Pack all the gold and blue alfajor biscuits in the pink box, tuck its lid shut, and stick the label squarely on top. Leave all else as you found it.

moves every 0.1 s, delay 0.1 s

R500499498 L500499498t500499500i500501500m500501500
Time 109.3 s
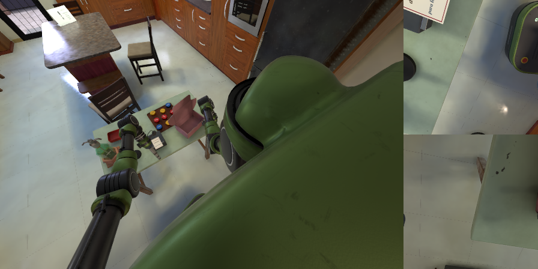C559 R519718397500600500426500567126t500425646i512574647m488574647e520644325 L420695340500600500574500433126t500575645i512426647m488426647e431618271

R499499496502501503500 L500503497502502502500t500491500i500509500m500509500
R497499493504503507500 L499509495506504504500t500488500i500512500m500512500
R492498486508506514500 L497517488512509509500t500489500i500511500m500511500
R485496480512511521500 L496523480517515513500t500498500i500501500m500501500
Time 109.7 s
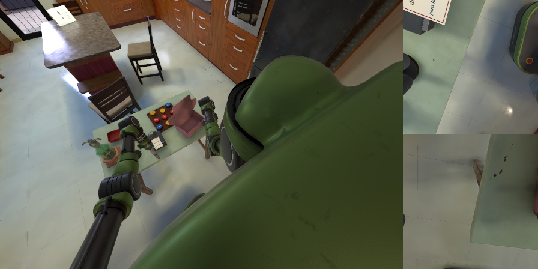C559 R518718395493600504428492569126t500425646i512574647m488574647e522646320 L419698339496600506571507430109t500564646i512438647m488438647e433624266

R476494473514515527500 L495525469521522517500t500499500i500501500m500501500
R465490469512522532500 L496521456521530518500t500497500i500503500m500503500
R454489468508527534500 L496513443519536518500t500485501i500512501m500512501
R443488469499532534500 L496504432514542517500t500500499i500500499m500500499
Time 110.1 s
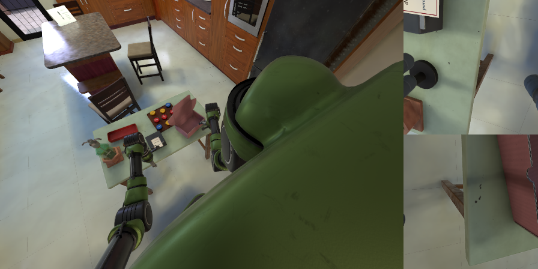C559 R506715387463590524455460579126t500425646i512574647m488574647e525653301 L417706328484593534542537417099t500558646i512442647m488442647e442645240

R435487470490534532500 L496496424507546516500t500497500i500503500m500503500
R430485470479534529500 L497490420500548514500t500504499i500498499m500498499
R428483470471532527500 L498486418494548513500
R429481469464529525500 L499484418488547511500
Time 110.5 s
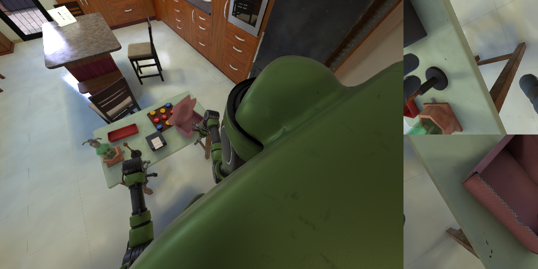C559 R482710378444578529505468595126t500425646i512574647m488574647e525654293 L416704302491589546485544412098t500558646i512443647m488443647e450654210

R431479469460524522500 L500482418484545510500
R436478469459519520500 L501480418480544509500
R445478472462514517500 L501480420477542508500
R458482477470510513500 L501480425475538507500
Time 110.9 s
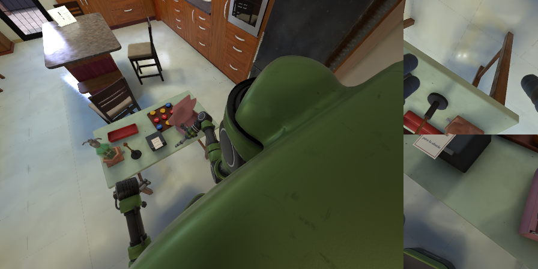C559 R462704369433573513531511595126t500425646i512574647m488574647e524654294 L416698276500595531441526423100t500559645i512442646m488442646e455654195

R472486484479506509500 L501481435475532506500
R485492491488503505500 L502485451480524504500
L502490467486515502500
L501494483492508501500
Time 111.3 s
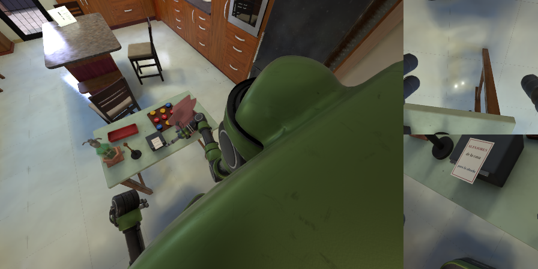C559 R452699364426567501535537586126t500425646i512574647m488574647e523654296 L416692255500600505416503446100t500559645i512442646m488442646e460653183

hold
hold
hold
hold
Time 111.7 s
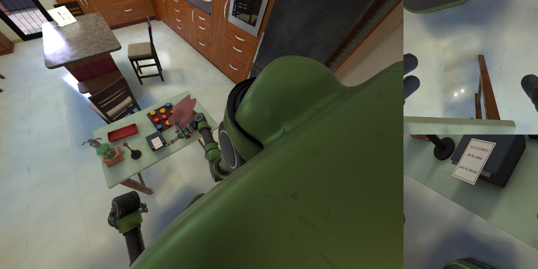C559 R452699364426567501535538586126t500425646i512574647m488574647e523654296 L416692252500600500413500450100t500559645i512442646m488442646e460652181

L501500499
hold
hold
R501499498 L501500498
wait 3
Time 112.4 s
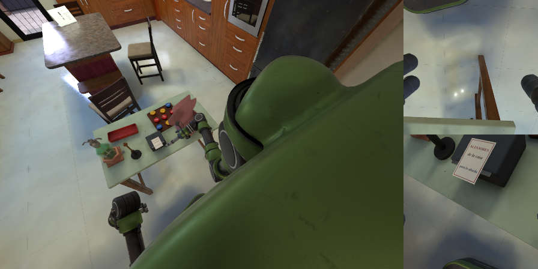C559 R452699363426567501535537586126t500425646i512574647m488574647e523654296 L416692252500600500413500450100t500559645i512442646m488442646e460652181

hold
B503499497
B509497491
B517495482
B525492474
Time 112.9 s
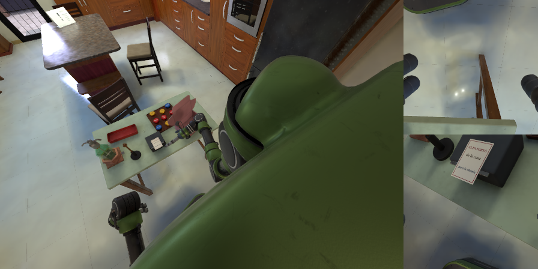C559 R451699364426567501535537586126t500425646i512574647m488574647e522654299 L415692252500600501413500450100t500559645i512442646m488442646e458652183

B533489466
B540486459
B546484453
B550482447
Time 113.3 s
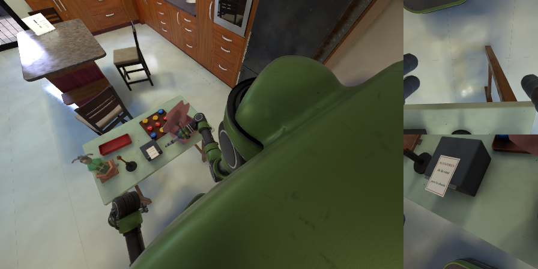C559 R452699364426567501535537586126t500425646i512574647m488574647e523654299 L416692252500600500413500450100t500559645i512442646m488442646e458652185

B554481443
B557480440
B559479438
B559478437
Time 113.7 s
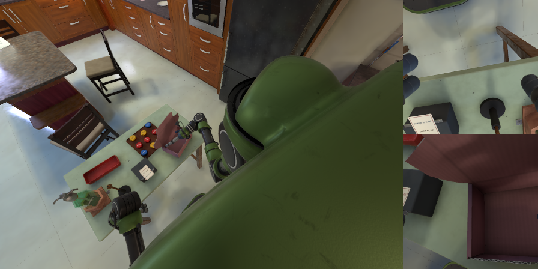C559 R452699364426567501535537586126t500425646i512574647m488574647e523654299 L416692252500600500413500450100t500559645i512442646m488442646e458652185

B559478437
B558479438
B556480441
B552481445
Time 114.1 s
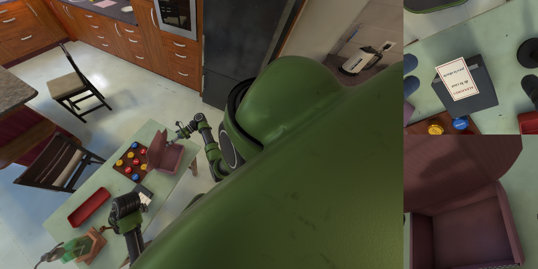C559 R452699363426567501535537586126t500425646i512574647m488574647e523654298 L416692251500600500413500450100t500559645i512442646m488442646e458652184

B548483450
B542486456
B536488463
B529490470
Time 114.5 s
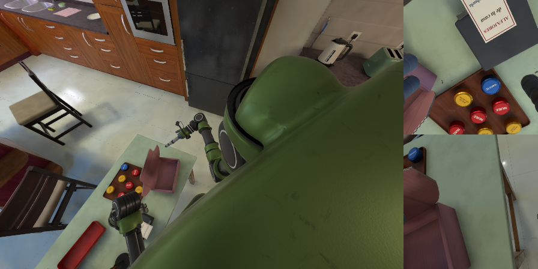C559 R452699363426567501535538586126t500425646i512574647m488574647e524654296 L416692251500600500413500450100t500559645i512442646m488442646e459652181

B521493478
B513496486
hold
hold
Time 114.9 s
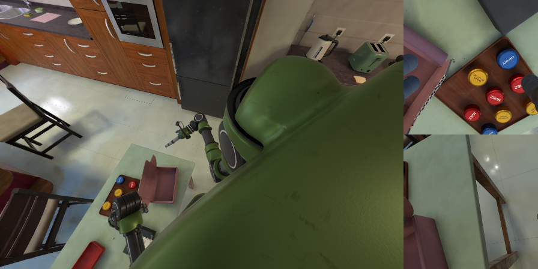C559 R452699362426567501535538586126t500425646i512574647m488574647e524654294 L416692251500600500413500450100t500559645i512442646m488442646e461652179

hold
hold
hold
hold
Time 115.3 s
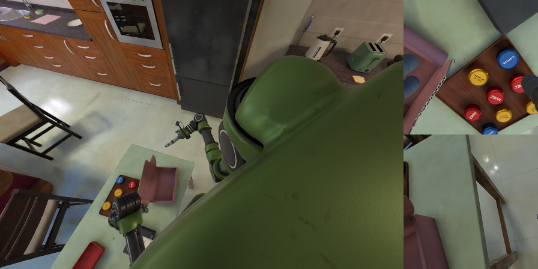C559 R452699364426567501535537586126t500425646i512574647m488574647e523654297 L416692252500600500413500450100t500559645i512442646m488442646e460652181

hold
hold
hold
hold
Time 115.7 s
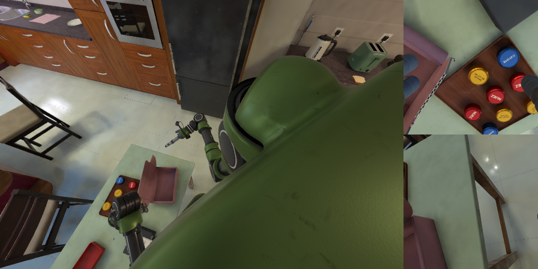C559 R452699363426567501535538586126t500425646i512574647m488574647e523654296 L416692251500600500413500450100t500559645i512442646m488442646e460652180

hold
hold
hold
L499499498501504499500t500491500i500509500m500509500
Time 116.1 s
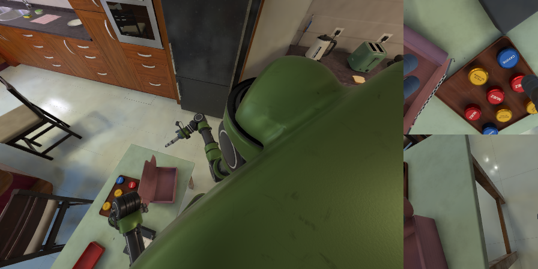C559 R452699363426567501535537586126t500425646i512574647m488574647e523654296 L416692252500600500413500450100t500559645i512442646m488442646e460652181

L498499495503510497500t500488500i500513500m500513500
L495499491506519494500t500488500i500513500m500513500
L491501489508528493500t500489500i500511500m500511500
L487505490510536492500t500496500i500503500m500503500
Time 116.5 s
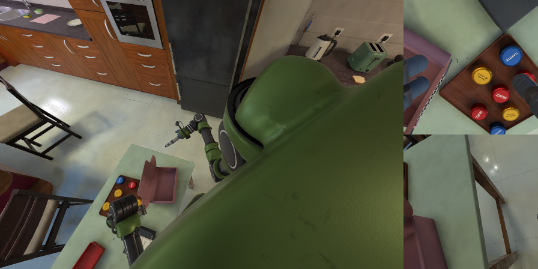C559 R452699363426567501535537586126t500425646i512574647m488574647e523654296 L415692250505600504407506463075t500547645i512455646m488455646e465651176

L483512493511541493500t500498500i500503500m500503500
L478521501511543496500t500498500i500502500m500502500
L475531510510544500500t500494500i500505500m500505500
L473542521506542505500t500498500i500501500m500501500
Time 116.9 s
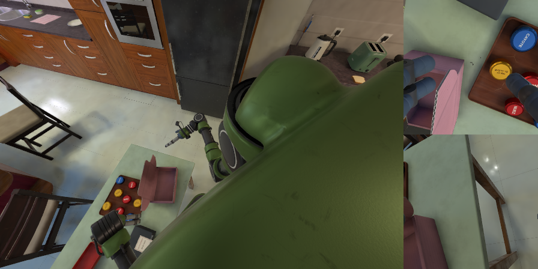C559 R452699363426567501535537586126t500425646i512574647m488574647e523654297 L409697249517598510402516512066t500543645i512459646m488459646e474650179

L474550531502539510500t500495500i500504500m500504500
L477553538498534513500t500501500i500500501m500500501
L483551540496528515500t500501500i500499500m500499500
L490541535495520513500i500499500m500499500
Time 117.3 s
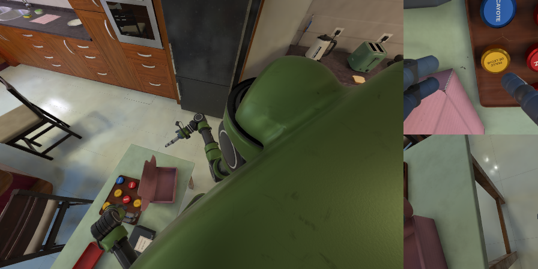C559 R452699363426567501535537586126t500425646i512574647m488574647e523654296 L401711258513599506414508551060t500539646i512462647m488462647e469652184

L496529526497512510500
L499516514498506505500
hold
L500502501500501501500
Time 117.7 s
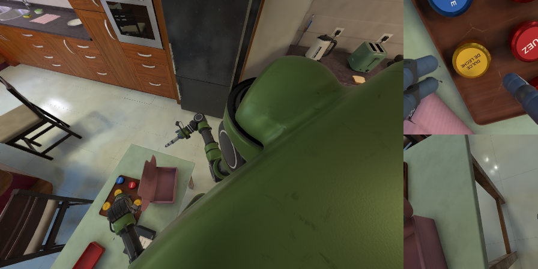C559 R452699363426567501535537586126t500425646i512574647m488574647e523654296 L398723268501600500425501566062t500540645i512461647m488461647e462653188

L500500500
hold
hold
hold
hold
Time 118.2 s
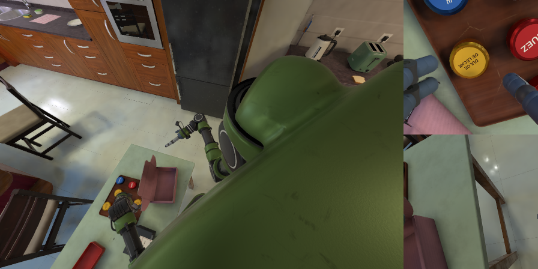C559 R452699363426567501535537586126t500425646i512574647m488574647e523654296 L398723269500600500425500566062t500540645i512461647m488461647e462653189

hold
L500499499
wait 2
L501503499
L501508499
L502516499
L501521499
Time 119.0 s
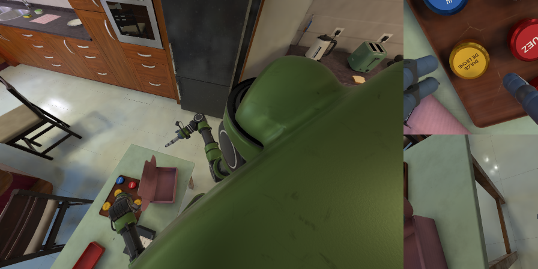C559 R452699363426567501535537586126t500425646i512574647m488574647e523654296 L398725268500600500425500566062t500540645i512461647m488461647e462654189

L501524498
L501523498
L501518498
L501512499t500496500i500504500m500504500
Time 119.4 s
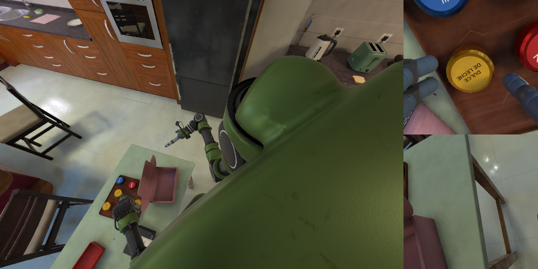C559 R452699363426567501535537586126t500425646i512574647m488574647e523654296 L398732268500600500425500566062t500540645i512461647m488461647e461654190

L501506500t500495500i500505500m500505500
L501503499t500495500i500505500m500505500
L500501499t500495500i500505500m500505500
Lt500495500i500505500m500505500
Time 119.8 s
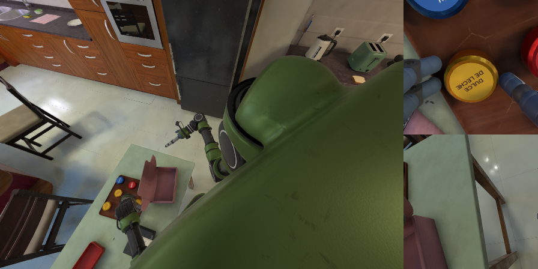C559 R452699363426567501535537586126t500425646i512574647m488574647e523654296 L398735268500600500425500566054t500536646i512465647m488464647e461654190

Lt500495500i500505500m500505500
Lt500495500i500505500m500505500
Lt500500499i500501500m500505500
Lt500501500m500505500
L500497500m500505500
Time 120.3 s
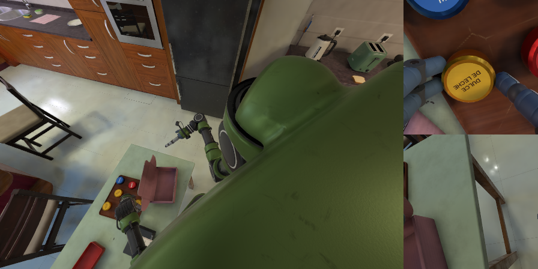C559 R452699363426567501535537586126t500425646i512574647m488574647e523654296 L398735268500600500425500566047t500532645i512468647m488467647e460654191

L500492500m500505500
L500482499500499500500t500497499i500502499m500500499
L500471497500497500500t500493498i500505499m500502499
L499464494500491500500
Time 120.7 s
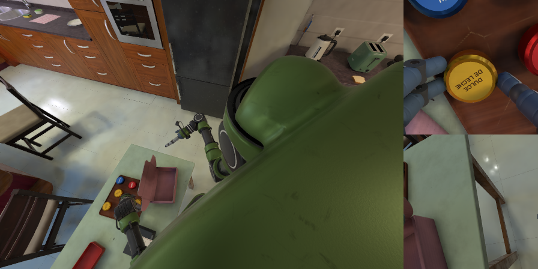C559 R452699363426567501535537586126t500425646i512574647m488574647e523654296 L398733268500600500425500566047t500533646i512469647m488469647e461654190

L498464489500482500500m500504499
L496469483500472500500
L494476478500463500500
L493482475500458500500t500496500
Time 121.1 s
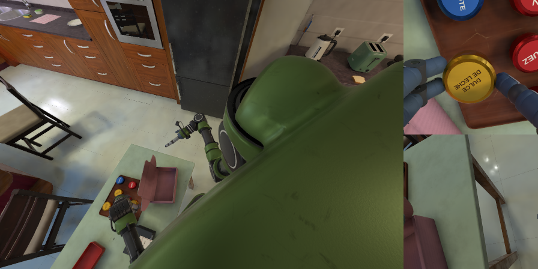C559 R452699363426567501535537586126t500425646i512574647m488574647e523654296 L397720264500600500412500547045t500531645i512469646m488469646e463653187

L493485474500455501500
L497486473500456501500
L503487471499459501500
L518489469499466500500
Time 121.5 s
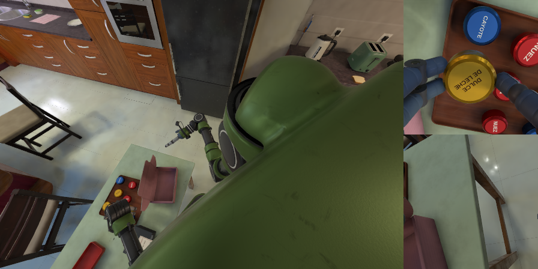C559 R452699363426567501535537586126t500425646i512574647m488574647e523654296 L395716257500600501400500502045t500532645i512470646m488469646e464653186

L535492466499476500500
L553496464500486500500
L566498464
L572499472
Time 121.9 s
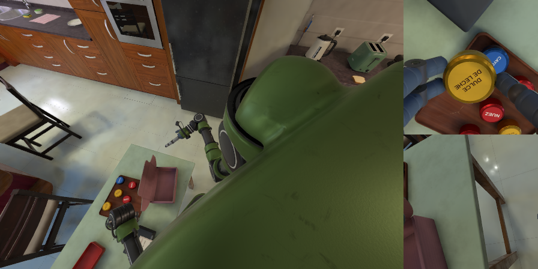C559 R452699363426567501535537586126t500425646i512574647m488574647e523654296 L407713244499600500405500469045t500532645i512470646m488469646e469649172

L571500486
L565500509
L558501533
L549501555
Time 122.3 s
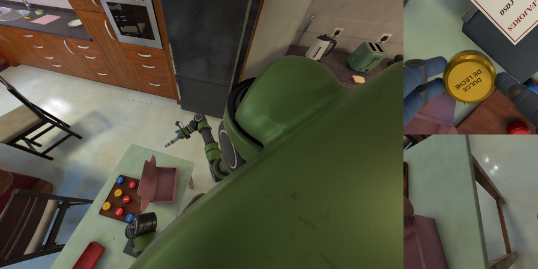C559 R452699364426567501535537586126t500425646i512574647m488574647e523654297 L431712241498600501405499468045t500532645i512470646m488469646e454647163

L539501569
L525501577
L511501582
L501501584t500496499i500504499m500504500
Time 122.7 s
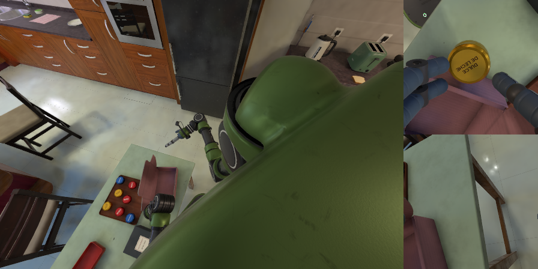C559 R452699363426567501535537586126t500425646i512574647m488574647e523654296 L443713264499600500405499468039t500528645i512473646m488472646e452654187

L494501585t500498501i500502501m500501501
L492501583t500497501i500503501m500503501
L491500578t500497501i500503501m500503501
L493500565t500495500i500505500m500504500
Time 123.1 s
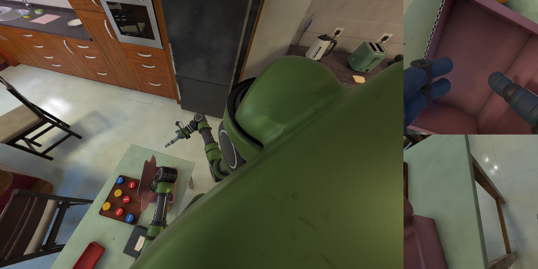C559 R452699363426567501535537586126t500425646i512574647m488574647e523654296 L442714290500600500405500468034t500526645i512475647m488474646e453654209

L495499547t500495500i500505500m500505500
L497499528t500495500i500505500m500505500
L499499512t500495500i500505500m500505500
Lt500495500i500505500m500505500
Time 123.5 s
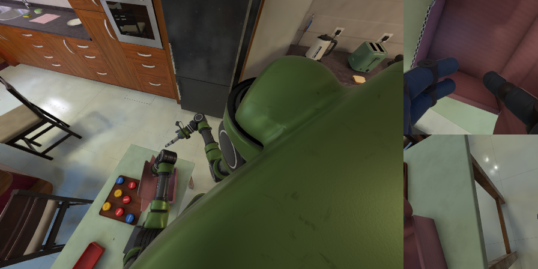C559 R452699363426567501535538586126t500425646i512574647m488574647e523654295 L440714309500600500405500468021t500519646i512481647m488480647e454650228

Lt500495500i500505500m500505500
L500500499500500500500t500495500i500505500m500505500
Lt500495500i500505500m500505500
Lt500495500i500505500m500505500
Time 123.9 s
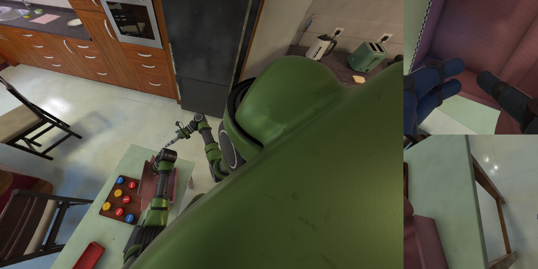C559 R452699363426567501535537586126t500425646i512574647m488574647e523654296 L440714310500600500405500468009t500513646i512487647m488485647e454650229

L500499499t500495500i500505500m500505500
L500499498t500506500i500496500m500497500
L501499493500501500500t500516500i500486500m500487500
L501499486500503500500t500523500i500480500m500479500
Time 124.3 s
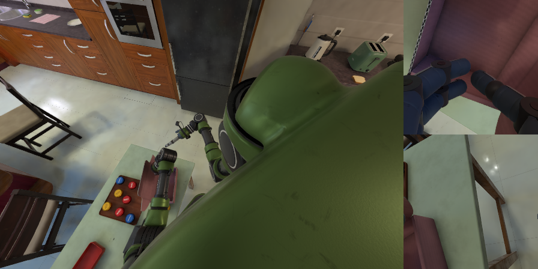C559 R452699363426567501535538586126t500425646i512574647m488574647e523654296 L440714310500600500405500468007t500512646i512489647m488487647e454650229

L502499474500506500500t500525500i500477500m500477500
L503499463500509500500i500481500m500482500
L504499454500511500500
L505499448500513500500
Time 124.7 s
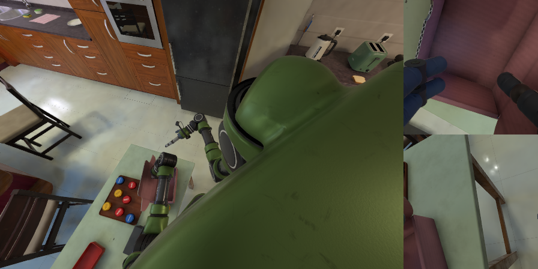C559 R452699363426567501535538586126t500425646i512574647m488574647e523654295 L441714301500600500403500476058t500539646i512464647m488463647e454653216

L505500446500514500500
L505501445500514500500
L506503446500514500500
L506504446500513500500
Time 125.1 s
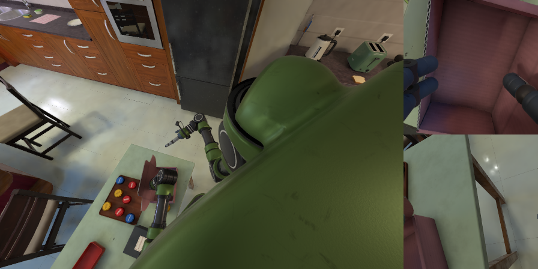C559 R452699363426567501535538586126t500425646i512574647m488574647e523654296 L442714283500600500400500492063t500540646i512461647m488461647e452655196

L507505449500513500500
L507506454500512500500
L506505464500509500500
L504504475500506500500
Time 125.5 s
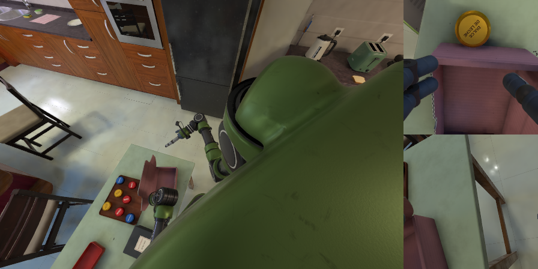C559 R452699363426567501535537586126t500425646i512574647m488574647e523654296 L444716266500600500400500507063t500541646i512461647m488461647e449652178

L502502487
L501501494
hold
hold
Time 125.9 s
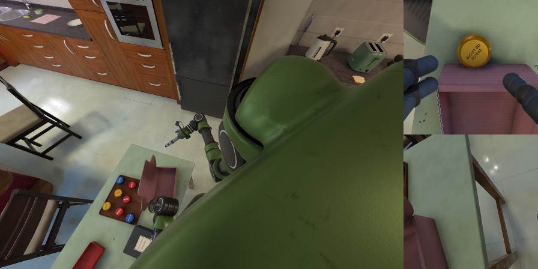C559 R452699363426567501535537586126t500425646i512574647m488574647e523654296 L445717261500600500401500511063t500541646i512461647m488461647e448651175

hold
L500502499
L499506499
L498513499
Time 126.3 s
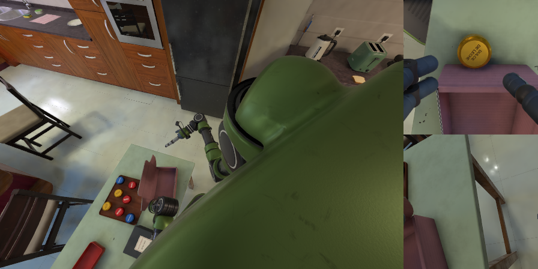C559 R452699363426567501535537586126t500425646i512574647m488574647e523654296 L445717261500600500401500511063t500541646i512461647m488461647e448651175

L497519499
L497524499
L498528499
L499529499
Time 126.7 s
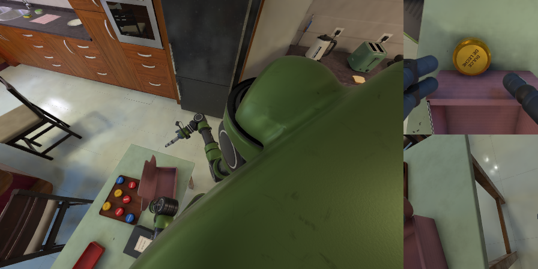C559 R452699363426567501535537586126t500425646i512574647m488574647e523654296 L444725261500600500401500511063t500541646i512461647m488461647e449651176

L500529499
L500525499
L500521499
L500515499
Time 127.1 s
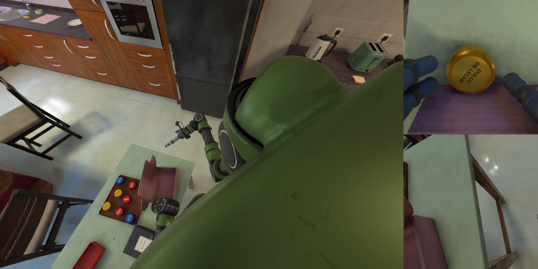C559 R452699363426567501535537586126t500425646i512574647m488574647e523654296 L443735261500600500401500511063t500541646i512461647m488461647e450652178

L501510499t500496500i500504500m500504500
L501506499t500495500i500505500m500505500
Lt500495500i500505500m500505500
Lt500495500i500505500m500505500
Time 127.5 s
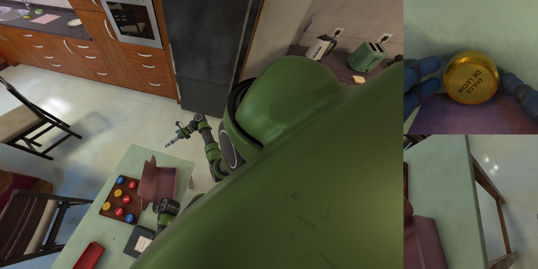C559 R452699363426567501535537586126t500425646i512574647m488574647e523654296 L444738261500600500401500511054t500536646i512465647m488465647e450652179

L500500499t500495500i500505500m500505500
Lt500495500i500506500m500505500
Lt500494500i500506500m500505500
Lt500498499i500502499m500502499
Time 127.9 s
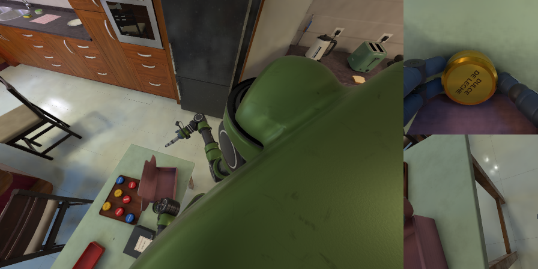C559 R452699363426567501535537586126t500425646i512574647m488574647e523654296 L443738261500600500401500511046t500532646i512469647m488469647e450652179

Lt500495499i500504499m500504499
L501498499t500494498
L501494498m500504499
L501486497t500494499i500505499m500505499
L500476495
L500466495
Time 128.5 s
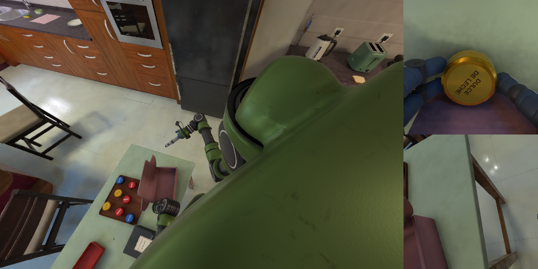C559 R452699363426567501535537586126t500425646i512574647m488574647e523654296 L444735261500600500401500511045t500531645i512469647m488469647e449652177

L500457496
L500454501500499500500
L499457508500497500500
L497466522500492500500
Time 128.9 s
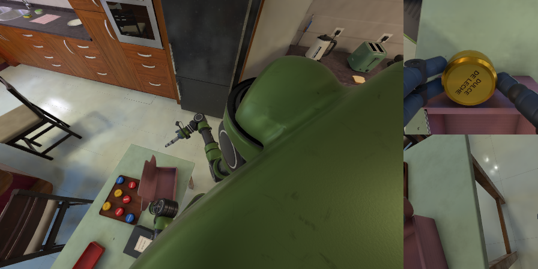C559 R452699363426567501535537586126t500425646i512574647m488574647e523654296 L443721260500600500401500510045t500531645i512469647m488469647e449651175

L496477537500486500500
L495487551500483500500
L494495560500481500500
L494499565500482500500
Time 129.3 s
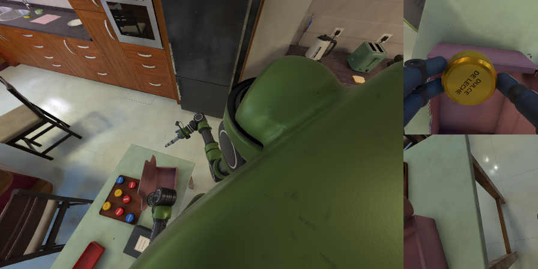C559 R452699363426567501535537586126t500425646i512574647m488574647e523654296 L442713274500600500400500494045t500531645i512469647m488469647e452654192

L495501567500484500500
L497501565500487500500
L498501561500489500500
L498501551500491500500
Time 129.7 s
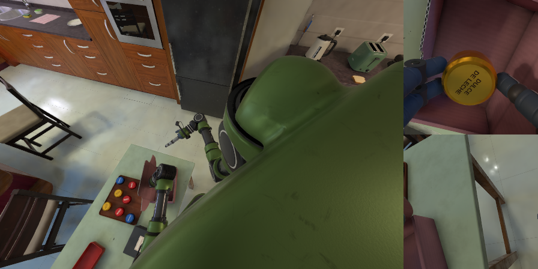C559 R452699363426567501535537586126t500425646i512574647m488574647e523654296 L441714297500600500403500476045t500531645i512469647m488469647e454653218

L498500537500493500500
L499500522
hold
hold
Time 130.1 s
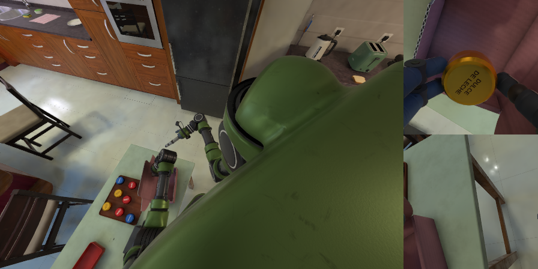C559 R452699363426567501535538586126t500425646i512574647m488574647e523654295 L440714309500600499405500468045t500531645i512469647m488469647e454650229

L500499499501500500500
hold
hold
L500505499
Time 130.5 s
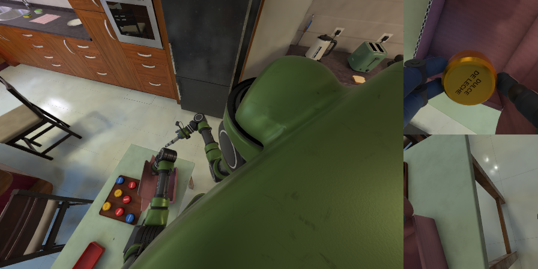C559 R452699363426567501535537586126t500425646i512574647m488574647e523654296 L440714310500600500405500468045t500531645i512469647m488469647e454650229

L500512498
L499523497
L499532497
L499539497
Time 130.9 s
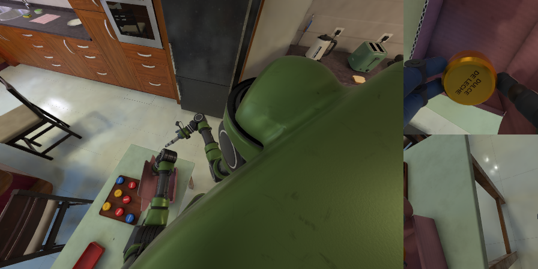C559 R452699363426567501535538586126t500425646i512574647m488574647e523654296 L440718310500600500405500468045t500531645i512469647m488469647e454650230

L500540498
L500534498
L500526499
L500517499
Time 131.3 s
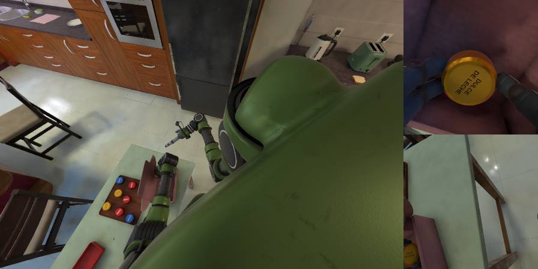C559 R452699363426567501535537586126t500425646i512574647m488574647e523654296 L440733309500600500405500468045t500531645i512469647m488469647e454649234

L500510498t500496499i500504499m500503499
Lt500499500i500501500m500501500
L500501499t500501500i500499500m500499500
L500500499t500502500i500498500m500498500
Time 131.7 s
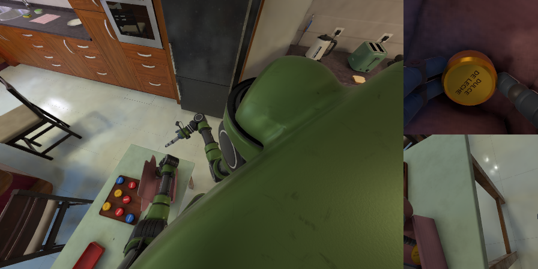C559 R452699363426567501535537586126t500425646i512574647m488574647e523654296 L440736309500600500405500468046t500532645i512469647m488469647e454648235

Lt500503500i500496500m500496500
Lt500504500i500496500m500496500
Li500496500
hold
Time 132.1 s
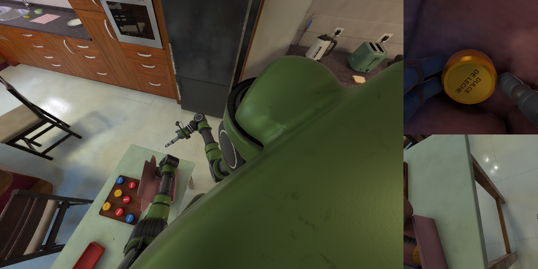C559 R452699363426567501535538586126t500425646i512574647m488574647e523654296 L440737309500600500405500468056t500537645i512464647m488464647e454648235

hold
Lt500501500
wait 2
L500492499
L500483499
L500468498
L500455497
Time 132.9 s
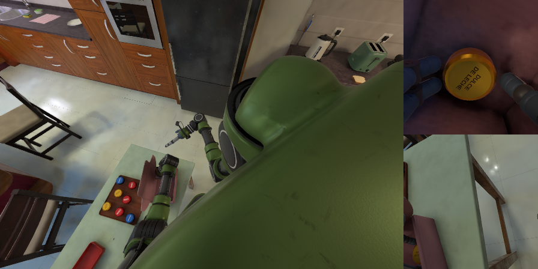C559 R452699363426567501535538586126t500425646i512574647m488574647e523654296 L440733309500600500405500468056t500537645i512464647m488464647e454649232

L501449490
L503450481t500503500i500497500m500496500
L506462461
L509475444m500497500
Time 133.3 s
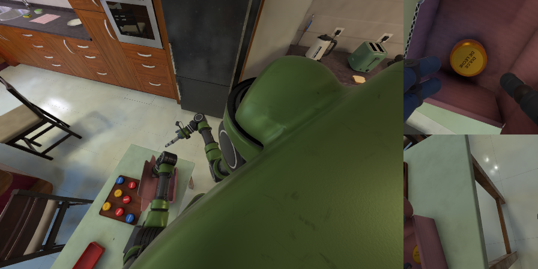C559 R452699363426567501535538586126t500425646i512574647m488574647e523654296 L440717306500600500405500468059t500539645i512462647m488462647e454652223

L510488427
L511496418
L511500413
L509502413
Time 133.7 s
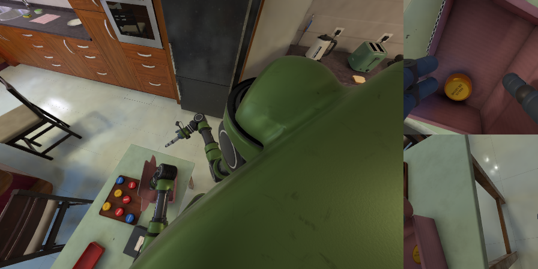C559 R452699363426567501535538586126t500425646i512574647m488574647e523654296 L443712282500600501405500468062t500540645i512461647m488461646e453655197

L499502416
L486502421
L469502428
L455503436500499500500
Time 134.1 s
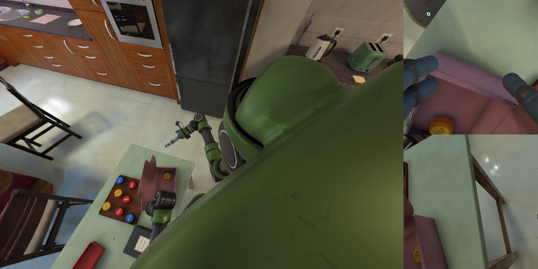C559 R452699363426567501535538586126t500425646i512574647m488574647e523654296 L443713257500600500405500468062t500540645i512461647m488461646e450651176

L444505451500496500500
L438508469500494501500
L432513492499490501500
L427517510499487501500
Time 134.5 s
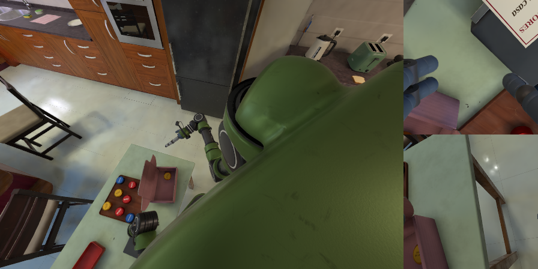C559 R452699364426567501535537586126t500425646i512574647m488574647e523654297 L425715239501600501406501465062t500540645i512461647m488461646e463646163

L427518523499486501500
L431517526500486502500
L445514522500489502500
L461509516500492501500
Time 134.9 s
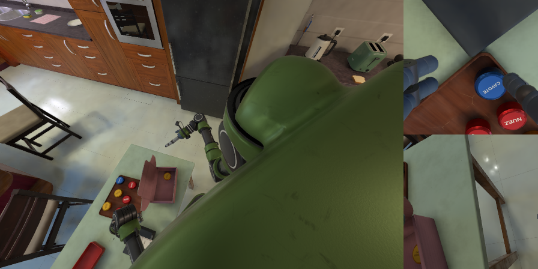C559 R452699363426567501535537586126t500425646i512574647m488574647e523654296 L398721245501600500414501449062t500540645i512461647m488461646e463653187

L480504508
L492501503500498501500
hold
hold
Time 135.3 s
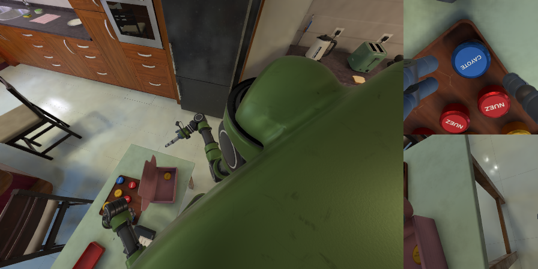C559 R452699363426567501535537586126t500425646i512574647m488574647e523654296 L391723248500600500417500445062t500540645i512461647m488461646e460654192

hold
hold
L500504499
L500508499
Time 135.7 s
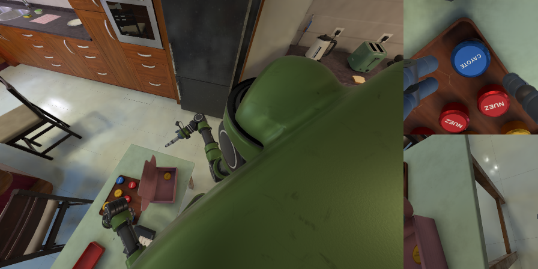C559 R452699363426567501535537586126t500425646i512574647m488574647e523654296 L391723249500600500417500445062t500540645i512461647m488461646e460654192

L500516499
L500521499
L500525499
L500523500
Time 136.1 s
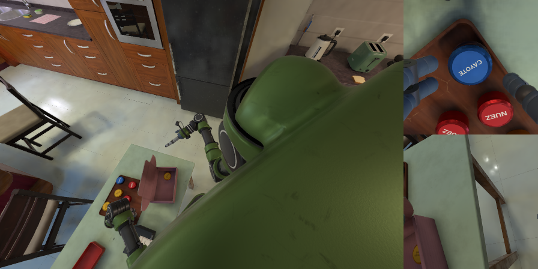C559 R452699363426567501535537586126t500425646i512574647m488574647e523654296 L391730249500600500417500445062t500540645i512461647m488461646e459654193

L500518500
L501512499t500496500i500504500m500504500
L501507499t500495500i500505500m500505500
Lt500495500i500505500m500505500
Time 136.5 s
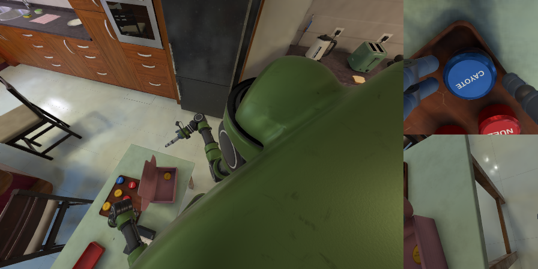C559 R452699363426567501535537586126t500425646i512574647m488574647e523654296 L391735249500600500417500445057t500537645i512463647m488463647e458654194

Lt500495500i500505500m500505500
L501501499t500495500i500505500m500505500
Lt500495500i500505500m500505500
Lt500495500i500505500m500505500
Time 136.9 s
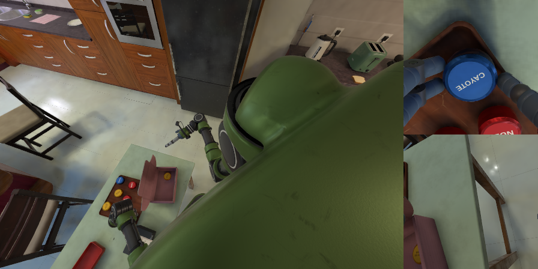C559 R452699363426567501535537586126t500425646i512574647m488574647e523654296 L391735249499600500417499445047t500533646i512469647m488469647e458654195

Lt500499500i500501500m500501500
Lt500497499i500503499m500502499
L501500499t500494499i500504499m500504499
hold
L501499499i500504499
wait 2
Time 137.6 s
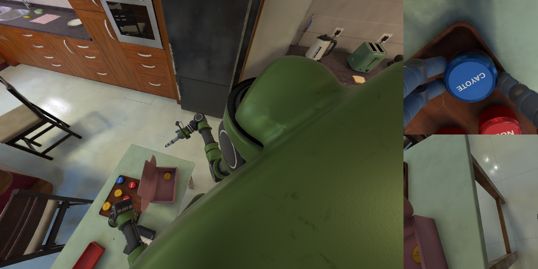C559 R452699363426567501535537586126t500425646i512574647m488574647e523654296 L391735249500600500417500445045t500532645i512470647m488470646e458654195

L500493499
L500486499
L502473497500501500500
L506461495500503500500
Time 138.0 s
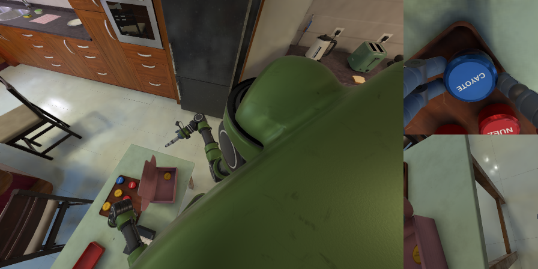C559 R452699363426567501535537586126t500425646i512574647m488574647e523654296 L391733249500600500417500445045t500532645i512470646m488470646e459654193

L516451489500507500500
L526446481500511500500
L540446474500514500500
L551449470500516500500
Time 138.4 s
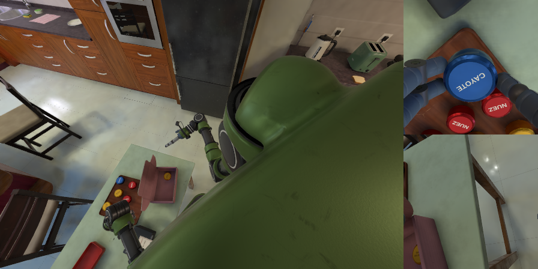C559 R452699363426567501535537586126t500425646i512574647m488574647e523654296 L395719245500600500413500451045t500532645i512470646m488470646e464653187

L562460473500514500500
L568472481500511499500
L570485497
L567494514500503499500
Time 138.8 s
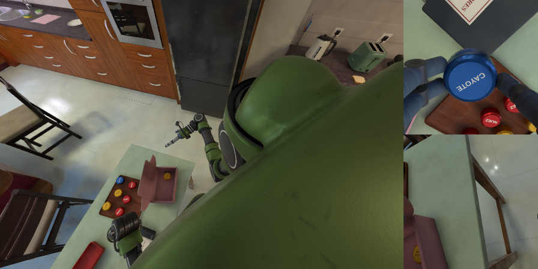C559 R452699363426567501535537586126t500425646i512574647m488574647e522654297 L417703237499600500406499466045t500532645i512470646m488470646e467645162

L561500535
L554503552
L542506566
L530510573
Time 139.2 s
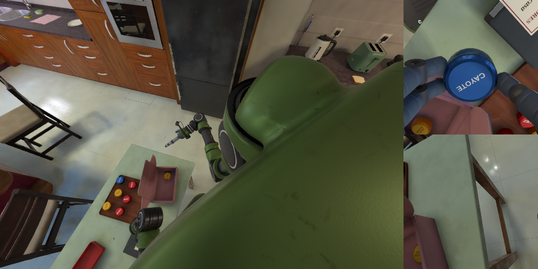C559 R452699364426567501535537586126t500425646i512574647m488574647e523654297 L438703249499600500405499468045t500532645i512470646m488470646e451650171

L514515578
L502520580
L493521577
L490520571
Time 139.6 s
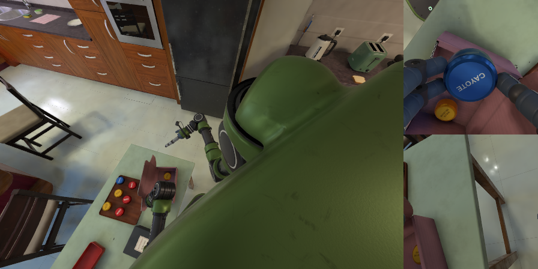C559 R452699363426567501535537586126t500425646i512574647m488574647e523654296 L443709275500600499405500468045t500532645i512470646m488470646e452655198

L491515555
L494511539
L497506521
hold
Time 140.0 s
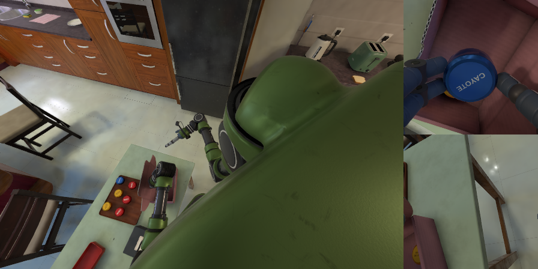C559 R452699363426567501535538586126t500425646i512574647m488574647e523654295 L440714294500600499405500468045t500532645i512470646m488470646e454654214

hold
hold
hold
hold
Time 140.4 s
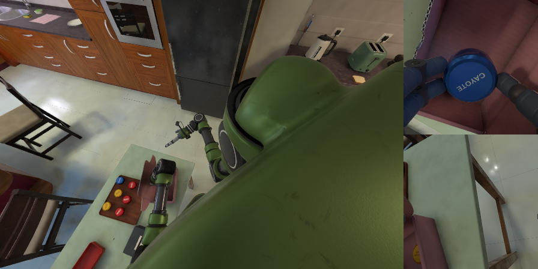C559 R452699363426567501535537586126t500425646i512574647m488574647e523654296 L440714295500600500405500468045t500532645i512470646m488470646e453654215

L499504499
L499511498
L499522498
L499532498
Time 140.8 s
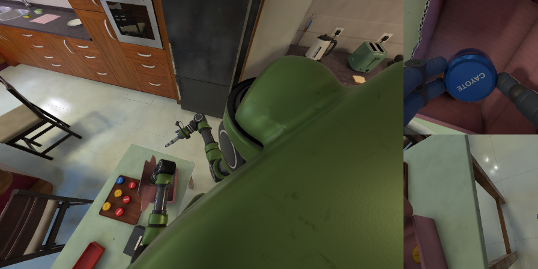C559 R452699363426567501535538586126t500425646i512574647m488574647e523654296 L440718295500600500405500468045t500532645i512470646m488470646e453654215

L499537498
L499538498
L499533498
L500526499
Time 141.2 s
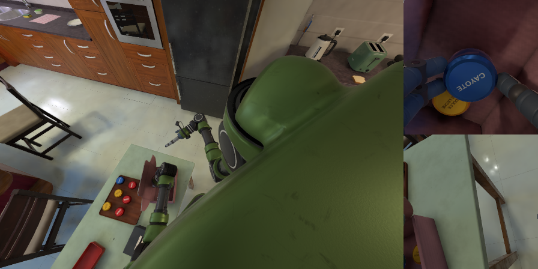C559 R452699363426567501535537586126t500425646i512574647m488574647e523654296 L439731295500600500405500468045t500532645i512470646m488470646e453653217

L500517499
L500509499t500496500i500503500m500503500
L500504498t500499500i500501500m500501500
Lt500501500i500499500m500499500
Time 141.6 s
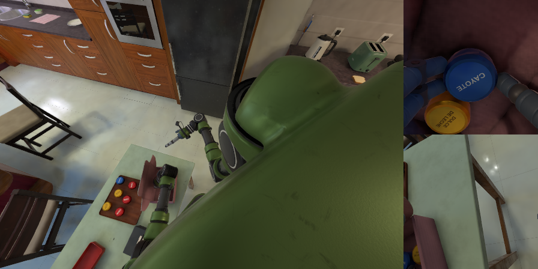C559 R452699363426567501535537586126t500425646i512574647m488574647e523654296 L439736295500600500405500468046t500532646i512469647m488469647e453653218

L500501499t500502500i500498500m500498500
Lt500503500i500497500m500496500
Lt500504500i500496500m500496500
Li500496500m500496500
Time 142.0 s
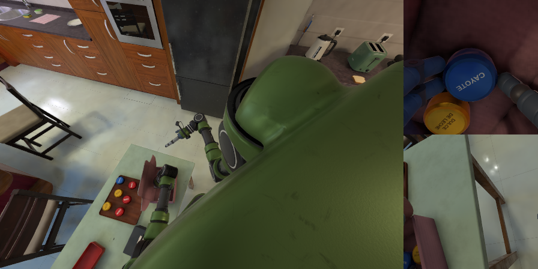C559 R452699363426567501535538586126t500425646i512574647m488574647e523654296 L439736295500600500405500468052t500536645i512467647m488466647e454653219

hold
Li500498500
hold
Lm500499500
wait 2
L500492498
L500483498
L500468499
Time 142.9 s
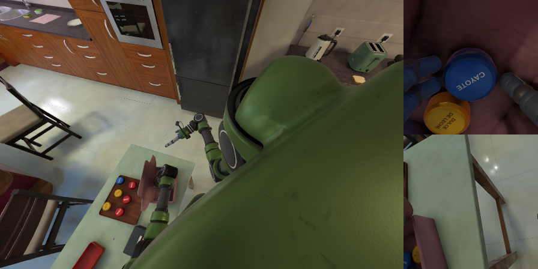C559 R452699363426567501535538586126t500425646i512574647m488574647e523654296 L439735295500600500405500468057t500537645i512464647m488464646e453653218

L501456498
L502450491
L504452479t500503500i500497500m500497500
L508464461
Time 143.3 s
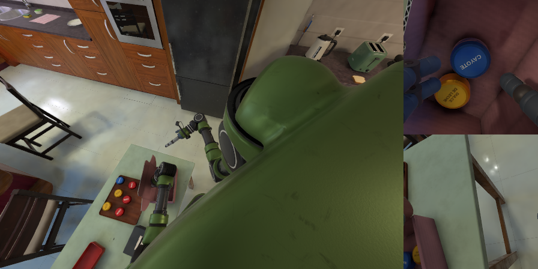C559 R452699363426567501535538586126t500425646i512574647m488574647e523654296 L440720294500600500405500468057t500537645i512464647m488463646e453654212

L511477443
L514490428
L512497421
L501501422
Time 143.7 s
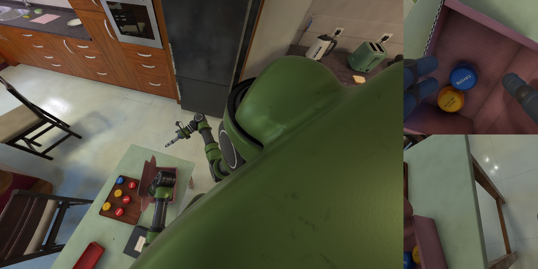C559 R452699363426567501535538586126t500425646i512574647m488574647e523654296 L443712274500600500405500468062t500540645i512461647m488461646e452654190

L486501428
L465501438
L448501447
L437502454
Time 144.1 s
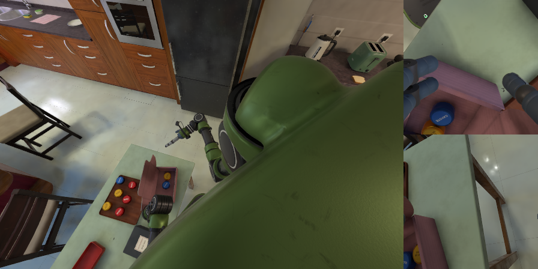C559 R452699363426567501535537586126t500425646i512574647m488574647e523654297 L436713251501600500405501468062t500540645i512461647m488461646e455649169

L432502460
L432503474500499501500
L432505490500498502500
L434508515500497502500
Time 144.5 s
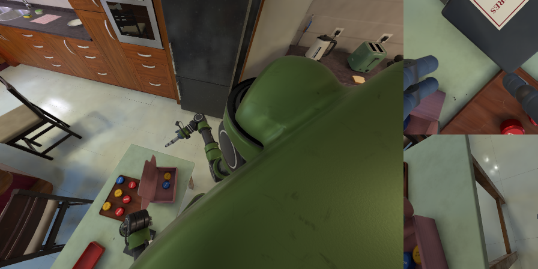C559 R452699364426567501535537586126t500425646i512574647m488574647e523654297 L413714240502600500406502467062t500540645i512461647m488461646e470648172

L436510536499495502500
L438511552499494501500
L440512559500494501500
L441511562500494501500
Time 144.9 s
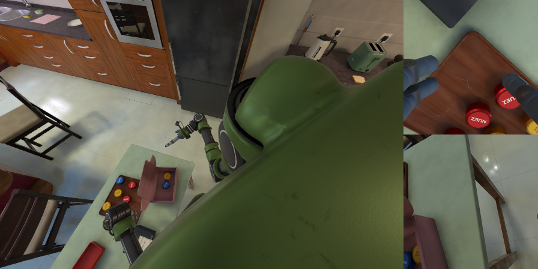C559 R452699363426567501535537586126t500425646i512574647m488574647e523654296 L392718252501600500408500462062t500540645i512461647m488461646e458654194

L443511562500494501500
L446510559500494501500
L451509554501494500500
L462507542
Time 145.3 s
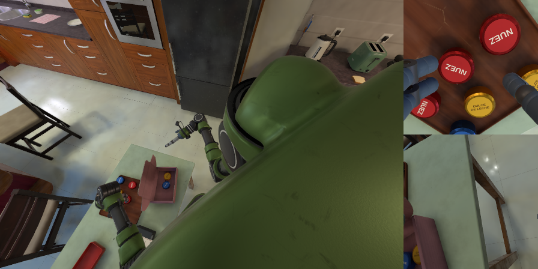C559 R452699363426567501535537586126t500425646i512574647m488574647e523654296 L373722273500600499411500455062t500540645i512461647m488461646e440652217

L473504529501497500500
L486502515
L494500506
hold
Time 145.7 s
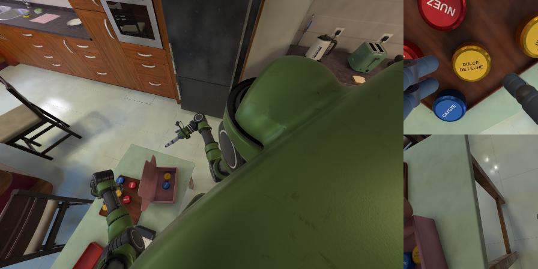C559 R452699363426567501535537586126t500425646i512574647m488574647e524654295 L364724283501600500412501452062t500540645i512461647m488461646e432648226

hold
hold
hold
L500504499
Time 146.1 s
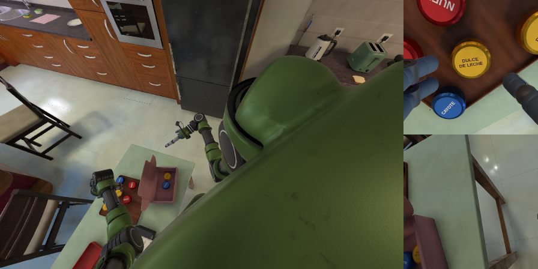C559 R452699363426567501535537586126t500425646i512574647m488574647e523654296 L363724284500600500412500452062t500540645i512461647m488461646e432648227

L500508499
L501516499
L501521499
L501524499
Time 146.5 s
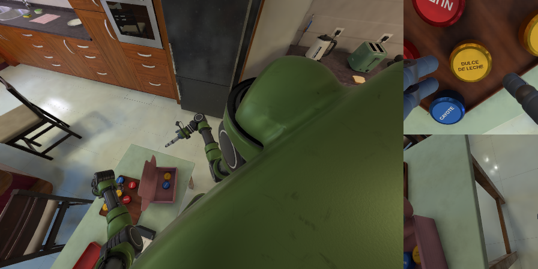C559 R452699363426567501535537586126t500425646i512574647m488574647e523654296 L363728284501600500412500452062t500540645i512461647m488461646e431648227

L500523499
L500518499
L500511499t500496500i500504500m500504500
L501506499t500495500i500505500m500505500
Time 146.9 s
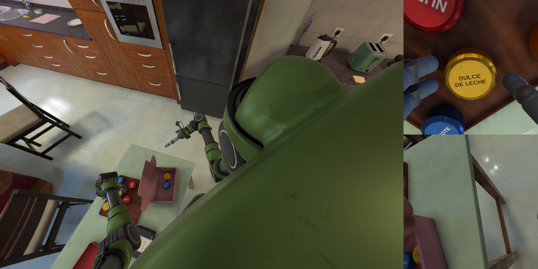C559 R452699363426567501535537586126t500425646i512574647m488574647e523654296 L363735284501600500412500452061t500539645i512462647m488461646e429647230

Lt500495500i500505500m500505500
L501501499t500495500i500505500m500505500
Lt500495500i500505500m500505500
L500500499t500495500i500505500m500505500
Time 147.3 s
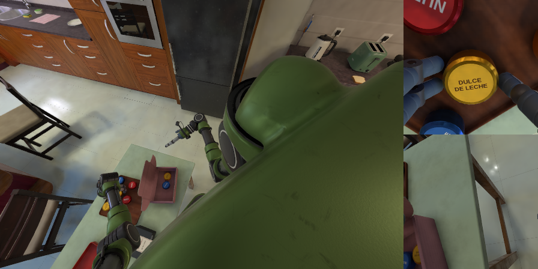C559 R452699363426567501535537586126t500425646i512574647m488574647e523654296 L363736284500600500412500452048t500533646i512468647m488468647e429647230

Lt500498500i500505500m500505500
Li500501500m500501500
Lt500495499i500503499m500503499
L501496499t500493498i500504499
L501491499i500505499m500504499
L502482498t500494499
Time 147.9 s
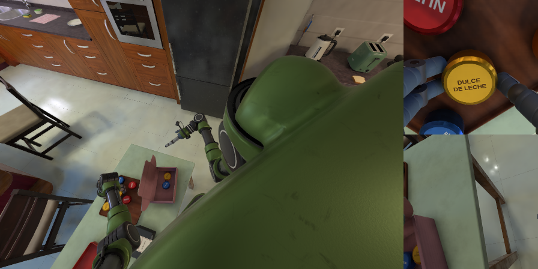C559 R452699363426567501535537586126t500425646i512574647m488574647e523654296 L363736284500600500412500452045t500531645i512469647m488469646e429647230

L503472496
L509466489500501501500
L519466478500502500500
L531471465500503500500
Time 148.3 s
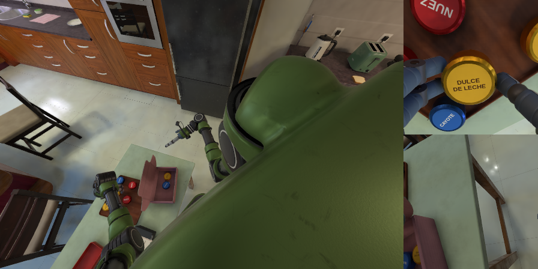C559 R452699363426567501535538586126t500425646i512574647m488574647e523654295 L366725280500600500412500453045t500531645i512469647m488469646e435650223

L542478453500504500500
L550484445500506500500
L554488440500506500500
L555489439500506500500
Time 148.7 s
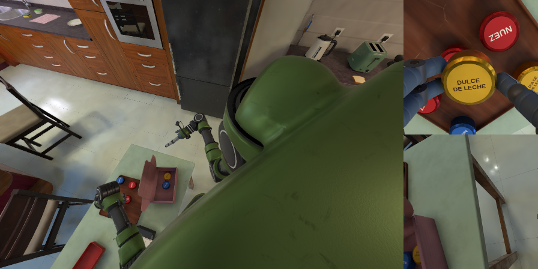C559 R452699363426567501535538586126t500425646i512574647m488574647e523654296 L379719266500600500409500458045t500531645i512469647m488469646e447654209

L555489439500506500500
L556489443499506499500
L557490449499506499500
L559491464
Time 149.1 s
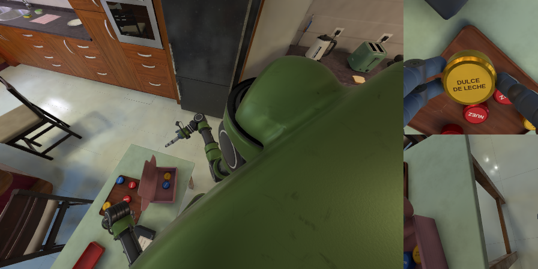C559 R452699363426567501535537586126t500425646i512574647m488574647e523654296 L400715244500600500406500465045t500531645i512469647m488469646e468651180

L562493484500503500500
L565495505
L567498522
L567499534
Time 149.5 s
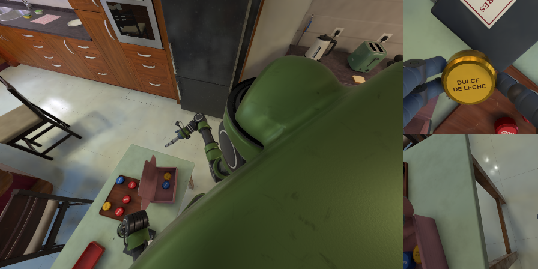C559 R452699364426567501535537586126t500425646i512574647m488574647e523654297 L422713242499600500405499468045t500531645i512469647m488469646e463647166

L565499542
L554500548
L538501556
L519502562
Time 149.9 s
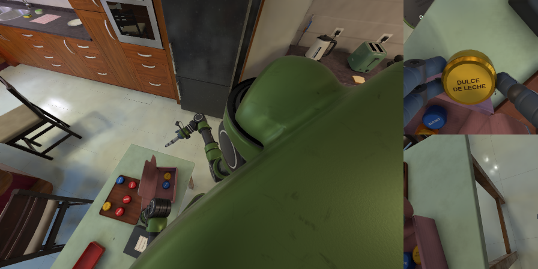C559 R452699363426567501535537586126t500425646i512574647m488574647e523654296 L441713257499600500405499468045t500531645i512469647m488469646e451652177

L501502565
L491502557
L489501543
L492500526
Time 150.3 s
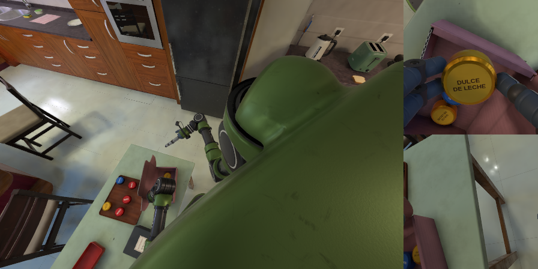C559 R452699363426567501535537586126t500425646i512574647m488574647e523654296 L441714277500600500405500467045t500531645i512469647m488469646e453655197

L496500512
hold
hold
hold
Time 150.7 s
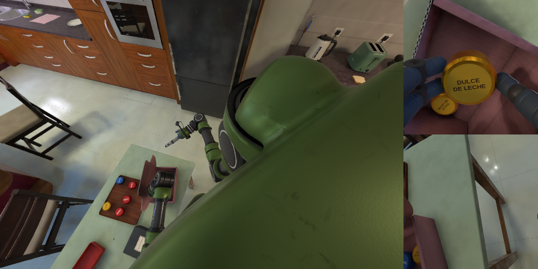C559 R452699363426567501535537586126t500425646i512574647m488574647e523654296 L440714281500600500405500467045t500531645i512469647m488469646e453655200

hold
L500505499
L500512499
L499523498
L499532498
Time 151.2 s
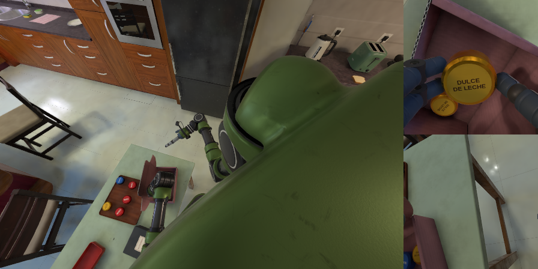C559 R452699363426567501535537586126t500425646i512574647m488574647e523654296 L440717281500600500405500468045t500531645i512469647m488469646e453655200

L499539498
L499540499
L499535499
L500527499
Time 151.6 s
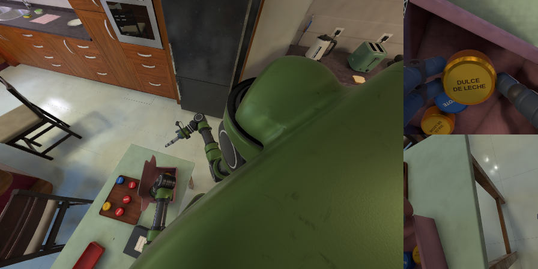C559 R452699363426567501535537586126t500425646i512574647m488574647e523654296 L439730281500600500405500467045t500531645i512469647m488469646e453655203

L500517499
L501510499t500496499i500504499
Lt500499500i500501500m500501500
L500502498t500501500i500499500m500499500
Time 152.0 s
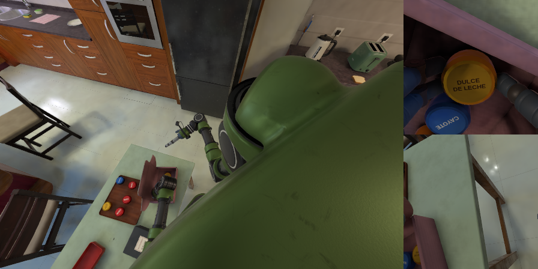C559 R452699363426567501535537586126t500425646i512574647m488574647e523654296 L439736281500600500405500467045t500531645i512469647m488469646e453655204

Lt500502500i500498500m500498500
Lt500503500i500497500m500496500
Lt500504500i500496500m500495500
Lt500504500m500497500
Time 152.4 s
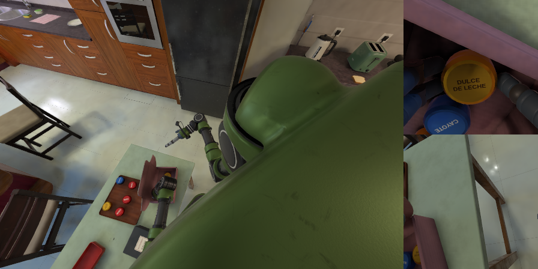C559 R452699363426567501535537586126t500425646i512574647m488574647e523654296 L439737280500600500405500467051t500534645i512466647m488466646e453655204

Lm500498500
hold
hold
L501493499
L501484499
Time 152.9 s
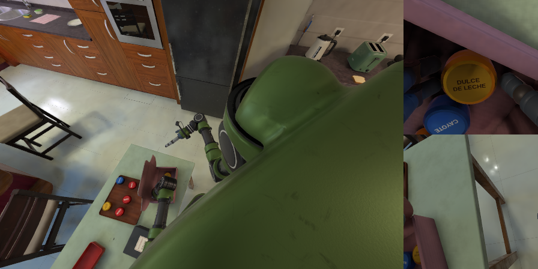C559 R452699363426567501535537586126t500425646i512574647m488574647e523654296 L439737280500600500405500467056t500537645i512464647m488464646e453655204

L500468499
L500455498
L502448492
L506450482t500503500i500497500m500497500
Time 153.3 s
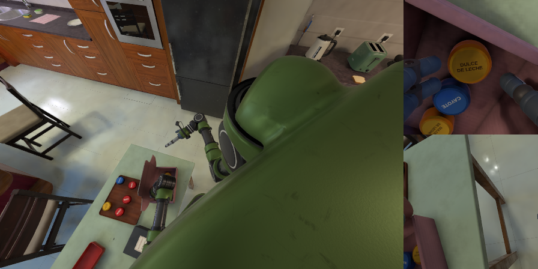C559 R452699363426567501535538586126t500425646i512574647m488574647e523654296 L439723280500600500405500467056t500537645i512464647m488464646e453655200

L512462465
L514476448t500503500i500497500
L508489437
L496497433
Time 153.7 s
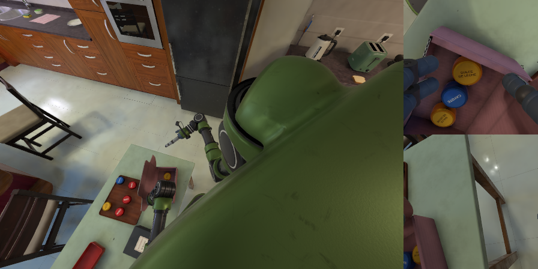C559 R452699363426567501535538586126t500425646i512574647m488574647e523654296 L442713268500600500405500467062t500540645i512461647m488461646e452654190

L474500438
L454502445
L440501453
L433501458
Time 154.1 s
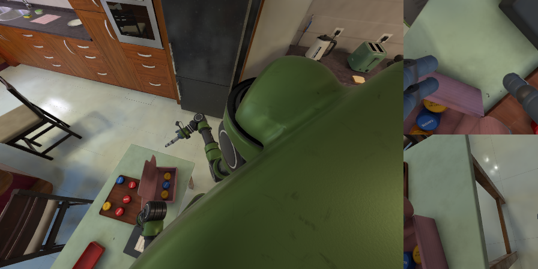C559 R452699363426567501535537586126t500425646i512574647m488574647e523654297 L430713246501600500405501468062t500541645i512461647m488461646e458648167

L429502468500498501500
L427504479500495501500
L425507497500490501500
L422510514499486502500
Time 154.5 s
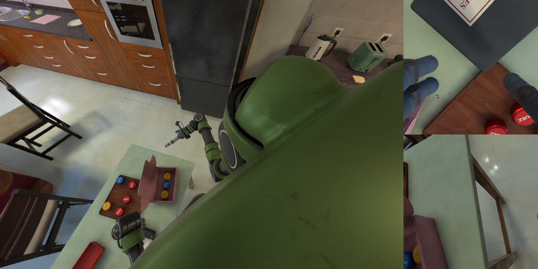C559 R452699363426567501535537586126t500425646i512574647m488574647e522654297 L405714238501600501407502463062t500541645i512461647m488461646e471649176

L421511528499483502500
L421512536499481501500
L422511539500481501500
L423511539500481501500
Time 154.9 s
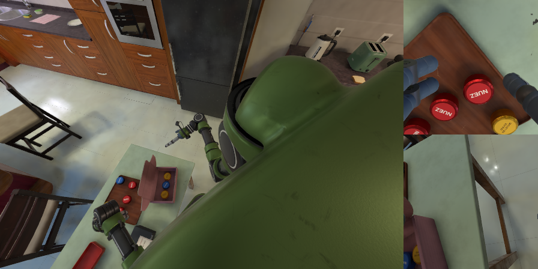C559 R452699363426567501535537586126t500425646i512574647m488574647e523654296 L378719250501600500417501444062t500541645i512461647m488461646e454655199

L428510536500482501500
L434509533500483501500
L449506526500486501500
L464504519500490501500
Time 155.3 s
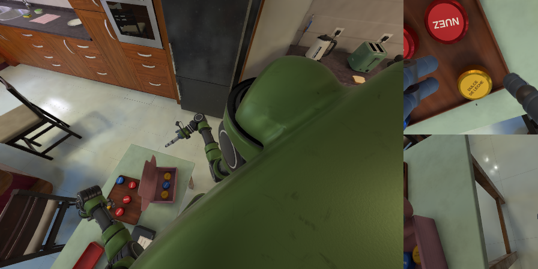C559 R452699363426567501535537586126t500425646i512574647m488574647e523654296 L357722261500600500429500429062t500541645i512461647m488461646e436652215

L481502509
L492500503
L498499500
hold
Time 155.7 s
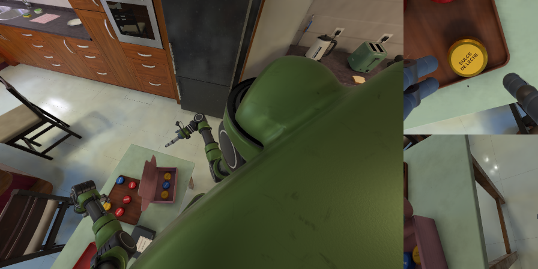C559 R452699363426567501535537586126t500425646i512574647m488574647e523654296 L350723264500600500434500425062t500541645i512461647m488461646e426648223

hold
hold
L501504499
L502508499
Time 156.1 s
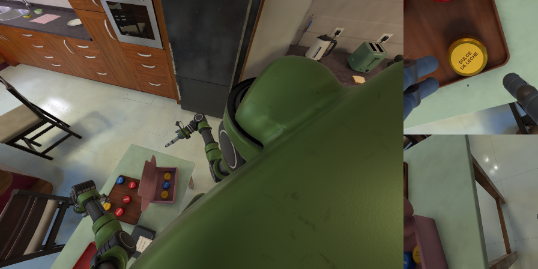C559 R452699363426567501535537586126t500425646i512574647m488574647e523654296 L350723265500600500434500425062t500541645i512461647m488461646e426648223

L504516500
L504522500
L503525500
L502524500
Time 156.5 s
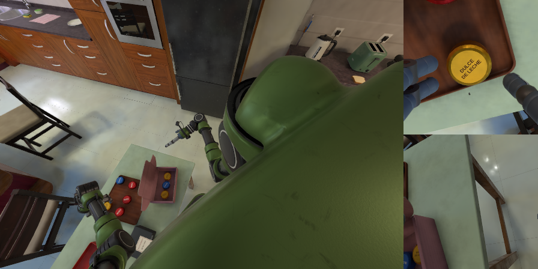C559 R452699363426567501535537586126t500425646i512574647m488574647e523654296 L351729265500600499434500425062t500541645i512461647m488461646e426647224

L502518500
L502512499t500496500i500504500m500504500
L501506499t500495500i500505500m500505500
L500503499t500495500i500505500m500505500
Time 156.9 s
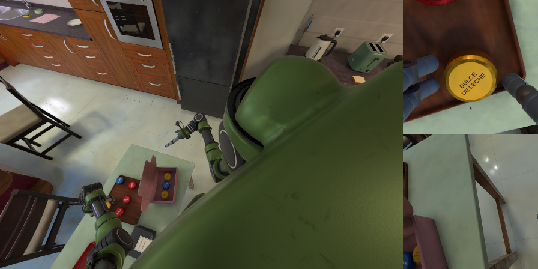C559 R452699363426567501535537586126t500425646i512574647m488574647e523654296 L351736265500600500434500425059t500539645i512462647m488463646e424646226

L500501499t500495500i500505500m500505500
Lt500495500i500505500m500505500
Lt500495500i500505500m500505500
Lt500495500i500505500m500505500
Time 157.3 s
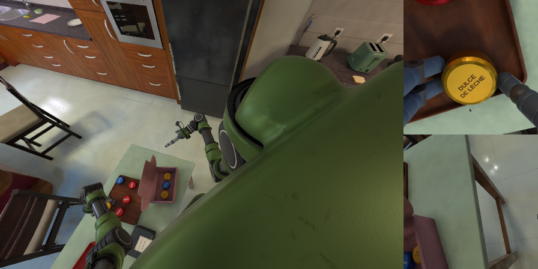C559 R452699363426567501535537586126t500425646i512574647m488574647e523654296 L351736265500600500434500425046t500532646i512469647m488469647e423646226

Lt500499500i500501500m500501500
Lt500495499i500503499m500503499
L501496499i500504499m500504499
L501491499t500494499i500505499
L502481499
L505471497
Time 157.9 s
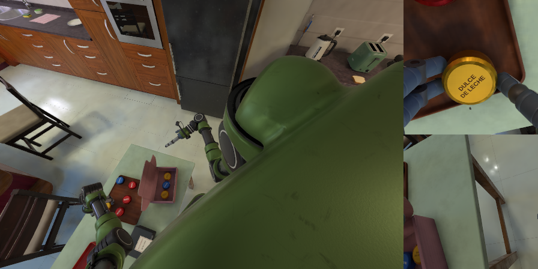C559 R452699363426567501535537586126t500425646i512574647m488574647e523654296 L351734265500600500434500425045t500532645i512469647m488469646e425647225

L514465492500503500500m500505499
L527465485500507500500
L544472476500512500500
L558479468500515500500
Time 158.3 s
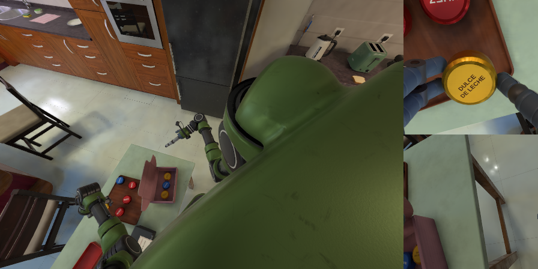C559 R452699363426567501535537586126t500425646i512574647m488574647e524654296 L359722260499600500429500430045t500532645i512469647m488469646e436652216

L568484463500518499500
L573487460500519499500
L574488459500519500500
L574488459500519500500
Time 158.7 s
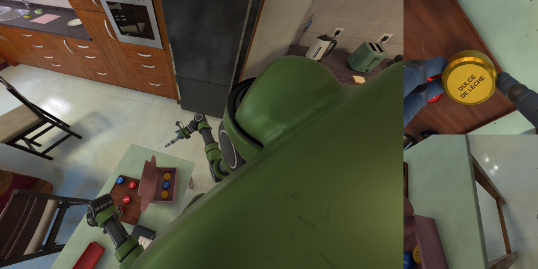C559 R452699363426567501535537586126t500425646i512574647m488574647e523654296 L383717248500600500416500446045t500532645i512469647m488469646e458654196

L574489465500518500500
L574490474500516499500
L573492490500513499500
L573494508500508499500
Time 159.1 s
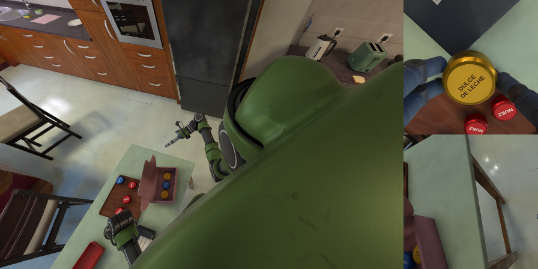C559 R452699363426567501535537586126t500425646i512574647m488574647e523654296 L408714238499600500407499464045t500532645i512469647m488469646e471648172

L572497524500504499500
L572498534
L568499542
L560500548500500499500
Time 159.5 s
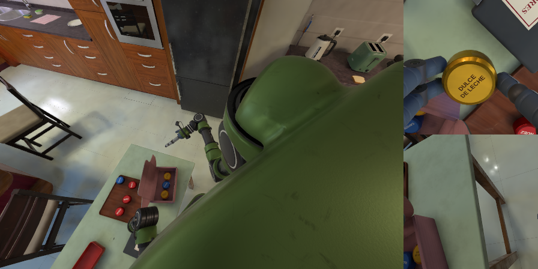C559 R452699364426567501535537586126t500425646i512574647m488574647e523654297 L430713246499600500405499468045t500532645i512469647m488469646e459648166

L545500557
L527501566
L510501575
L498501580
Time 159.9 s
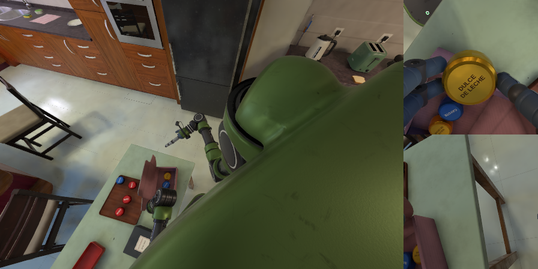C559 R452699363426567501535537586126t500425646i512574647m488574647e523654296 L444713269500600500405499468045t500532645i512469647m488469646e451654189

L491501579
L489501575
L490500563
L493500546
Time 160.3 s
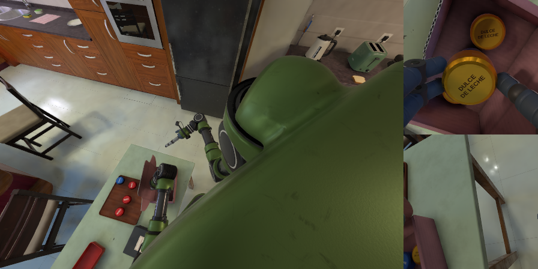C559 R452699363426567501535537586126t500425646i512574647m488574647e523654296 L441714295500600499405500468045t500532645i512469647m488469646e454654215

L495499527
L498499512
hold
hold
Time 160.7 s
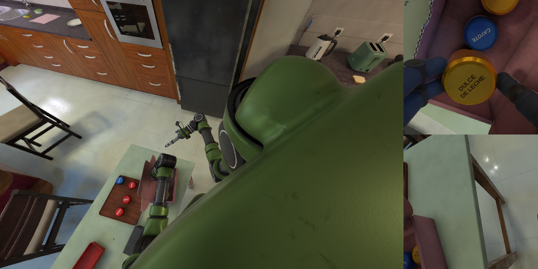C559 R452699363426567501535538586126t500425646i512574647m488574647e523654295 L440714302500600499405500468045t500532645i512469647m488469646e454652222

hold
hold
L499504499
L499509499
L498518499
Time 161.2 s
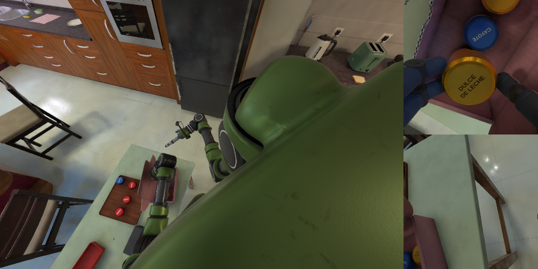C559 R452699363426567501535538586126t500425646i512574647m488574647e523654296 L440715302500600500405500468045t500532645i512469647m488469646e454652222

L498525499
L498528499
L499528499
L500524499
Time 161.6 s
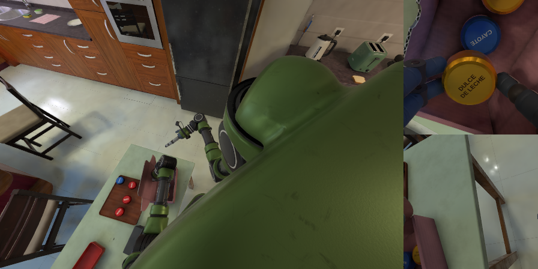C559 R452699363426567501535537586126t500425646i512574647m488574647e523654296 L439724303500600500405500468045t500532645i512469647m488469646e454652224

L501518499
L501512499
L500507499t500496499i500503499m500503499
Lt500499500i500501500m500501500
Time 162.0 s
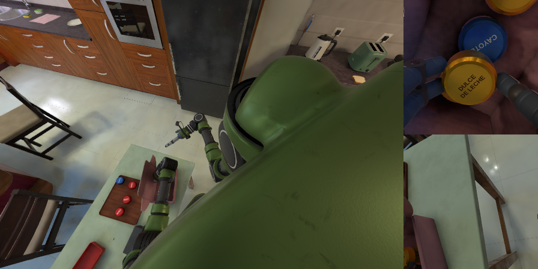C559 R452699363426567501535538586126t500425646i512574647m488574647e523654296 L440730303500600500405500468045t500532645i512469647m488469646e454651225

L500501498t500501500i500499500m500499500
Lt500502500i500498500m500498500
Lt500503500i500496500m500497500
L500500499t500504500i500496500m500496500
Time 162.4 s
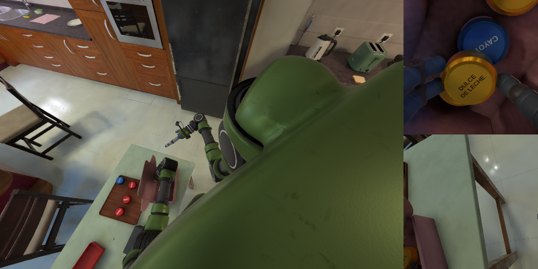C559 R452699363426567501535537586126t500425646i512574647m488574647e523654296 L440731303500600500405500468048t500533645i512468647m488468646e454651225

Li500496500
Li500498500
hold
Lt500501500m500499500
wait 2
L500492499
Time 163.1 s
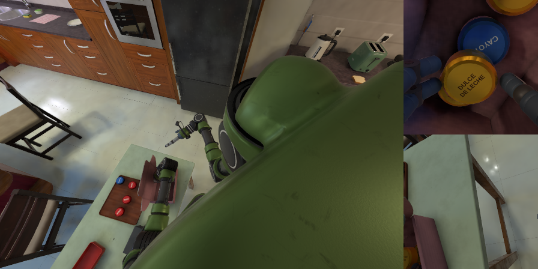C559 R452699363426567501535538586126t500425646i512574647m488574647e523654296 L439731303500600500405500468056t500537645i512464647m488464646e454651225

L500484498
L500471497
L501461494
L503458484
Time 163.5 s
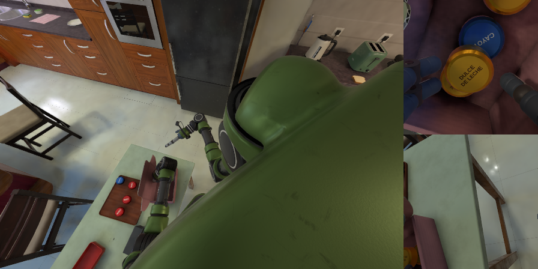C559 R452699363426567501535538586126t500425646i512574647m488574647e523654296 L439722302500600500405500468056t500538645i512464647m488464646e454652222

L505462470t500503500i500497500m500497500
L508475451
L511487435i500497500m500497500
L513496424
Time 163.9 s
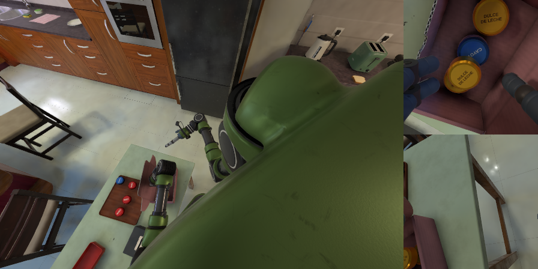C559 R452699363426567501535538586126t500425646i512574647m488574647e523654296 L442712288500600500405500468061t500540645i512461647m488462646e453654207

L512500420
L506501422
L496501426
L478501435
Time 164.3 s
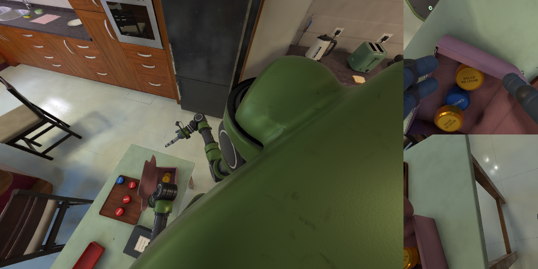C559 R452699363426567501535538586126t500425646i512574647m488574647e523654296 L444713262500600500405500468062t500540645i512461647m488461646e451653182

L460501444
L445502452
L437502457
L434502465500501501500
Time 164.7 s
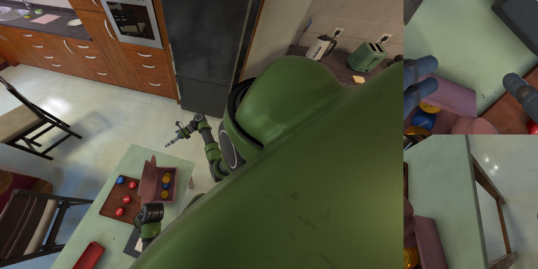C559 R452699363426567501535537586126t500425646i512574647m488574647e523654297 L427713245501600500405501468062t500540645i512461647m488461646e460648166

L434502475500502501500
L438503496500504502500
L441505518500505502500
L445507541500507502500
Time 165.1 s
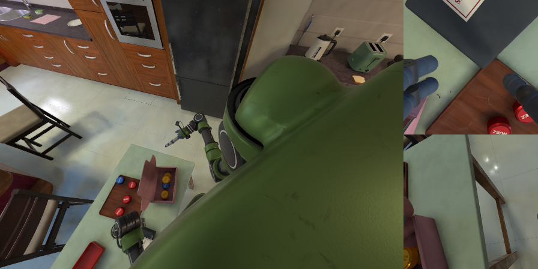C559 R452699363426567501535537586126t500425646i512574647m488574647e522654297 L405714242501600500404501471062t500540645i512461647m488461646e470650176

L448508556500509501500
L451508564500510501500
L453507566500510501500
L454507566500509501500
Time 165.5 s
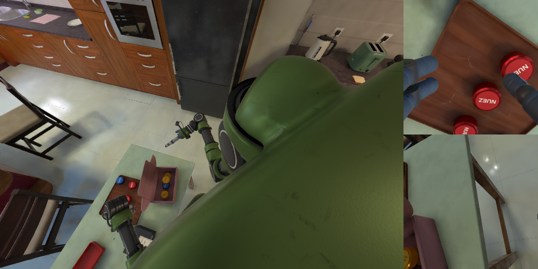C559 R452699363426567501535537586126t500425646i512574647m488574647e523654296 L388718262500600500402500482062t500540645i512461647m488461646e457655196

L455507566500509501500
L454507566501509500500
L455507565501510500500
L456506561501509500500
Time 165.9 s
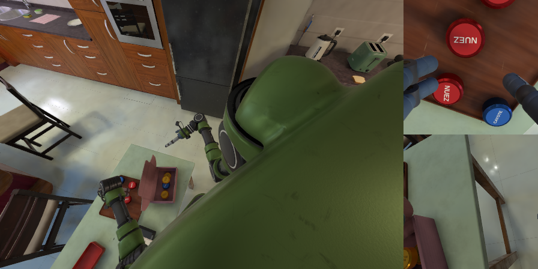C559 R452699363426567501535537586126t500425646i512574647m488574647e523654296 L374720283500600499400500491062t500540645i512461647m488461646e444654212

L461506556501508501500
L470504543501506501500
L480502529501504501500
L490501515
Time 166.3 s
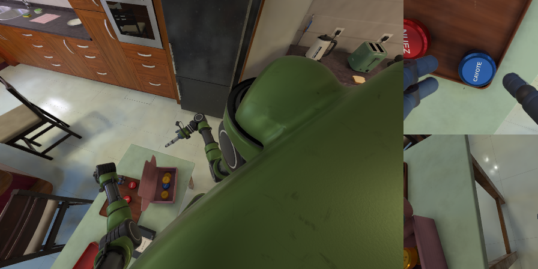C559 R452699363426567501535537586126t500425646i512574647m488574647e524654295 L361723302500600499400500501062t500540645i512461647m488461646e429645234

L496500505501501500500
L499499500
hold
hold
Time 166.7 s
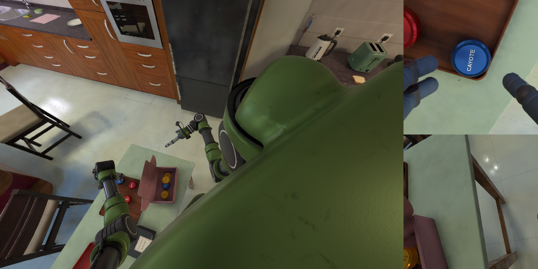C559 R452699363426567501535537586126t500425646i512574647m488574647e523654296 L360723304500600500400500502062t500540645i512461647m488461646e427644236

hold
L500504499
L501508499
L501516498
L501521498
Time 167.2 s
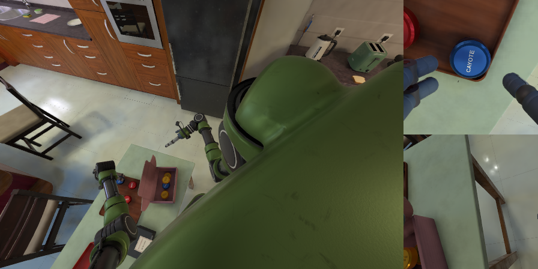C559 R452699363426567501535537586126t500425646i512574647m488574647e523654296 L360725304500600500400500502062t500540645i512461647m488461646e426643237

L501524498
L501524498
L501518498
L500512499t500496500i500504500m500504500
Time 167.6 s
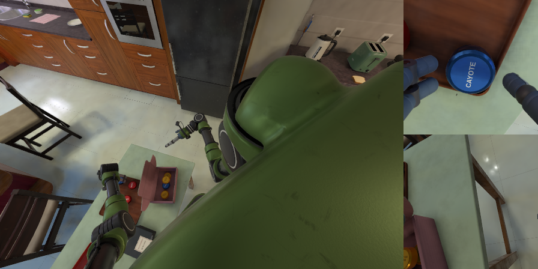C559 R452699363426567501535537586126t500425646i512574647m488574647e523654295 L360734304500600500400500502062t500540645i512461647m488461646e424641240

L500506499t500495500i500505500m500505500
L500503499t500495500i500505500m500505500
Lt500495500i500505500m500505500
Lt500495500i500505500m500505500
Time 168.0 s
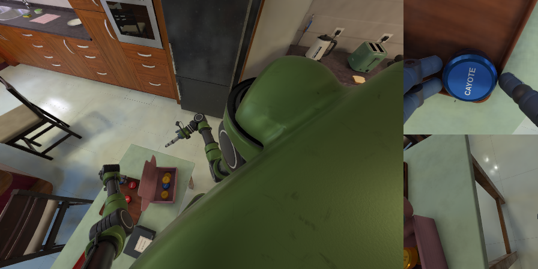C559 R452699363426567501535537586126t500425646i512574647m488574647e523654295 L360736304500600500400500502052t500535645i512466647m488466646e423640241

Lt500495500i500505500m500505500
Lt500495500i500505500m500505500
Lt500499500i500501500m500501500
Lt500495499i500503499m500502500
L501496499t500494499i500504499m500503500
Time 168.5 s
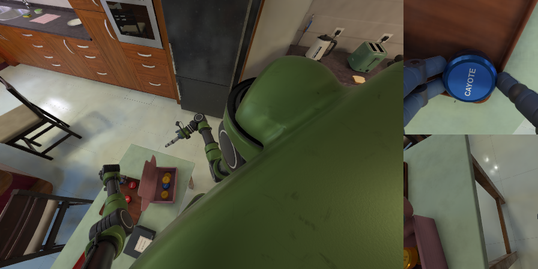C559 R452699363426567501535537586126t500425646i512574647m488574647e523654296 L360736304500600500400500502046t500532646i512469647m488469647e423640241

L501490499i500505499m500504499
L502481497t500494499m500505499
L504470494i500506499
L510465484500498500500
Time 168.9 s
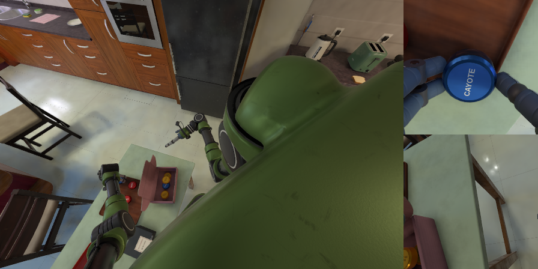C559 R452699363426567501535537586126t500425646i512574647m488574647e523654295 L360732303500600500400500502045t500531646i512469647m488469647e425641239

L519466472500496500500
L530474456500494500500
L540482443500492500500
L547487434500491500500
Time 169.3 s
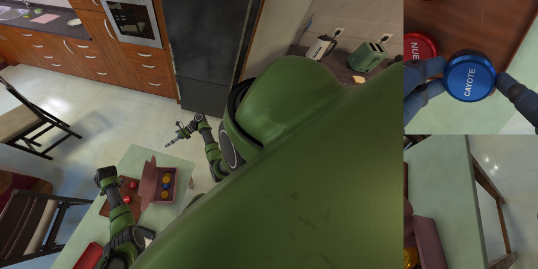C559 R452699363426567501535538586126t500425646i512574647m488574647e523654295 L369720291500600501400500496045t500531646i512469647m488469647e437651222

L550490429499490500500
L550491428499490500500
L550492427499490499500
L550492428500490499500
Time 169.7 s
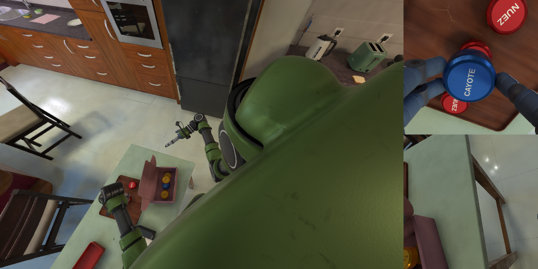C559 R452699363426567501535538586126t500425646i512574647m488574647e523654296 L385717266499600500401500484045t500531646i512469647m488469647e454655199

L550492428500489499500
L552492434500490500500
L554493444499491500500
L558494464499493500500
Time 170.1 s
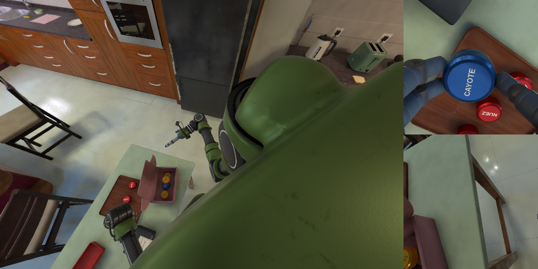C559 R452699363426567501535537586126t500425646i512574647m488574647e523654296 L403714244500600501404500472045t500531646i512469647m488469647e469650177

L563495488499495499500
L567497511
L569498528
L567499539
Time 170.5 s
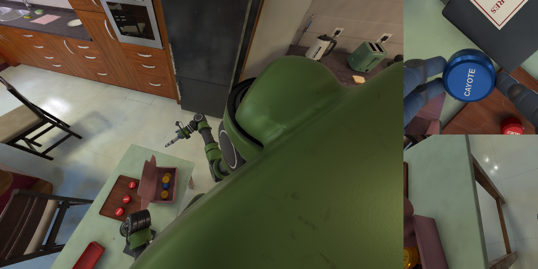C559 R452699364426567501535537586126t500425646i512574647m488574647e523654297 L425713244499600500405499468045t500531646i512469647m488469647e461647166

L561500547
L548500556500500499500
L529501566
L511501572
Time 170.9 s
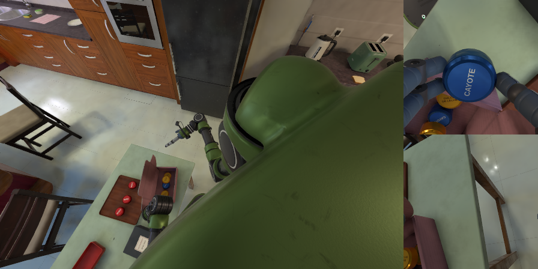C559 R452699363426567501535537586126t500425646i512574647m488574647e523654296 L442713261499600500405499468045t500531646i512469647m488469647e451653181

L497502574
L490502565
L490501549
L493500530
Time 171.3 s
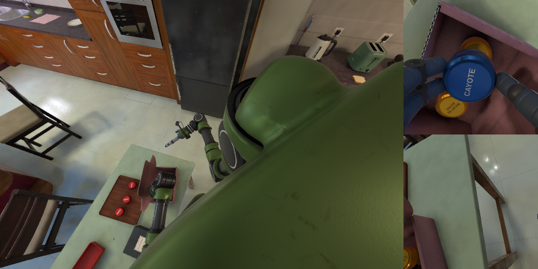C559 R452699363426567501535538586126t500425646i512574647m488574647e523654296 L441714284500600499405500468045t500531646i512469647m488469647e453655203

L496499514
hold
L500499500
hold
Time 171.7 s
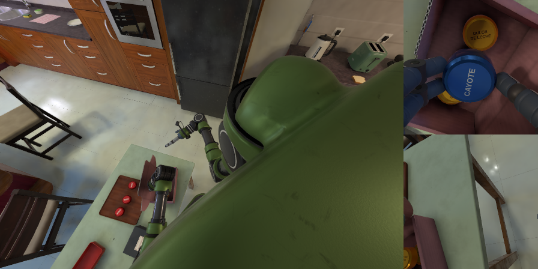C559 R452699363426567501535537586126t500425646i512574647m488574647e523654296 L440714288500600500405500468045t500531646i512469647m488469647e453654207

hold
L500504499
L499509499
L498517499
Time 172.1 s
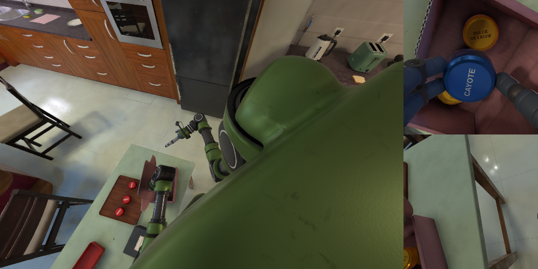C559 R452699363426567501535538586126t500425646i512574647m488574647e523654296 L440715288500600500405500468045t500531646i512469647m488469647e453654207

L498523499
L499527499
L499527499
L500523499
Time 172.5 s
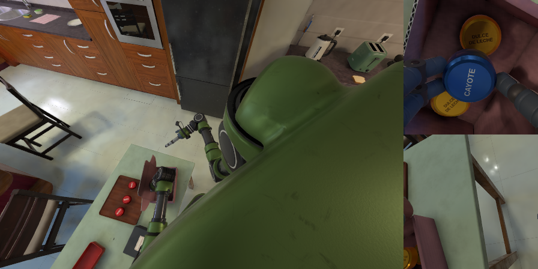C559 R452699363426567501535537586126t500425646i512574647m488574647e523654296 L439724288500600500405500468045t500531646i512469647m488469647e453654208

L500518499
L500511499
L500506499t500496499i500504499m500503499
L500503498t500499500i500501500m500501500
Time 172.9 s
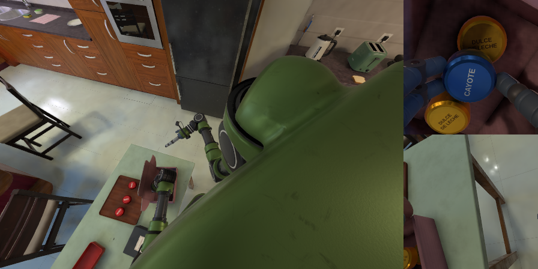C559 R452699363426567501535537586126t500425646i512574647m488574647e523654296 L439729288500600500405500468045t500531646i512469647m488469647e453654209

Lt500501500i500499500m500499500
Lt500502500i500498500m500498500
L501500499t500503500i500497500m500496500
Lt500504500i500496500m500496500
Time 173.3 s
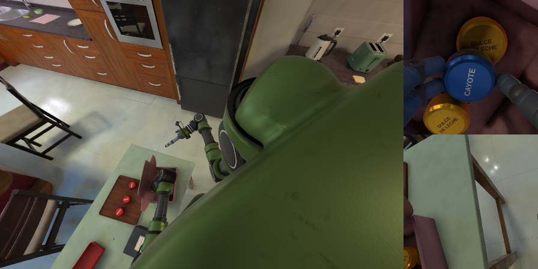C559 R452699363426567501535537586126t500425646i512574647m488574647e523654296 L439730288500600500405500468049t500534646i512467647m488467647e453654209

hold
hold
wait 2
Rt500508500i500492500m500492500 L500493499t500495500i500505500m500505500
Rt500512500i500488500m500488500 L501484499
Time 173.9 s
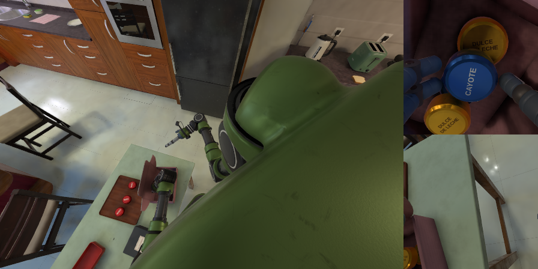C559 R452699363426567501535537586126t500425646i512573647m488573647e523654296 L439730288500600500405500468055t500536646i512464647m488465647e453654209

Rt500511500i500489500m500489500 L502471500502498500500t500495500i500505500m500505500
Rt500510499i500490499m500490499 L504461503504496500500t500499500i500501500m500501500
Rt500511500i500489500m500489500 L505456509510490499500t500495499i500504499m500503499
Rt500511500i500489500m500489500 L506458516516482499500t500497500i500503500m500503500
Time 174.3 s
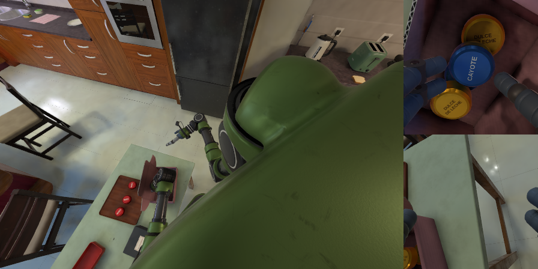C559 R452699363426567501535538586100t500440646i512558647m488558647e523654296 L440720289500600503406501465045t500532646i512469647m488469647e453654207

Rt500512500i500488500m500488500 L506463524524473498500t500497500m500502500
Rt500511500i500489500m500489500 L505466529529465497500t500500501
Rt500511500i500489500m500489500 L502467529532461495500
Rt500511500i500488500m500488500 L499466526532458494500t500501500
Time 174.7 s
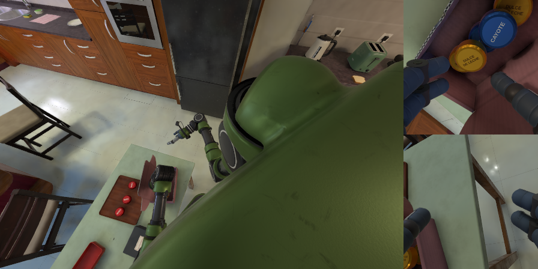C559 R452699363426567501535538586072t500455646i512544647m488544647e523654296 L442707298497595531423518439040t500529646i512472647m488471646e453655205

Rt500512500i500488500m500488500 L496465521531456493500
Rt500512500i500488500m500488500 L494464516529455492500
Ri500493500m500493500 L493463510528455491500
R500500498t500507498i500494499m500494499 L492463504526454490500
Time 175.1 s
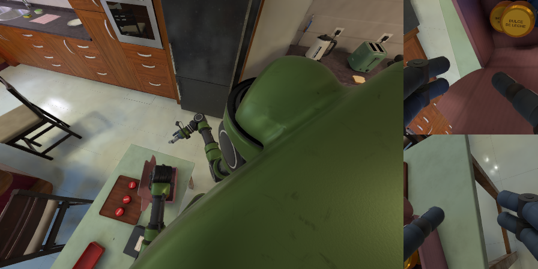C559 R452699363426567501535538586047t500467646i512532647m488532647e523654296 L441696306484581556458545422041t500529646i512472647m488471646e453655203

R500503496t500504500i500496500m500496500 L491464497525453488500
R500507494t500506499i500495499m500495499 L491466491523453487500
R500514490t500514496i500489497m500489497 L492470485520455486500
R499519487500499500500t500502500i500498500m500498500 L494474483517459487500
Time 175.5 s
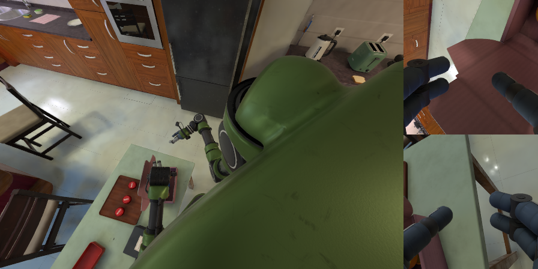C559 R452701362426567501535538586031t500476645i512524646m488524646e523654295 L437682306457566562515573433041t500529646i512472647m488471646e453655200

R499519486t500496501 L496480484512468489500
R499515489 L498487488508477492500
R500508493i500502501m500502501 L499493493504487495500
hold
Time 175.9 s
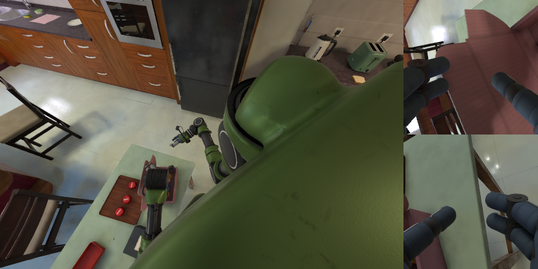C559 R451707358426567500534538586030t500475645i512523646m488523646e523654294 L435675301444564552546577455041t500529646i512472647m488471646e453655199

Rm500501500
hold
hold
R500497499 L500497498
R500490499e500491500 L500491498e500491498
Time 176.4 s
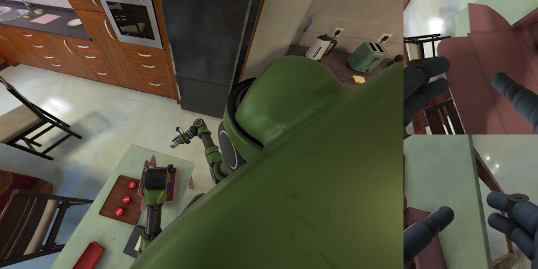C559 R451707358426567500534538586031t500475645i512524647m488524647e523654293 L435675301443565551548576457041t500529646i512472647m488471646e453655199

R500483499e500483500 L500483498e500483498
R500478499e500477500 L501479499e500477499
R501481499e500480500 L501482499e500481499
L501489499
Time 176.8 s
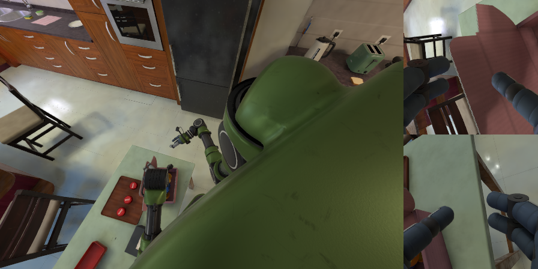C559 R451707358426567500534538586031t500475645i512524647m488524647e523655293 L435675301443565551548576457041t500529646i512472647m488471646e453656199

hold
hold
hold
B499497504
R500499498 B496489514
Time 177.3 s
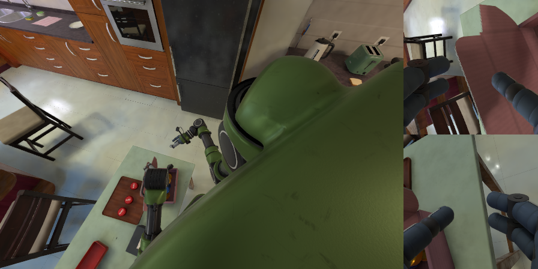C559 R451707358426567500534538586031t500475645i512524647m488524647e524654294 L435675301443565551548576457041t500529646i512472647m488471646e453655199

B492479528
B489468541
B486459552
B484452562
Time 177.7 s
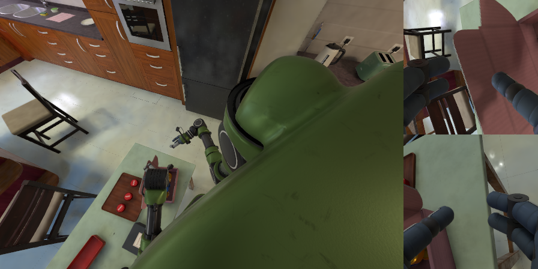C559 R453707358426567500534537586031t500475645i512524647m488524647e526654296 L436675301443565551548576457041t500529646i512472647m488471646e458655200

B483447569
B483443573
B482442574
L499500500 B483443573
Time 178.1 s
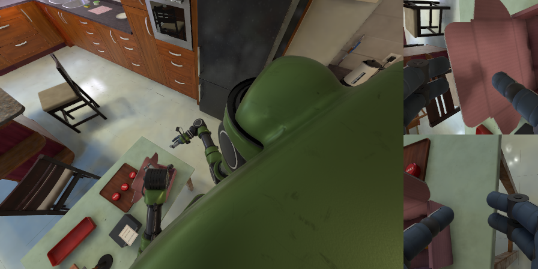C559 R451707358426567500534538586031t500475645i512524647m488524647e524654296 L435675301443565551548576457041t500529646i512472647m488471646e456655200

B484447570
B485452563
B486459553
L498500498501500500500 B489467542
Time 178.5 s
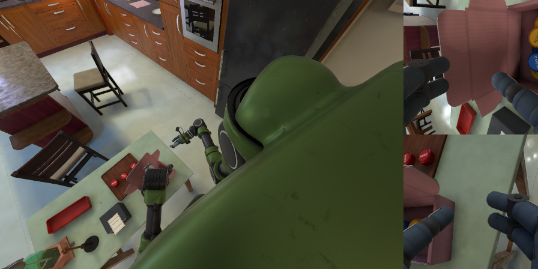C559 R451707358426567500534538586031t500475645i512524647m488524647e523654294 L435675301443565551548576456041t500529646i512472647m488471646e454655199

B492478530
B496488516
hold
hold
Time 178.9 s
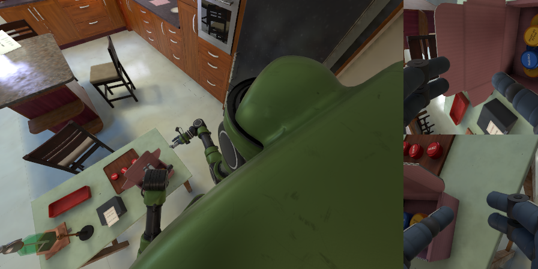C559 R450707357426567500534538586031t500475645i512524647m488524647e522654292 L434675300443564551548577457041t500529646i512472647m488471646e451655197

hold
L501499499
hold
hold
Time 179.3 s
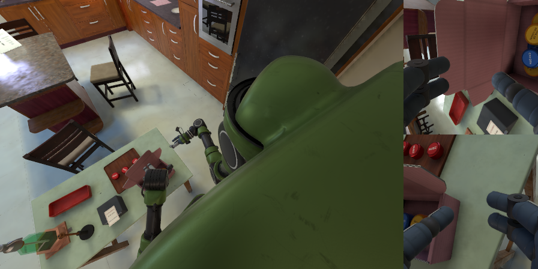C559 R452707358426567500534537586031t500475645i512524647m488524647e524654294 L436675301443564551548577457041t500529646i512472647m488471646e454655199

hold
hold
hold
L492500502500499500500
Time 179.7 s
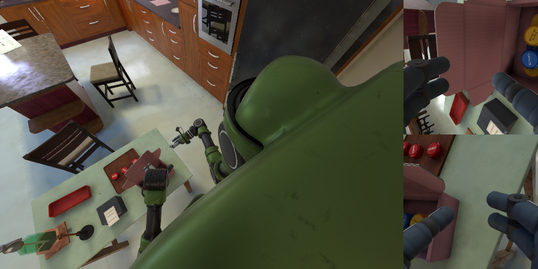C559 R451707358426567500534538586031t500475645i512524647m488524647e523654293 L435675301443564551548577457041t500529646i512472647m488471646e452655199

L484500508500498500500
L469501517500496500500
L456501526499494500500
L446502530499492500500
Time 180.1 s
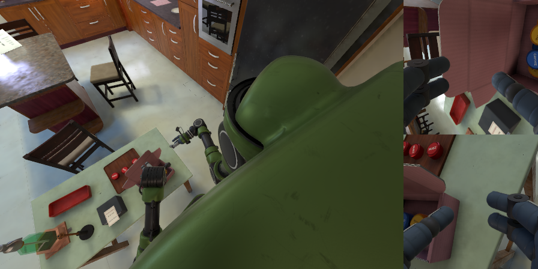C559 R451707358426567500534538586031t500475645i512524647m488524647e523654294 L430675304442564550549577458041t500529646i512472647m488471646e453655202

L444502531500492500500
L454501524501494500500
L468500517501496500500
L483499508
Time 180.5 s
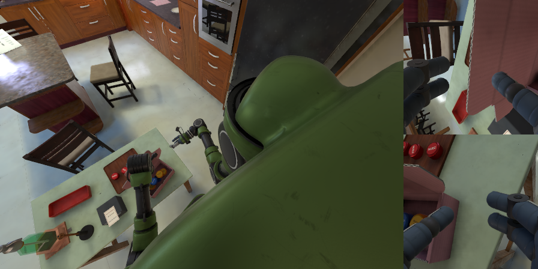C559 R451708358426567500534538586031t500475645i512524647m488524647e524654293 L411676315438565544553576462041t500529646i512472647m488471646e450653217

hold
hold
hold
hold
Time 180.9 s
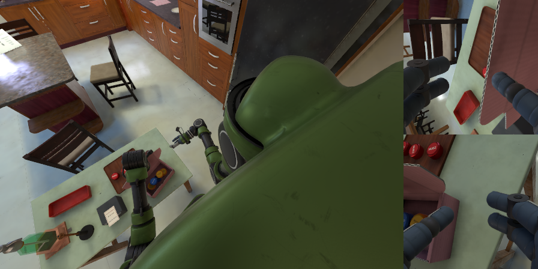C559 R451707358426567500534538586031t500475645i512524647m488524647e523654293 L408676317437565544553576463041t500529646i512472647m488471646e449653218

hold
Rt500501500i500498499m500499500 L500503499
Rt500504499i500495499m500496499 L501507498
Rt500501500i500498500m500499500 L501514498501500501500
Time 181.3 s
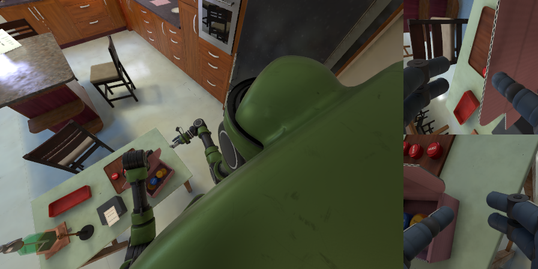C559 R451707358426567500534538586029t500476645i512522646m488523646e524654293 L408677317437565544553576463041t500529646i512472647m488471646e450653218

Rt500503499i500497499m500497499 L500519498502500502500
Rt500499501i500502501m500501501 L500523499503500504500
L499525499504500506500
L500524499506500509500
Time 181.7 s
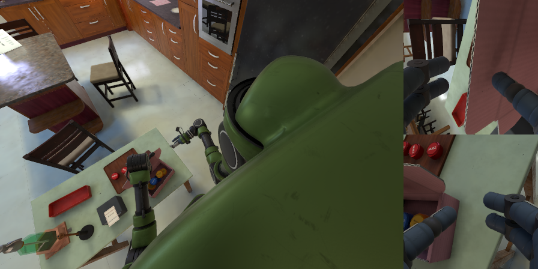C559 R451707358426567500534538586028t500477645i512522647m488523647e524654293 L408685317435561545550579465041t500529646i512472647m488471646e450654214

Ri500501500 L500522499508500511500
L502519497510500514500
L504515496511500517500
L507511493513500519500
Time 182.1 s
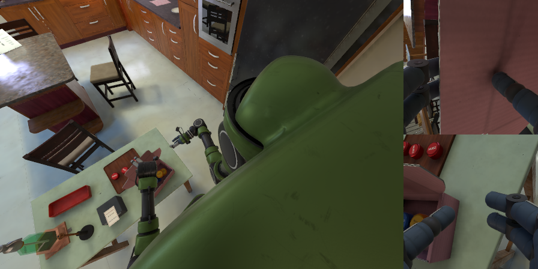C559 R451707358426567500534538586029t500476645i512523647m488523647e524654293 L408692317426545551537589475041t500529646i512472647m488471646e452654207

L509507493514500521500
L511506491515501522500m500501500
L511507491515501523500
L511508491516501523500i500502499m500503500
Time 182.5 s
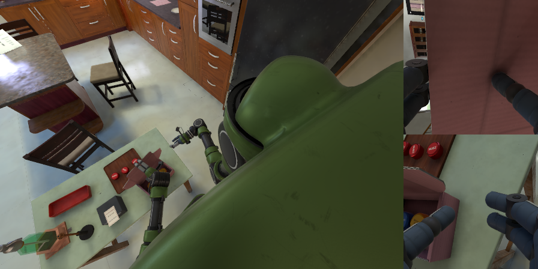C559 R451707358426567500534538586029t500476645i512523647m488523647e523654294 L410693315418515556513599491042t500529645i512470647m488470647e453655200

L511509492515500523500i500503499
L511511492514500520500t500499500m500503500
L512513492512500517500m500503500
L511516492509501512500
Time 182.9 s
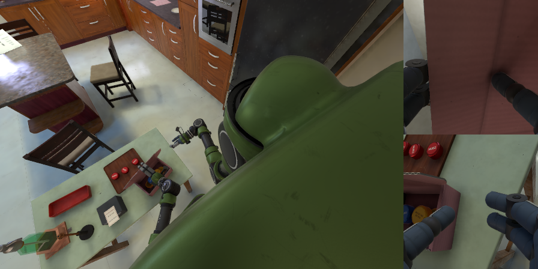C559 R451707358426567500534538586029t500476645i512523647m488523647e523654294 L414696313418486556489599508041t500528645i512470647m488470647e453655200

L510518493505501508500i500504499m500505499
L508519493t500501500
L507520493i500504500
L505520494i500504500m500505499
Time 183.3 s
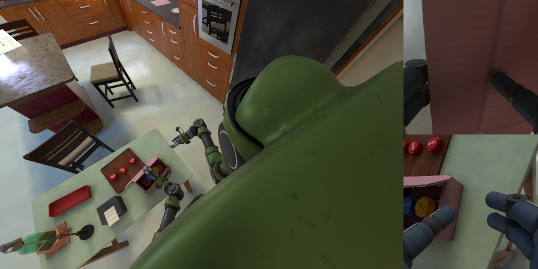C559 R451707358426567500534538586029t500476645i512523647m488523647e523654294 L417701311420478556482598513041t500529645i512471646m488471647e453655202

L504520496500499500500i500504500
L502519497
L500517498
L499514499m500503500
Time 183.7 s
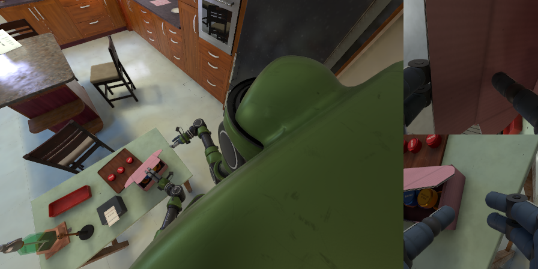C559 R451707358426567500534538586029t500476645i512523647m488523647e523654294 L419708309420478556482597513039t500529645i512473646m488473646e454655206

L498509500
L498502499i500501500m500502500
L499495499
L498486500m500502500
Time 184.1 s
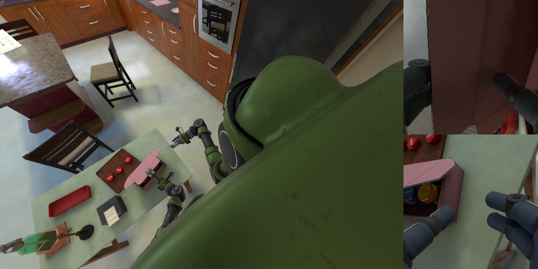C559 R451707358426567500534538586029t500476645i512523647m488523647e523654293 L418710310420478556482598512039t500529645i512473647m488473646e454654208

L497479500i500501500
L497474500m500501500
L498472497i500499500
L502472491m500499500
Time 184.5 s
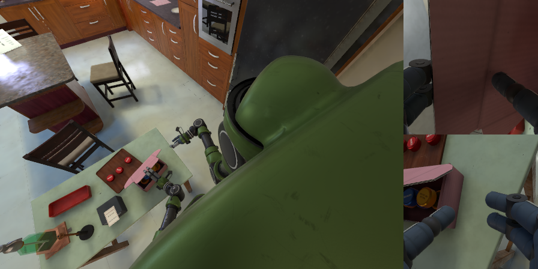C559 R451707358426567500534538586029t500476645i512523647m488523647e523654293 L417703310420478556482598512038t500529645i512474646m488474646e453655203

L508474483
L513478476i500499500
L516481473501500501500m500498500
L514486476t500499500
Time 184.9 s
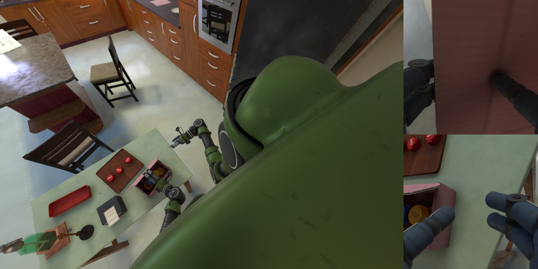C559 R451707358426567500534538586029t500476645i512523647m488523647e523654293 L421695303420479556482598512040t500530645i512472647m488473647e451654193

L510490482501500500500t500496500i500504500m500499500
L504498485498499496500t500495500i500505500
L499505484495499490500t500499500i500501500m500501500
L492513477489498480500t500497499i500502499m500505499
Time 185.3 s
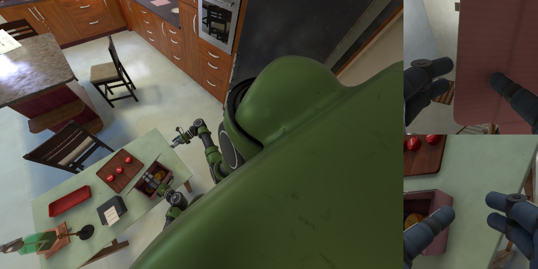C559 R451707358426567500534538586029t500476645i512523647m488523647e523654294 L423693298419481556485598511035t500526645i512476647m488472647e450654189

L487519469485499471500t500498500i500501500m500503500
L482522464485502463500t500498500m500501500
L479521463488505459500t500495499i500504499m500502499
L477517468495507460500t500500501i500500501m500500501
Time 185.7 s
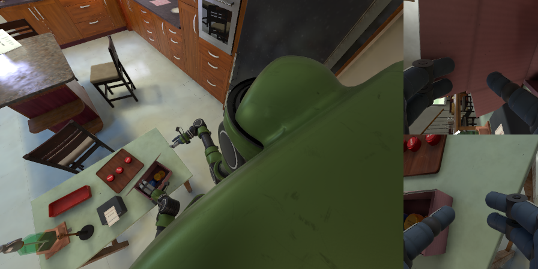C559 R451707358426567500534538586029t500476645i512523647m488523647e523654294 L416702286421526556526596491030t500523645i512477646m488475646e451651173

L476512475503507464500t500498500i500502500m500502500
L475509481508506467500t500502501i500499501
R499500500502498501500 L472507485513504469500m500501500
R496501499504495502500 L470506488517502470500i500499500
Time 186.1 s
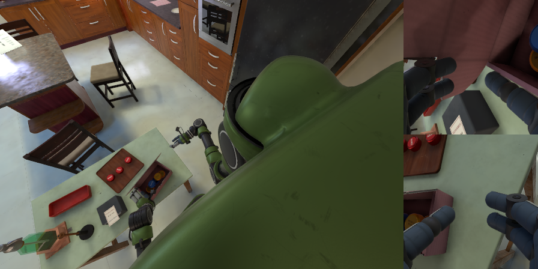C559 R451707358426567500533537587029t500476645i512523647m488523647e523654294 L408707279442552563562578492029t500523646i512477647m488477646e469648171

R493502498506492504500 L467506490520500471500
R485505497512485508500 L461506492523499467500
R477507496519477512500 L455506494525498462500
R470508496524471514500 L452505498523498459500
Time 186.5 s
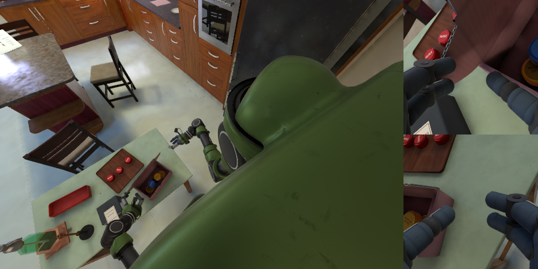C559 R446709358421561496516527595029t500476645i512523647m488523647e521653299 L395710277464554576588547509030t500524646i512477647m488477646e472652189

R467508495524469515500 L453504500519499460500
R472506495519473512500 L463502501513501467500
R480502496513479509500 L474501501508502476500
R490499497507488505500 L487499500504502487500
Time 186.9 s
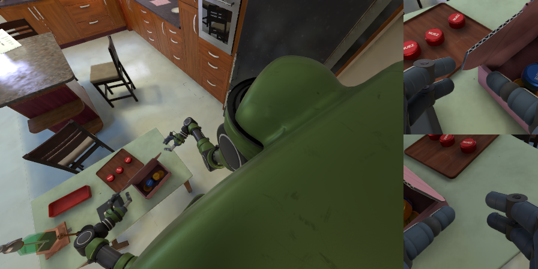C559 R437711356416551483482503598029t500476645i512523647m488523647e515650310 L383711277486550585599505513030t500524646i512477647m488477646e452655201

hold
R501499498
hold
hold
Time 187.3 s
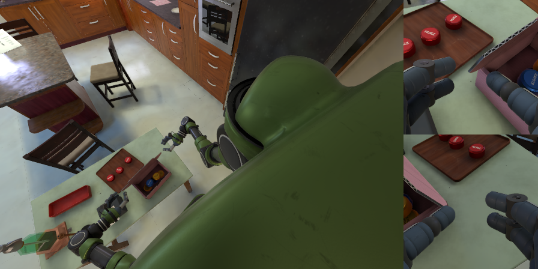C559 R436711355415550480477500597029t500476645i512523647m488523647e513649312 L381711277489550586599500512030t500524646i512477647m488477646e447655202

hold
hold
hold
R501499500
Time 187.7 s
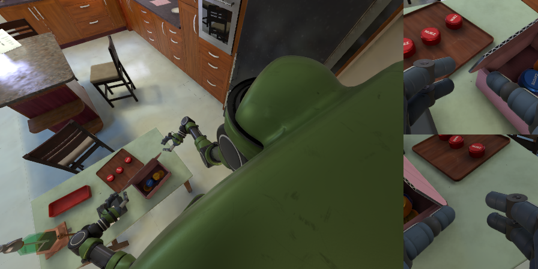C559 R436711355416550480477500597029t500476646i512523647m488523647e513649312 L381711278489550586599500512030t500524646i512477647m488477646e448654202

R501499500
hold
hold
R500500496502501502500 L500500499502500502500
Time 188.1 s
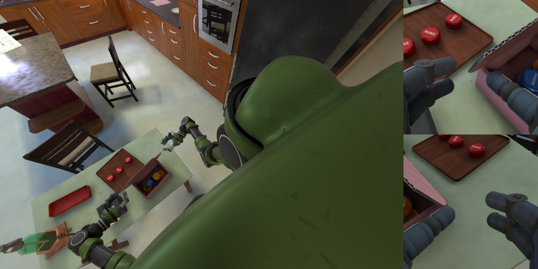C559 R435711356416550480477500597029t500476646i512523647m488523647e513649313 L381711278489550586599500512030t500524646i512477647m488477646e448655202

R501501492504501505500 L500501499504501505500
R502502485508503510500 L500503499507503510500
R503503479511504514500 L500504500510504514500
R501504474512505516500 L501504502512505516500
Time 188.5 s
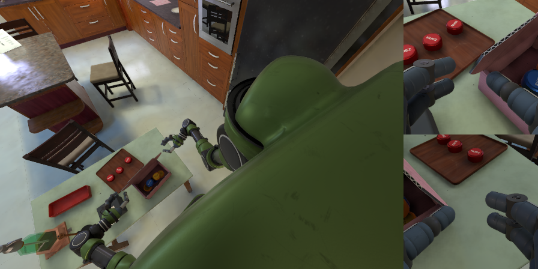C559 R436712352411543486480490598029t500476645i512523647m488523647e516651305 L381712278487542590599509510030t500524646i512477647m488477646e448655202

R498504471511505515500 L504504505511505515500
R492503472508505512500 L508503511508502511500
R488502474504505508500 L512502516506499507500
R485501477501507505500 L514501519504495502500
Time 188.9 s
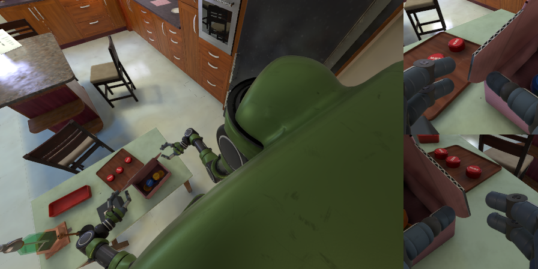C559 R433713343405530496489478597029t500476645i512523647m488523647e521654294 L383713281485530594597522509030t500524646i512477647m488477646e448655203

R484501479499510504500 L515501520503491500500
R485501481497513503500 L514501519504487498500
R488502484496516504500 L514502516504484497500
R492502487495519504500 L512502511505481496500
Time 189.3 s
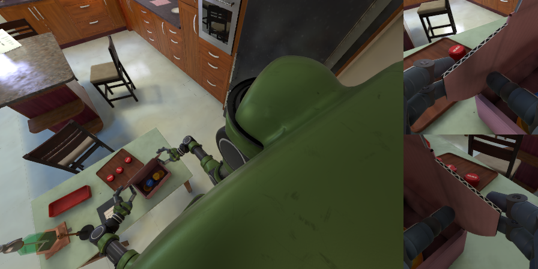C559 R427713337404526509503480598029t500476645i512523647m488523647e525655286 L387714288472526593595520523030t500524646i512477647m488476647e455655200

R496502489494522505500 L510502507506478495500
R499502490493524505500 L509502503507476495500
R502502490493526506500m500498499 L509502500508474494500
R503503490493525506500m500495499 L510503499507475495500m500505500
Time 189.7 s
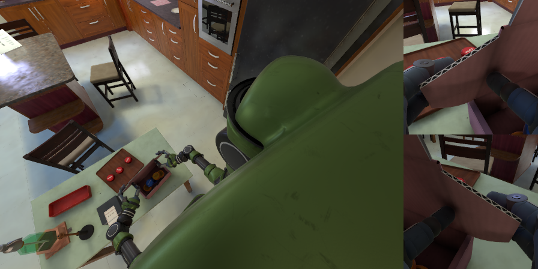C559 R426714335408522533531488594032t500476645i512523647m488528648e532654278 L390714290449522583586512549032t500524646i512477647m488472647e463654194

R503503489494524505500 L511503499507476495500m500507499
R502503487495519504500m500493499 L513503500505481496500m500508499
R502504484497514503500m500492498 L516504501504486497500m500509499
R501504482498508502500m500491498 L518504503502492498500m500509499
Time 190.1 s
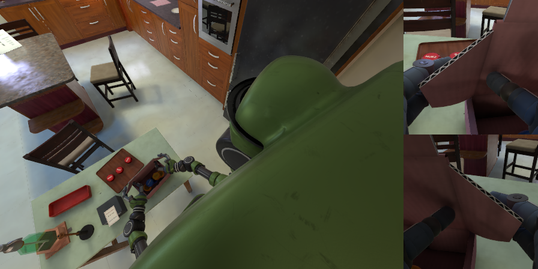C559 R427715331418520553554496584031t500476645i512523647m488527647e538654274 L393715290432520570572504569032t500524646i512477647m488474647e466653187

R500504481m500491498 L518504505501496499500m500509498
R498502481m500491498 L518503506m500509498
R496502483m500490498 L516502507m500510498
R496501486 L513501506m500510498
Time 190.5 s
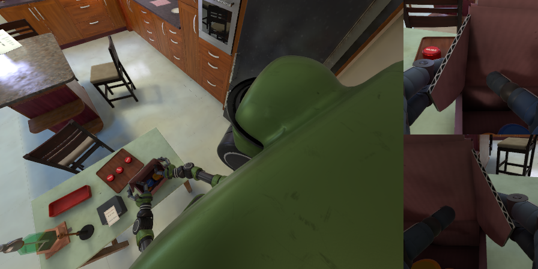C559 R427717326420521556557497582031t500476645i512524647m488526647e542653275 L399717291429520567569503572032t500524646i512476647m488474647e464652184

R497500490m500490498 L509500505m500510498
R499499497m500492498 L502499502m500508498
R501497503 L497498499i500502500m500507498
R504496511 L490496494m500506498
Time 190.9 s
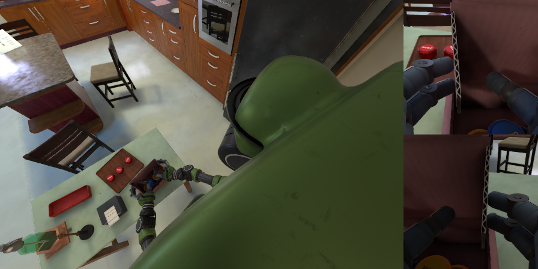C559 R426717324420521556557497582028t500476645i512523647m488520646e542653275 L400717292429521567569503572029t500524646i512477647m488480646e464652184

R508495516m500496499 L486495488i500501500m500504498
R517497518m500497499 L486497478m500502499
R527500517t500496500i500503500m500503500 L490500470t500503500i500497500m500498499
R535502512m500505500 L496502463i500496500m500495500
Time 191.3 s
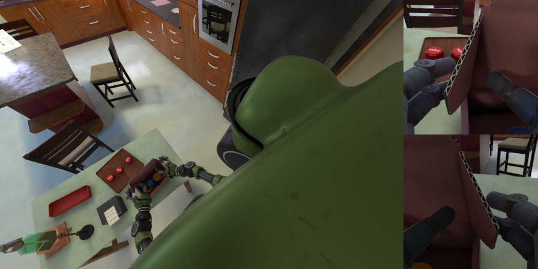C559 R431716330419520556556497583028t500475646i512524647m488518645e542653272 L395716286429520568570503572028t500525646i512477647m488482645e468652184

R538503508t500497500m500508501 L501503461t500503500m500492501
R533503504m500506501 L503503467
R523502502 L503502476
R513501501500501500500 L501501488m500498501
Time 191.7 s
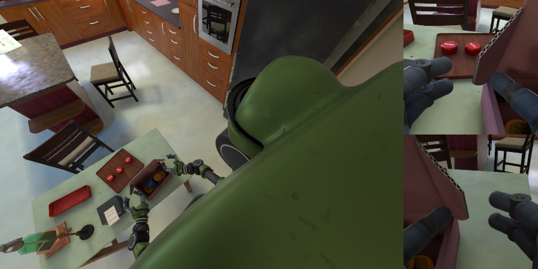C559 R442717332419520556556497583036t500472646i512526647m488525646e542652266 L395717274429520568570503572036t500528646i512474647m488475646e475650184

R505501501 L500501495
hold
hold
hold
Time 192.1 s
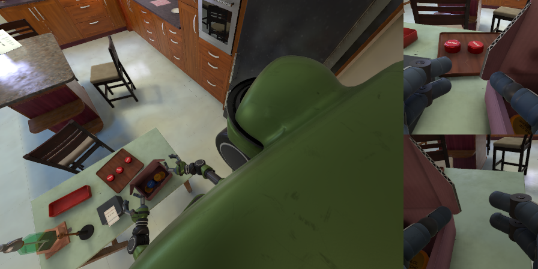C559 R444717332420520556557497582036t500472646i512526647m488526646e543651265 L395718273429520568570503572037t500528646i512474647m488474647e476650184

hold
R503502501497500497500 L501502496503499497500
R505504503492500493500 L500505493507498492500
R507504508484498487500 L498508488514498484500
R508502513476495483500 L494509486519500477500
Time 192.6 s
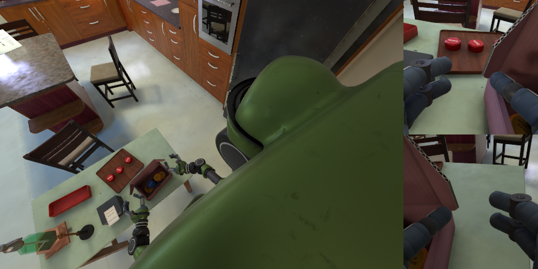C559 R445719333421530553556500583036t500472646i512526647m488526646e542651263 L395719271430521568568491573037t500528646i512474647m488474647e476651187

R508497519469490480500 L488506486520505470500
R506493522465485480500 L482501489519512466500
R503489524463481481500 L480497493512520464500
R499487524462479481500 L481494495506527465500
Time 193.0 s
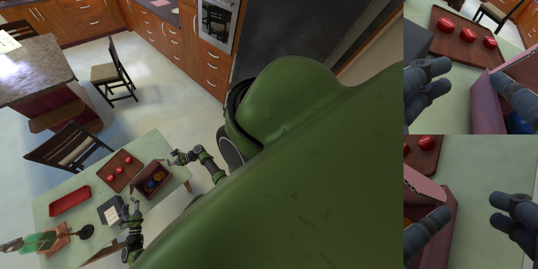C559 R447718338424559528547519586036t500472646i512526647m488526646e536653267 L391720268444527578565455562037t500528646i512474647m488474647e472652195

R492484522462481480500 L482491497498531466500
R486483518463485478500 L483488499492532466500
R479483512465496475500 L484485504485531467500
R476484506468506472500 L484482510480527467500
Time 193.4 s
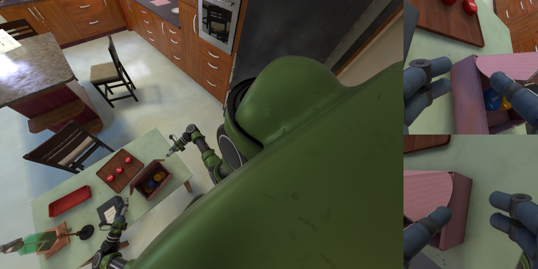C559 R444713344443579478540550577036t500472646i512526647m488526646e520653296 L386717267496547588557429540037t500528646i512474647m488474647e449655201

R475487500471516470500 L487481516475520468500
R477490497473523471500 L489481519470512469500
R480492496475525473500 L492484521467503470500
R483493496477524477500 L495486522465494472500
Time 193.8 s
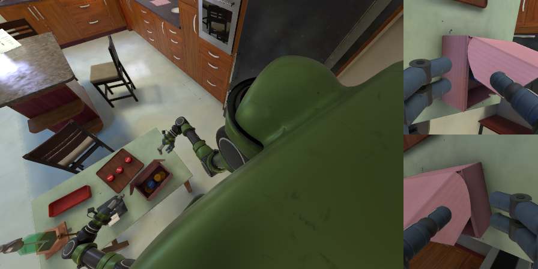C559 R436710344464585460572552546036t500472646i512526647m488526646e514651304 L383712273532568566538427557037t500528646i512474647m488474647e435653206

R487495497481519482500 L497489521466487476500
R491496498486513488500 L498490520469484480500
R495498499492507494500 L499492517476486485500
R498498499 L500494513483489490500
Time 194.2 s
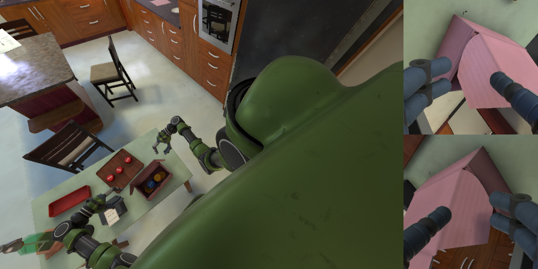C559 R432708343471581450587545522036t500472646i512526647m488526646e511650306 L382709279543579543511448585037t500528646i512474647m488474647e434652208

R498499496 L502497509491493495500
R497499493 L506499507
R493499487 L511499510
R490499482 L515499513
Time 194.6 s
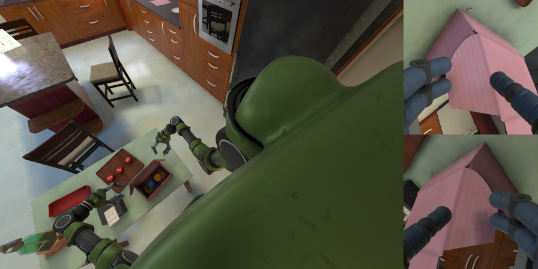C559 R431708342470581450587545521036t500472646i512526647m488526646e512651305 L383708283544581539503455589037t500528646i512474647m488474647e435652209

R490500479 L518500515
R491501478 L519501515500500500500
R493502479 L519501512
R495502480 L519502510
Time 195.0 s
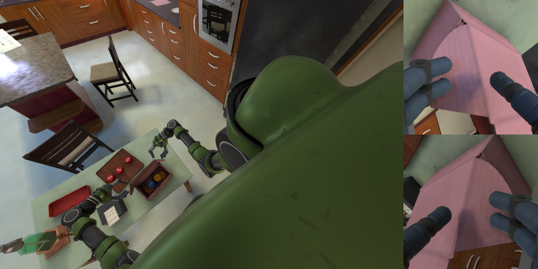C559 R427709335471581450587545521036t500472646i512526647m488526646e512652301 L389709288544581539503455589037t500528646i512474647m488474647e438653209

R496502481 L518502508
R496502481500500501500 L517501508501500501500
R498502482502500504500 L517502505503500504500
R503503483505500507500 L517504501506500507500
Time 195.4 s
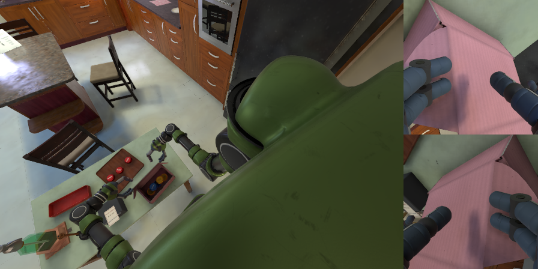C559 R425710328470581450586546522036t500472646i512526647m488526646e514653297 L395710291543581540504454589037t500528646i512474647m488474647e442654208

R509505484509501511500 L517506495510500511500
R513508483512501515500 L519508491512500515500
R516512483514500518500 L520511489514500517500
R516513484514500520500 L520513488516499519500m500504500
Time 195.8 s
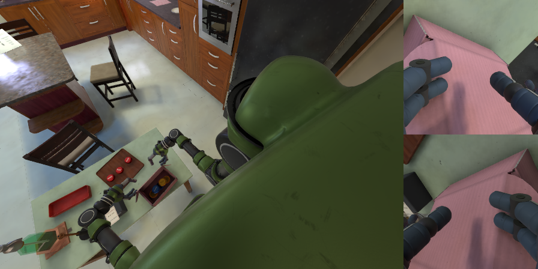C559 R428712324457582461579555529038t500472646i512526647m488530646e522654288 L400712289530582550513445583039t500528646i512474647m488470647e452655202

R515515485515500520500m500495501 L518516489516499519500m500506500
R514517486515501520500m500494501 L517517489517499519500
R512518487515501520500m500493500 L515518491516500519500m500507500
R511519487514500520500m500492500 L515519491516500518500m500507500
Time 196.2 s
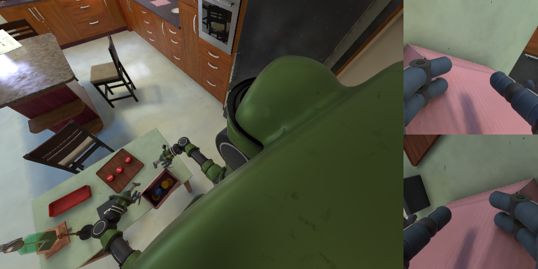C559 R433716321439576476565564540038t500472646i512526647m488529647e530655279 L404716285511576564527435571038t500528646i512474647m488471646e462654196

R510520488513500520500 L514520493516500517500m500507500
R508520489512500518500m500493500 L513520495515499515500
R505519489509501514500m500495501 L511518498512499512500
R502517490505500510500 L510517500509500507500
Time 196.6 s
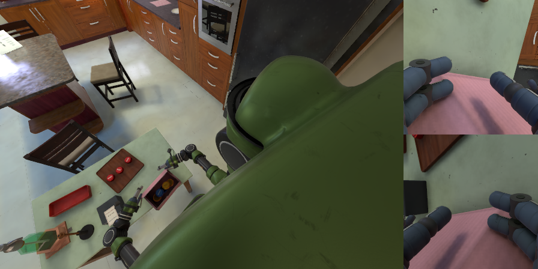C559 R435720320425565489551568552034t500472646i512526647m488521643e532654276 L405720283496565576541432561034t500528646i512474647m488478643e465654195

R500515490501500506500m500502505 L509514502505500503500m500499504
Rm500505506 Lm500496506
Rm500508507 Lm500493507
Rm500511508 Lm500490508
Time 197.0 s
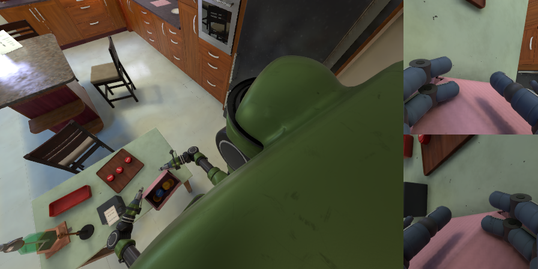C559 R436721320422562491548568555031t500472646i512526647m488517642e532654276 L405721282493562578544432558033t500528646i512474647m488482642e466653194

Rm500514508 Lm500488508
Rm500516508 L508511506m500486508
R496511490m500518508 L507511506m500484508
R496510491m500520508 L507510505m500483508
R497509493498500500500m500521508 L505509504m500481508
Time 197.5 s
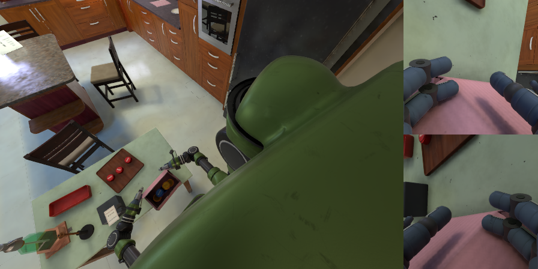C559 R436720320422562491548568555032t500472646i512526647m488518644e532654276 L405721282493562578544432558033t500528646i512474647m488481644e466653195

R498507495m500523507 L503506502501500498500m500480507
R499501502500500501500m500521505 L498501499501500500500m500482504
R502496508m500519503 L493496494m500483502
R505491515501500501500m500511501 L487491490500500501500m500491500
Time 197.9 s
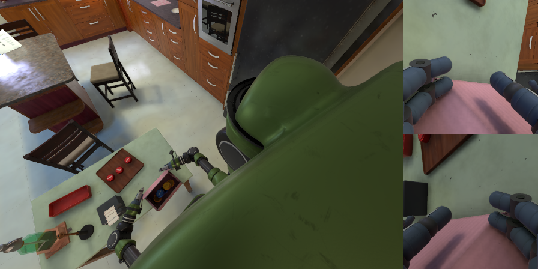C559 R437721319423563491549568554038t500472646i512526647m488530650e533654275 L406721281494562578544432558039t500528646i512474647m488470651e467653194

R509486522m500503499 L482487485m500503498
R515485525m500491497 L479485479m500510497
R521483527m500488496 L479483473m500510497
R527484526m500490497 L481484467
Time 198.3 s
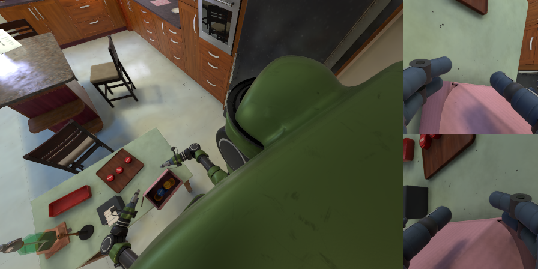C559 R440717325422562491548568555042t500472646i512526647m488537650e532654275 L401718277493562578544432558040t500528646i512474647m488467649e467653195

R532484523 L485484463m500504499
R531487518 L490487466m500502499
R525490512 L494490473
R516494507 L497494482
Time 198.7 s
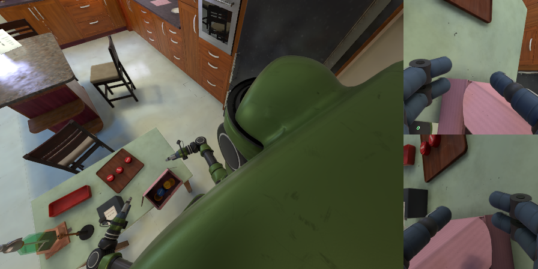C559 R450712334422562491548568555037t500472646i512526647m488527647e530654275 L395712265493562578544432558037t500528646i512474647m488473647e468653198

hold
hold
hold
hold
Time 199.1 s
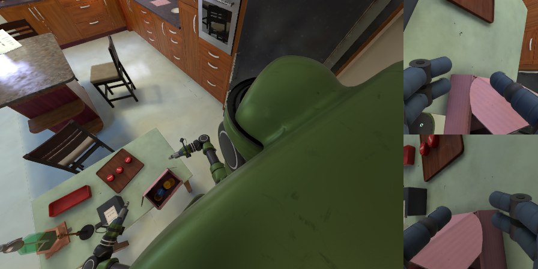C559 R453710336422562491548568555037t500472646i512526647m488527647e529654274 L394711261493562578544432558037t500528646i512474647m488474647e468653199

R503498496496502497500t500505500i500494500m500494500
R507496491491503492500
R513493482483505485500t500505500i500494500m500494500
R519491474475506478500t500505500i500495500m500494500
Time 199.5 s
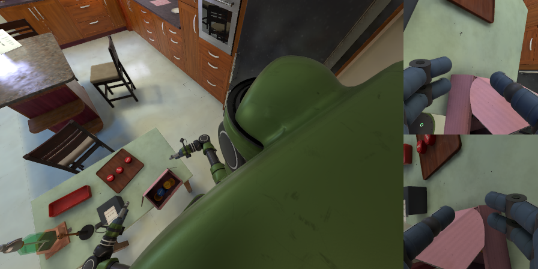C559 R455710333427567487555569547027t500477646i512521647m488522647e531654271 L394711261493563578544432558037t500528646i512474647m488474647e468653199

R524490466470506471500t500501500i500499500m500498500
R525490463468505466500t500505499i500496499m500496499
R521494459470505461500t500503500i500498500m500498500
R515500456474507459500t500504499i500496499m500496499
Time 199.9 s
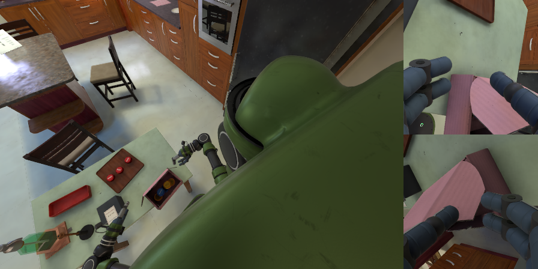C559 R464707320454581464582554519018t500482645i512517647m488518647e534653265 L394711261493562578544432558037t500528646i512474647m488474647e468653200

R505510453480514462500t500499500i500499500m500499500
R496519451486523468500t500500501i500501500
R487528450488531480500
R483532451489537493500
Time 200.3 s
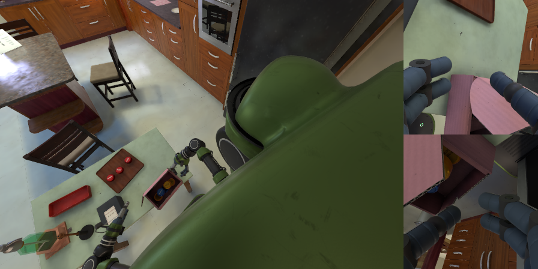C559 R463713303478585453598519489017t500482646i512517646m488516647e544650261 L394711261493563578544432558037t500528646i512474647m488474647e469653199

R483533457486539504500
R486530465484537511500t500500499
R492525477485529512500
R497519487489521509500
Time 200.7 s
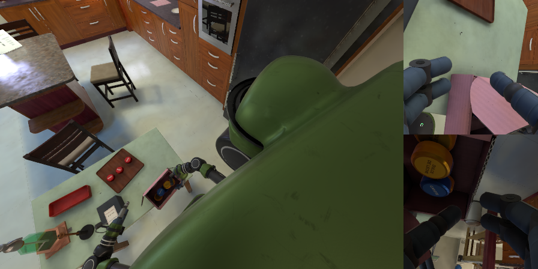C559 R457722292455576453585520451017t500482646i512517647m488516647e554647258 L394711261493562578544432558037t500528646i512474647m488474647e468653200

R500511495494512505500
hold
R500501499
hold
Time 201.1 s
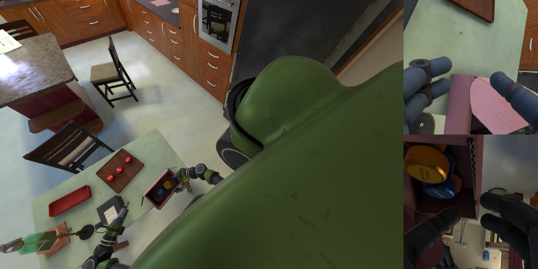C559 R456725289444569455576521438017t500482645i512517647m488516647e559645258 L394711261493562578544432558037t500528646i512474647m488474647e468653200

hold
hold
R500503500 Lt500501500i500498500m500498500
R500506501
R499512501
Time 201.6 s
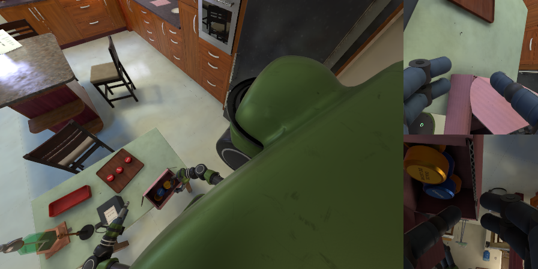C559 R456726289444569455576521438017t500482645i512517647m488516647e558646258 L394711261493562578544432558039t500528646i512472647m488472647e468653200

R499517501
R500521500
R500521500 L500499500500500501500
R500517500 L501498501499502504500
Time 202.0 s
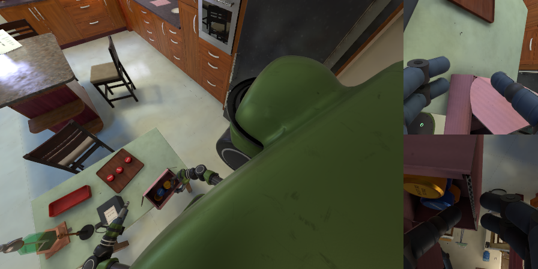C559 R456733290444569455576521438017t500482645i512517647m488516647e555647260 L394711261493562578544432558040t500529646i512472647m488472647e468653200

R500512500t500503500i500496500m500496500 L503496502497506509500
Rt500504500i500495500m500495500 L506493505493513518500
Ri500495500m500495500 L509489508490519527500
Rt500504500i500498500m500495500 L513486511487525534500
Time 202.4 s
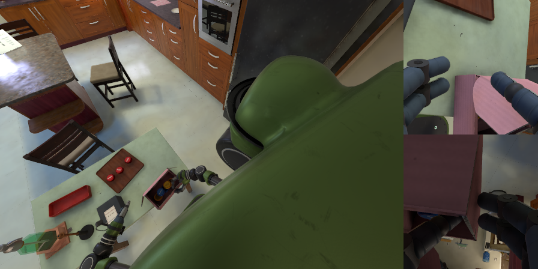C559 R456736290444569455576521438010t500485645i512513647m488512647e554648262 L395709263491566574563446556040t500529646i512472647m488472647e470653198

Rt500504500i500501500m500495500 L516483514486528538500
R499500502t500504500m500495500 L518481515486530540500
R496500505500499500500t500504500m500495500 L519479516486531541500
R492500510t500504501m500499500 L520476515485531540500
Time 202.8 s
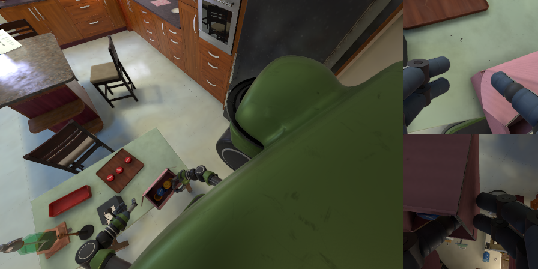C559 R455736290444569455576521439003t500490645i512514647m488508647e553648262 L401703267482572568594492533040t500529646i512472647m488472647e473652193

R488500514500498500500t500502501 L521473515483531539500
R484500518500498500500t500503498i500496499m500495498 L525470515480529536500
R481500520500498500500t500507495i500492497m500490495 L530468518478527533500
R481500521500498500500t500510494i500490496m500487494 L535468522478521530500
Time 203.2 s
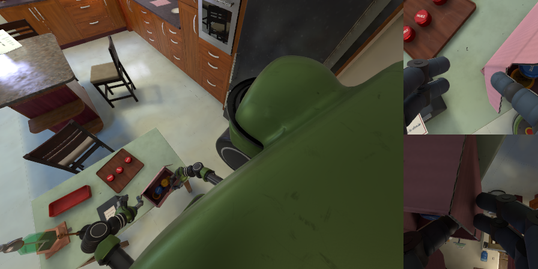C559 R450736296445569453577521440000t500492645i512511646m488508647e547651265 L409693273472576559592538494040t500529646i512472647m488472647e472651183

R481499521500498500500 L538471528480516528500
R483499520500498500500 L537476535484510529500
R484499518500498500500m500490496 L533482541489506531500
R487499515 L525486547495503532500
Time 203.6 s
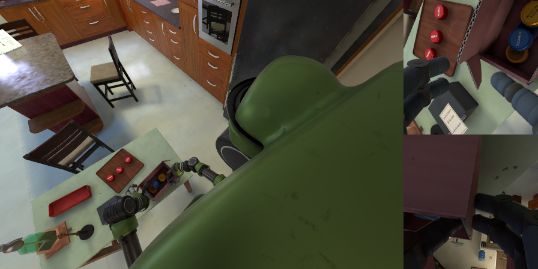C559 R444736303446569452579521442000t500492644i512510645m488506646e540653270 L421685283453574548571564471040t500529646i512472647m488472647e459652181

R491499511500499500500 L518489548499502532500
R495499506 L511491541502502527500
L506493530502502521500
R500499500 L502495517502501512500
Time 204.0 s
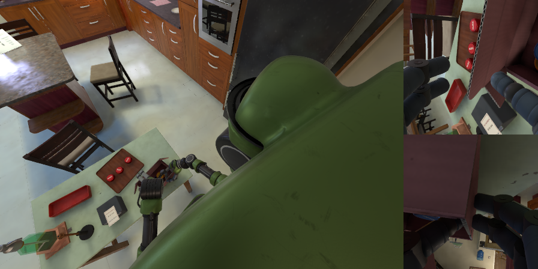C559 R442736306447569451579521443000t500492644i512510645m488506646e537654272 L425681298432554549545584470040t500529646i512472647m488472647e453654191

hold
hold
hold
hold
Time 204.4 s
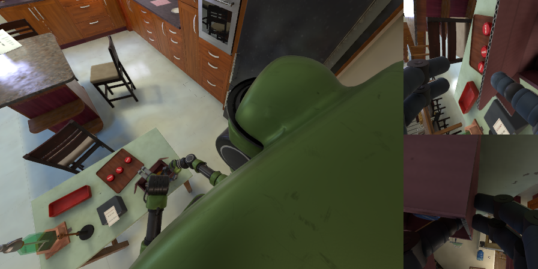C559 R442736306447569451579521443000t500492644i512510645m488506646e537654273 L425680300429550550541587471040t500529646i512472647m488472647e452654193

hold
L500503500500501500500
L498506501
L495513504500502501500
L492518506502503502500
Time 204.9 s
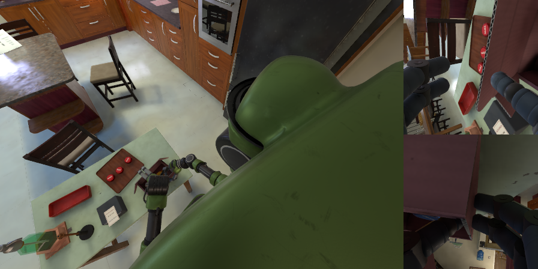C559 R442736306447569451579521443000t500492644i512510645m488506646e537654273 L425682300430550551541586471040t500529646i512472647m488472647e452654192

L490521508504503506500
L490522508507503510500
L490522508511502515500
L491520507515501519500
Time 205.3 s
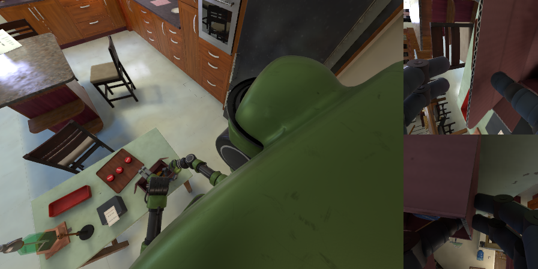C559 R442736306447569451579521443000t500492644i512510645m488506646e537654273 L421689304428542555533591474040t500529646i512472647m488472647e453654191

L492517505517501522500
L493515505518501523500
L494512504518501523500
L494509505517501522500
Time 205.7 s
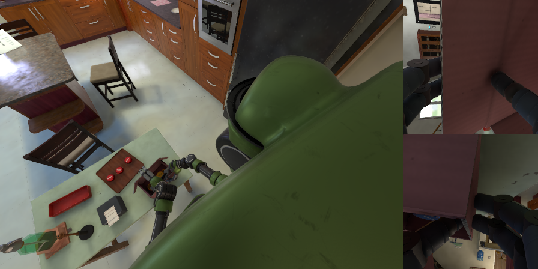C559 R442736306447569451579521443000t500492644i512510645m488506646e537654273 L417695306421510561508599494040t500528646i512472647m488472647e452654190

L495507504515501519500
L496507504512500516500t500501500i500501500
L497507503508500511500t500502500m500502500
L497506502505500506500t500503500i500503499m500503499
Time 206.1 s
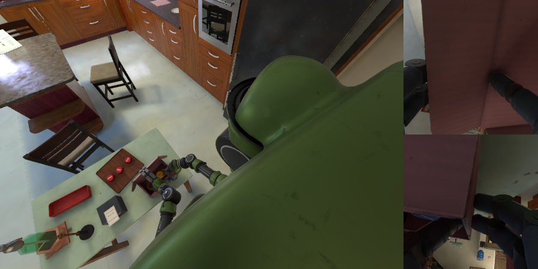C559 R441736306447569451579521443000t500492644i512510645m488505646e537654273 L416696308423482561486598511040t500527645i512470647m488469647e452654194

Li500504499m500504499
Lt500504501i500506499m500506499
Lt500499500i500504499m500504499
Lt500495499i500506499m500507499
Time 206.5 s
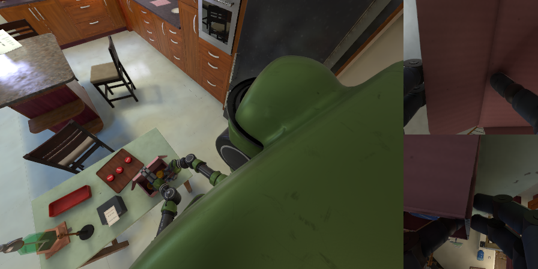C559 R441736306447569451579521443000t500492644i512510645m488505646e537654273 L416697309424478561483598514042t500528645i512468647m488468647e452655195

Lt500491498i500509498m500509498
Lt500490497i500511498m500511498
L498501500t500493498i500510498m500510498
L496502501500499501500t500499500i500507499m500507499
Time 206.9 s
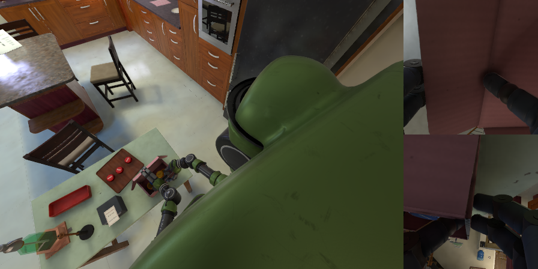C559 R441736306447569451579521443000t500492644i512510645m488505646e537654273 L415697309424478561483598514031t500519642i512470646m488470646e452655195

L494502502t500503502i500504500m500505500
L492503504t500505502i500503500m500503500
L489504505t500506502i500503500m500503500
L488505507t500506502i500503500m500503500
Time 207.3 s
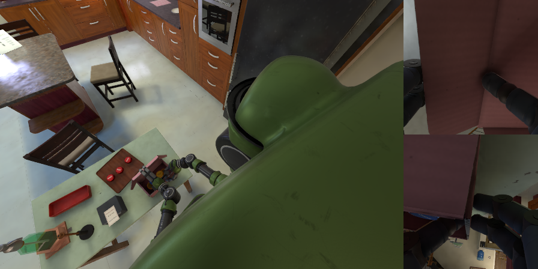C559 R441735306446569451579521443000t500491644i512510645m488505646e537654273 L414697310424477560482597514037t500521644i512467646m488467646e452655197

L487507507t500505501
L487508507t500501500i500508499m500508499
L488510506t500495499i500512499m500512499
L488510506t500490497i500515498m500515498
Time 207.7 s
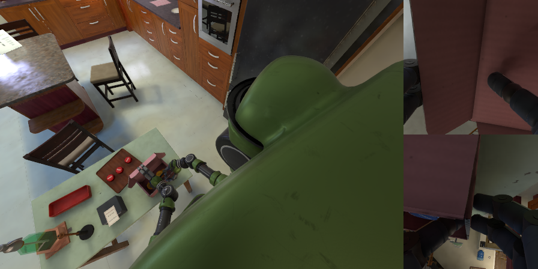C559 R441736306447569451579521443000t500491644i512510645m488505646e537654273 L410699313424477560482597514040t500524644i512467646m488467646e453655200

L490509505i500512498
Lt500509502i500503500m500503500
Li500501501
hold
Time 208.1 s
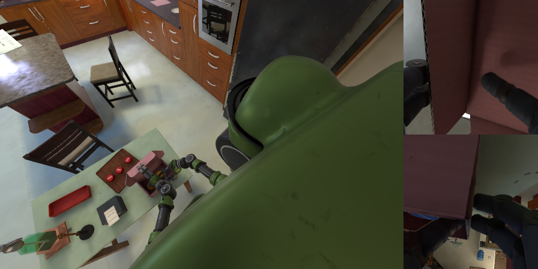C559 R441736306447569451579521443000t500492644i512510645m488505646e537654273 L408701314424477560482597514038t500525645i512470647m488470647e453655203

hold
R500500499 L500499499500500500500i500504500m500504500
Li500505500m500505500
Li500506499m500506499
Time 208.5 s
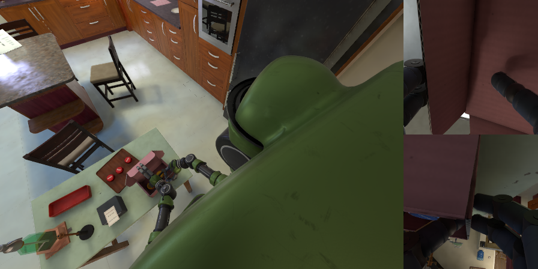C559 R441736306447569451579521443000t500492644i512510645m488505646e537654273 L408701314424477561482597514043t500529646i512469647m488469647e453655203

L500500499m500506499
Li500506499m500506499
L499501499i500506499m500506499
L498502500m500507499
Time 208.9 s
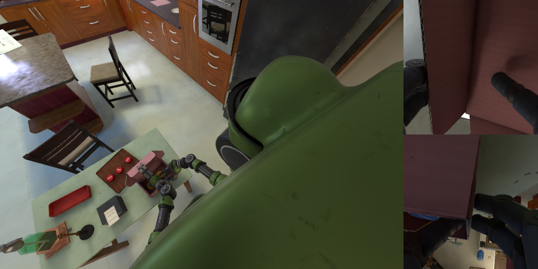C559 R441736306447569451579521443000t500492644i512510645m488505646e537654273 L408701315424477561482597514042t500529646i512470647m488470647e453655203

L497503501
L496505502i500507498m500507498
L494508503m500507498
L493510504m500507498
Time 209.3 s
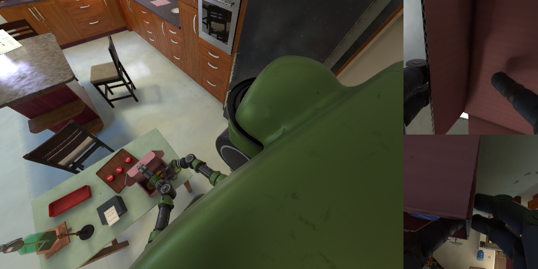C559 R441736306447569451579521443000t500492644i512510645m488505646e537654273 L407703315424477561482597515040t500529646i512472646m488472647e453655205

L492511505
L491510506m500506499
L491510506
L492509505
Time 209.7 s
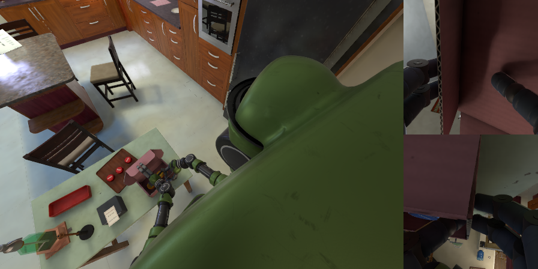C559 R441736306447569451579521443000t500492644i512510645m488505646e537654273 L405706318424477561482597514039t500529646i512472646m488473646e453654209

L493508504
L494507503
L495505502t500505501
Li500505499m500505499
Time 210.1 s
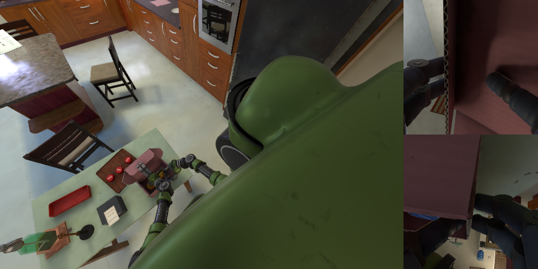C559 R441736306447569451579521443000t500492644i512510645m488505646e537654273 L403708319424477561482597514034t500523644i512472646m488472647e452654213

Lt500509502
Lt500510502
Lt500512502
Lt500513502
Lt500514503i500505499
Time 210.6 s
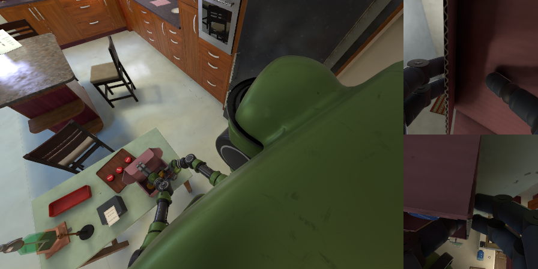C559 R441736306447569451579521443000t500492644i512510645m488505646e537654273 L403708320424477561482597514034t500524644i512472647m488473647e452654213

L501501497t500518503i500501500m500501499
L502499496t500518502i500500499m500500499
L506494493t500517501m500499499
L510490489i500500499
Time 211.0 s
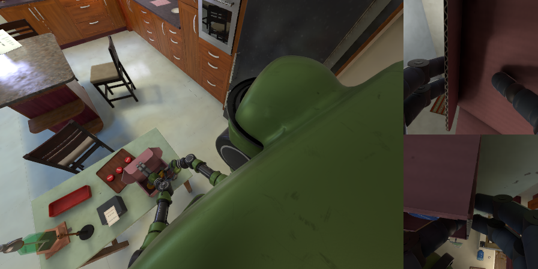C559 R441736306447569451579521443000t500492644i512510645m488505646e537654273 L403708319424477561482597514043t500532646i512471647m488471647e452654212

L514486486m500500499
L517485484t500510500
L518484482t500493499i500503500m500503500
L519485479t500483498i500507499m500507499
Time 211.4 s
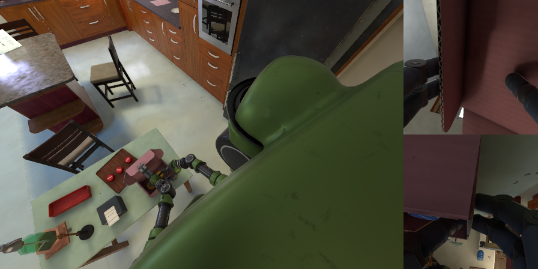C559 R441736306447569451579521443000t500492644i512510645m488505646e537654273 L408704315424477561482597514057t500545646i512470646m488470646e453655203

L520488474t500479496i500510498m500510498
L520491470t500497500i500497501m500497501
L520493466t500503501i500493501m500493501
L519494463
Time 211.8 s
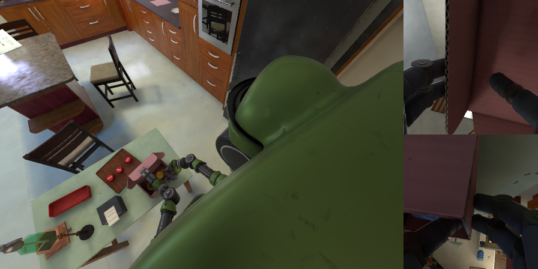C559 R441736306447569451579521443000t500492644i512510645m488505646e537654273 L414700307424478561482597514034t500527644i512476646m488476645e452655196

L518495463i500497500m500497500
L517496465
R501499500 L514496471
L511497479
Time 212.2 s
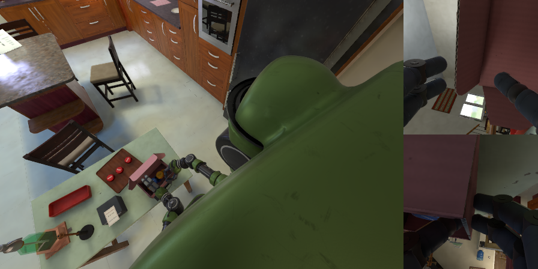C559 R441736306447569451579521443000t500492644i512510645m488505646e537654273 L421699294424478561482597514046t500532645i512469647m488469646e448653183

L506498488
L503499494
hold
hold
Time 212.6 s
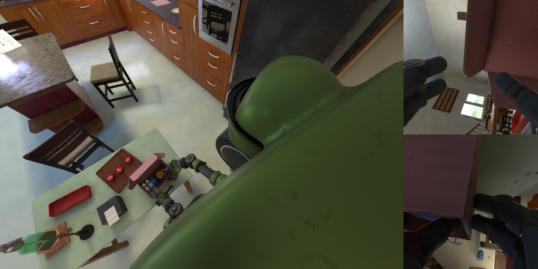C559 R442736306447569451579521443000t500492644i512510645m488505646e537654273 L423698290424477561482597514046t500532645i512469647m488469646e447652181

hold
R499499499t500507497i500496498m500494497 L499499498499498496500t500495500i500505500m500504500
R498499500t500502500i500499500m500499500 L497497496496496490500
Rt500499500i500501500m500501500 L492494493492493479500t500495500i500505500m500504500
R499498500t500498500i500502500m500502500 L488491490489490470500t500495500i500505500m500504500
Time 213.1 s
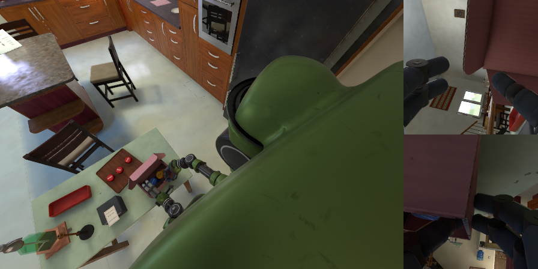C559 R441736306447569451579521443000t500491645i512511646m488506647e537654273 L422698289421484559488599511038t500528645i512473647m488472646e446652179

R500495499t500496500i500503500m500503500 L484489488487489461500i500504500m500504500
R501491499t500494500i500505500m500507500 L482488487486490456500i500503500m500504500
R501484500501500500500t500493500i500507500m500510499 L479488487486493452500t500498500m500501500
R501477501502499501500i500504501m500508500 L478488489489496451500t500494498i500505499m500504499
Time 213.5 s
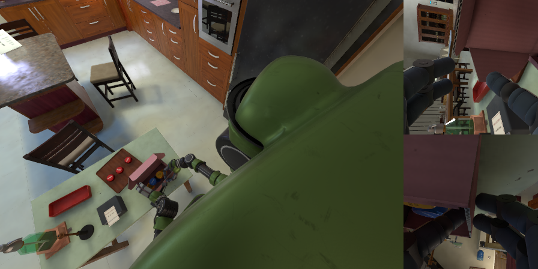C559 R441734306447569451579521443010t500486645i512515646m488511647e538653272 L416696284417531546533594495030t500524645i512477646m488476646e453651174

R501473503507495502500t500496501 L475490493494499451500t500499500i500501500m500501500
R502473506513491504500t500496501i500502501m500504501 L473494495499501453500t500501501m500501501
R502475510521486506500t500495500i500504500m500505500 L469500498507503455500t500503501m500500501
R502476514529482508500t500496500 L466505500514504456500
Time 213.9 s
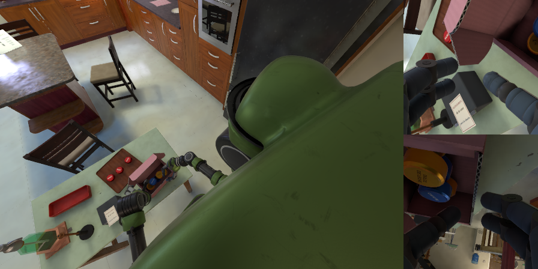C559 R441725308448573455582529451021t500480646i512519647m488518647e541653269 L407694281449575541579560489027t500522645i512479646m488478647e461653187

R503478516535478510500 L464509501521503460500
R504478517538475511500 L465512501525501464500i500499500
R504479518539474511500 L471511501524499472500
R504479519539473511500 L479509501519498481500
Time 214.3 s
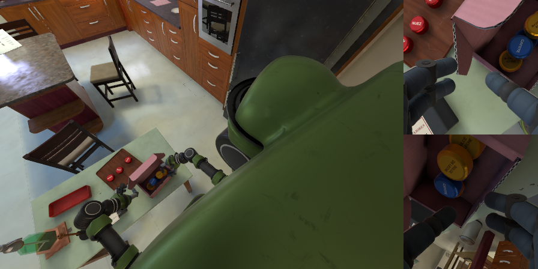C559 R442719313449581471586548484027t500477645i512522646m488522647e542652267 L398697282485580558597523494028t500523645i512479646m488478647e457655198

R504480519539473510500 L489505500512498490500
R504479520539472510500
R504479520539471509500 L500500500502499499500
R504479522538470509500
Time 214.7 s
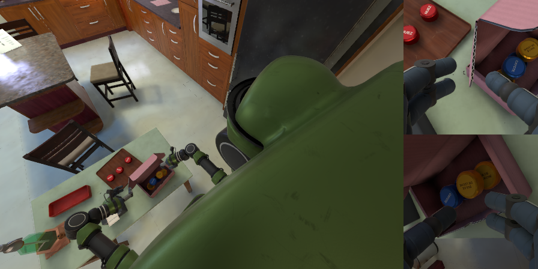C559 R444712320445583494577553536027t500477645i512522646m488522647e541652266 L393700283497570571600506498028t500523645i512478646m488478647e452655202

R502480522537469508500 L501500500500500500500
R501481524535467507500
R498483524534466506500
R496486525533464505500
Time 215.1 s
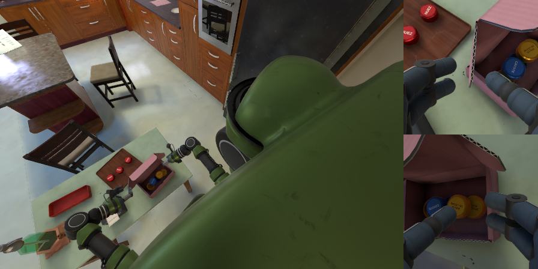C559 R444704329436576509546528585027t500477645i512522646m488522647e536653270 L392700283497570571600505498028t500523645i512478646m488478647e451655202

R493489524530465504500
R491492522527466504500
R491494518521472503500 L501499499
R492496513515479502500
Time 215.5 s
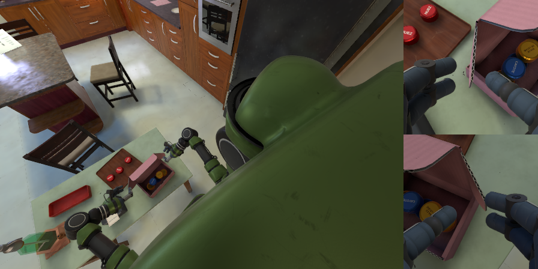C559 R442700337429570508510499599027t500477645i512522646m488522647e530654278 L392700283497570571600506498028t500523645i512478646m488478647e452655202

R495497507509487500500
hold
hold
hold
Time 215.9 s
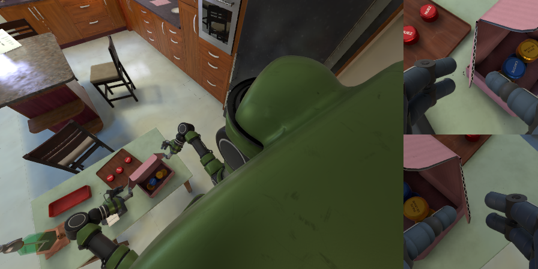C559 R440699340427568503490485598027t500477645i512522646m488522647e527655284 L393700283497570571600506498028t500523645i512478646m488478647e452655201

hold
R499501500 L501501501
R497502500 L500503503
R494505500500499500500 L500506506500501499500
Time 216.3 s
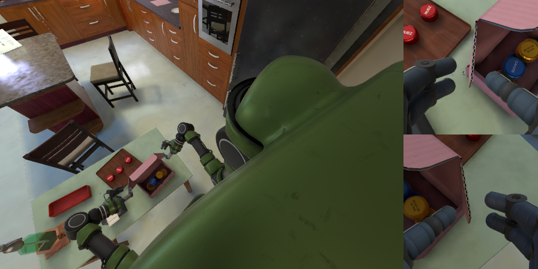C559 R439700340427569503490485598027t500477645i512522646m488522647e526655284 L393700283497570571600506498028t500523645i512478646m488478647e452655202

R491508499499498499500 L500508508499501499500
R489510499 L500510510499502499500
R488511498 L500511511
R489511498 L501511511
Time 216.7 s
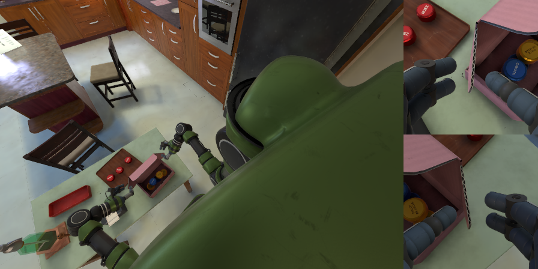C559 R436703340428569502489486598027t500477645i512522646m488522647e524655287 L392703286499571571600504497028t500523645i512478646m488478647e449655203

R490510497t500504500i500496500m500496500 L501510510t500496500i500504500m500504500
R493507498t500505500m500495500 L501507507t500495500m500505500
R495505498t500505500i500496500m500495500 L501505505t500495500i500505500m500505500
Rt500505500i500496500m500495500 Lt500495500i500505500m500505500
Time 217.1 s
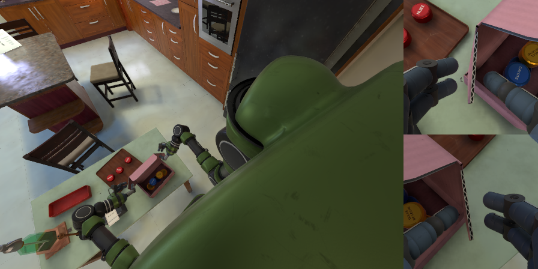C559 R433706340428569501488486598020t500481645i512519646m488518647e523654288 L393706290500571570600504496021t500519645i512481646m488481647e447654205

Rt500505500i500496500m500495500 Lt500495500i500505500m500505500
Rt500505500i500496500m500495500 Lt500495500i500505500m500505500
Rt500505500i500496500m500495500 Lt500495500i500505500m500505500
Rt500505500i500496500m500495500 Lt500495500i500505500m500505500
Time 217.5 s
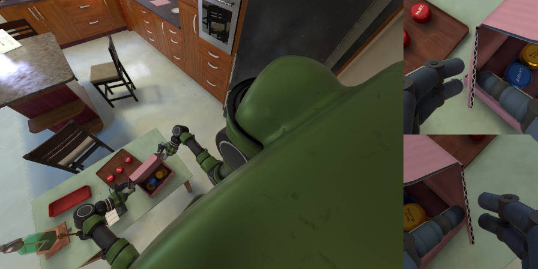C559 R432706340428569501488486598009t500487645i512514646m488513647e523654288 L393707290500571570600504496010t500514645i512487646m488487647e447654205

R501500499t500505500i500496500m500495500 Lt500495500i500505500m500506500
Rt500505500i500495500m500495500 Lt500495500i500505500m500506500
Rt500501500i500495500m500495500 Lt500495500i500505500m500505500
Ri500495500m500499499 Lt500497499i500502499m500503499
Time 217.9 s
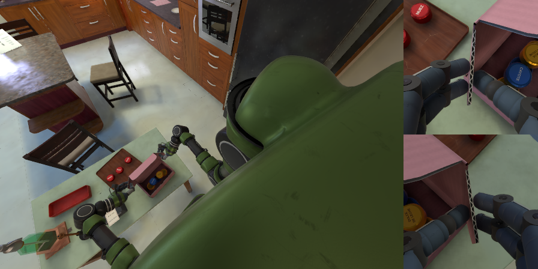C559 R432707340428569502489486598001t500491646i512510647m488509647e523654288 L393707290500571570600504496000t500509646i512491647m488492647e447654205

Rt500503499i500499500m500497499 Lt500492496i500506497m500507497
Rt500510496i500496498m500494497 Lt500487492i500510495m500511494
Rt500515493i500492496m500490496 Lt500485492i500511495m500512494
R501499499500502500500t500516492i500490495m500487495 L501500499500497499500i500512495m500513494
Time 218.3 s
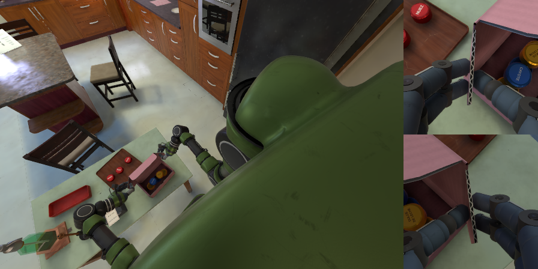C559 R432707340428569501489486598000t500492646i512508647m488508647e523654288 L393707290500571570600504496000t500508645i512492646m488493647e447654205

R501499497499505500500i500490495m500487494 L503499499500494499500i500511495
R502499495498510500500i500490495 L505499499501489498500
R502499493496515500500 L508499500501484497500
R501499491495519501500 L509500500502480496500
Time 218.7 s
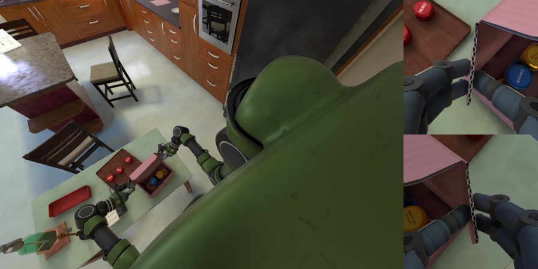C559 R432707339428570506496488599000t500493645i512508646m488507647e526655285 L393707290495571570600503505000t500508645i512493646m488493647e451655202

R500500490495522501500 L510500501502478495500
R500500490495523502500 L511500502503476495500
R499500490494523502500 L510500503503476495500
R498500490494523503500 L510500503504476495500
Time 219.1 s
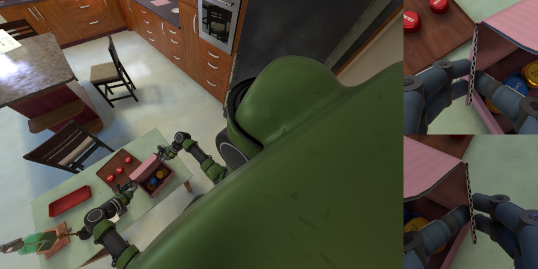C559 R432707337431570518518493598000t500493645i512508646m488507647e530655279 L395707291482570569596498527000t500508645i512493646m488493647e457655198

R497500490494523503500 L509500504504476495500
R497500490495523503500 L509500505504476495500
R497500490496523503500 L509500505504476496500
R496500491497522502500 L508500505504477498500
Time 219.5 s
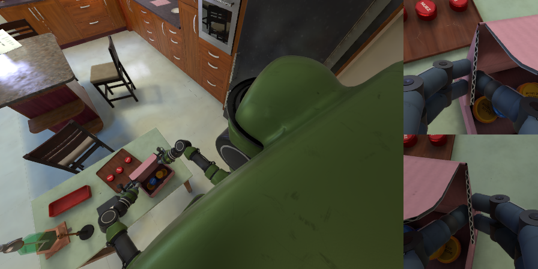C559 R431707334437570534548501588000t500493645i512508646m488508647e539653273 L398707293465570563582490557000t500508645i512493646m488493647e465653189

R496499492498520502500 L507500505503479499500
R497499494499516502500 L505499504502484499500
R498499496500511501500 L503499503502489499500
R498499498500506501500 L502499502501494500500
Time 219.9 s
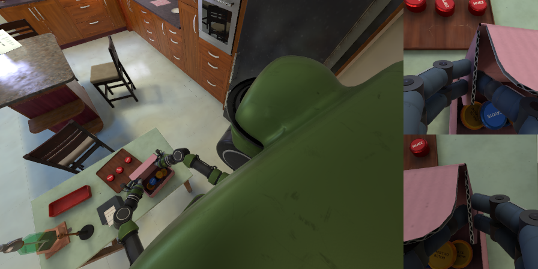C559 R430707332445569546567504574000t500493645i512508646m488508647e543653272 L400707294452569555566487574000t500508645i512493646m488492647e466652183

hold
hold
hold
hold
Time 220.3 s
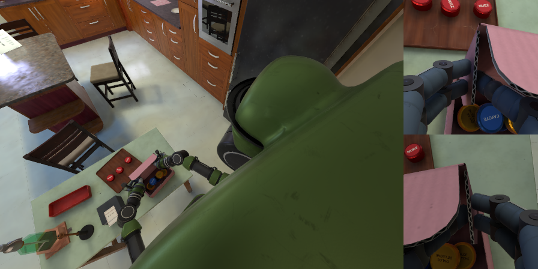C559 R430707332446569548569504572000t500493645i512508646m488508647e544653272 L400707294450568553563487576000t500508645i512493646m488492647e466652183

R502500497501500502500 L502500499502500501500
R504501496503500503500 L504501498503500503500
R506504494505500506500 L507504495506500506500
R509506492507500509500 L510506493508500509500
R510508490509500512500 L512508491510500512500
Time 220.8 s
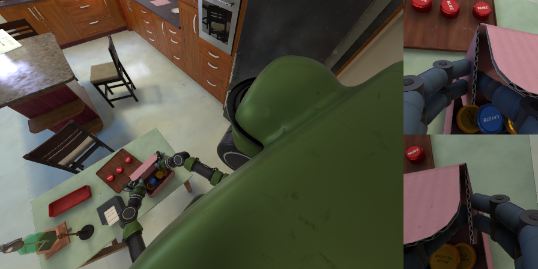C559 R431708331443565551569504572000t500493645i512508646m488508647e547652271 L402708294447564556564486576000t500508645i512493646m488492647e467651180

R512510489511500514500 L513510491511500514500
R512511490512500514500 L512511491511500514500
R512513490511500514500 L511513491511501514500
R511514491511500514500 L511514491511501514500
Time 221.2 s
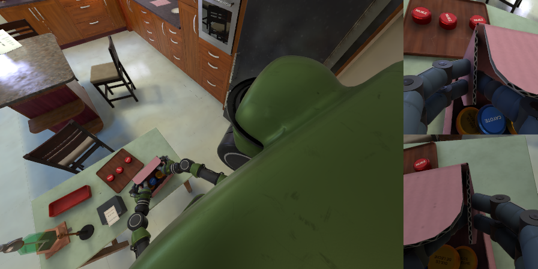C559 R434710328434548558568506573000t500493645i512508646m488508647e552650269 L405711291439547563566487574000t500508645i512493646m488493647e468650176

R511515492511500514500 L510514492511500514500
R510515493512500514500 L509515492512500515500
R509516493512500514500 L508515493512500515500
R508516494512500515500 L507516494512500515500
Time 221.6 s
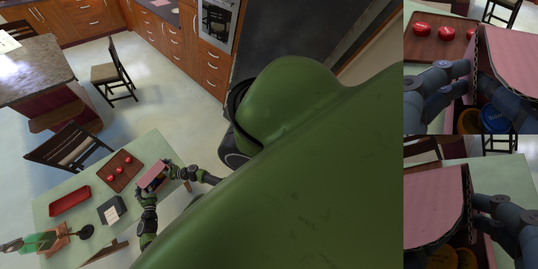C559 R437715325428529563567507574000t500493645i512508646m488508647e551651271 L408716288433528569568488572000t500508645i512493646m488493647e465651177

R508517495512500515500 L507516494511500514500i500510496m500514493
R507517496512500515500 L506516495511500514500
R507517496511500514500 L505516495511500514500
R506517497511501513500 L504516496511500514500
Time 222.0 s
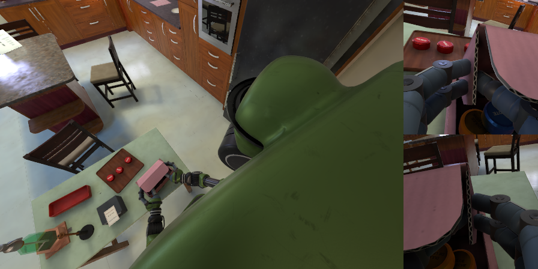C559 R440720323424507565565508575000t500493645i512508646m488508647e542653275 L411721286430507571570490571000t500508645i512493646m488492647e460653186

R505515498510501512500 L503514496510499513500
R504512499508500509500 L502511497508499510500
R503508499505500507500 L501507498506500507500
hold
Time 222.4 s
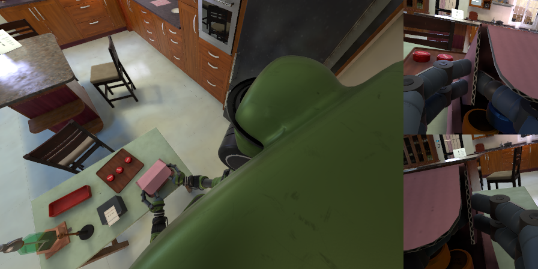C559 R442724322425490565565508576000t500493645i512507645m488508647e528655282 L412725284429489570571492570000t500508645i512494646m488492647e453655202

hold
hold
hold
R501500499500500500500
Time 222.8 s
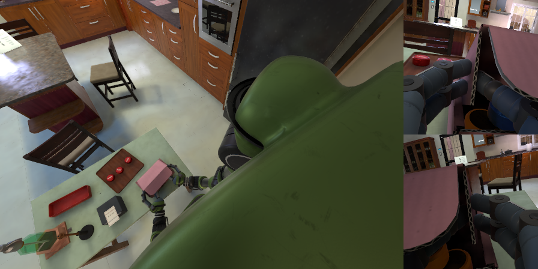C559 R442725322425487565565509576000t500493645i512507645m488508647e526655284 L412726284430486570571492570000t500508645i512494646m488492647e451655205

hold
Rt500507497i500495498m500493497
R501499500t500501500i500499500m500499500 Li500508497m500515493
Rt500498500i500502500m500501500
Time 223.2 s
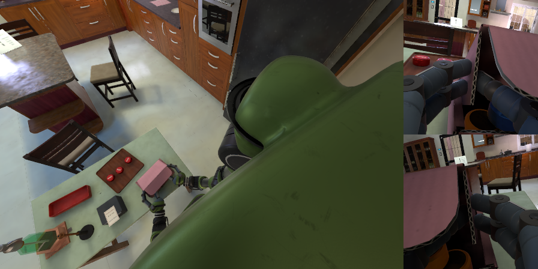C559 R442725322425487565565508576000t500492646i512508646m488509647e526655284 L412726284430486570571492570000t500508645i512494646m488492647e451655205

R503498500t500497500i500503500m500502500
R504499499t500496499i500504499m500503499
R507499497t500492500i500508500m500507499
R510498494t500493500i500506500
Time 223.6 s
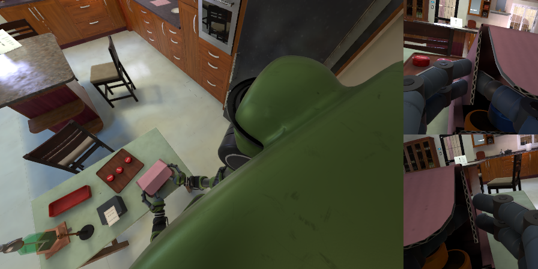C559 R443725322425487565565509576008t500487645i512512645m488513647e527655283 L412726284430486570571492570000t500508645i512494646m488492647e451655204

R516497490i500504501m500504500
R522496488
R528494490t500499500
R531493492501499498500t500491500i500509500m500508500
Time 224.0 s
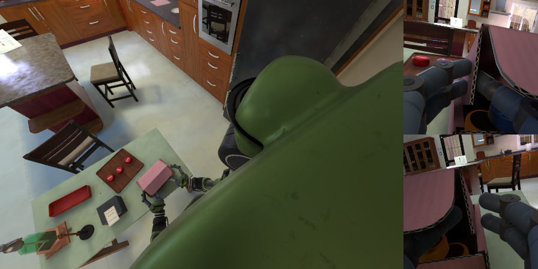C559 R450724318425487565565509576017t500483645i512517646m488517647e535654279 L412726284430486570571492570000t500508645i512494646m488492647e451655204

R531494494502499493500t500489500i500510500m500510500
R525496491505496484500i500509500
R515497486508493474500t500496500
R506494482511489467500
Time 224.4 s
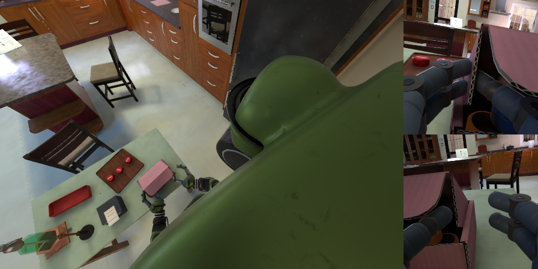C559 R458722316422494562563499578036t500472645i512526646m488526647e545652269 L412726284430486570571492570000t500508645i512494646m488492647e451655204

R498489481513485464500
R494483483514483464500
R490479486515482465500
R487477488515481467500
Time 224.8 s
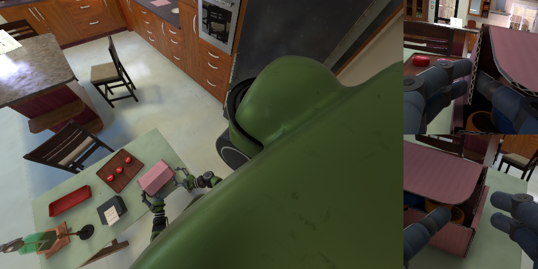C559 R456719308415525547535461585037t500472645i512527646m488527647e561643255 L412726285430486570571492570000t500508645i512494646m488492647e451655205

R483477489516480467500
R479479490517480466500
R473482489518481464500
R467484489521482462500
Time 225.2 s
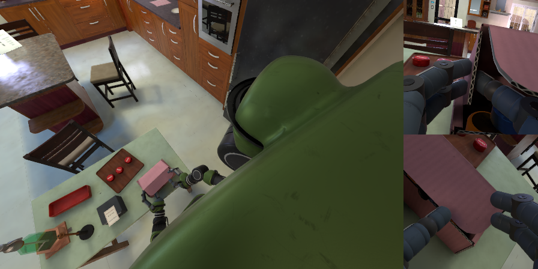C559 R449712303420551532494439579037t500472645i512527646m488527647e566644265 L412726285430486570571492570000t500508645i512494646m488492647e451655205

R463487489523484461500
R462488489524487463500
R466491490522490468500
R473495491517493476500
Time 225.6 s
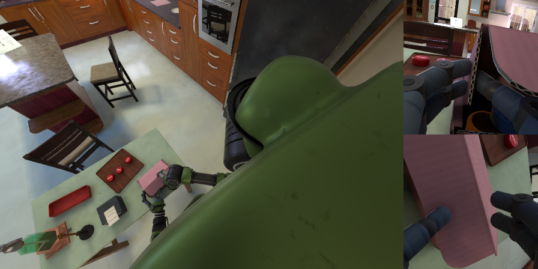C559 R437708299441572537453433557037t500472645i512527646m488527647e547652281 L412726284430486570571492570000t500508645i512494646m488492647e451655204

R482500494511495484500
R490503497
R496505500
R499505501 Lm500516492
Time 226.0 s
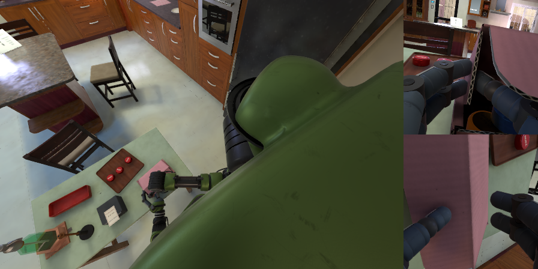C559 R432709299450576541441435549037t500472645i512527646m488527647e536654283 L412726285430486570571492570000t500508645i512494646m488492647e452655205

hold
hold
hold
hold
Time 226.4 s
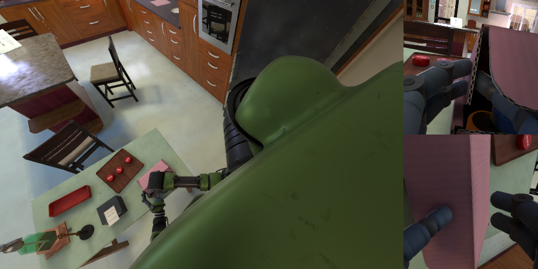C559 R432710299450576541441435549037t500473645i512527646m488527647e536654283 L412726284430486570571492570000t500508645i512494646m488492647e451655205

R501500499
R502499498500501500500
R503499497500503500500t500498500
R503499496500505500500t500498501 Lt500489496i500506498m500512495
R503500496500505500500 Lt500496498i500502499m500504498
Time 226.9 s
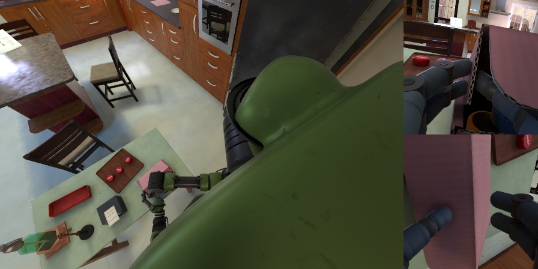C559 R432710298451576542442436550038t500472645i512527646m488527647e536654283 L412726284430486570571492570000t500508645i512494646m488492647e451655204

R503501497500505500500t500501500 L500500499t500501500i500499500m500499500
Rt500501500 L500500498t500502500i500498500m500498500
R501500499 L501500496t500503500i500497500m500497500
L503500494t500504500i500496500m500496500
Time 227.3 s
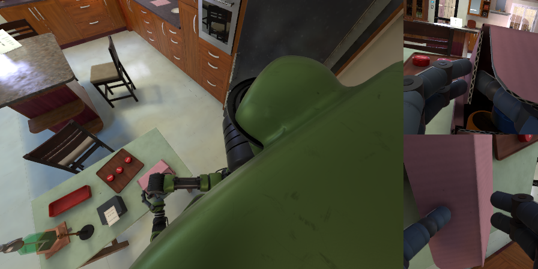C559 R433710297454576545445436553037t500472646i512527646m488527647e536654283 L412726284430486570571492570002t500510646i512492646m488490647e451655204

L506500492t500507499i500493500m500494499
L510500488i500493500
L514500482t500504500m500497500
Rt500500499 L513500475
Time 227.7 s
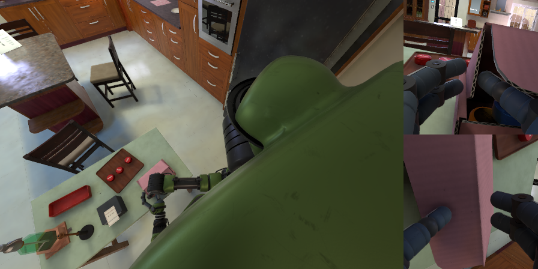C559 R433710297454577545445436553037t500472646i512527646m488527647e536654283 L413726282430486570571492570014t500516645i512486646m488485646e453655202

L510498470501500499500
Rt500499500 L500492468502500496500
L490484471503501492500
L481473483503503485500
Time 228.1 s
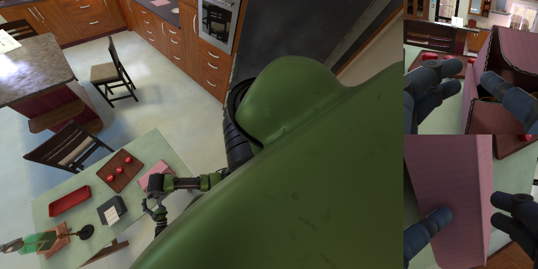C559 R433710297454577545445436553037t500473645i512527646m488527647e536654283 L416725271430488570571489569017t500518645i512484646m488484647e460654190

L475464498501506479500t500504500i500495500m500495500
Rt500499500 L473462517495511474500t500509500i500490500m500490500
L473465533488516472500t500509500
L475476547480519473500
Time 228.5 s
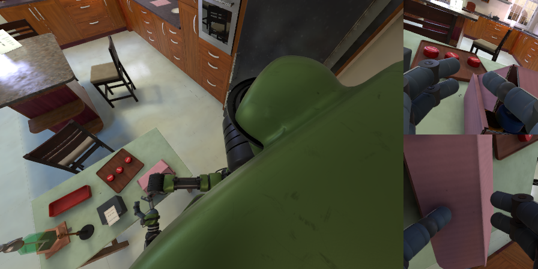C559 R433710298454576545445436553037t500472645i512527646m488527647e535654284 L407714273436506576572472563029t500524645i512477646m488478647e476650184

L477488555474520475500
L480501560470520478500
L483511561467520481500
Rt500499501 L488520560466521481500
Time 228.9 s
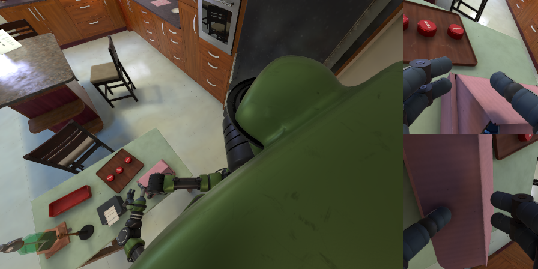C559 R433710298454576545445436553037t500472645i512527646m488527647e535654283 L401711292462546581578468554037t500528645i512474646m488474647e465653191

L492527558465521480500
L498533556464519479500
L502535553463516479500
L507533544466511481500
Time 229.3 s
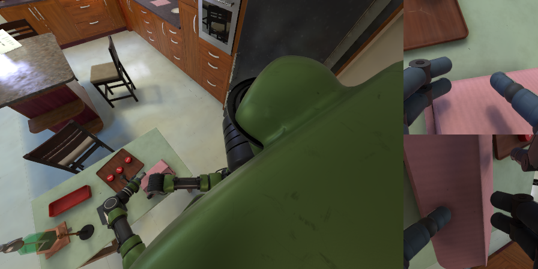C559 R433710297454577545445436553038t500472646i512527646m488527647e536654283 L399721309490577563583471548037t500528645i512474646m488474647e447654207

L511529534469507484500
L514525523475503487500
L514519515481501491500
L512513507487500494500
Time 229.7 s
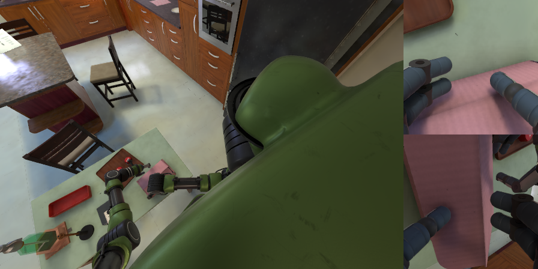C559 R434710297454577545445436553038t500471646i512527646m488527647e536654283 L403733322514595527582473551037t500528645i512474646m488474647e425641240

Rt500500499 L507507502493500497500
hold
hold
L501499499
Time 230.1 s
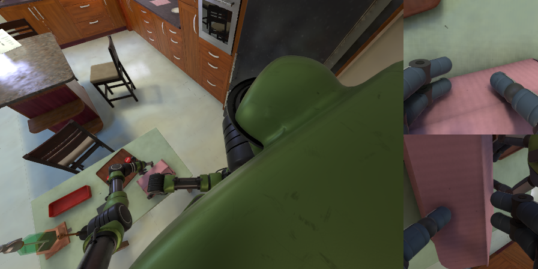C559 R433710297454577545445436553037t500472645i512527646m488527647e536654283 L406736324518597519581475553037t500528645i512474646m488474647e422637246

hold
hold
Rt500499501
L501499498
R500501500
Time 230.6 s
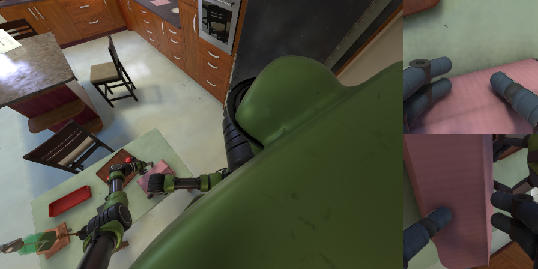C559 R433710297454577545445436553037t500472645i512527646m488527647e536654283 L406736324518597519581475553037t500528645i512474646m488474647e422637245

R499502501499500499500 L502499497
R497505503498500498500 L502499497
R494507505496500496500 L502499497
R492510507495500495500
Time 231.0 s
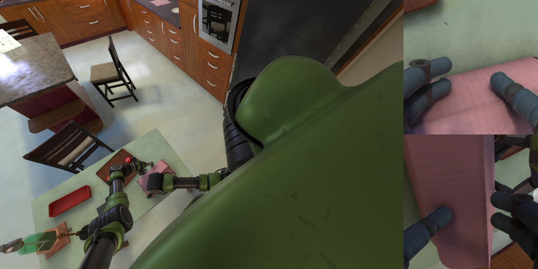C559 R432711298455579543443438554037t500472646i512527646m488527647e534654283 L406736323518597519581475553037t500528645i512474646m488474647e423638244

R490511509495500495500
R491512509496500495500
R491511508496500496500
R494511506497500496500
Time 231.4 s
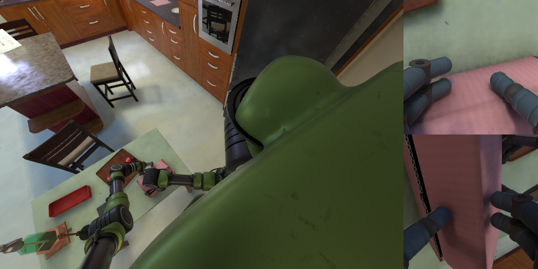C559 R429715301460584538440445558038t500471646i512527646m488527647e527655283 L406736323518597519581475553037t500528645i512474646m488474647e423638244

R496512503
R499513501499500498500
R501514499t500501500
R503513498 L502499499500500500500t500499500
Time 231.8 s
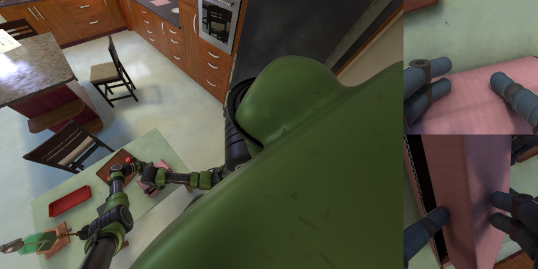C559 R429720302463586536438448559038t500471646i512527646m488527647e524655283 L406736323518597519581475553037t500528645i512474646m488474647e423638244

R503512497
R503509498
R502507498
hold
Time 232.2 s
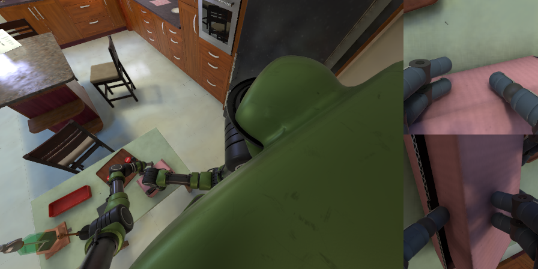C559 R429723301463586536438448559039t500471646i512527646m488527647e524655283 L406736323518597519581475553036t500527645i512474646m488474647e423638244

Lt500501500
Rt500503499
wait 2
R501501500499500500500t500494500i500508501m500509500 Lt500501501
R502501499498500498500t500492500i500510501m500511500
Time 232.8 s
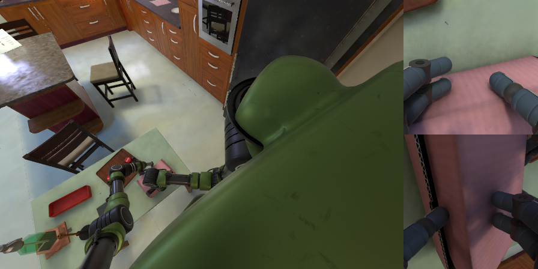C559 R429724301463586536438448559039t500471645i512528646m488527647e525655283 L406736323518597519581475553036t500527645i512474646m488474647e423638244

R503501497496500497500t500492500i500511500m500511500
R503501495495501495500t500494500i500504500m500504500
R505502494495501495500i500500499m500499500
R506505493496501495500t500501500 L500499499t500500499
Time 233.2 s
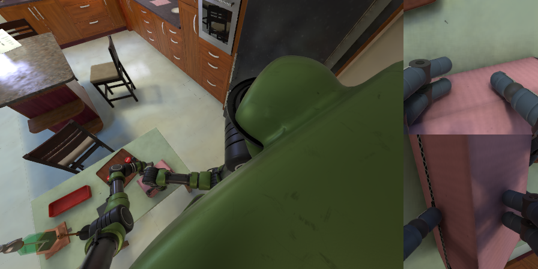C559 R430724300466589532437454562060t500461645i512539647m488539647e523655283 L406736323518597519581475553037t500528646i512474646m488474647e423639244

R507509494497500496500i500497500
R506511494498500497500i500497500m500497500
R506512494i500497500
R505512495i500497500m500497500
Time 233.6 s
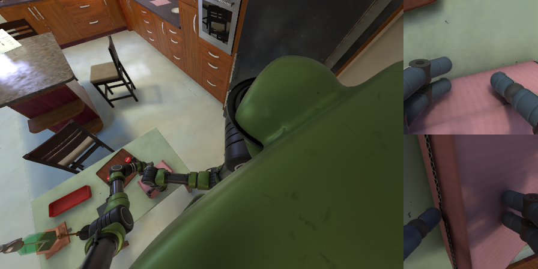C559 R432726298470591529435458563057t500463645i512537647m488537647e522655283 L406736323518597519581475553037t500528645i512474646m488474647e423639244

R504512496i500497500m500497500
R503510498
R502508498
R502507499
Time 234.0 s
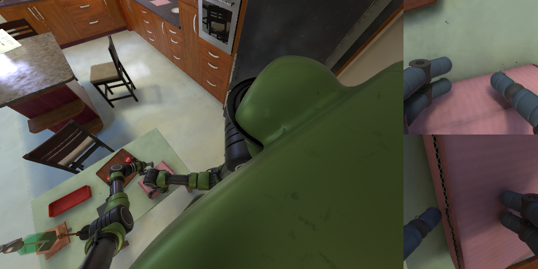C559 R433730297471591529435459564056t500463645i512536647m488536647e522655283 L406736323518597519581475553037t500528645i512474646m488474647e423639244

R501505499
hold
hold
hold
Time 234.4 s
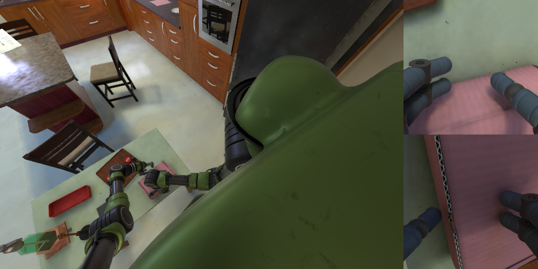C559 R433732297471591529435459564055t500463645i512536647m488536647e522655283 L406736323518597519581475553037t500528645i512474646m488474647e423639244

R501502499
hold
R501503499
hold
hold
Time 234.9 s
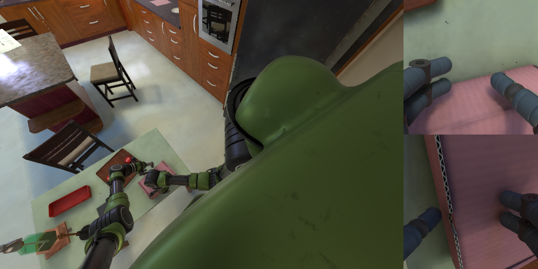C559 R433733296470591529435459564055t500463645i512536647m488536647e522655283 L406736323518597519581475553037t500528645i512474646m488474647e423639244

R501501500t500504500i500495500m500495500 Lt500496500i500503500m500503500
R501497500t500512500i500488500m500488500 L500495500t500498500i500502500
R501490499t500512500 L500490500t500493498i500505499m500506498
R500481496499499502500t500502500i500488500m500488500 L500481500t500498500i500501500m500502500
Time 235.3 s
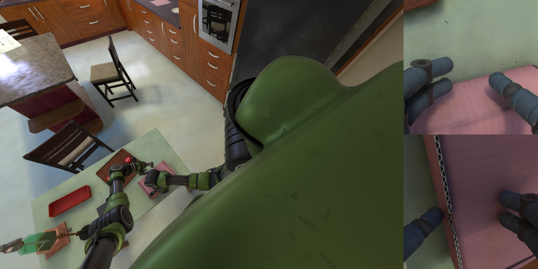C559 R434732297470591529435458563047t500468646i512532647m488532647e523655283 L406735323518597519581475553033t500526645i512476646m488476647e424639243

R495472493498497506500t500505499i500497499m500497499 L498474498500499500500t500494499i500505499m500505499
R488471486496493514500t500509498i500496499m500495499 L492470493499497500500t500500501i500501500m500500501
R478475479494488522500t500503500i500497500m500497500 L482471487498495501500t500502501i500499501m500498501
R467482472493484530500i500500501m500499500 L470476477497492502500i500498501
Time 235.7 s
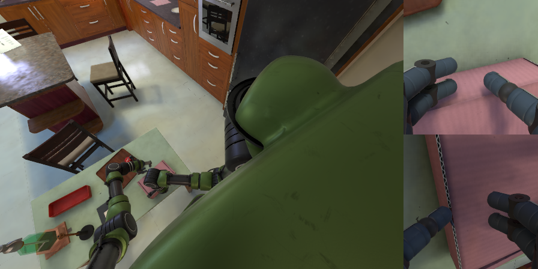C559 R431724293460588525436454562029t500477645i512523646m488523646e528655283 L404727322517597519580475555025t500522645i512479646m488479646e427644236

R458489467494480534500t500505499i500495499m500495499 L459482468497488502500m500498500
R452496463497478534500t500502500i500499500m500499500 L453487459496486503500
R448502461501476531500t500504499i500496499m500497499 L451488455496484503500
R448508459507473527500t500498501i500501501m500501501 L453488451495484503500
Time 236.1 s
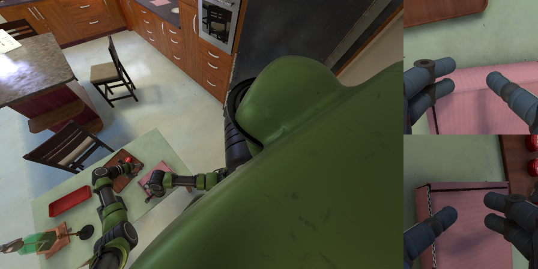C559 R417720284430571509443437552024t500479645i512520646m488520646e531655282 L392721313513598517573479565030t500524646i512477647m488477647e427646230

R449513459513471523500t500499501 L455488448495483503500
R452517459518468522500 L458487445494483503500
R454519460520466521500 L462487443494482502500
R459519462518465520500 L466485442494482502500
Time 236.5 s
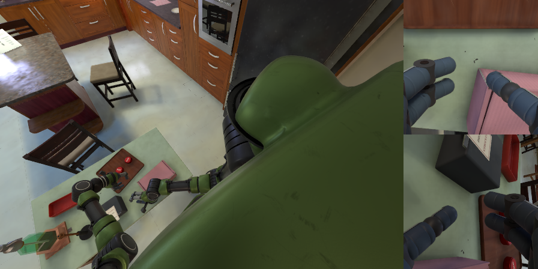C559 R397724268412545486453414520026t500478646i512521647m488521647e517654282 L374717293506599513557486581030t500524646i512477647m488477647e428649219

R464517466515466518500 L469485440494481502500
R473513474511473513500 L473484439494481502500
R481508482508481508500 L476483438494481502500
R491504490504489504500 L481483440494481502500
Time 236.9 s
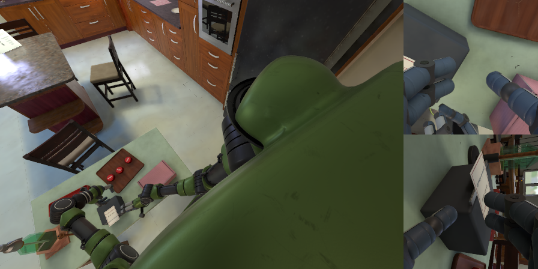C559 R384729257414532460470405490026t500478646i512521647m488521647e500651281 L362712273502600508538492592030t500524646i512477647m488477647e432652212

L486484445495482502500
L491487457496486502500
L495491470497491501500
L498494484
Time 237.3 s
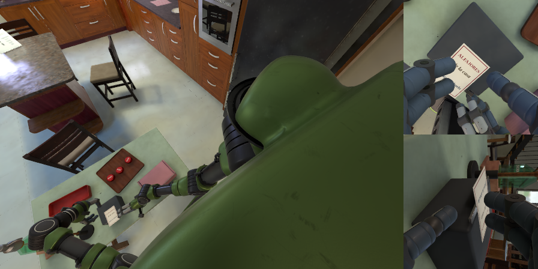C559 R383730255416531455473405485026t500478646i512521647m488521647e498650282 L357707255499600503519498598030t500524646i512477647m488477647e436653207

L499497493498498500500
L500499499499499500500
L501499500
R501499500
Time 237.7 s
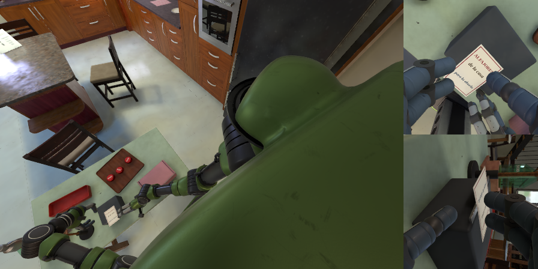C559 R383730255416531455473405485026t500478646i512521647m488521647e498650281 L356706252499600501516499599030t500524646i512477647m488477647e436653207

hold
R501499499
R499500497
R496500495
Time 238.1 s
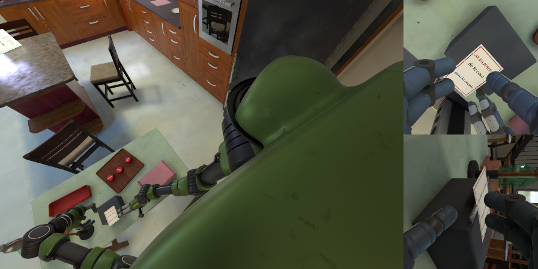C559 R382730255416531455473405485026t500478646i512521647m488521647e497650281 L356706252499600501516499599030t500524646i512477647m488477647e436653207

R492500492500499500500
R489500491
R488500491
R489499492
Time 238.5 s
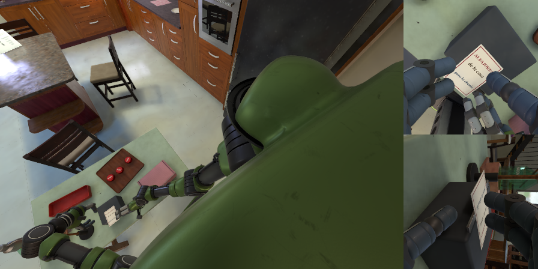C559 R379731252417531454473405485026t500478646i512521647m488521647e492648280 L356706252499600501516499599030t500524646i512477647m488477647e436653207

R493499494
R496499497
hold
hold
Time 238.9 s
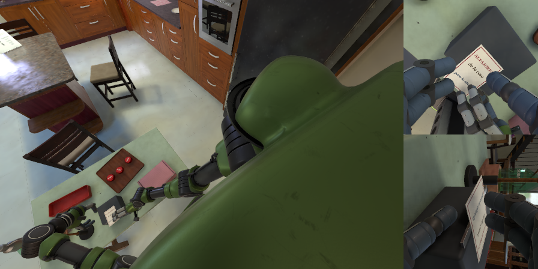C559 R376731251417531454473405485026t500478646i512521647m488521647e488646280 L356706252499600501516499599030t500524646i512477647m488477647e436653207

hold
R501499500t500505500i500494500m500495500
hold
Rt500505500i500494500m500494500
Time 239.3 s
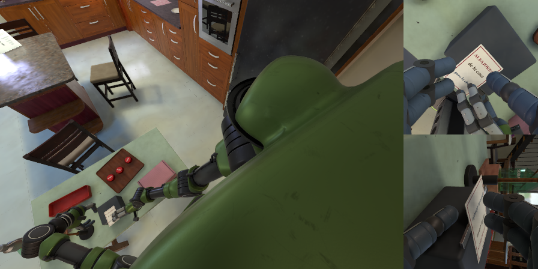C559 R376731251417531454473405485019t500481646i512517647m488518647e488646280 L356706252499600501516499599030t500524646i512477647m488477647e436653207

Rt500505500i500494500m500494500
Rt500505500i500494500m500494500
Rt500505500i500494500m500494500
Rt500505500i500494500m500494500
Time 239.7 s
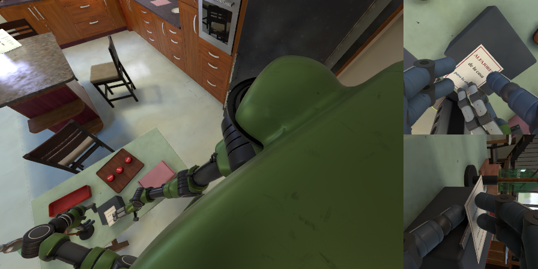C559 R376731251417531454473405485006t500487646i512511647m488511647e488646280 L356706252499600501516499599030t500524646i512477647m488477647e436653207

Rt500505500i500494500m500494500
Rt500505500i500495500m500499500
Rt500502499i500497499m500497499
Rt500504497i500495497m500495497
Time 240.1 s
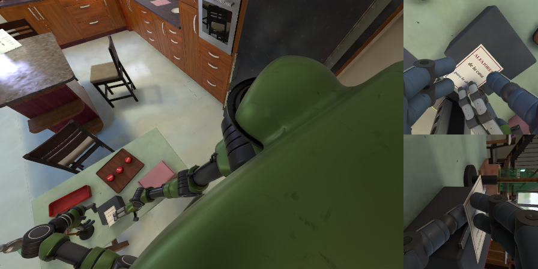C559 R376731251417531454473405485000t500491646i512508648m488509648e488646280 L356706252499600501516499599030t500524646i512477647m488477647e436653207

Rt500507496i500493496m500492496
Ri500493496
Ri500493497
hold
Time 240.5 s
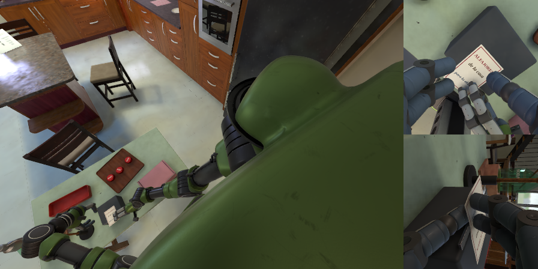C559 R376731251417531454473405485000t500492645i512507647m488508647e488646280 L356706252499600501516499599030t500524646i512477647m488477647e436653207

hold
R503498500 Lt500495500i500505500m500505500
R503495500
R504489499 Lt500495500i500505500m500505500
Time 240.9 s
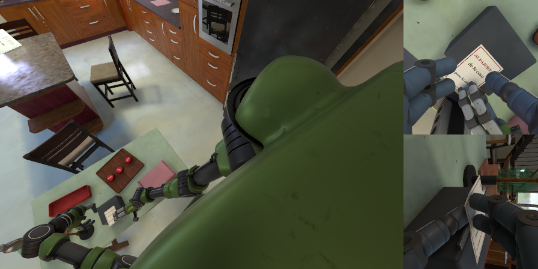C559 R376730250417531454473405485000t500492645i512506647m488508646e488646280 L356706252499600501516499599023t500521646i512480647m488480647e436653207

R506482498 L503499501t500495500i500505500m500505500
R511475498501500500500t500507497i500495498 L507500505500502500500t500495500i500505500m500505500
R517471501502499500500t500505498i500496498m500495498 L514500511500504500500t500495500i500505500m500505500
R526473512504499498500 L525502522500507500500t500495500i500505500m500505500
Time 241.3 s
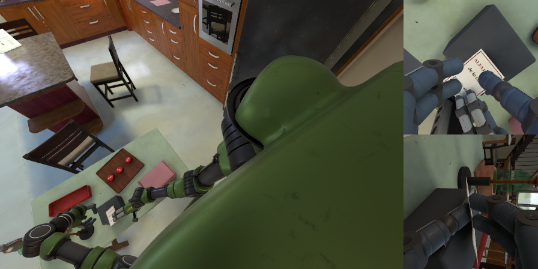C559 R379723250417532455472405484000t500493644i512506646m488507646e498650280 L358706253499600501518499598012t500515646i512486647m488486647e437653207

R534476526505498497500i500495498m500494498 L534504532500510500500t500498499i500502499m500502499
R541482540507498495500t500506498i500494498 L543505541500513500500t500493497i500505498m500505498
R546487550508497494500 L549505546500515500500t500498499i500502499m500502499
R548491555509497493500 L552506548500516500500t500494498i500505499m500505499
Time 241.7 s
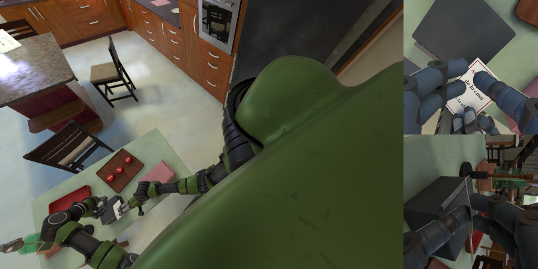C559 R390717259419539455468408478000t500493644i512506647m488507646e510653282 L369708264499600501529500596003t500510644i512490645m488490645e440654207

R550493557509497493500i500494497 L553506548500516500500t500491496i500508497m500508497
R550494557509497493500 L553506548501516500500t500490495i500508497m500508497
R550495557509497492500 L553506547501516499500t500506503i500496502m500496502
R549497556510497492500 L553506547501516500500m500495503
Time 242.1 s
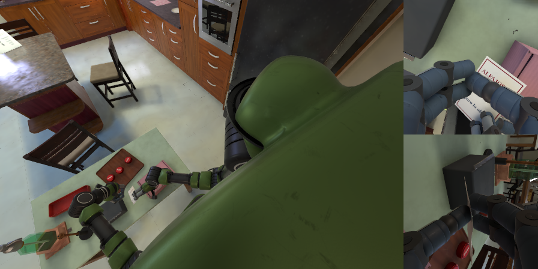C559 R409715281426552457460415465000t500493645i512506647m488507647e527655283 L389710282499600501549500587000t500505642i512494644m488494644e445654208

R549499555510496491500 L552506547501516500500
R546503551510496491500 L549506545501515500500i500498501
R542507546510495491500 L545505541501514500500
R533509535508496492500 L535504531501511500500
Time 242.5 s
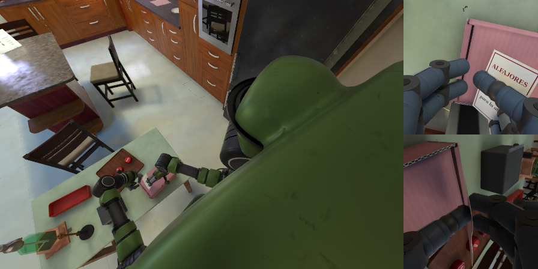C559 R425715299434564461454424454000t500493645i512506646m488507647e533654280 L406712298499600501564500576004t500511645i512490647m488490647e445654213

R523508524506497494500 L525502522501507500500
R513505513 L514501511
L506500504
L502499500501501499500
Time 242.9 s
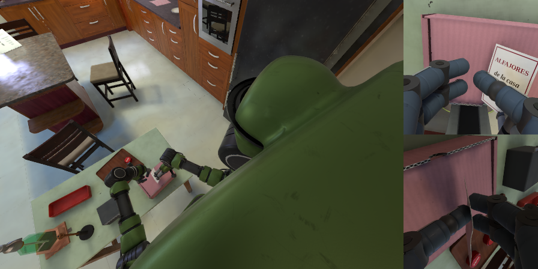C559 R432718305439569462451429449000t500493645i512506646m488507647e534654279 L413713303499600501569500572004t500511645i512490647m488490647e445653215

R500500499
L500499499
hold
R500501499500499500500
R500502498
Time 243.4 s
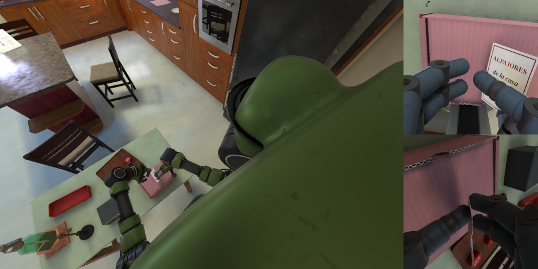C559 R432718306439570462451429449000t500493645i512506646m488507647e534654279 L413713304499600502570499572004t500511645i512490647m488490647e445653215

R499505497500498500500
R498509497500497500500
R498512497500496500500 L501501500
R499513498500496500500 L502503501
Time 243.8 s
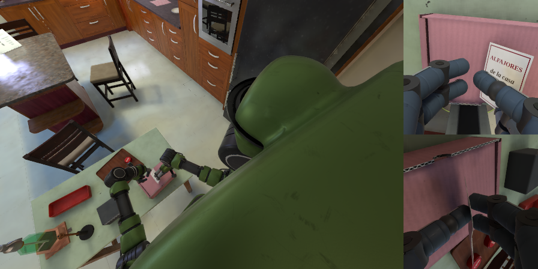C559 R431720305440570461452429448000t500493645i512506646m488507647e533654280 L413713304499600502570499572004t500511645i512490647m488490647e444653215

R501514500 L505508504
R503514501 L507513507
R503511502 L509518509
R503508502 L510521509
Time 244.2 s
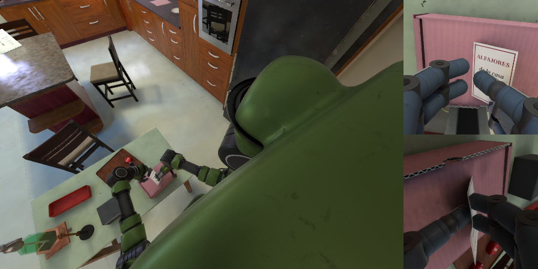C559 R431725305441569459454429447000t500493645i512506646m488507647e531655281 L414716305499600502570499572004t500511645i512490647m488490647e444653217

L509521508
R501502500 L508520506
L505517504
L503514502
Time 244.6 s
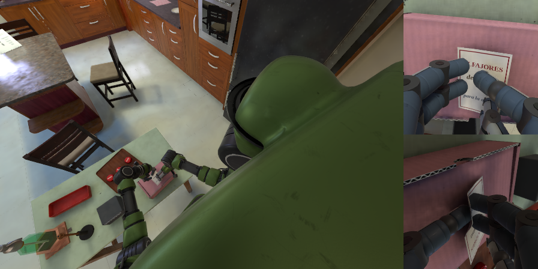C559 R432727305441569459454429447000t500493645i512506646m488507647e531655281 L417724308499600502570499572004t500511645i512490647m488490647e444652219

L502512501
L501509500
L501507500
L501505499
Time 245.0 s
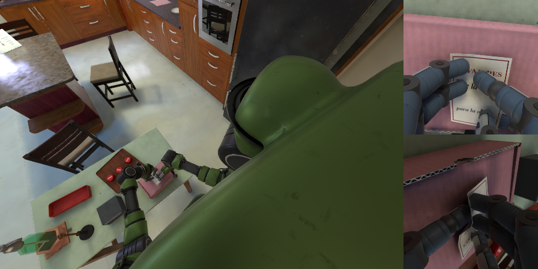C559 R432727305441570459454429447000t500493645i512506647m488507646e531655281 L417728309499600502570499572004t500511645i512490647m488491646e443652220

hold
hold
hold
R500498499t500503499i500497499m500497499 L501504499499500499500m500499501
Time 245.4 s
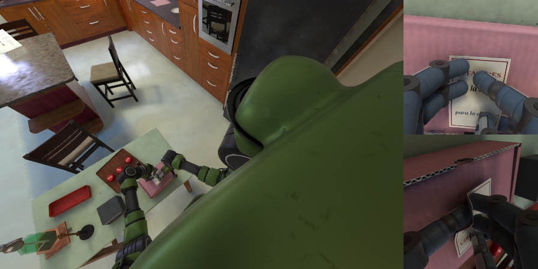C559 R431727306441570459454429446000t500493645i512506647m488507646e531655281 L417728309499600502570499572003t500511645i512490647m488491646e443652221

R499497498t500499500i500499500m500500501 L501504499498500499500t500500501
R499496498t500498500i500502500m500502500 L501504498500500500500m500498501
R499496497t500497500i500503500m500503500 L501504498502500502500
Rt500497500i500504500m500504500 Lt500501501m500499501
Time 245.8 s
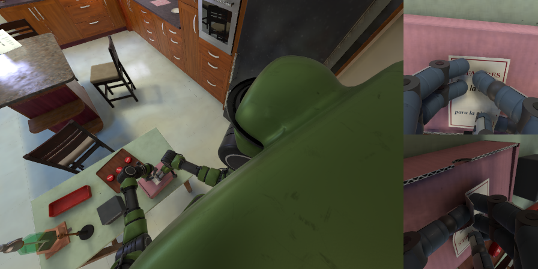C559 R431726305441570459454429446000t500490645i512507647m488508647e531655281 L417728310500600502570499572003t500510645i512490647m488490646e443652221

Rt500495500i500506500m500506500 L501504498500499501500t500502501
R502499499t500495500i500505500 L500504498
R502500500
R503500501t500498500i500502500 L500504498499500500500
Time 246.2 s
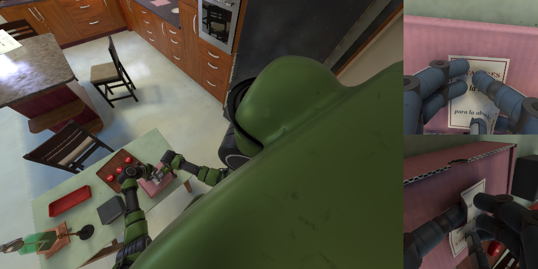C559 R431726305441570459454429446010t500485646i512512647m488513647e531655281 L417728310499600503569499572003t500510645i512490647m488490646e443652220

Lt500503501
R503499500
Rt500500499
R503499500t500501499
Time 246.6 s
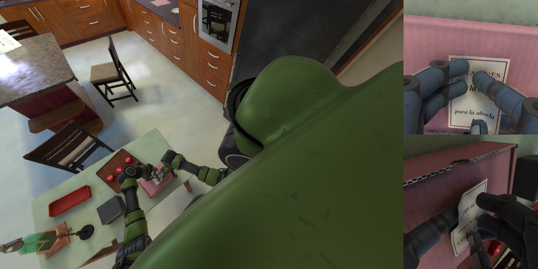C559 R431726305441569459454429446014t500482646i512514647m488514647e531655281 L417728310499600502569499572003t500511645i512490647m488491646e443652221

R504500500 Lm500498502
Lm500497502
R504499500t500502500
hold
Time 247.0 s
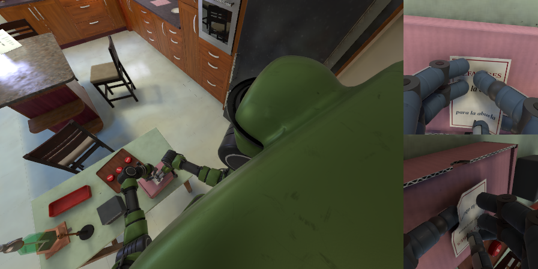C559 R432726305441569459454429446014t500482645i512514647m488514647e532655281 L417728310499600502569499572004t500512646i512490647m488492646e443652221

R503499500t500502500 Lm500495502
R503499499t500502499
R504500499t500502499
Rt500502499 Lm500494502
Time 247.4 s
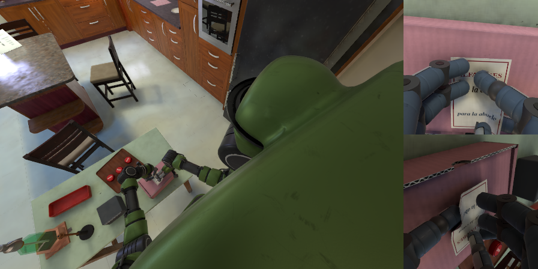C559 R433726305441569459454429446013t500484646i512514647m488514647e532655280 L417728310499600502569499572004t500512646i512490647m488492646e443652221

R504499500 Lt500501501m500494502
R503499500 Lm500494502
Lm500494502
hold
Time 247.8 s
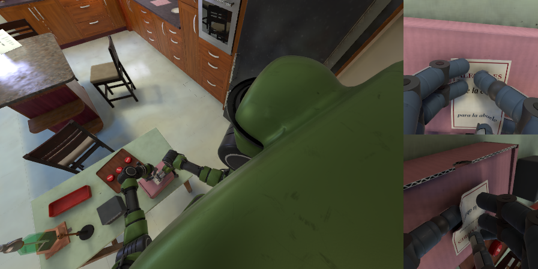C559 R433726305441569459454429446012t500484645i512514647m488514647e533654280 L417728310499600502569499572004t500511646i512490647m488490647e443652220

hold
Rt500501500
Rt500500501
hold
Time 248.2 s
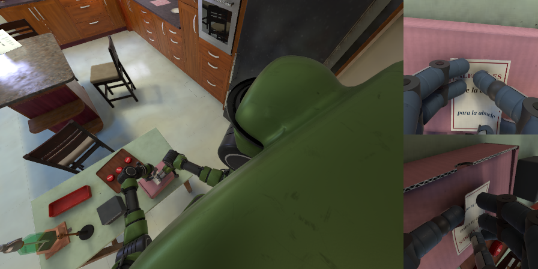C559 R434726305441570459454429447011t500485645i512514647m488514647e533654280 L417728310499600502569499572004t500511646i512490647m488489647e443652221

R501500499 Lt500501500
hold
R502499500
R502499500 Lm500496501
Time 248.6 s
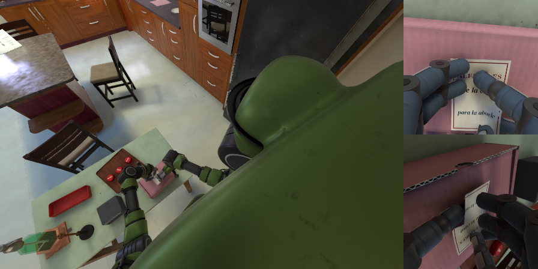C559 R434726305441570459454429447012t500485646i512514647m488514647e533654280 L417728310499600502569499572004t500511645i512490647m488489647e443652221

R503499500
hold
R502500499 Lm500497501
R502500499
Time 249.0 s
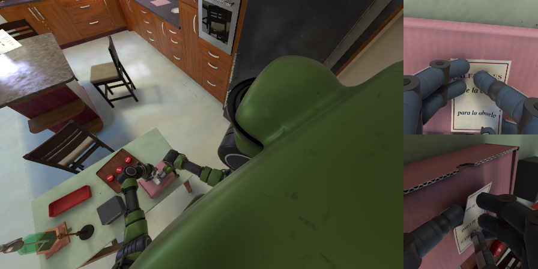C559 R435726305441570459454429446012t500485646i512514647m488514647e533654279 L417728310499600502569499572005t500511645i512490646m488489647e443652221

R502500500
Lt500500501
Lm500498502
hold
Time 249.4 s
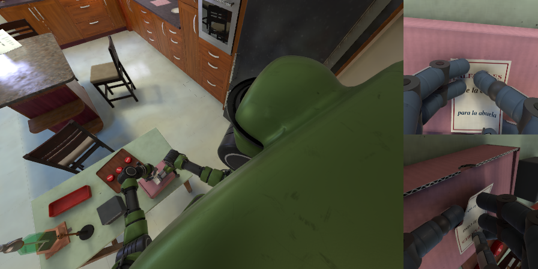C559 R435726306441570459454429447012t500485646i512514647m488514647e534654279 L417728310499600502569499572005t500511645i512490646m488489647e443652221

Lm500499501
hold
hold
R501500499
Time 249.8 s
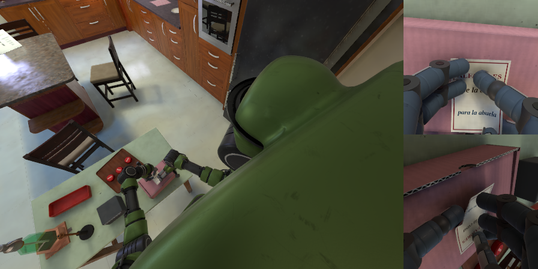C559 R435726306441570459454429447012t500485646i512514647m488514647e533654279 L417728310499600502569499572005t500511646i512490647m488489647e443652221

R503500499
R507499500 Lm500499500
R511499501
R514496504 Lm500500501
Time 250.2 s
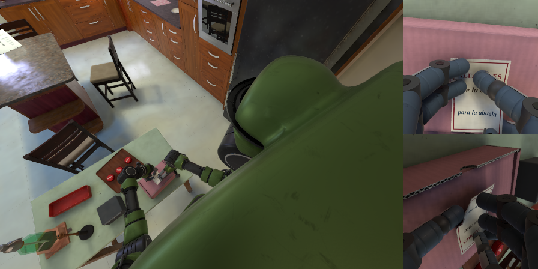C559 R436726306441570459454429447012t500485646i512514647m488514647e535654278 L417728310499600502569499572004t500511646i512490647m488489647e443652221

R517492507
R519484512t500492500i500509500m500509500 Lt500501500m500501500
R522477517t500486500i500514500m500514500
R522472521 L501501498
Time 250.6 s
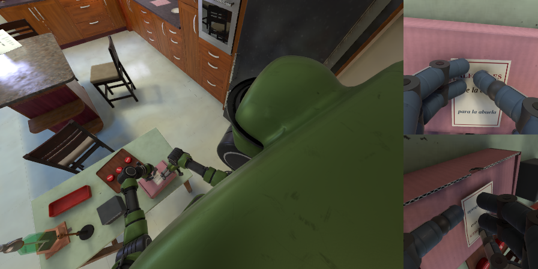C559 R442723309441570459454429446020t500481646i512518647m488518647e538654275 L417728310499600502569499572005t500511646i512490647m488489647e443652221

R521470521 L501496498i500499500m500499500
R518474518 L507494502t500505500i500495500m500495500
R513480513 L515494510500499501500
R509488507 L516497512t500503500i500497500m500497500
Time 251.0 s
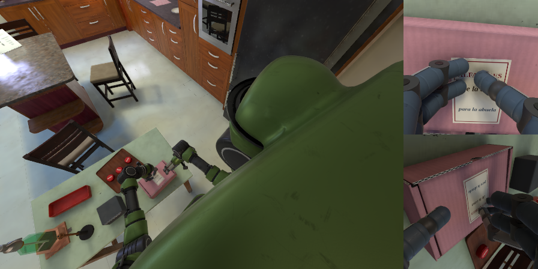C559 R450713316441569459454429447039t500471646i512528647m488528647e539653272 L418727310499600502569499572010t500514646i512488647m488487647e444652220

L511501509
L504505504
L501507501499500500500
L500507500500500500500
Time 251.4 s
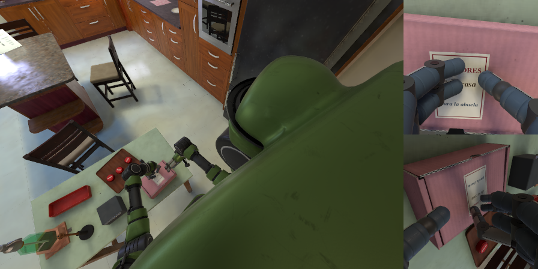C559 R451711317441570459454429447039t500471646i512528647m488528647e539653272 L422728313498600502569500573013t500516646i512486647m488485647e444652222

L500504499502500501500
L501500497503500501500
L501495497
L508494491
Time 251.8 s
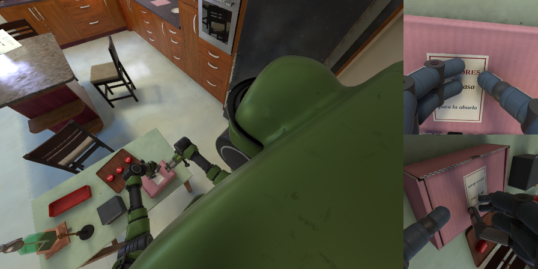C559 R451711317441570459454429446039t500471646i512528647m488528647e539653272 L422728313497600504569499573013t500516645i512486646m488486647e444652221

L519495482499500499500
L523501478498500499500
L516507485497500499500
L507509493499500500500
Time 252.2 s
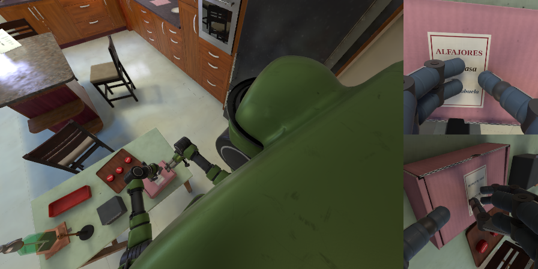C559 R451711317441570459454429447039t500471646i512528647m488528647e539653271 L427727308498600503569499573013t500516646i512486646m488485647e447653215

L502507498502500501500
L500501499
L500495498
L500493494
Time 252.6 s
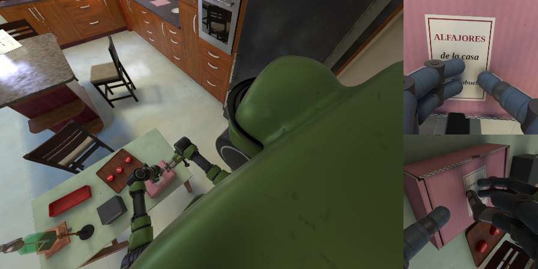C559 R451711317441570459454429446039t500471646i512528647m488528647e538653272 L428728307497600504569499573012t500515645i512486646m488486646e448654214

L500494488499500499500
L501500487498500499500
L501507490497500499500
L500509496499500500500
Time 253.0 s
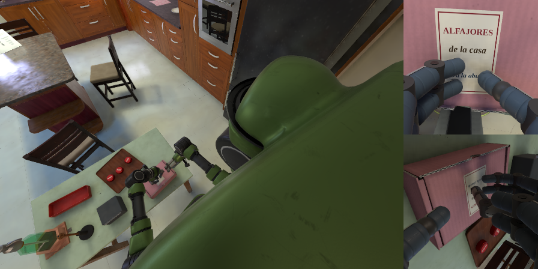C559 R451711317441570459454429447039t500471646i512528647m488528647e539653272 L428727304498600502569500573013t500516646i512486646m488485647e449654211

L500506499502500501500
L500501498503500501500
L500497498
L496488496
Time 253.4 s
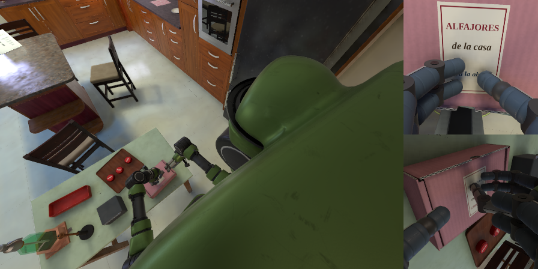C559 R451711317441570459454429446039t500471646i512528647m488528647e538653272 L428729304498600504569499573012t500515645i512486646m488486646e449654211

L490478494t500501500i500499500
L481470489t500509500i500490500m500491500
L472467484t500517500i500482500m500483500
L465468481t500516500i500483500m500483500
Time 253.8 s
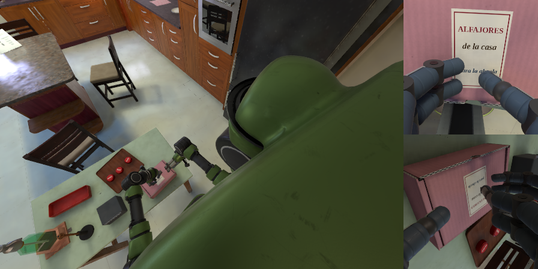C559 R451711317441570459454429447039t500471646i512528647m488528647e539653272 L424721301498600504569499573022t500521646i512481647m488481647e449654208

L463470480
L468475482
L476482487
L486489492
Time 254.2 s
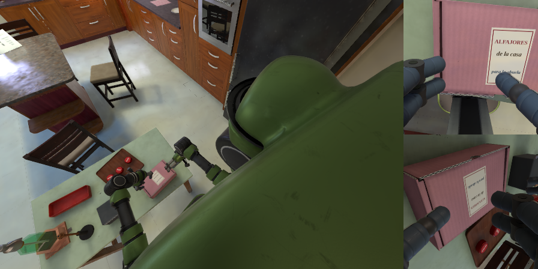C559 R451711317441570459454429447039t500471646i512528647m488528647e539653272 L412711295498600504569498573049t500534646i512467647m488467647e448654208

hold
hold
hold
R499499500t500502500i500499500m500498500 L500499498
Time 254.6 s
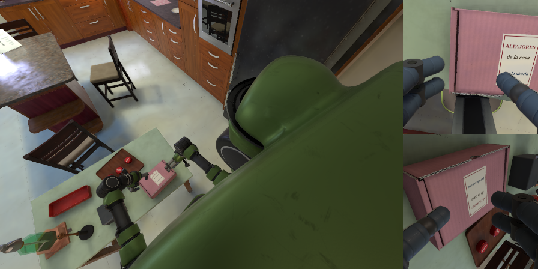C559 R451711317441570459454429446039t500471646i512528647m488528647e539653272 L409710294498600504569499573050t500534646i512467647m488467647e448654208

R494500502499504501500t500506500i500495500m500494500 L500497495
R485500506497509502500 L500493490
R471501512493518504500t500506500i500495500m500494500 L500487482
R457500518489527506500t500503499i500498499m500498499 L499480474
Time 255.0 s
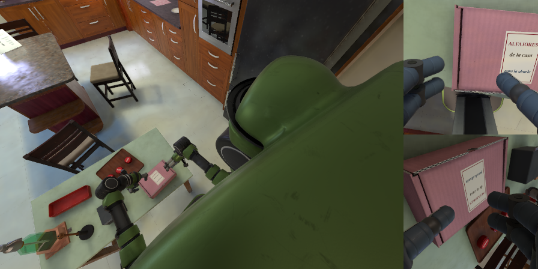C559 R446711319436567462451426454028t500477646i512523647m488522647e537654274 L409707291497600504569499573050t500534646i512467647m488467647e449654206

R446501524486536507500t500506498i500496499m500495499 L499476466
R440501528483541507500t500501500i500498500m500499500 L498473462
R440501530480544506500 L498472461
R441501532478546505500 L498471461
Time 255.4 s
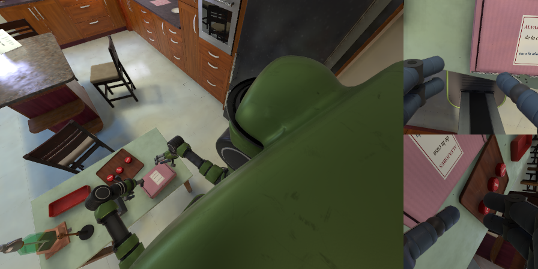C559 R426711329418555484445417493023t500480645i512520646m488520646e528655282 L408699279497600504569498573050t500534646i512467647m488467647e454655200

R446503531476547503500 L499473463
R450504530474547502500 L499475466
R456506527473546500500 L500481473
R461507523472545499500 L500486481
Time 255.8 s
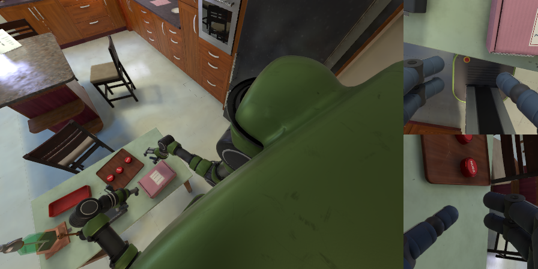C559 R410713340416552512456420540023t500479646i512520646m488520647e519654289 L407691269497600505569498573050t500534646i512467647m488467647e458654196

R466509518470545497500 L500493489
R470510513469544496500
R473510507469543494500
R476510500468542493500
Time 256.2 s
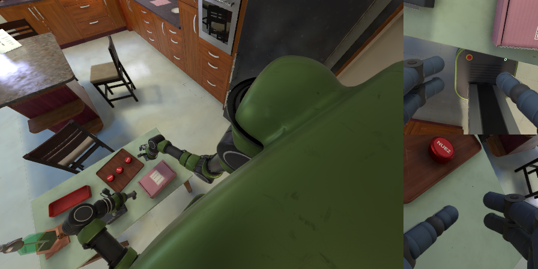C559 R397717347433565535492447584023t500479646i512520646m488520647e504651297 L407688265497600504569499573050t500534646i512467647m488467647e460654195

R478509493467541492500
R481508487466540491500
R483506482468538490500
R485504480470534490500
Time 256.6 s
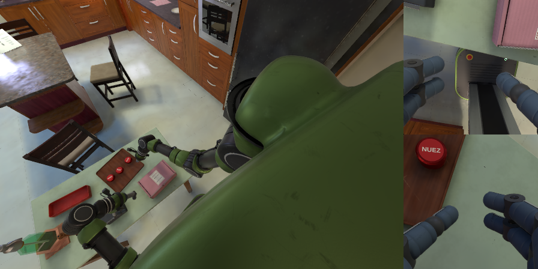C559 R390721344458585532533482593023t500479646i512520646m488520647e492646302 L407688265497600504569499573050t500534646i512467647m488467647e460654195

R489502482476526492500
R493501486483518495500
R497500491491509497500
R500499496496504499500
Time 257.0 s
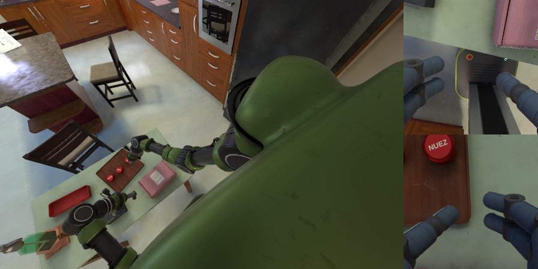C559 R387722338471594520555499583023t500479646i512520646m488520647e486642304 L407688265498600504569499573050t500534646i512467647m488467647e460654195

hold
R501499500
hold
hold
R501501500 L501501500
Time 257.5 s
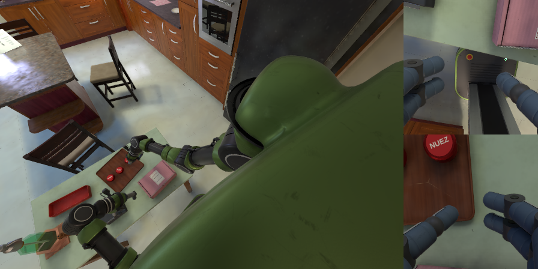C559 R386722338471594519556500583023t500479646i512520646m488520647e485642304 L407688265498600504569499573050t500534646i512467647m488467647e460654195

R501508500e499508501 L501508499e500509500
R501517499e499517501 L501517499e500518500
R501526499e498524501 L501526499e500525500
R501529499e497525501 L501529500e500526500
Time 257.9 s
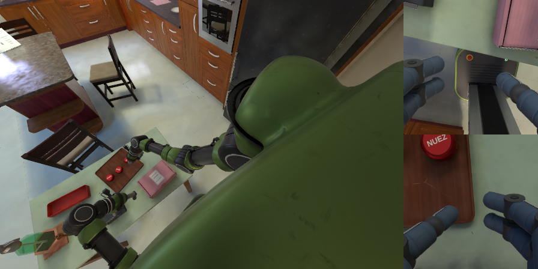C559 R386722338471594519556500583023t500479646i512520646m488520647e485641304 L407689265498600504569499573050t500534646i512467647m488467647e460653195

R501529500e497524502 L501530500e500526500
R501525500e499525501 L501525500e500526500
R501516500e501524500 L501516500e498524501
hold
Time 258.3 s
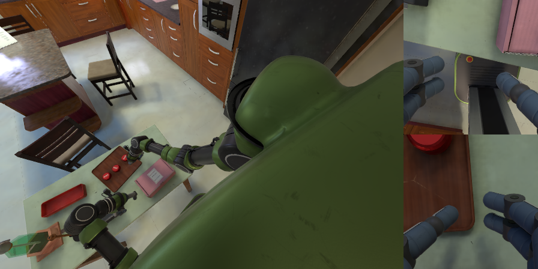C559 R387723338471594519556500583023t500479646i512520646m488520647e485641305 L407690265498600504569499573050t500534646i512467647m488467647e460653195

hold
hold
hold
R501502500499500500500t500501500
R500504501497500500500t500504498i500497499m500497499
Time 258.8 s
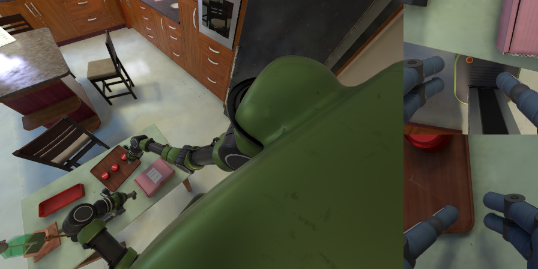C559 R386722338471594519556500583023t500479646i512520646m488520647e485642304 L407688265497600504569499573050t500534646i512467647m488467647e460654195

R500508502494500500500t500502500i500498500m500498500
R499512502492500501500t500503499i500498499m500497499
R500514502492500501500t500506498i500496499m500495499
R500513502494500501500t500499500i500500501m500500501
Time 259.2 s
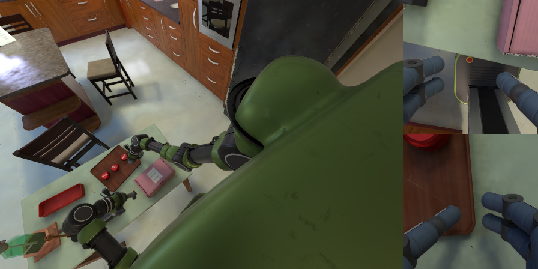C559 R386724339471595514556505583019t500482645i512519646m488518646e483640307 L407688265498600504569499573050t500534646i512467647m488467647e460654195

R501511501t500497501m500502501 L501500499
R501509500498500500500i500501501
R501506499m500501500
R501504499
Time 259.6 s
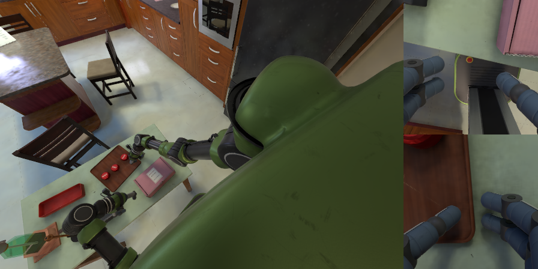C559 R386729339471595508556510582019t500481645i512518647m488518647e478635311 L407688265498600504569499573050t500534646i512467647m488467647e460654195

hold
hold
hold
Rt500503501i500495500m500497501
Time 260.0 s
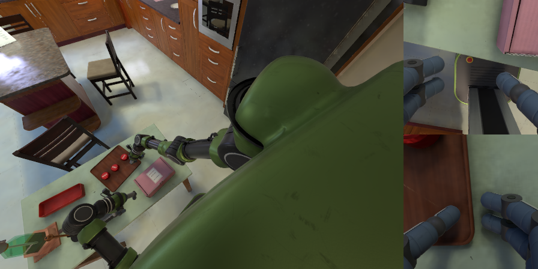C559 R385729339471595508556510582019t500481645i512518647m488517646e477635312 L407688265497600504569499573050t500534646i512467647m488467647e460654195

Rt500504501m500496501
Rt500505500i500494500
Rt500506500i500494500m500496501
Rt500506499i500494499m500495500
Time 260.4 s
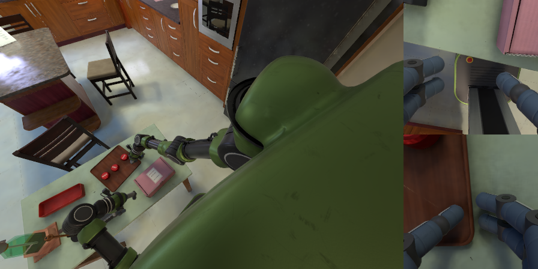C559 R385729340471595508556510582009t500486646i512512647m488513646e477635312 L407688265497600504569499573050t500534646i512467647m488467647e460654195

R502502498t500506500i500494500m500495500
Rt500506500i500495500m500495500
Rt500505500i500496500m500498500
Rt500502499i500498499m500498499
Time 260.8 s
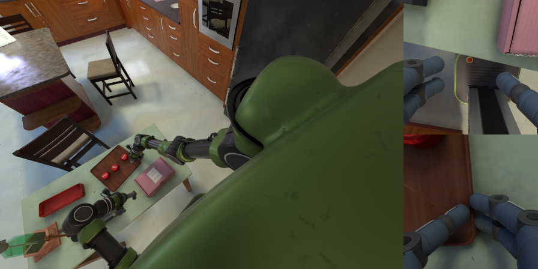C559 R385729340470595508556511582000t500491646i512507647m488510647e477635312 L407688265497600504569499573050t500534646i512467647m488467647e460654195

Rt500504497i500496498m500496498
hold
Rt500506498i500495498m500495498
Rm500495499
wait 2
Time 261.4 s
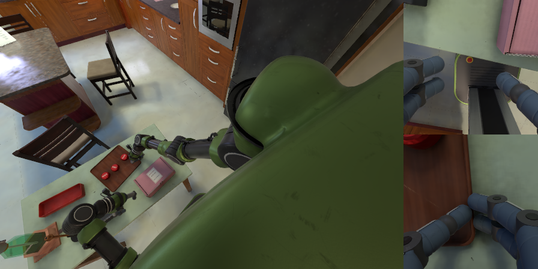C559 R385729339470595508556510582000t500492645i512506646m488509647e477635312 L407688265497600504569499573050t500534646i512467647m488467647e460654195

hold
R504502498
R506502497500501500500
R509502495500503500500
R512502492500505500500
R514502490500506499500
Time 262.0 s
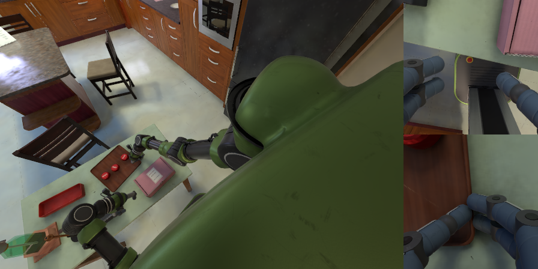C559 R387729339470595509558511581000t500492645i512505646m488508647e481638309 L407688265498600504569499573050t500534646i512467647m488467647e460654195

R516502489500507499500
R516502489500507500500
R516502489500507500500
R516502488500507500500
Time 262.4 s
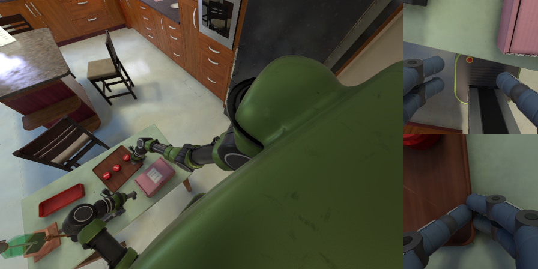C559 R391729336471595511564510576000t500492645i512505646m488509647e489644304 L407688265498600504569499573050t500534646i512467647m488467647e460654195

R515502488500507499500i500498500m500495498
R515502488500507500500
R513501489500507500500
R511502491500505500500
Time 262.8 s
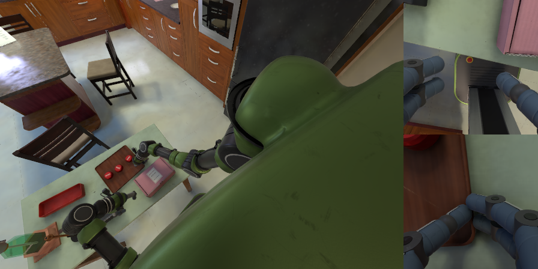C559 R395729332472595514570510571000t500492645i512504646m488509647e496648299 L407688265498600504569499573050t500534646i512467647m488467647e460654195

R508502494500504499500
R506502496
hold
hold
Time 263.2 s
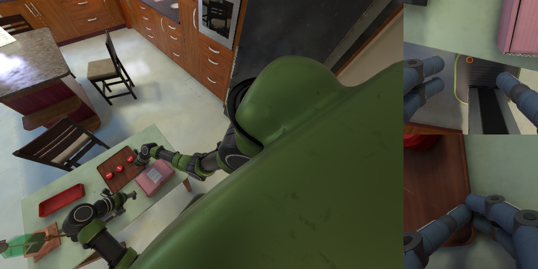C559 R397729331473595515573510568000t500492645i512504646m488509647e498649298 L407688265498600504569499573050t500534646i512467647m488467647e460654195

hold
R502501499t500503499i500499500m500497499
R501500499t500499500i500499500m500499500
R501499500t500498500i500502500m500502500
R501498500t500497500i500503500m500503500
R501494499t500497500i500505500m500504500
R501490499t500493500i500511500m500508500
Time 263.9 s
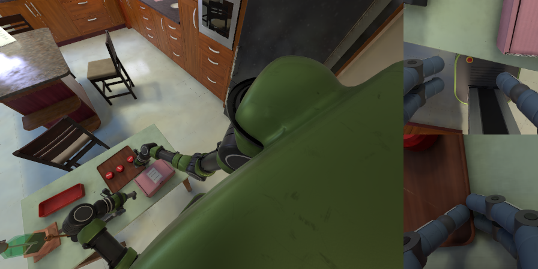C559 R397729331473595515573510567001t500490646i512505646m488510647e498649298 L407688265498600504569499573050t500534646i512467647m488467647e460654195

R502482499t500487500i500516501m500513500
R504475501m500510500
R509467504
R515463506t500498500i500503500m500501500
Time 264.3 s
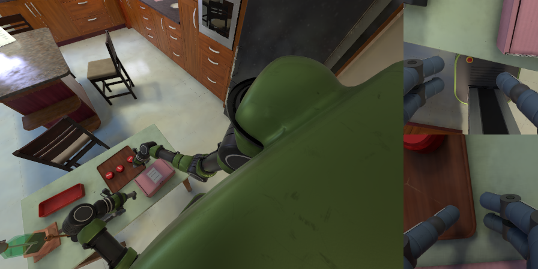C559 R398723331473595515573510568026t500477646i512521647m488522647e501650296 L407688265498600504569499573050t500534646i512467647m488467647e460654195

R524460509t500491500i500510500m500508500
R530458511t500485500i500516500m500515500
R536459513
R540461514
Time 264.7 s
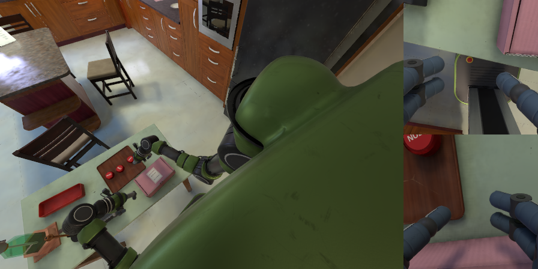C559 R406709334473595515573510567049t500466646i512532647m488532647e510652293 L407688265498600504569499573050t500534646i512467647m488467647e460654195

R544464515
R548468516
R553472516t500499500
R556475516
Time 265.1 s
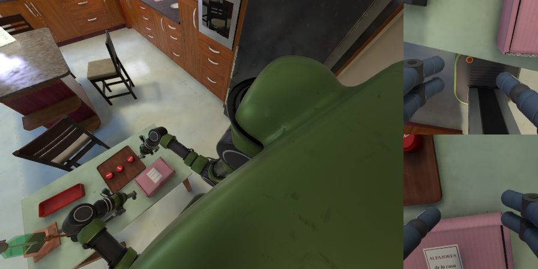C559 R421697339473595515573510567058t500462646i512537647m488537647e519654290 L407688265498600504569499573050t500534646i512467647m488467647e460654195

R555477515
R550479514
R539484511
R527489508
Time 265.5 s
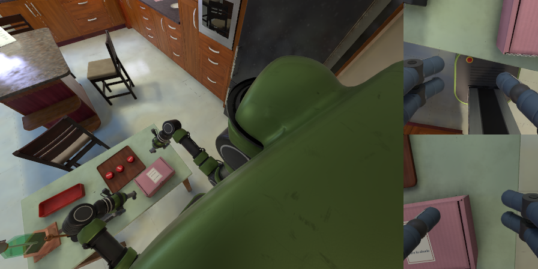C559 R439689344473595515573510567059t500461646i512538647m488537647e525655285 L407688265498600504569499573050t500534646i512467647m488467647e459654195

R515494504
hold
R502499500500500500500
hold
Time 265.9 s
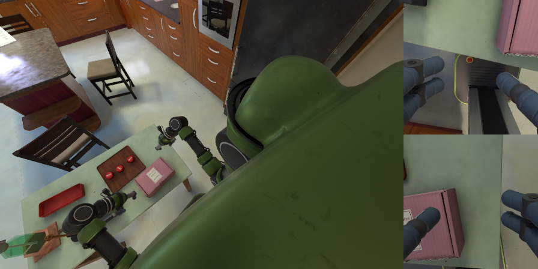C559 R444687346473595515573510567059t500461646i512538647m488537647e526655284 L407688265498600504569499573050t500534646i512467647m488467647e459654195

hold
hold
hold
hold
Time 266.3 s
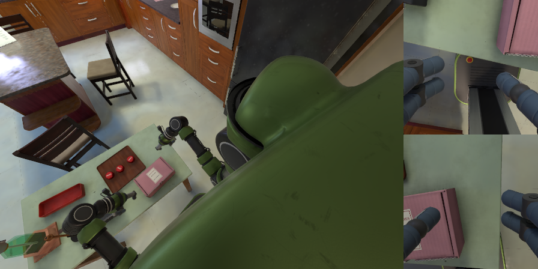C559 R444687346473595515573510567059t500461646i512538647m488537647e526655284 L407688265497600504569499573050t500534646i512467647m488467647e459654195

hold
hold
hold
hold
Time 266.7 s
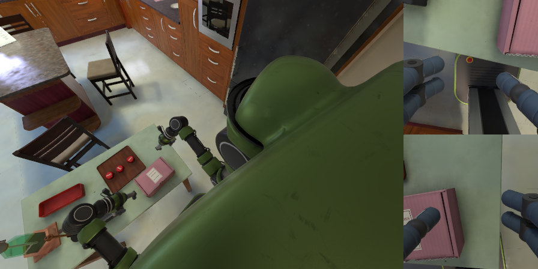C559 R444687346473595515573510567059t500461646i512538647m488537647e526655284 L407688265497600504569499573050t500534646i512467647m488467647e459654195

done
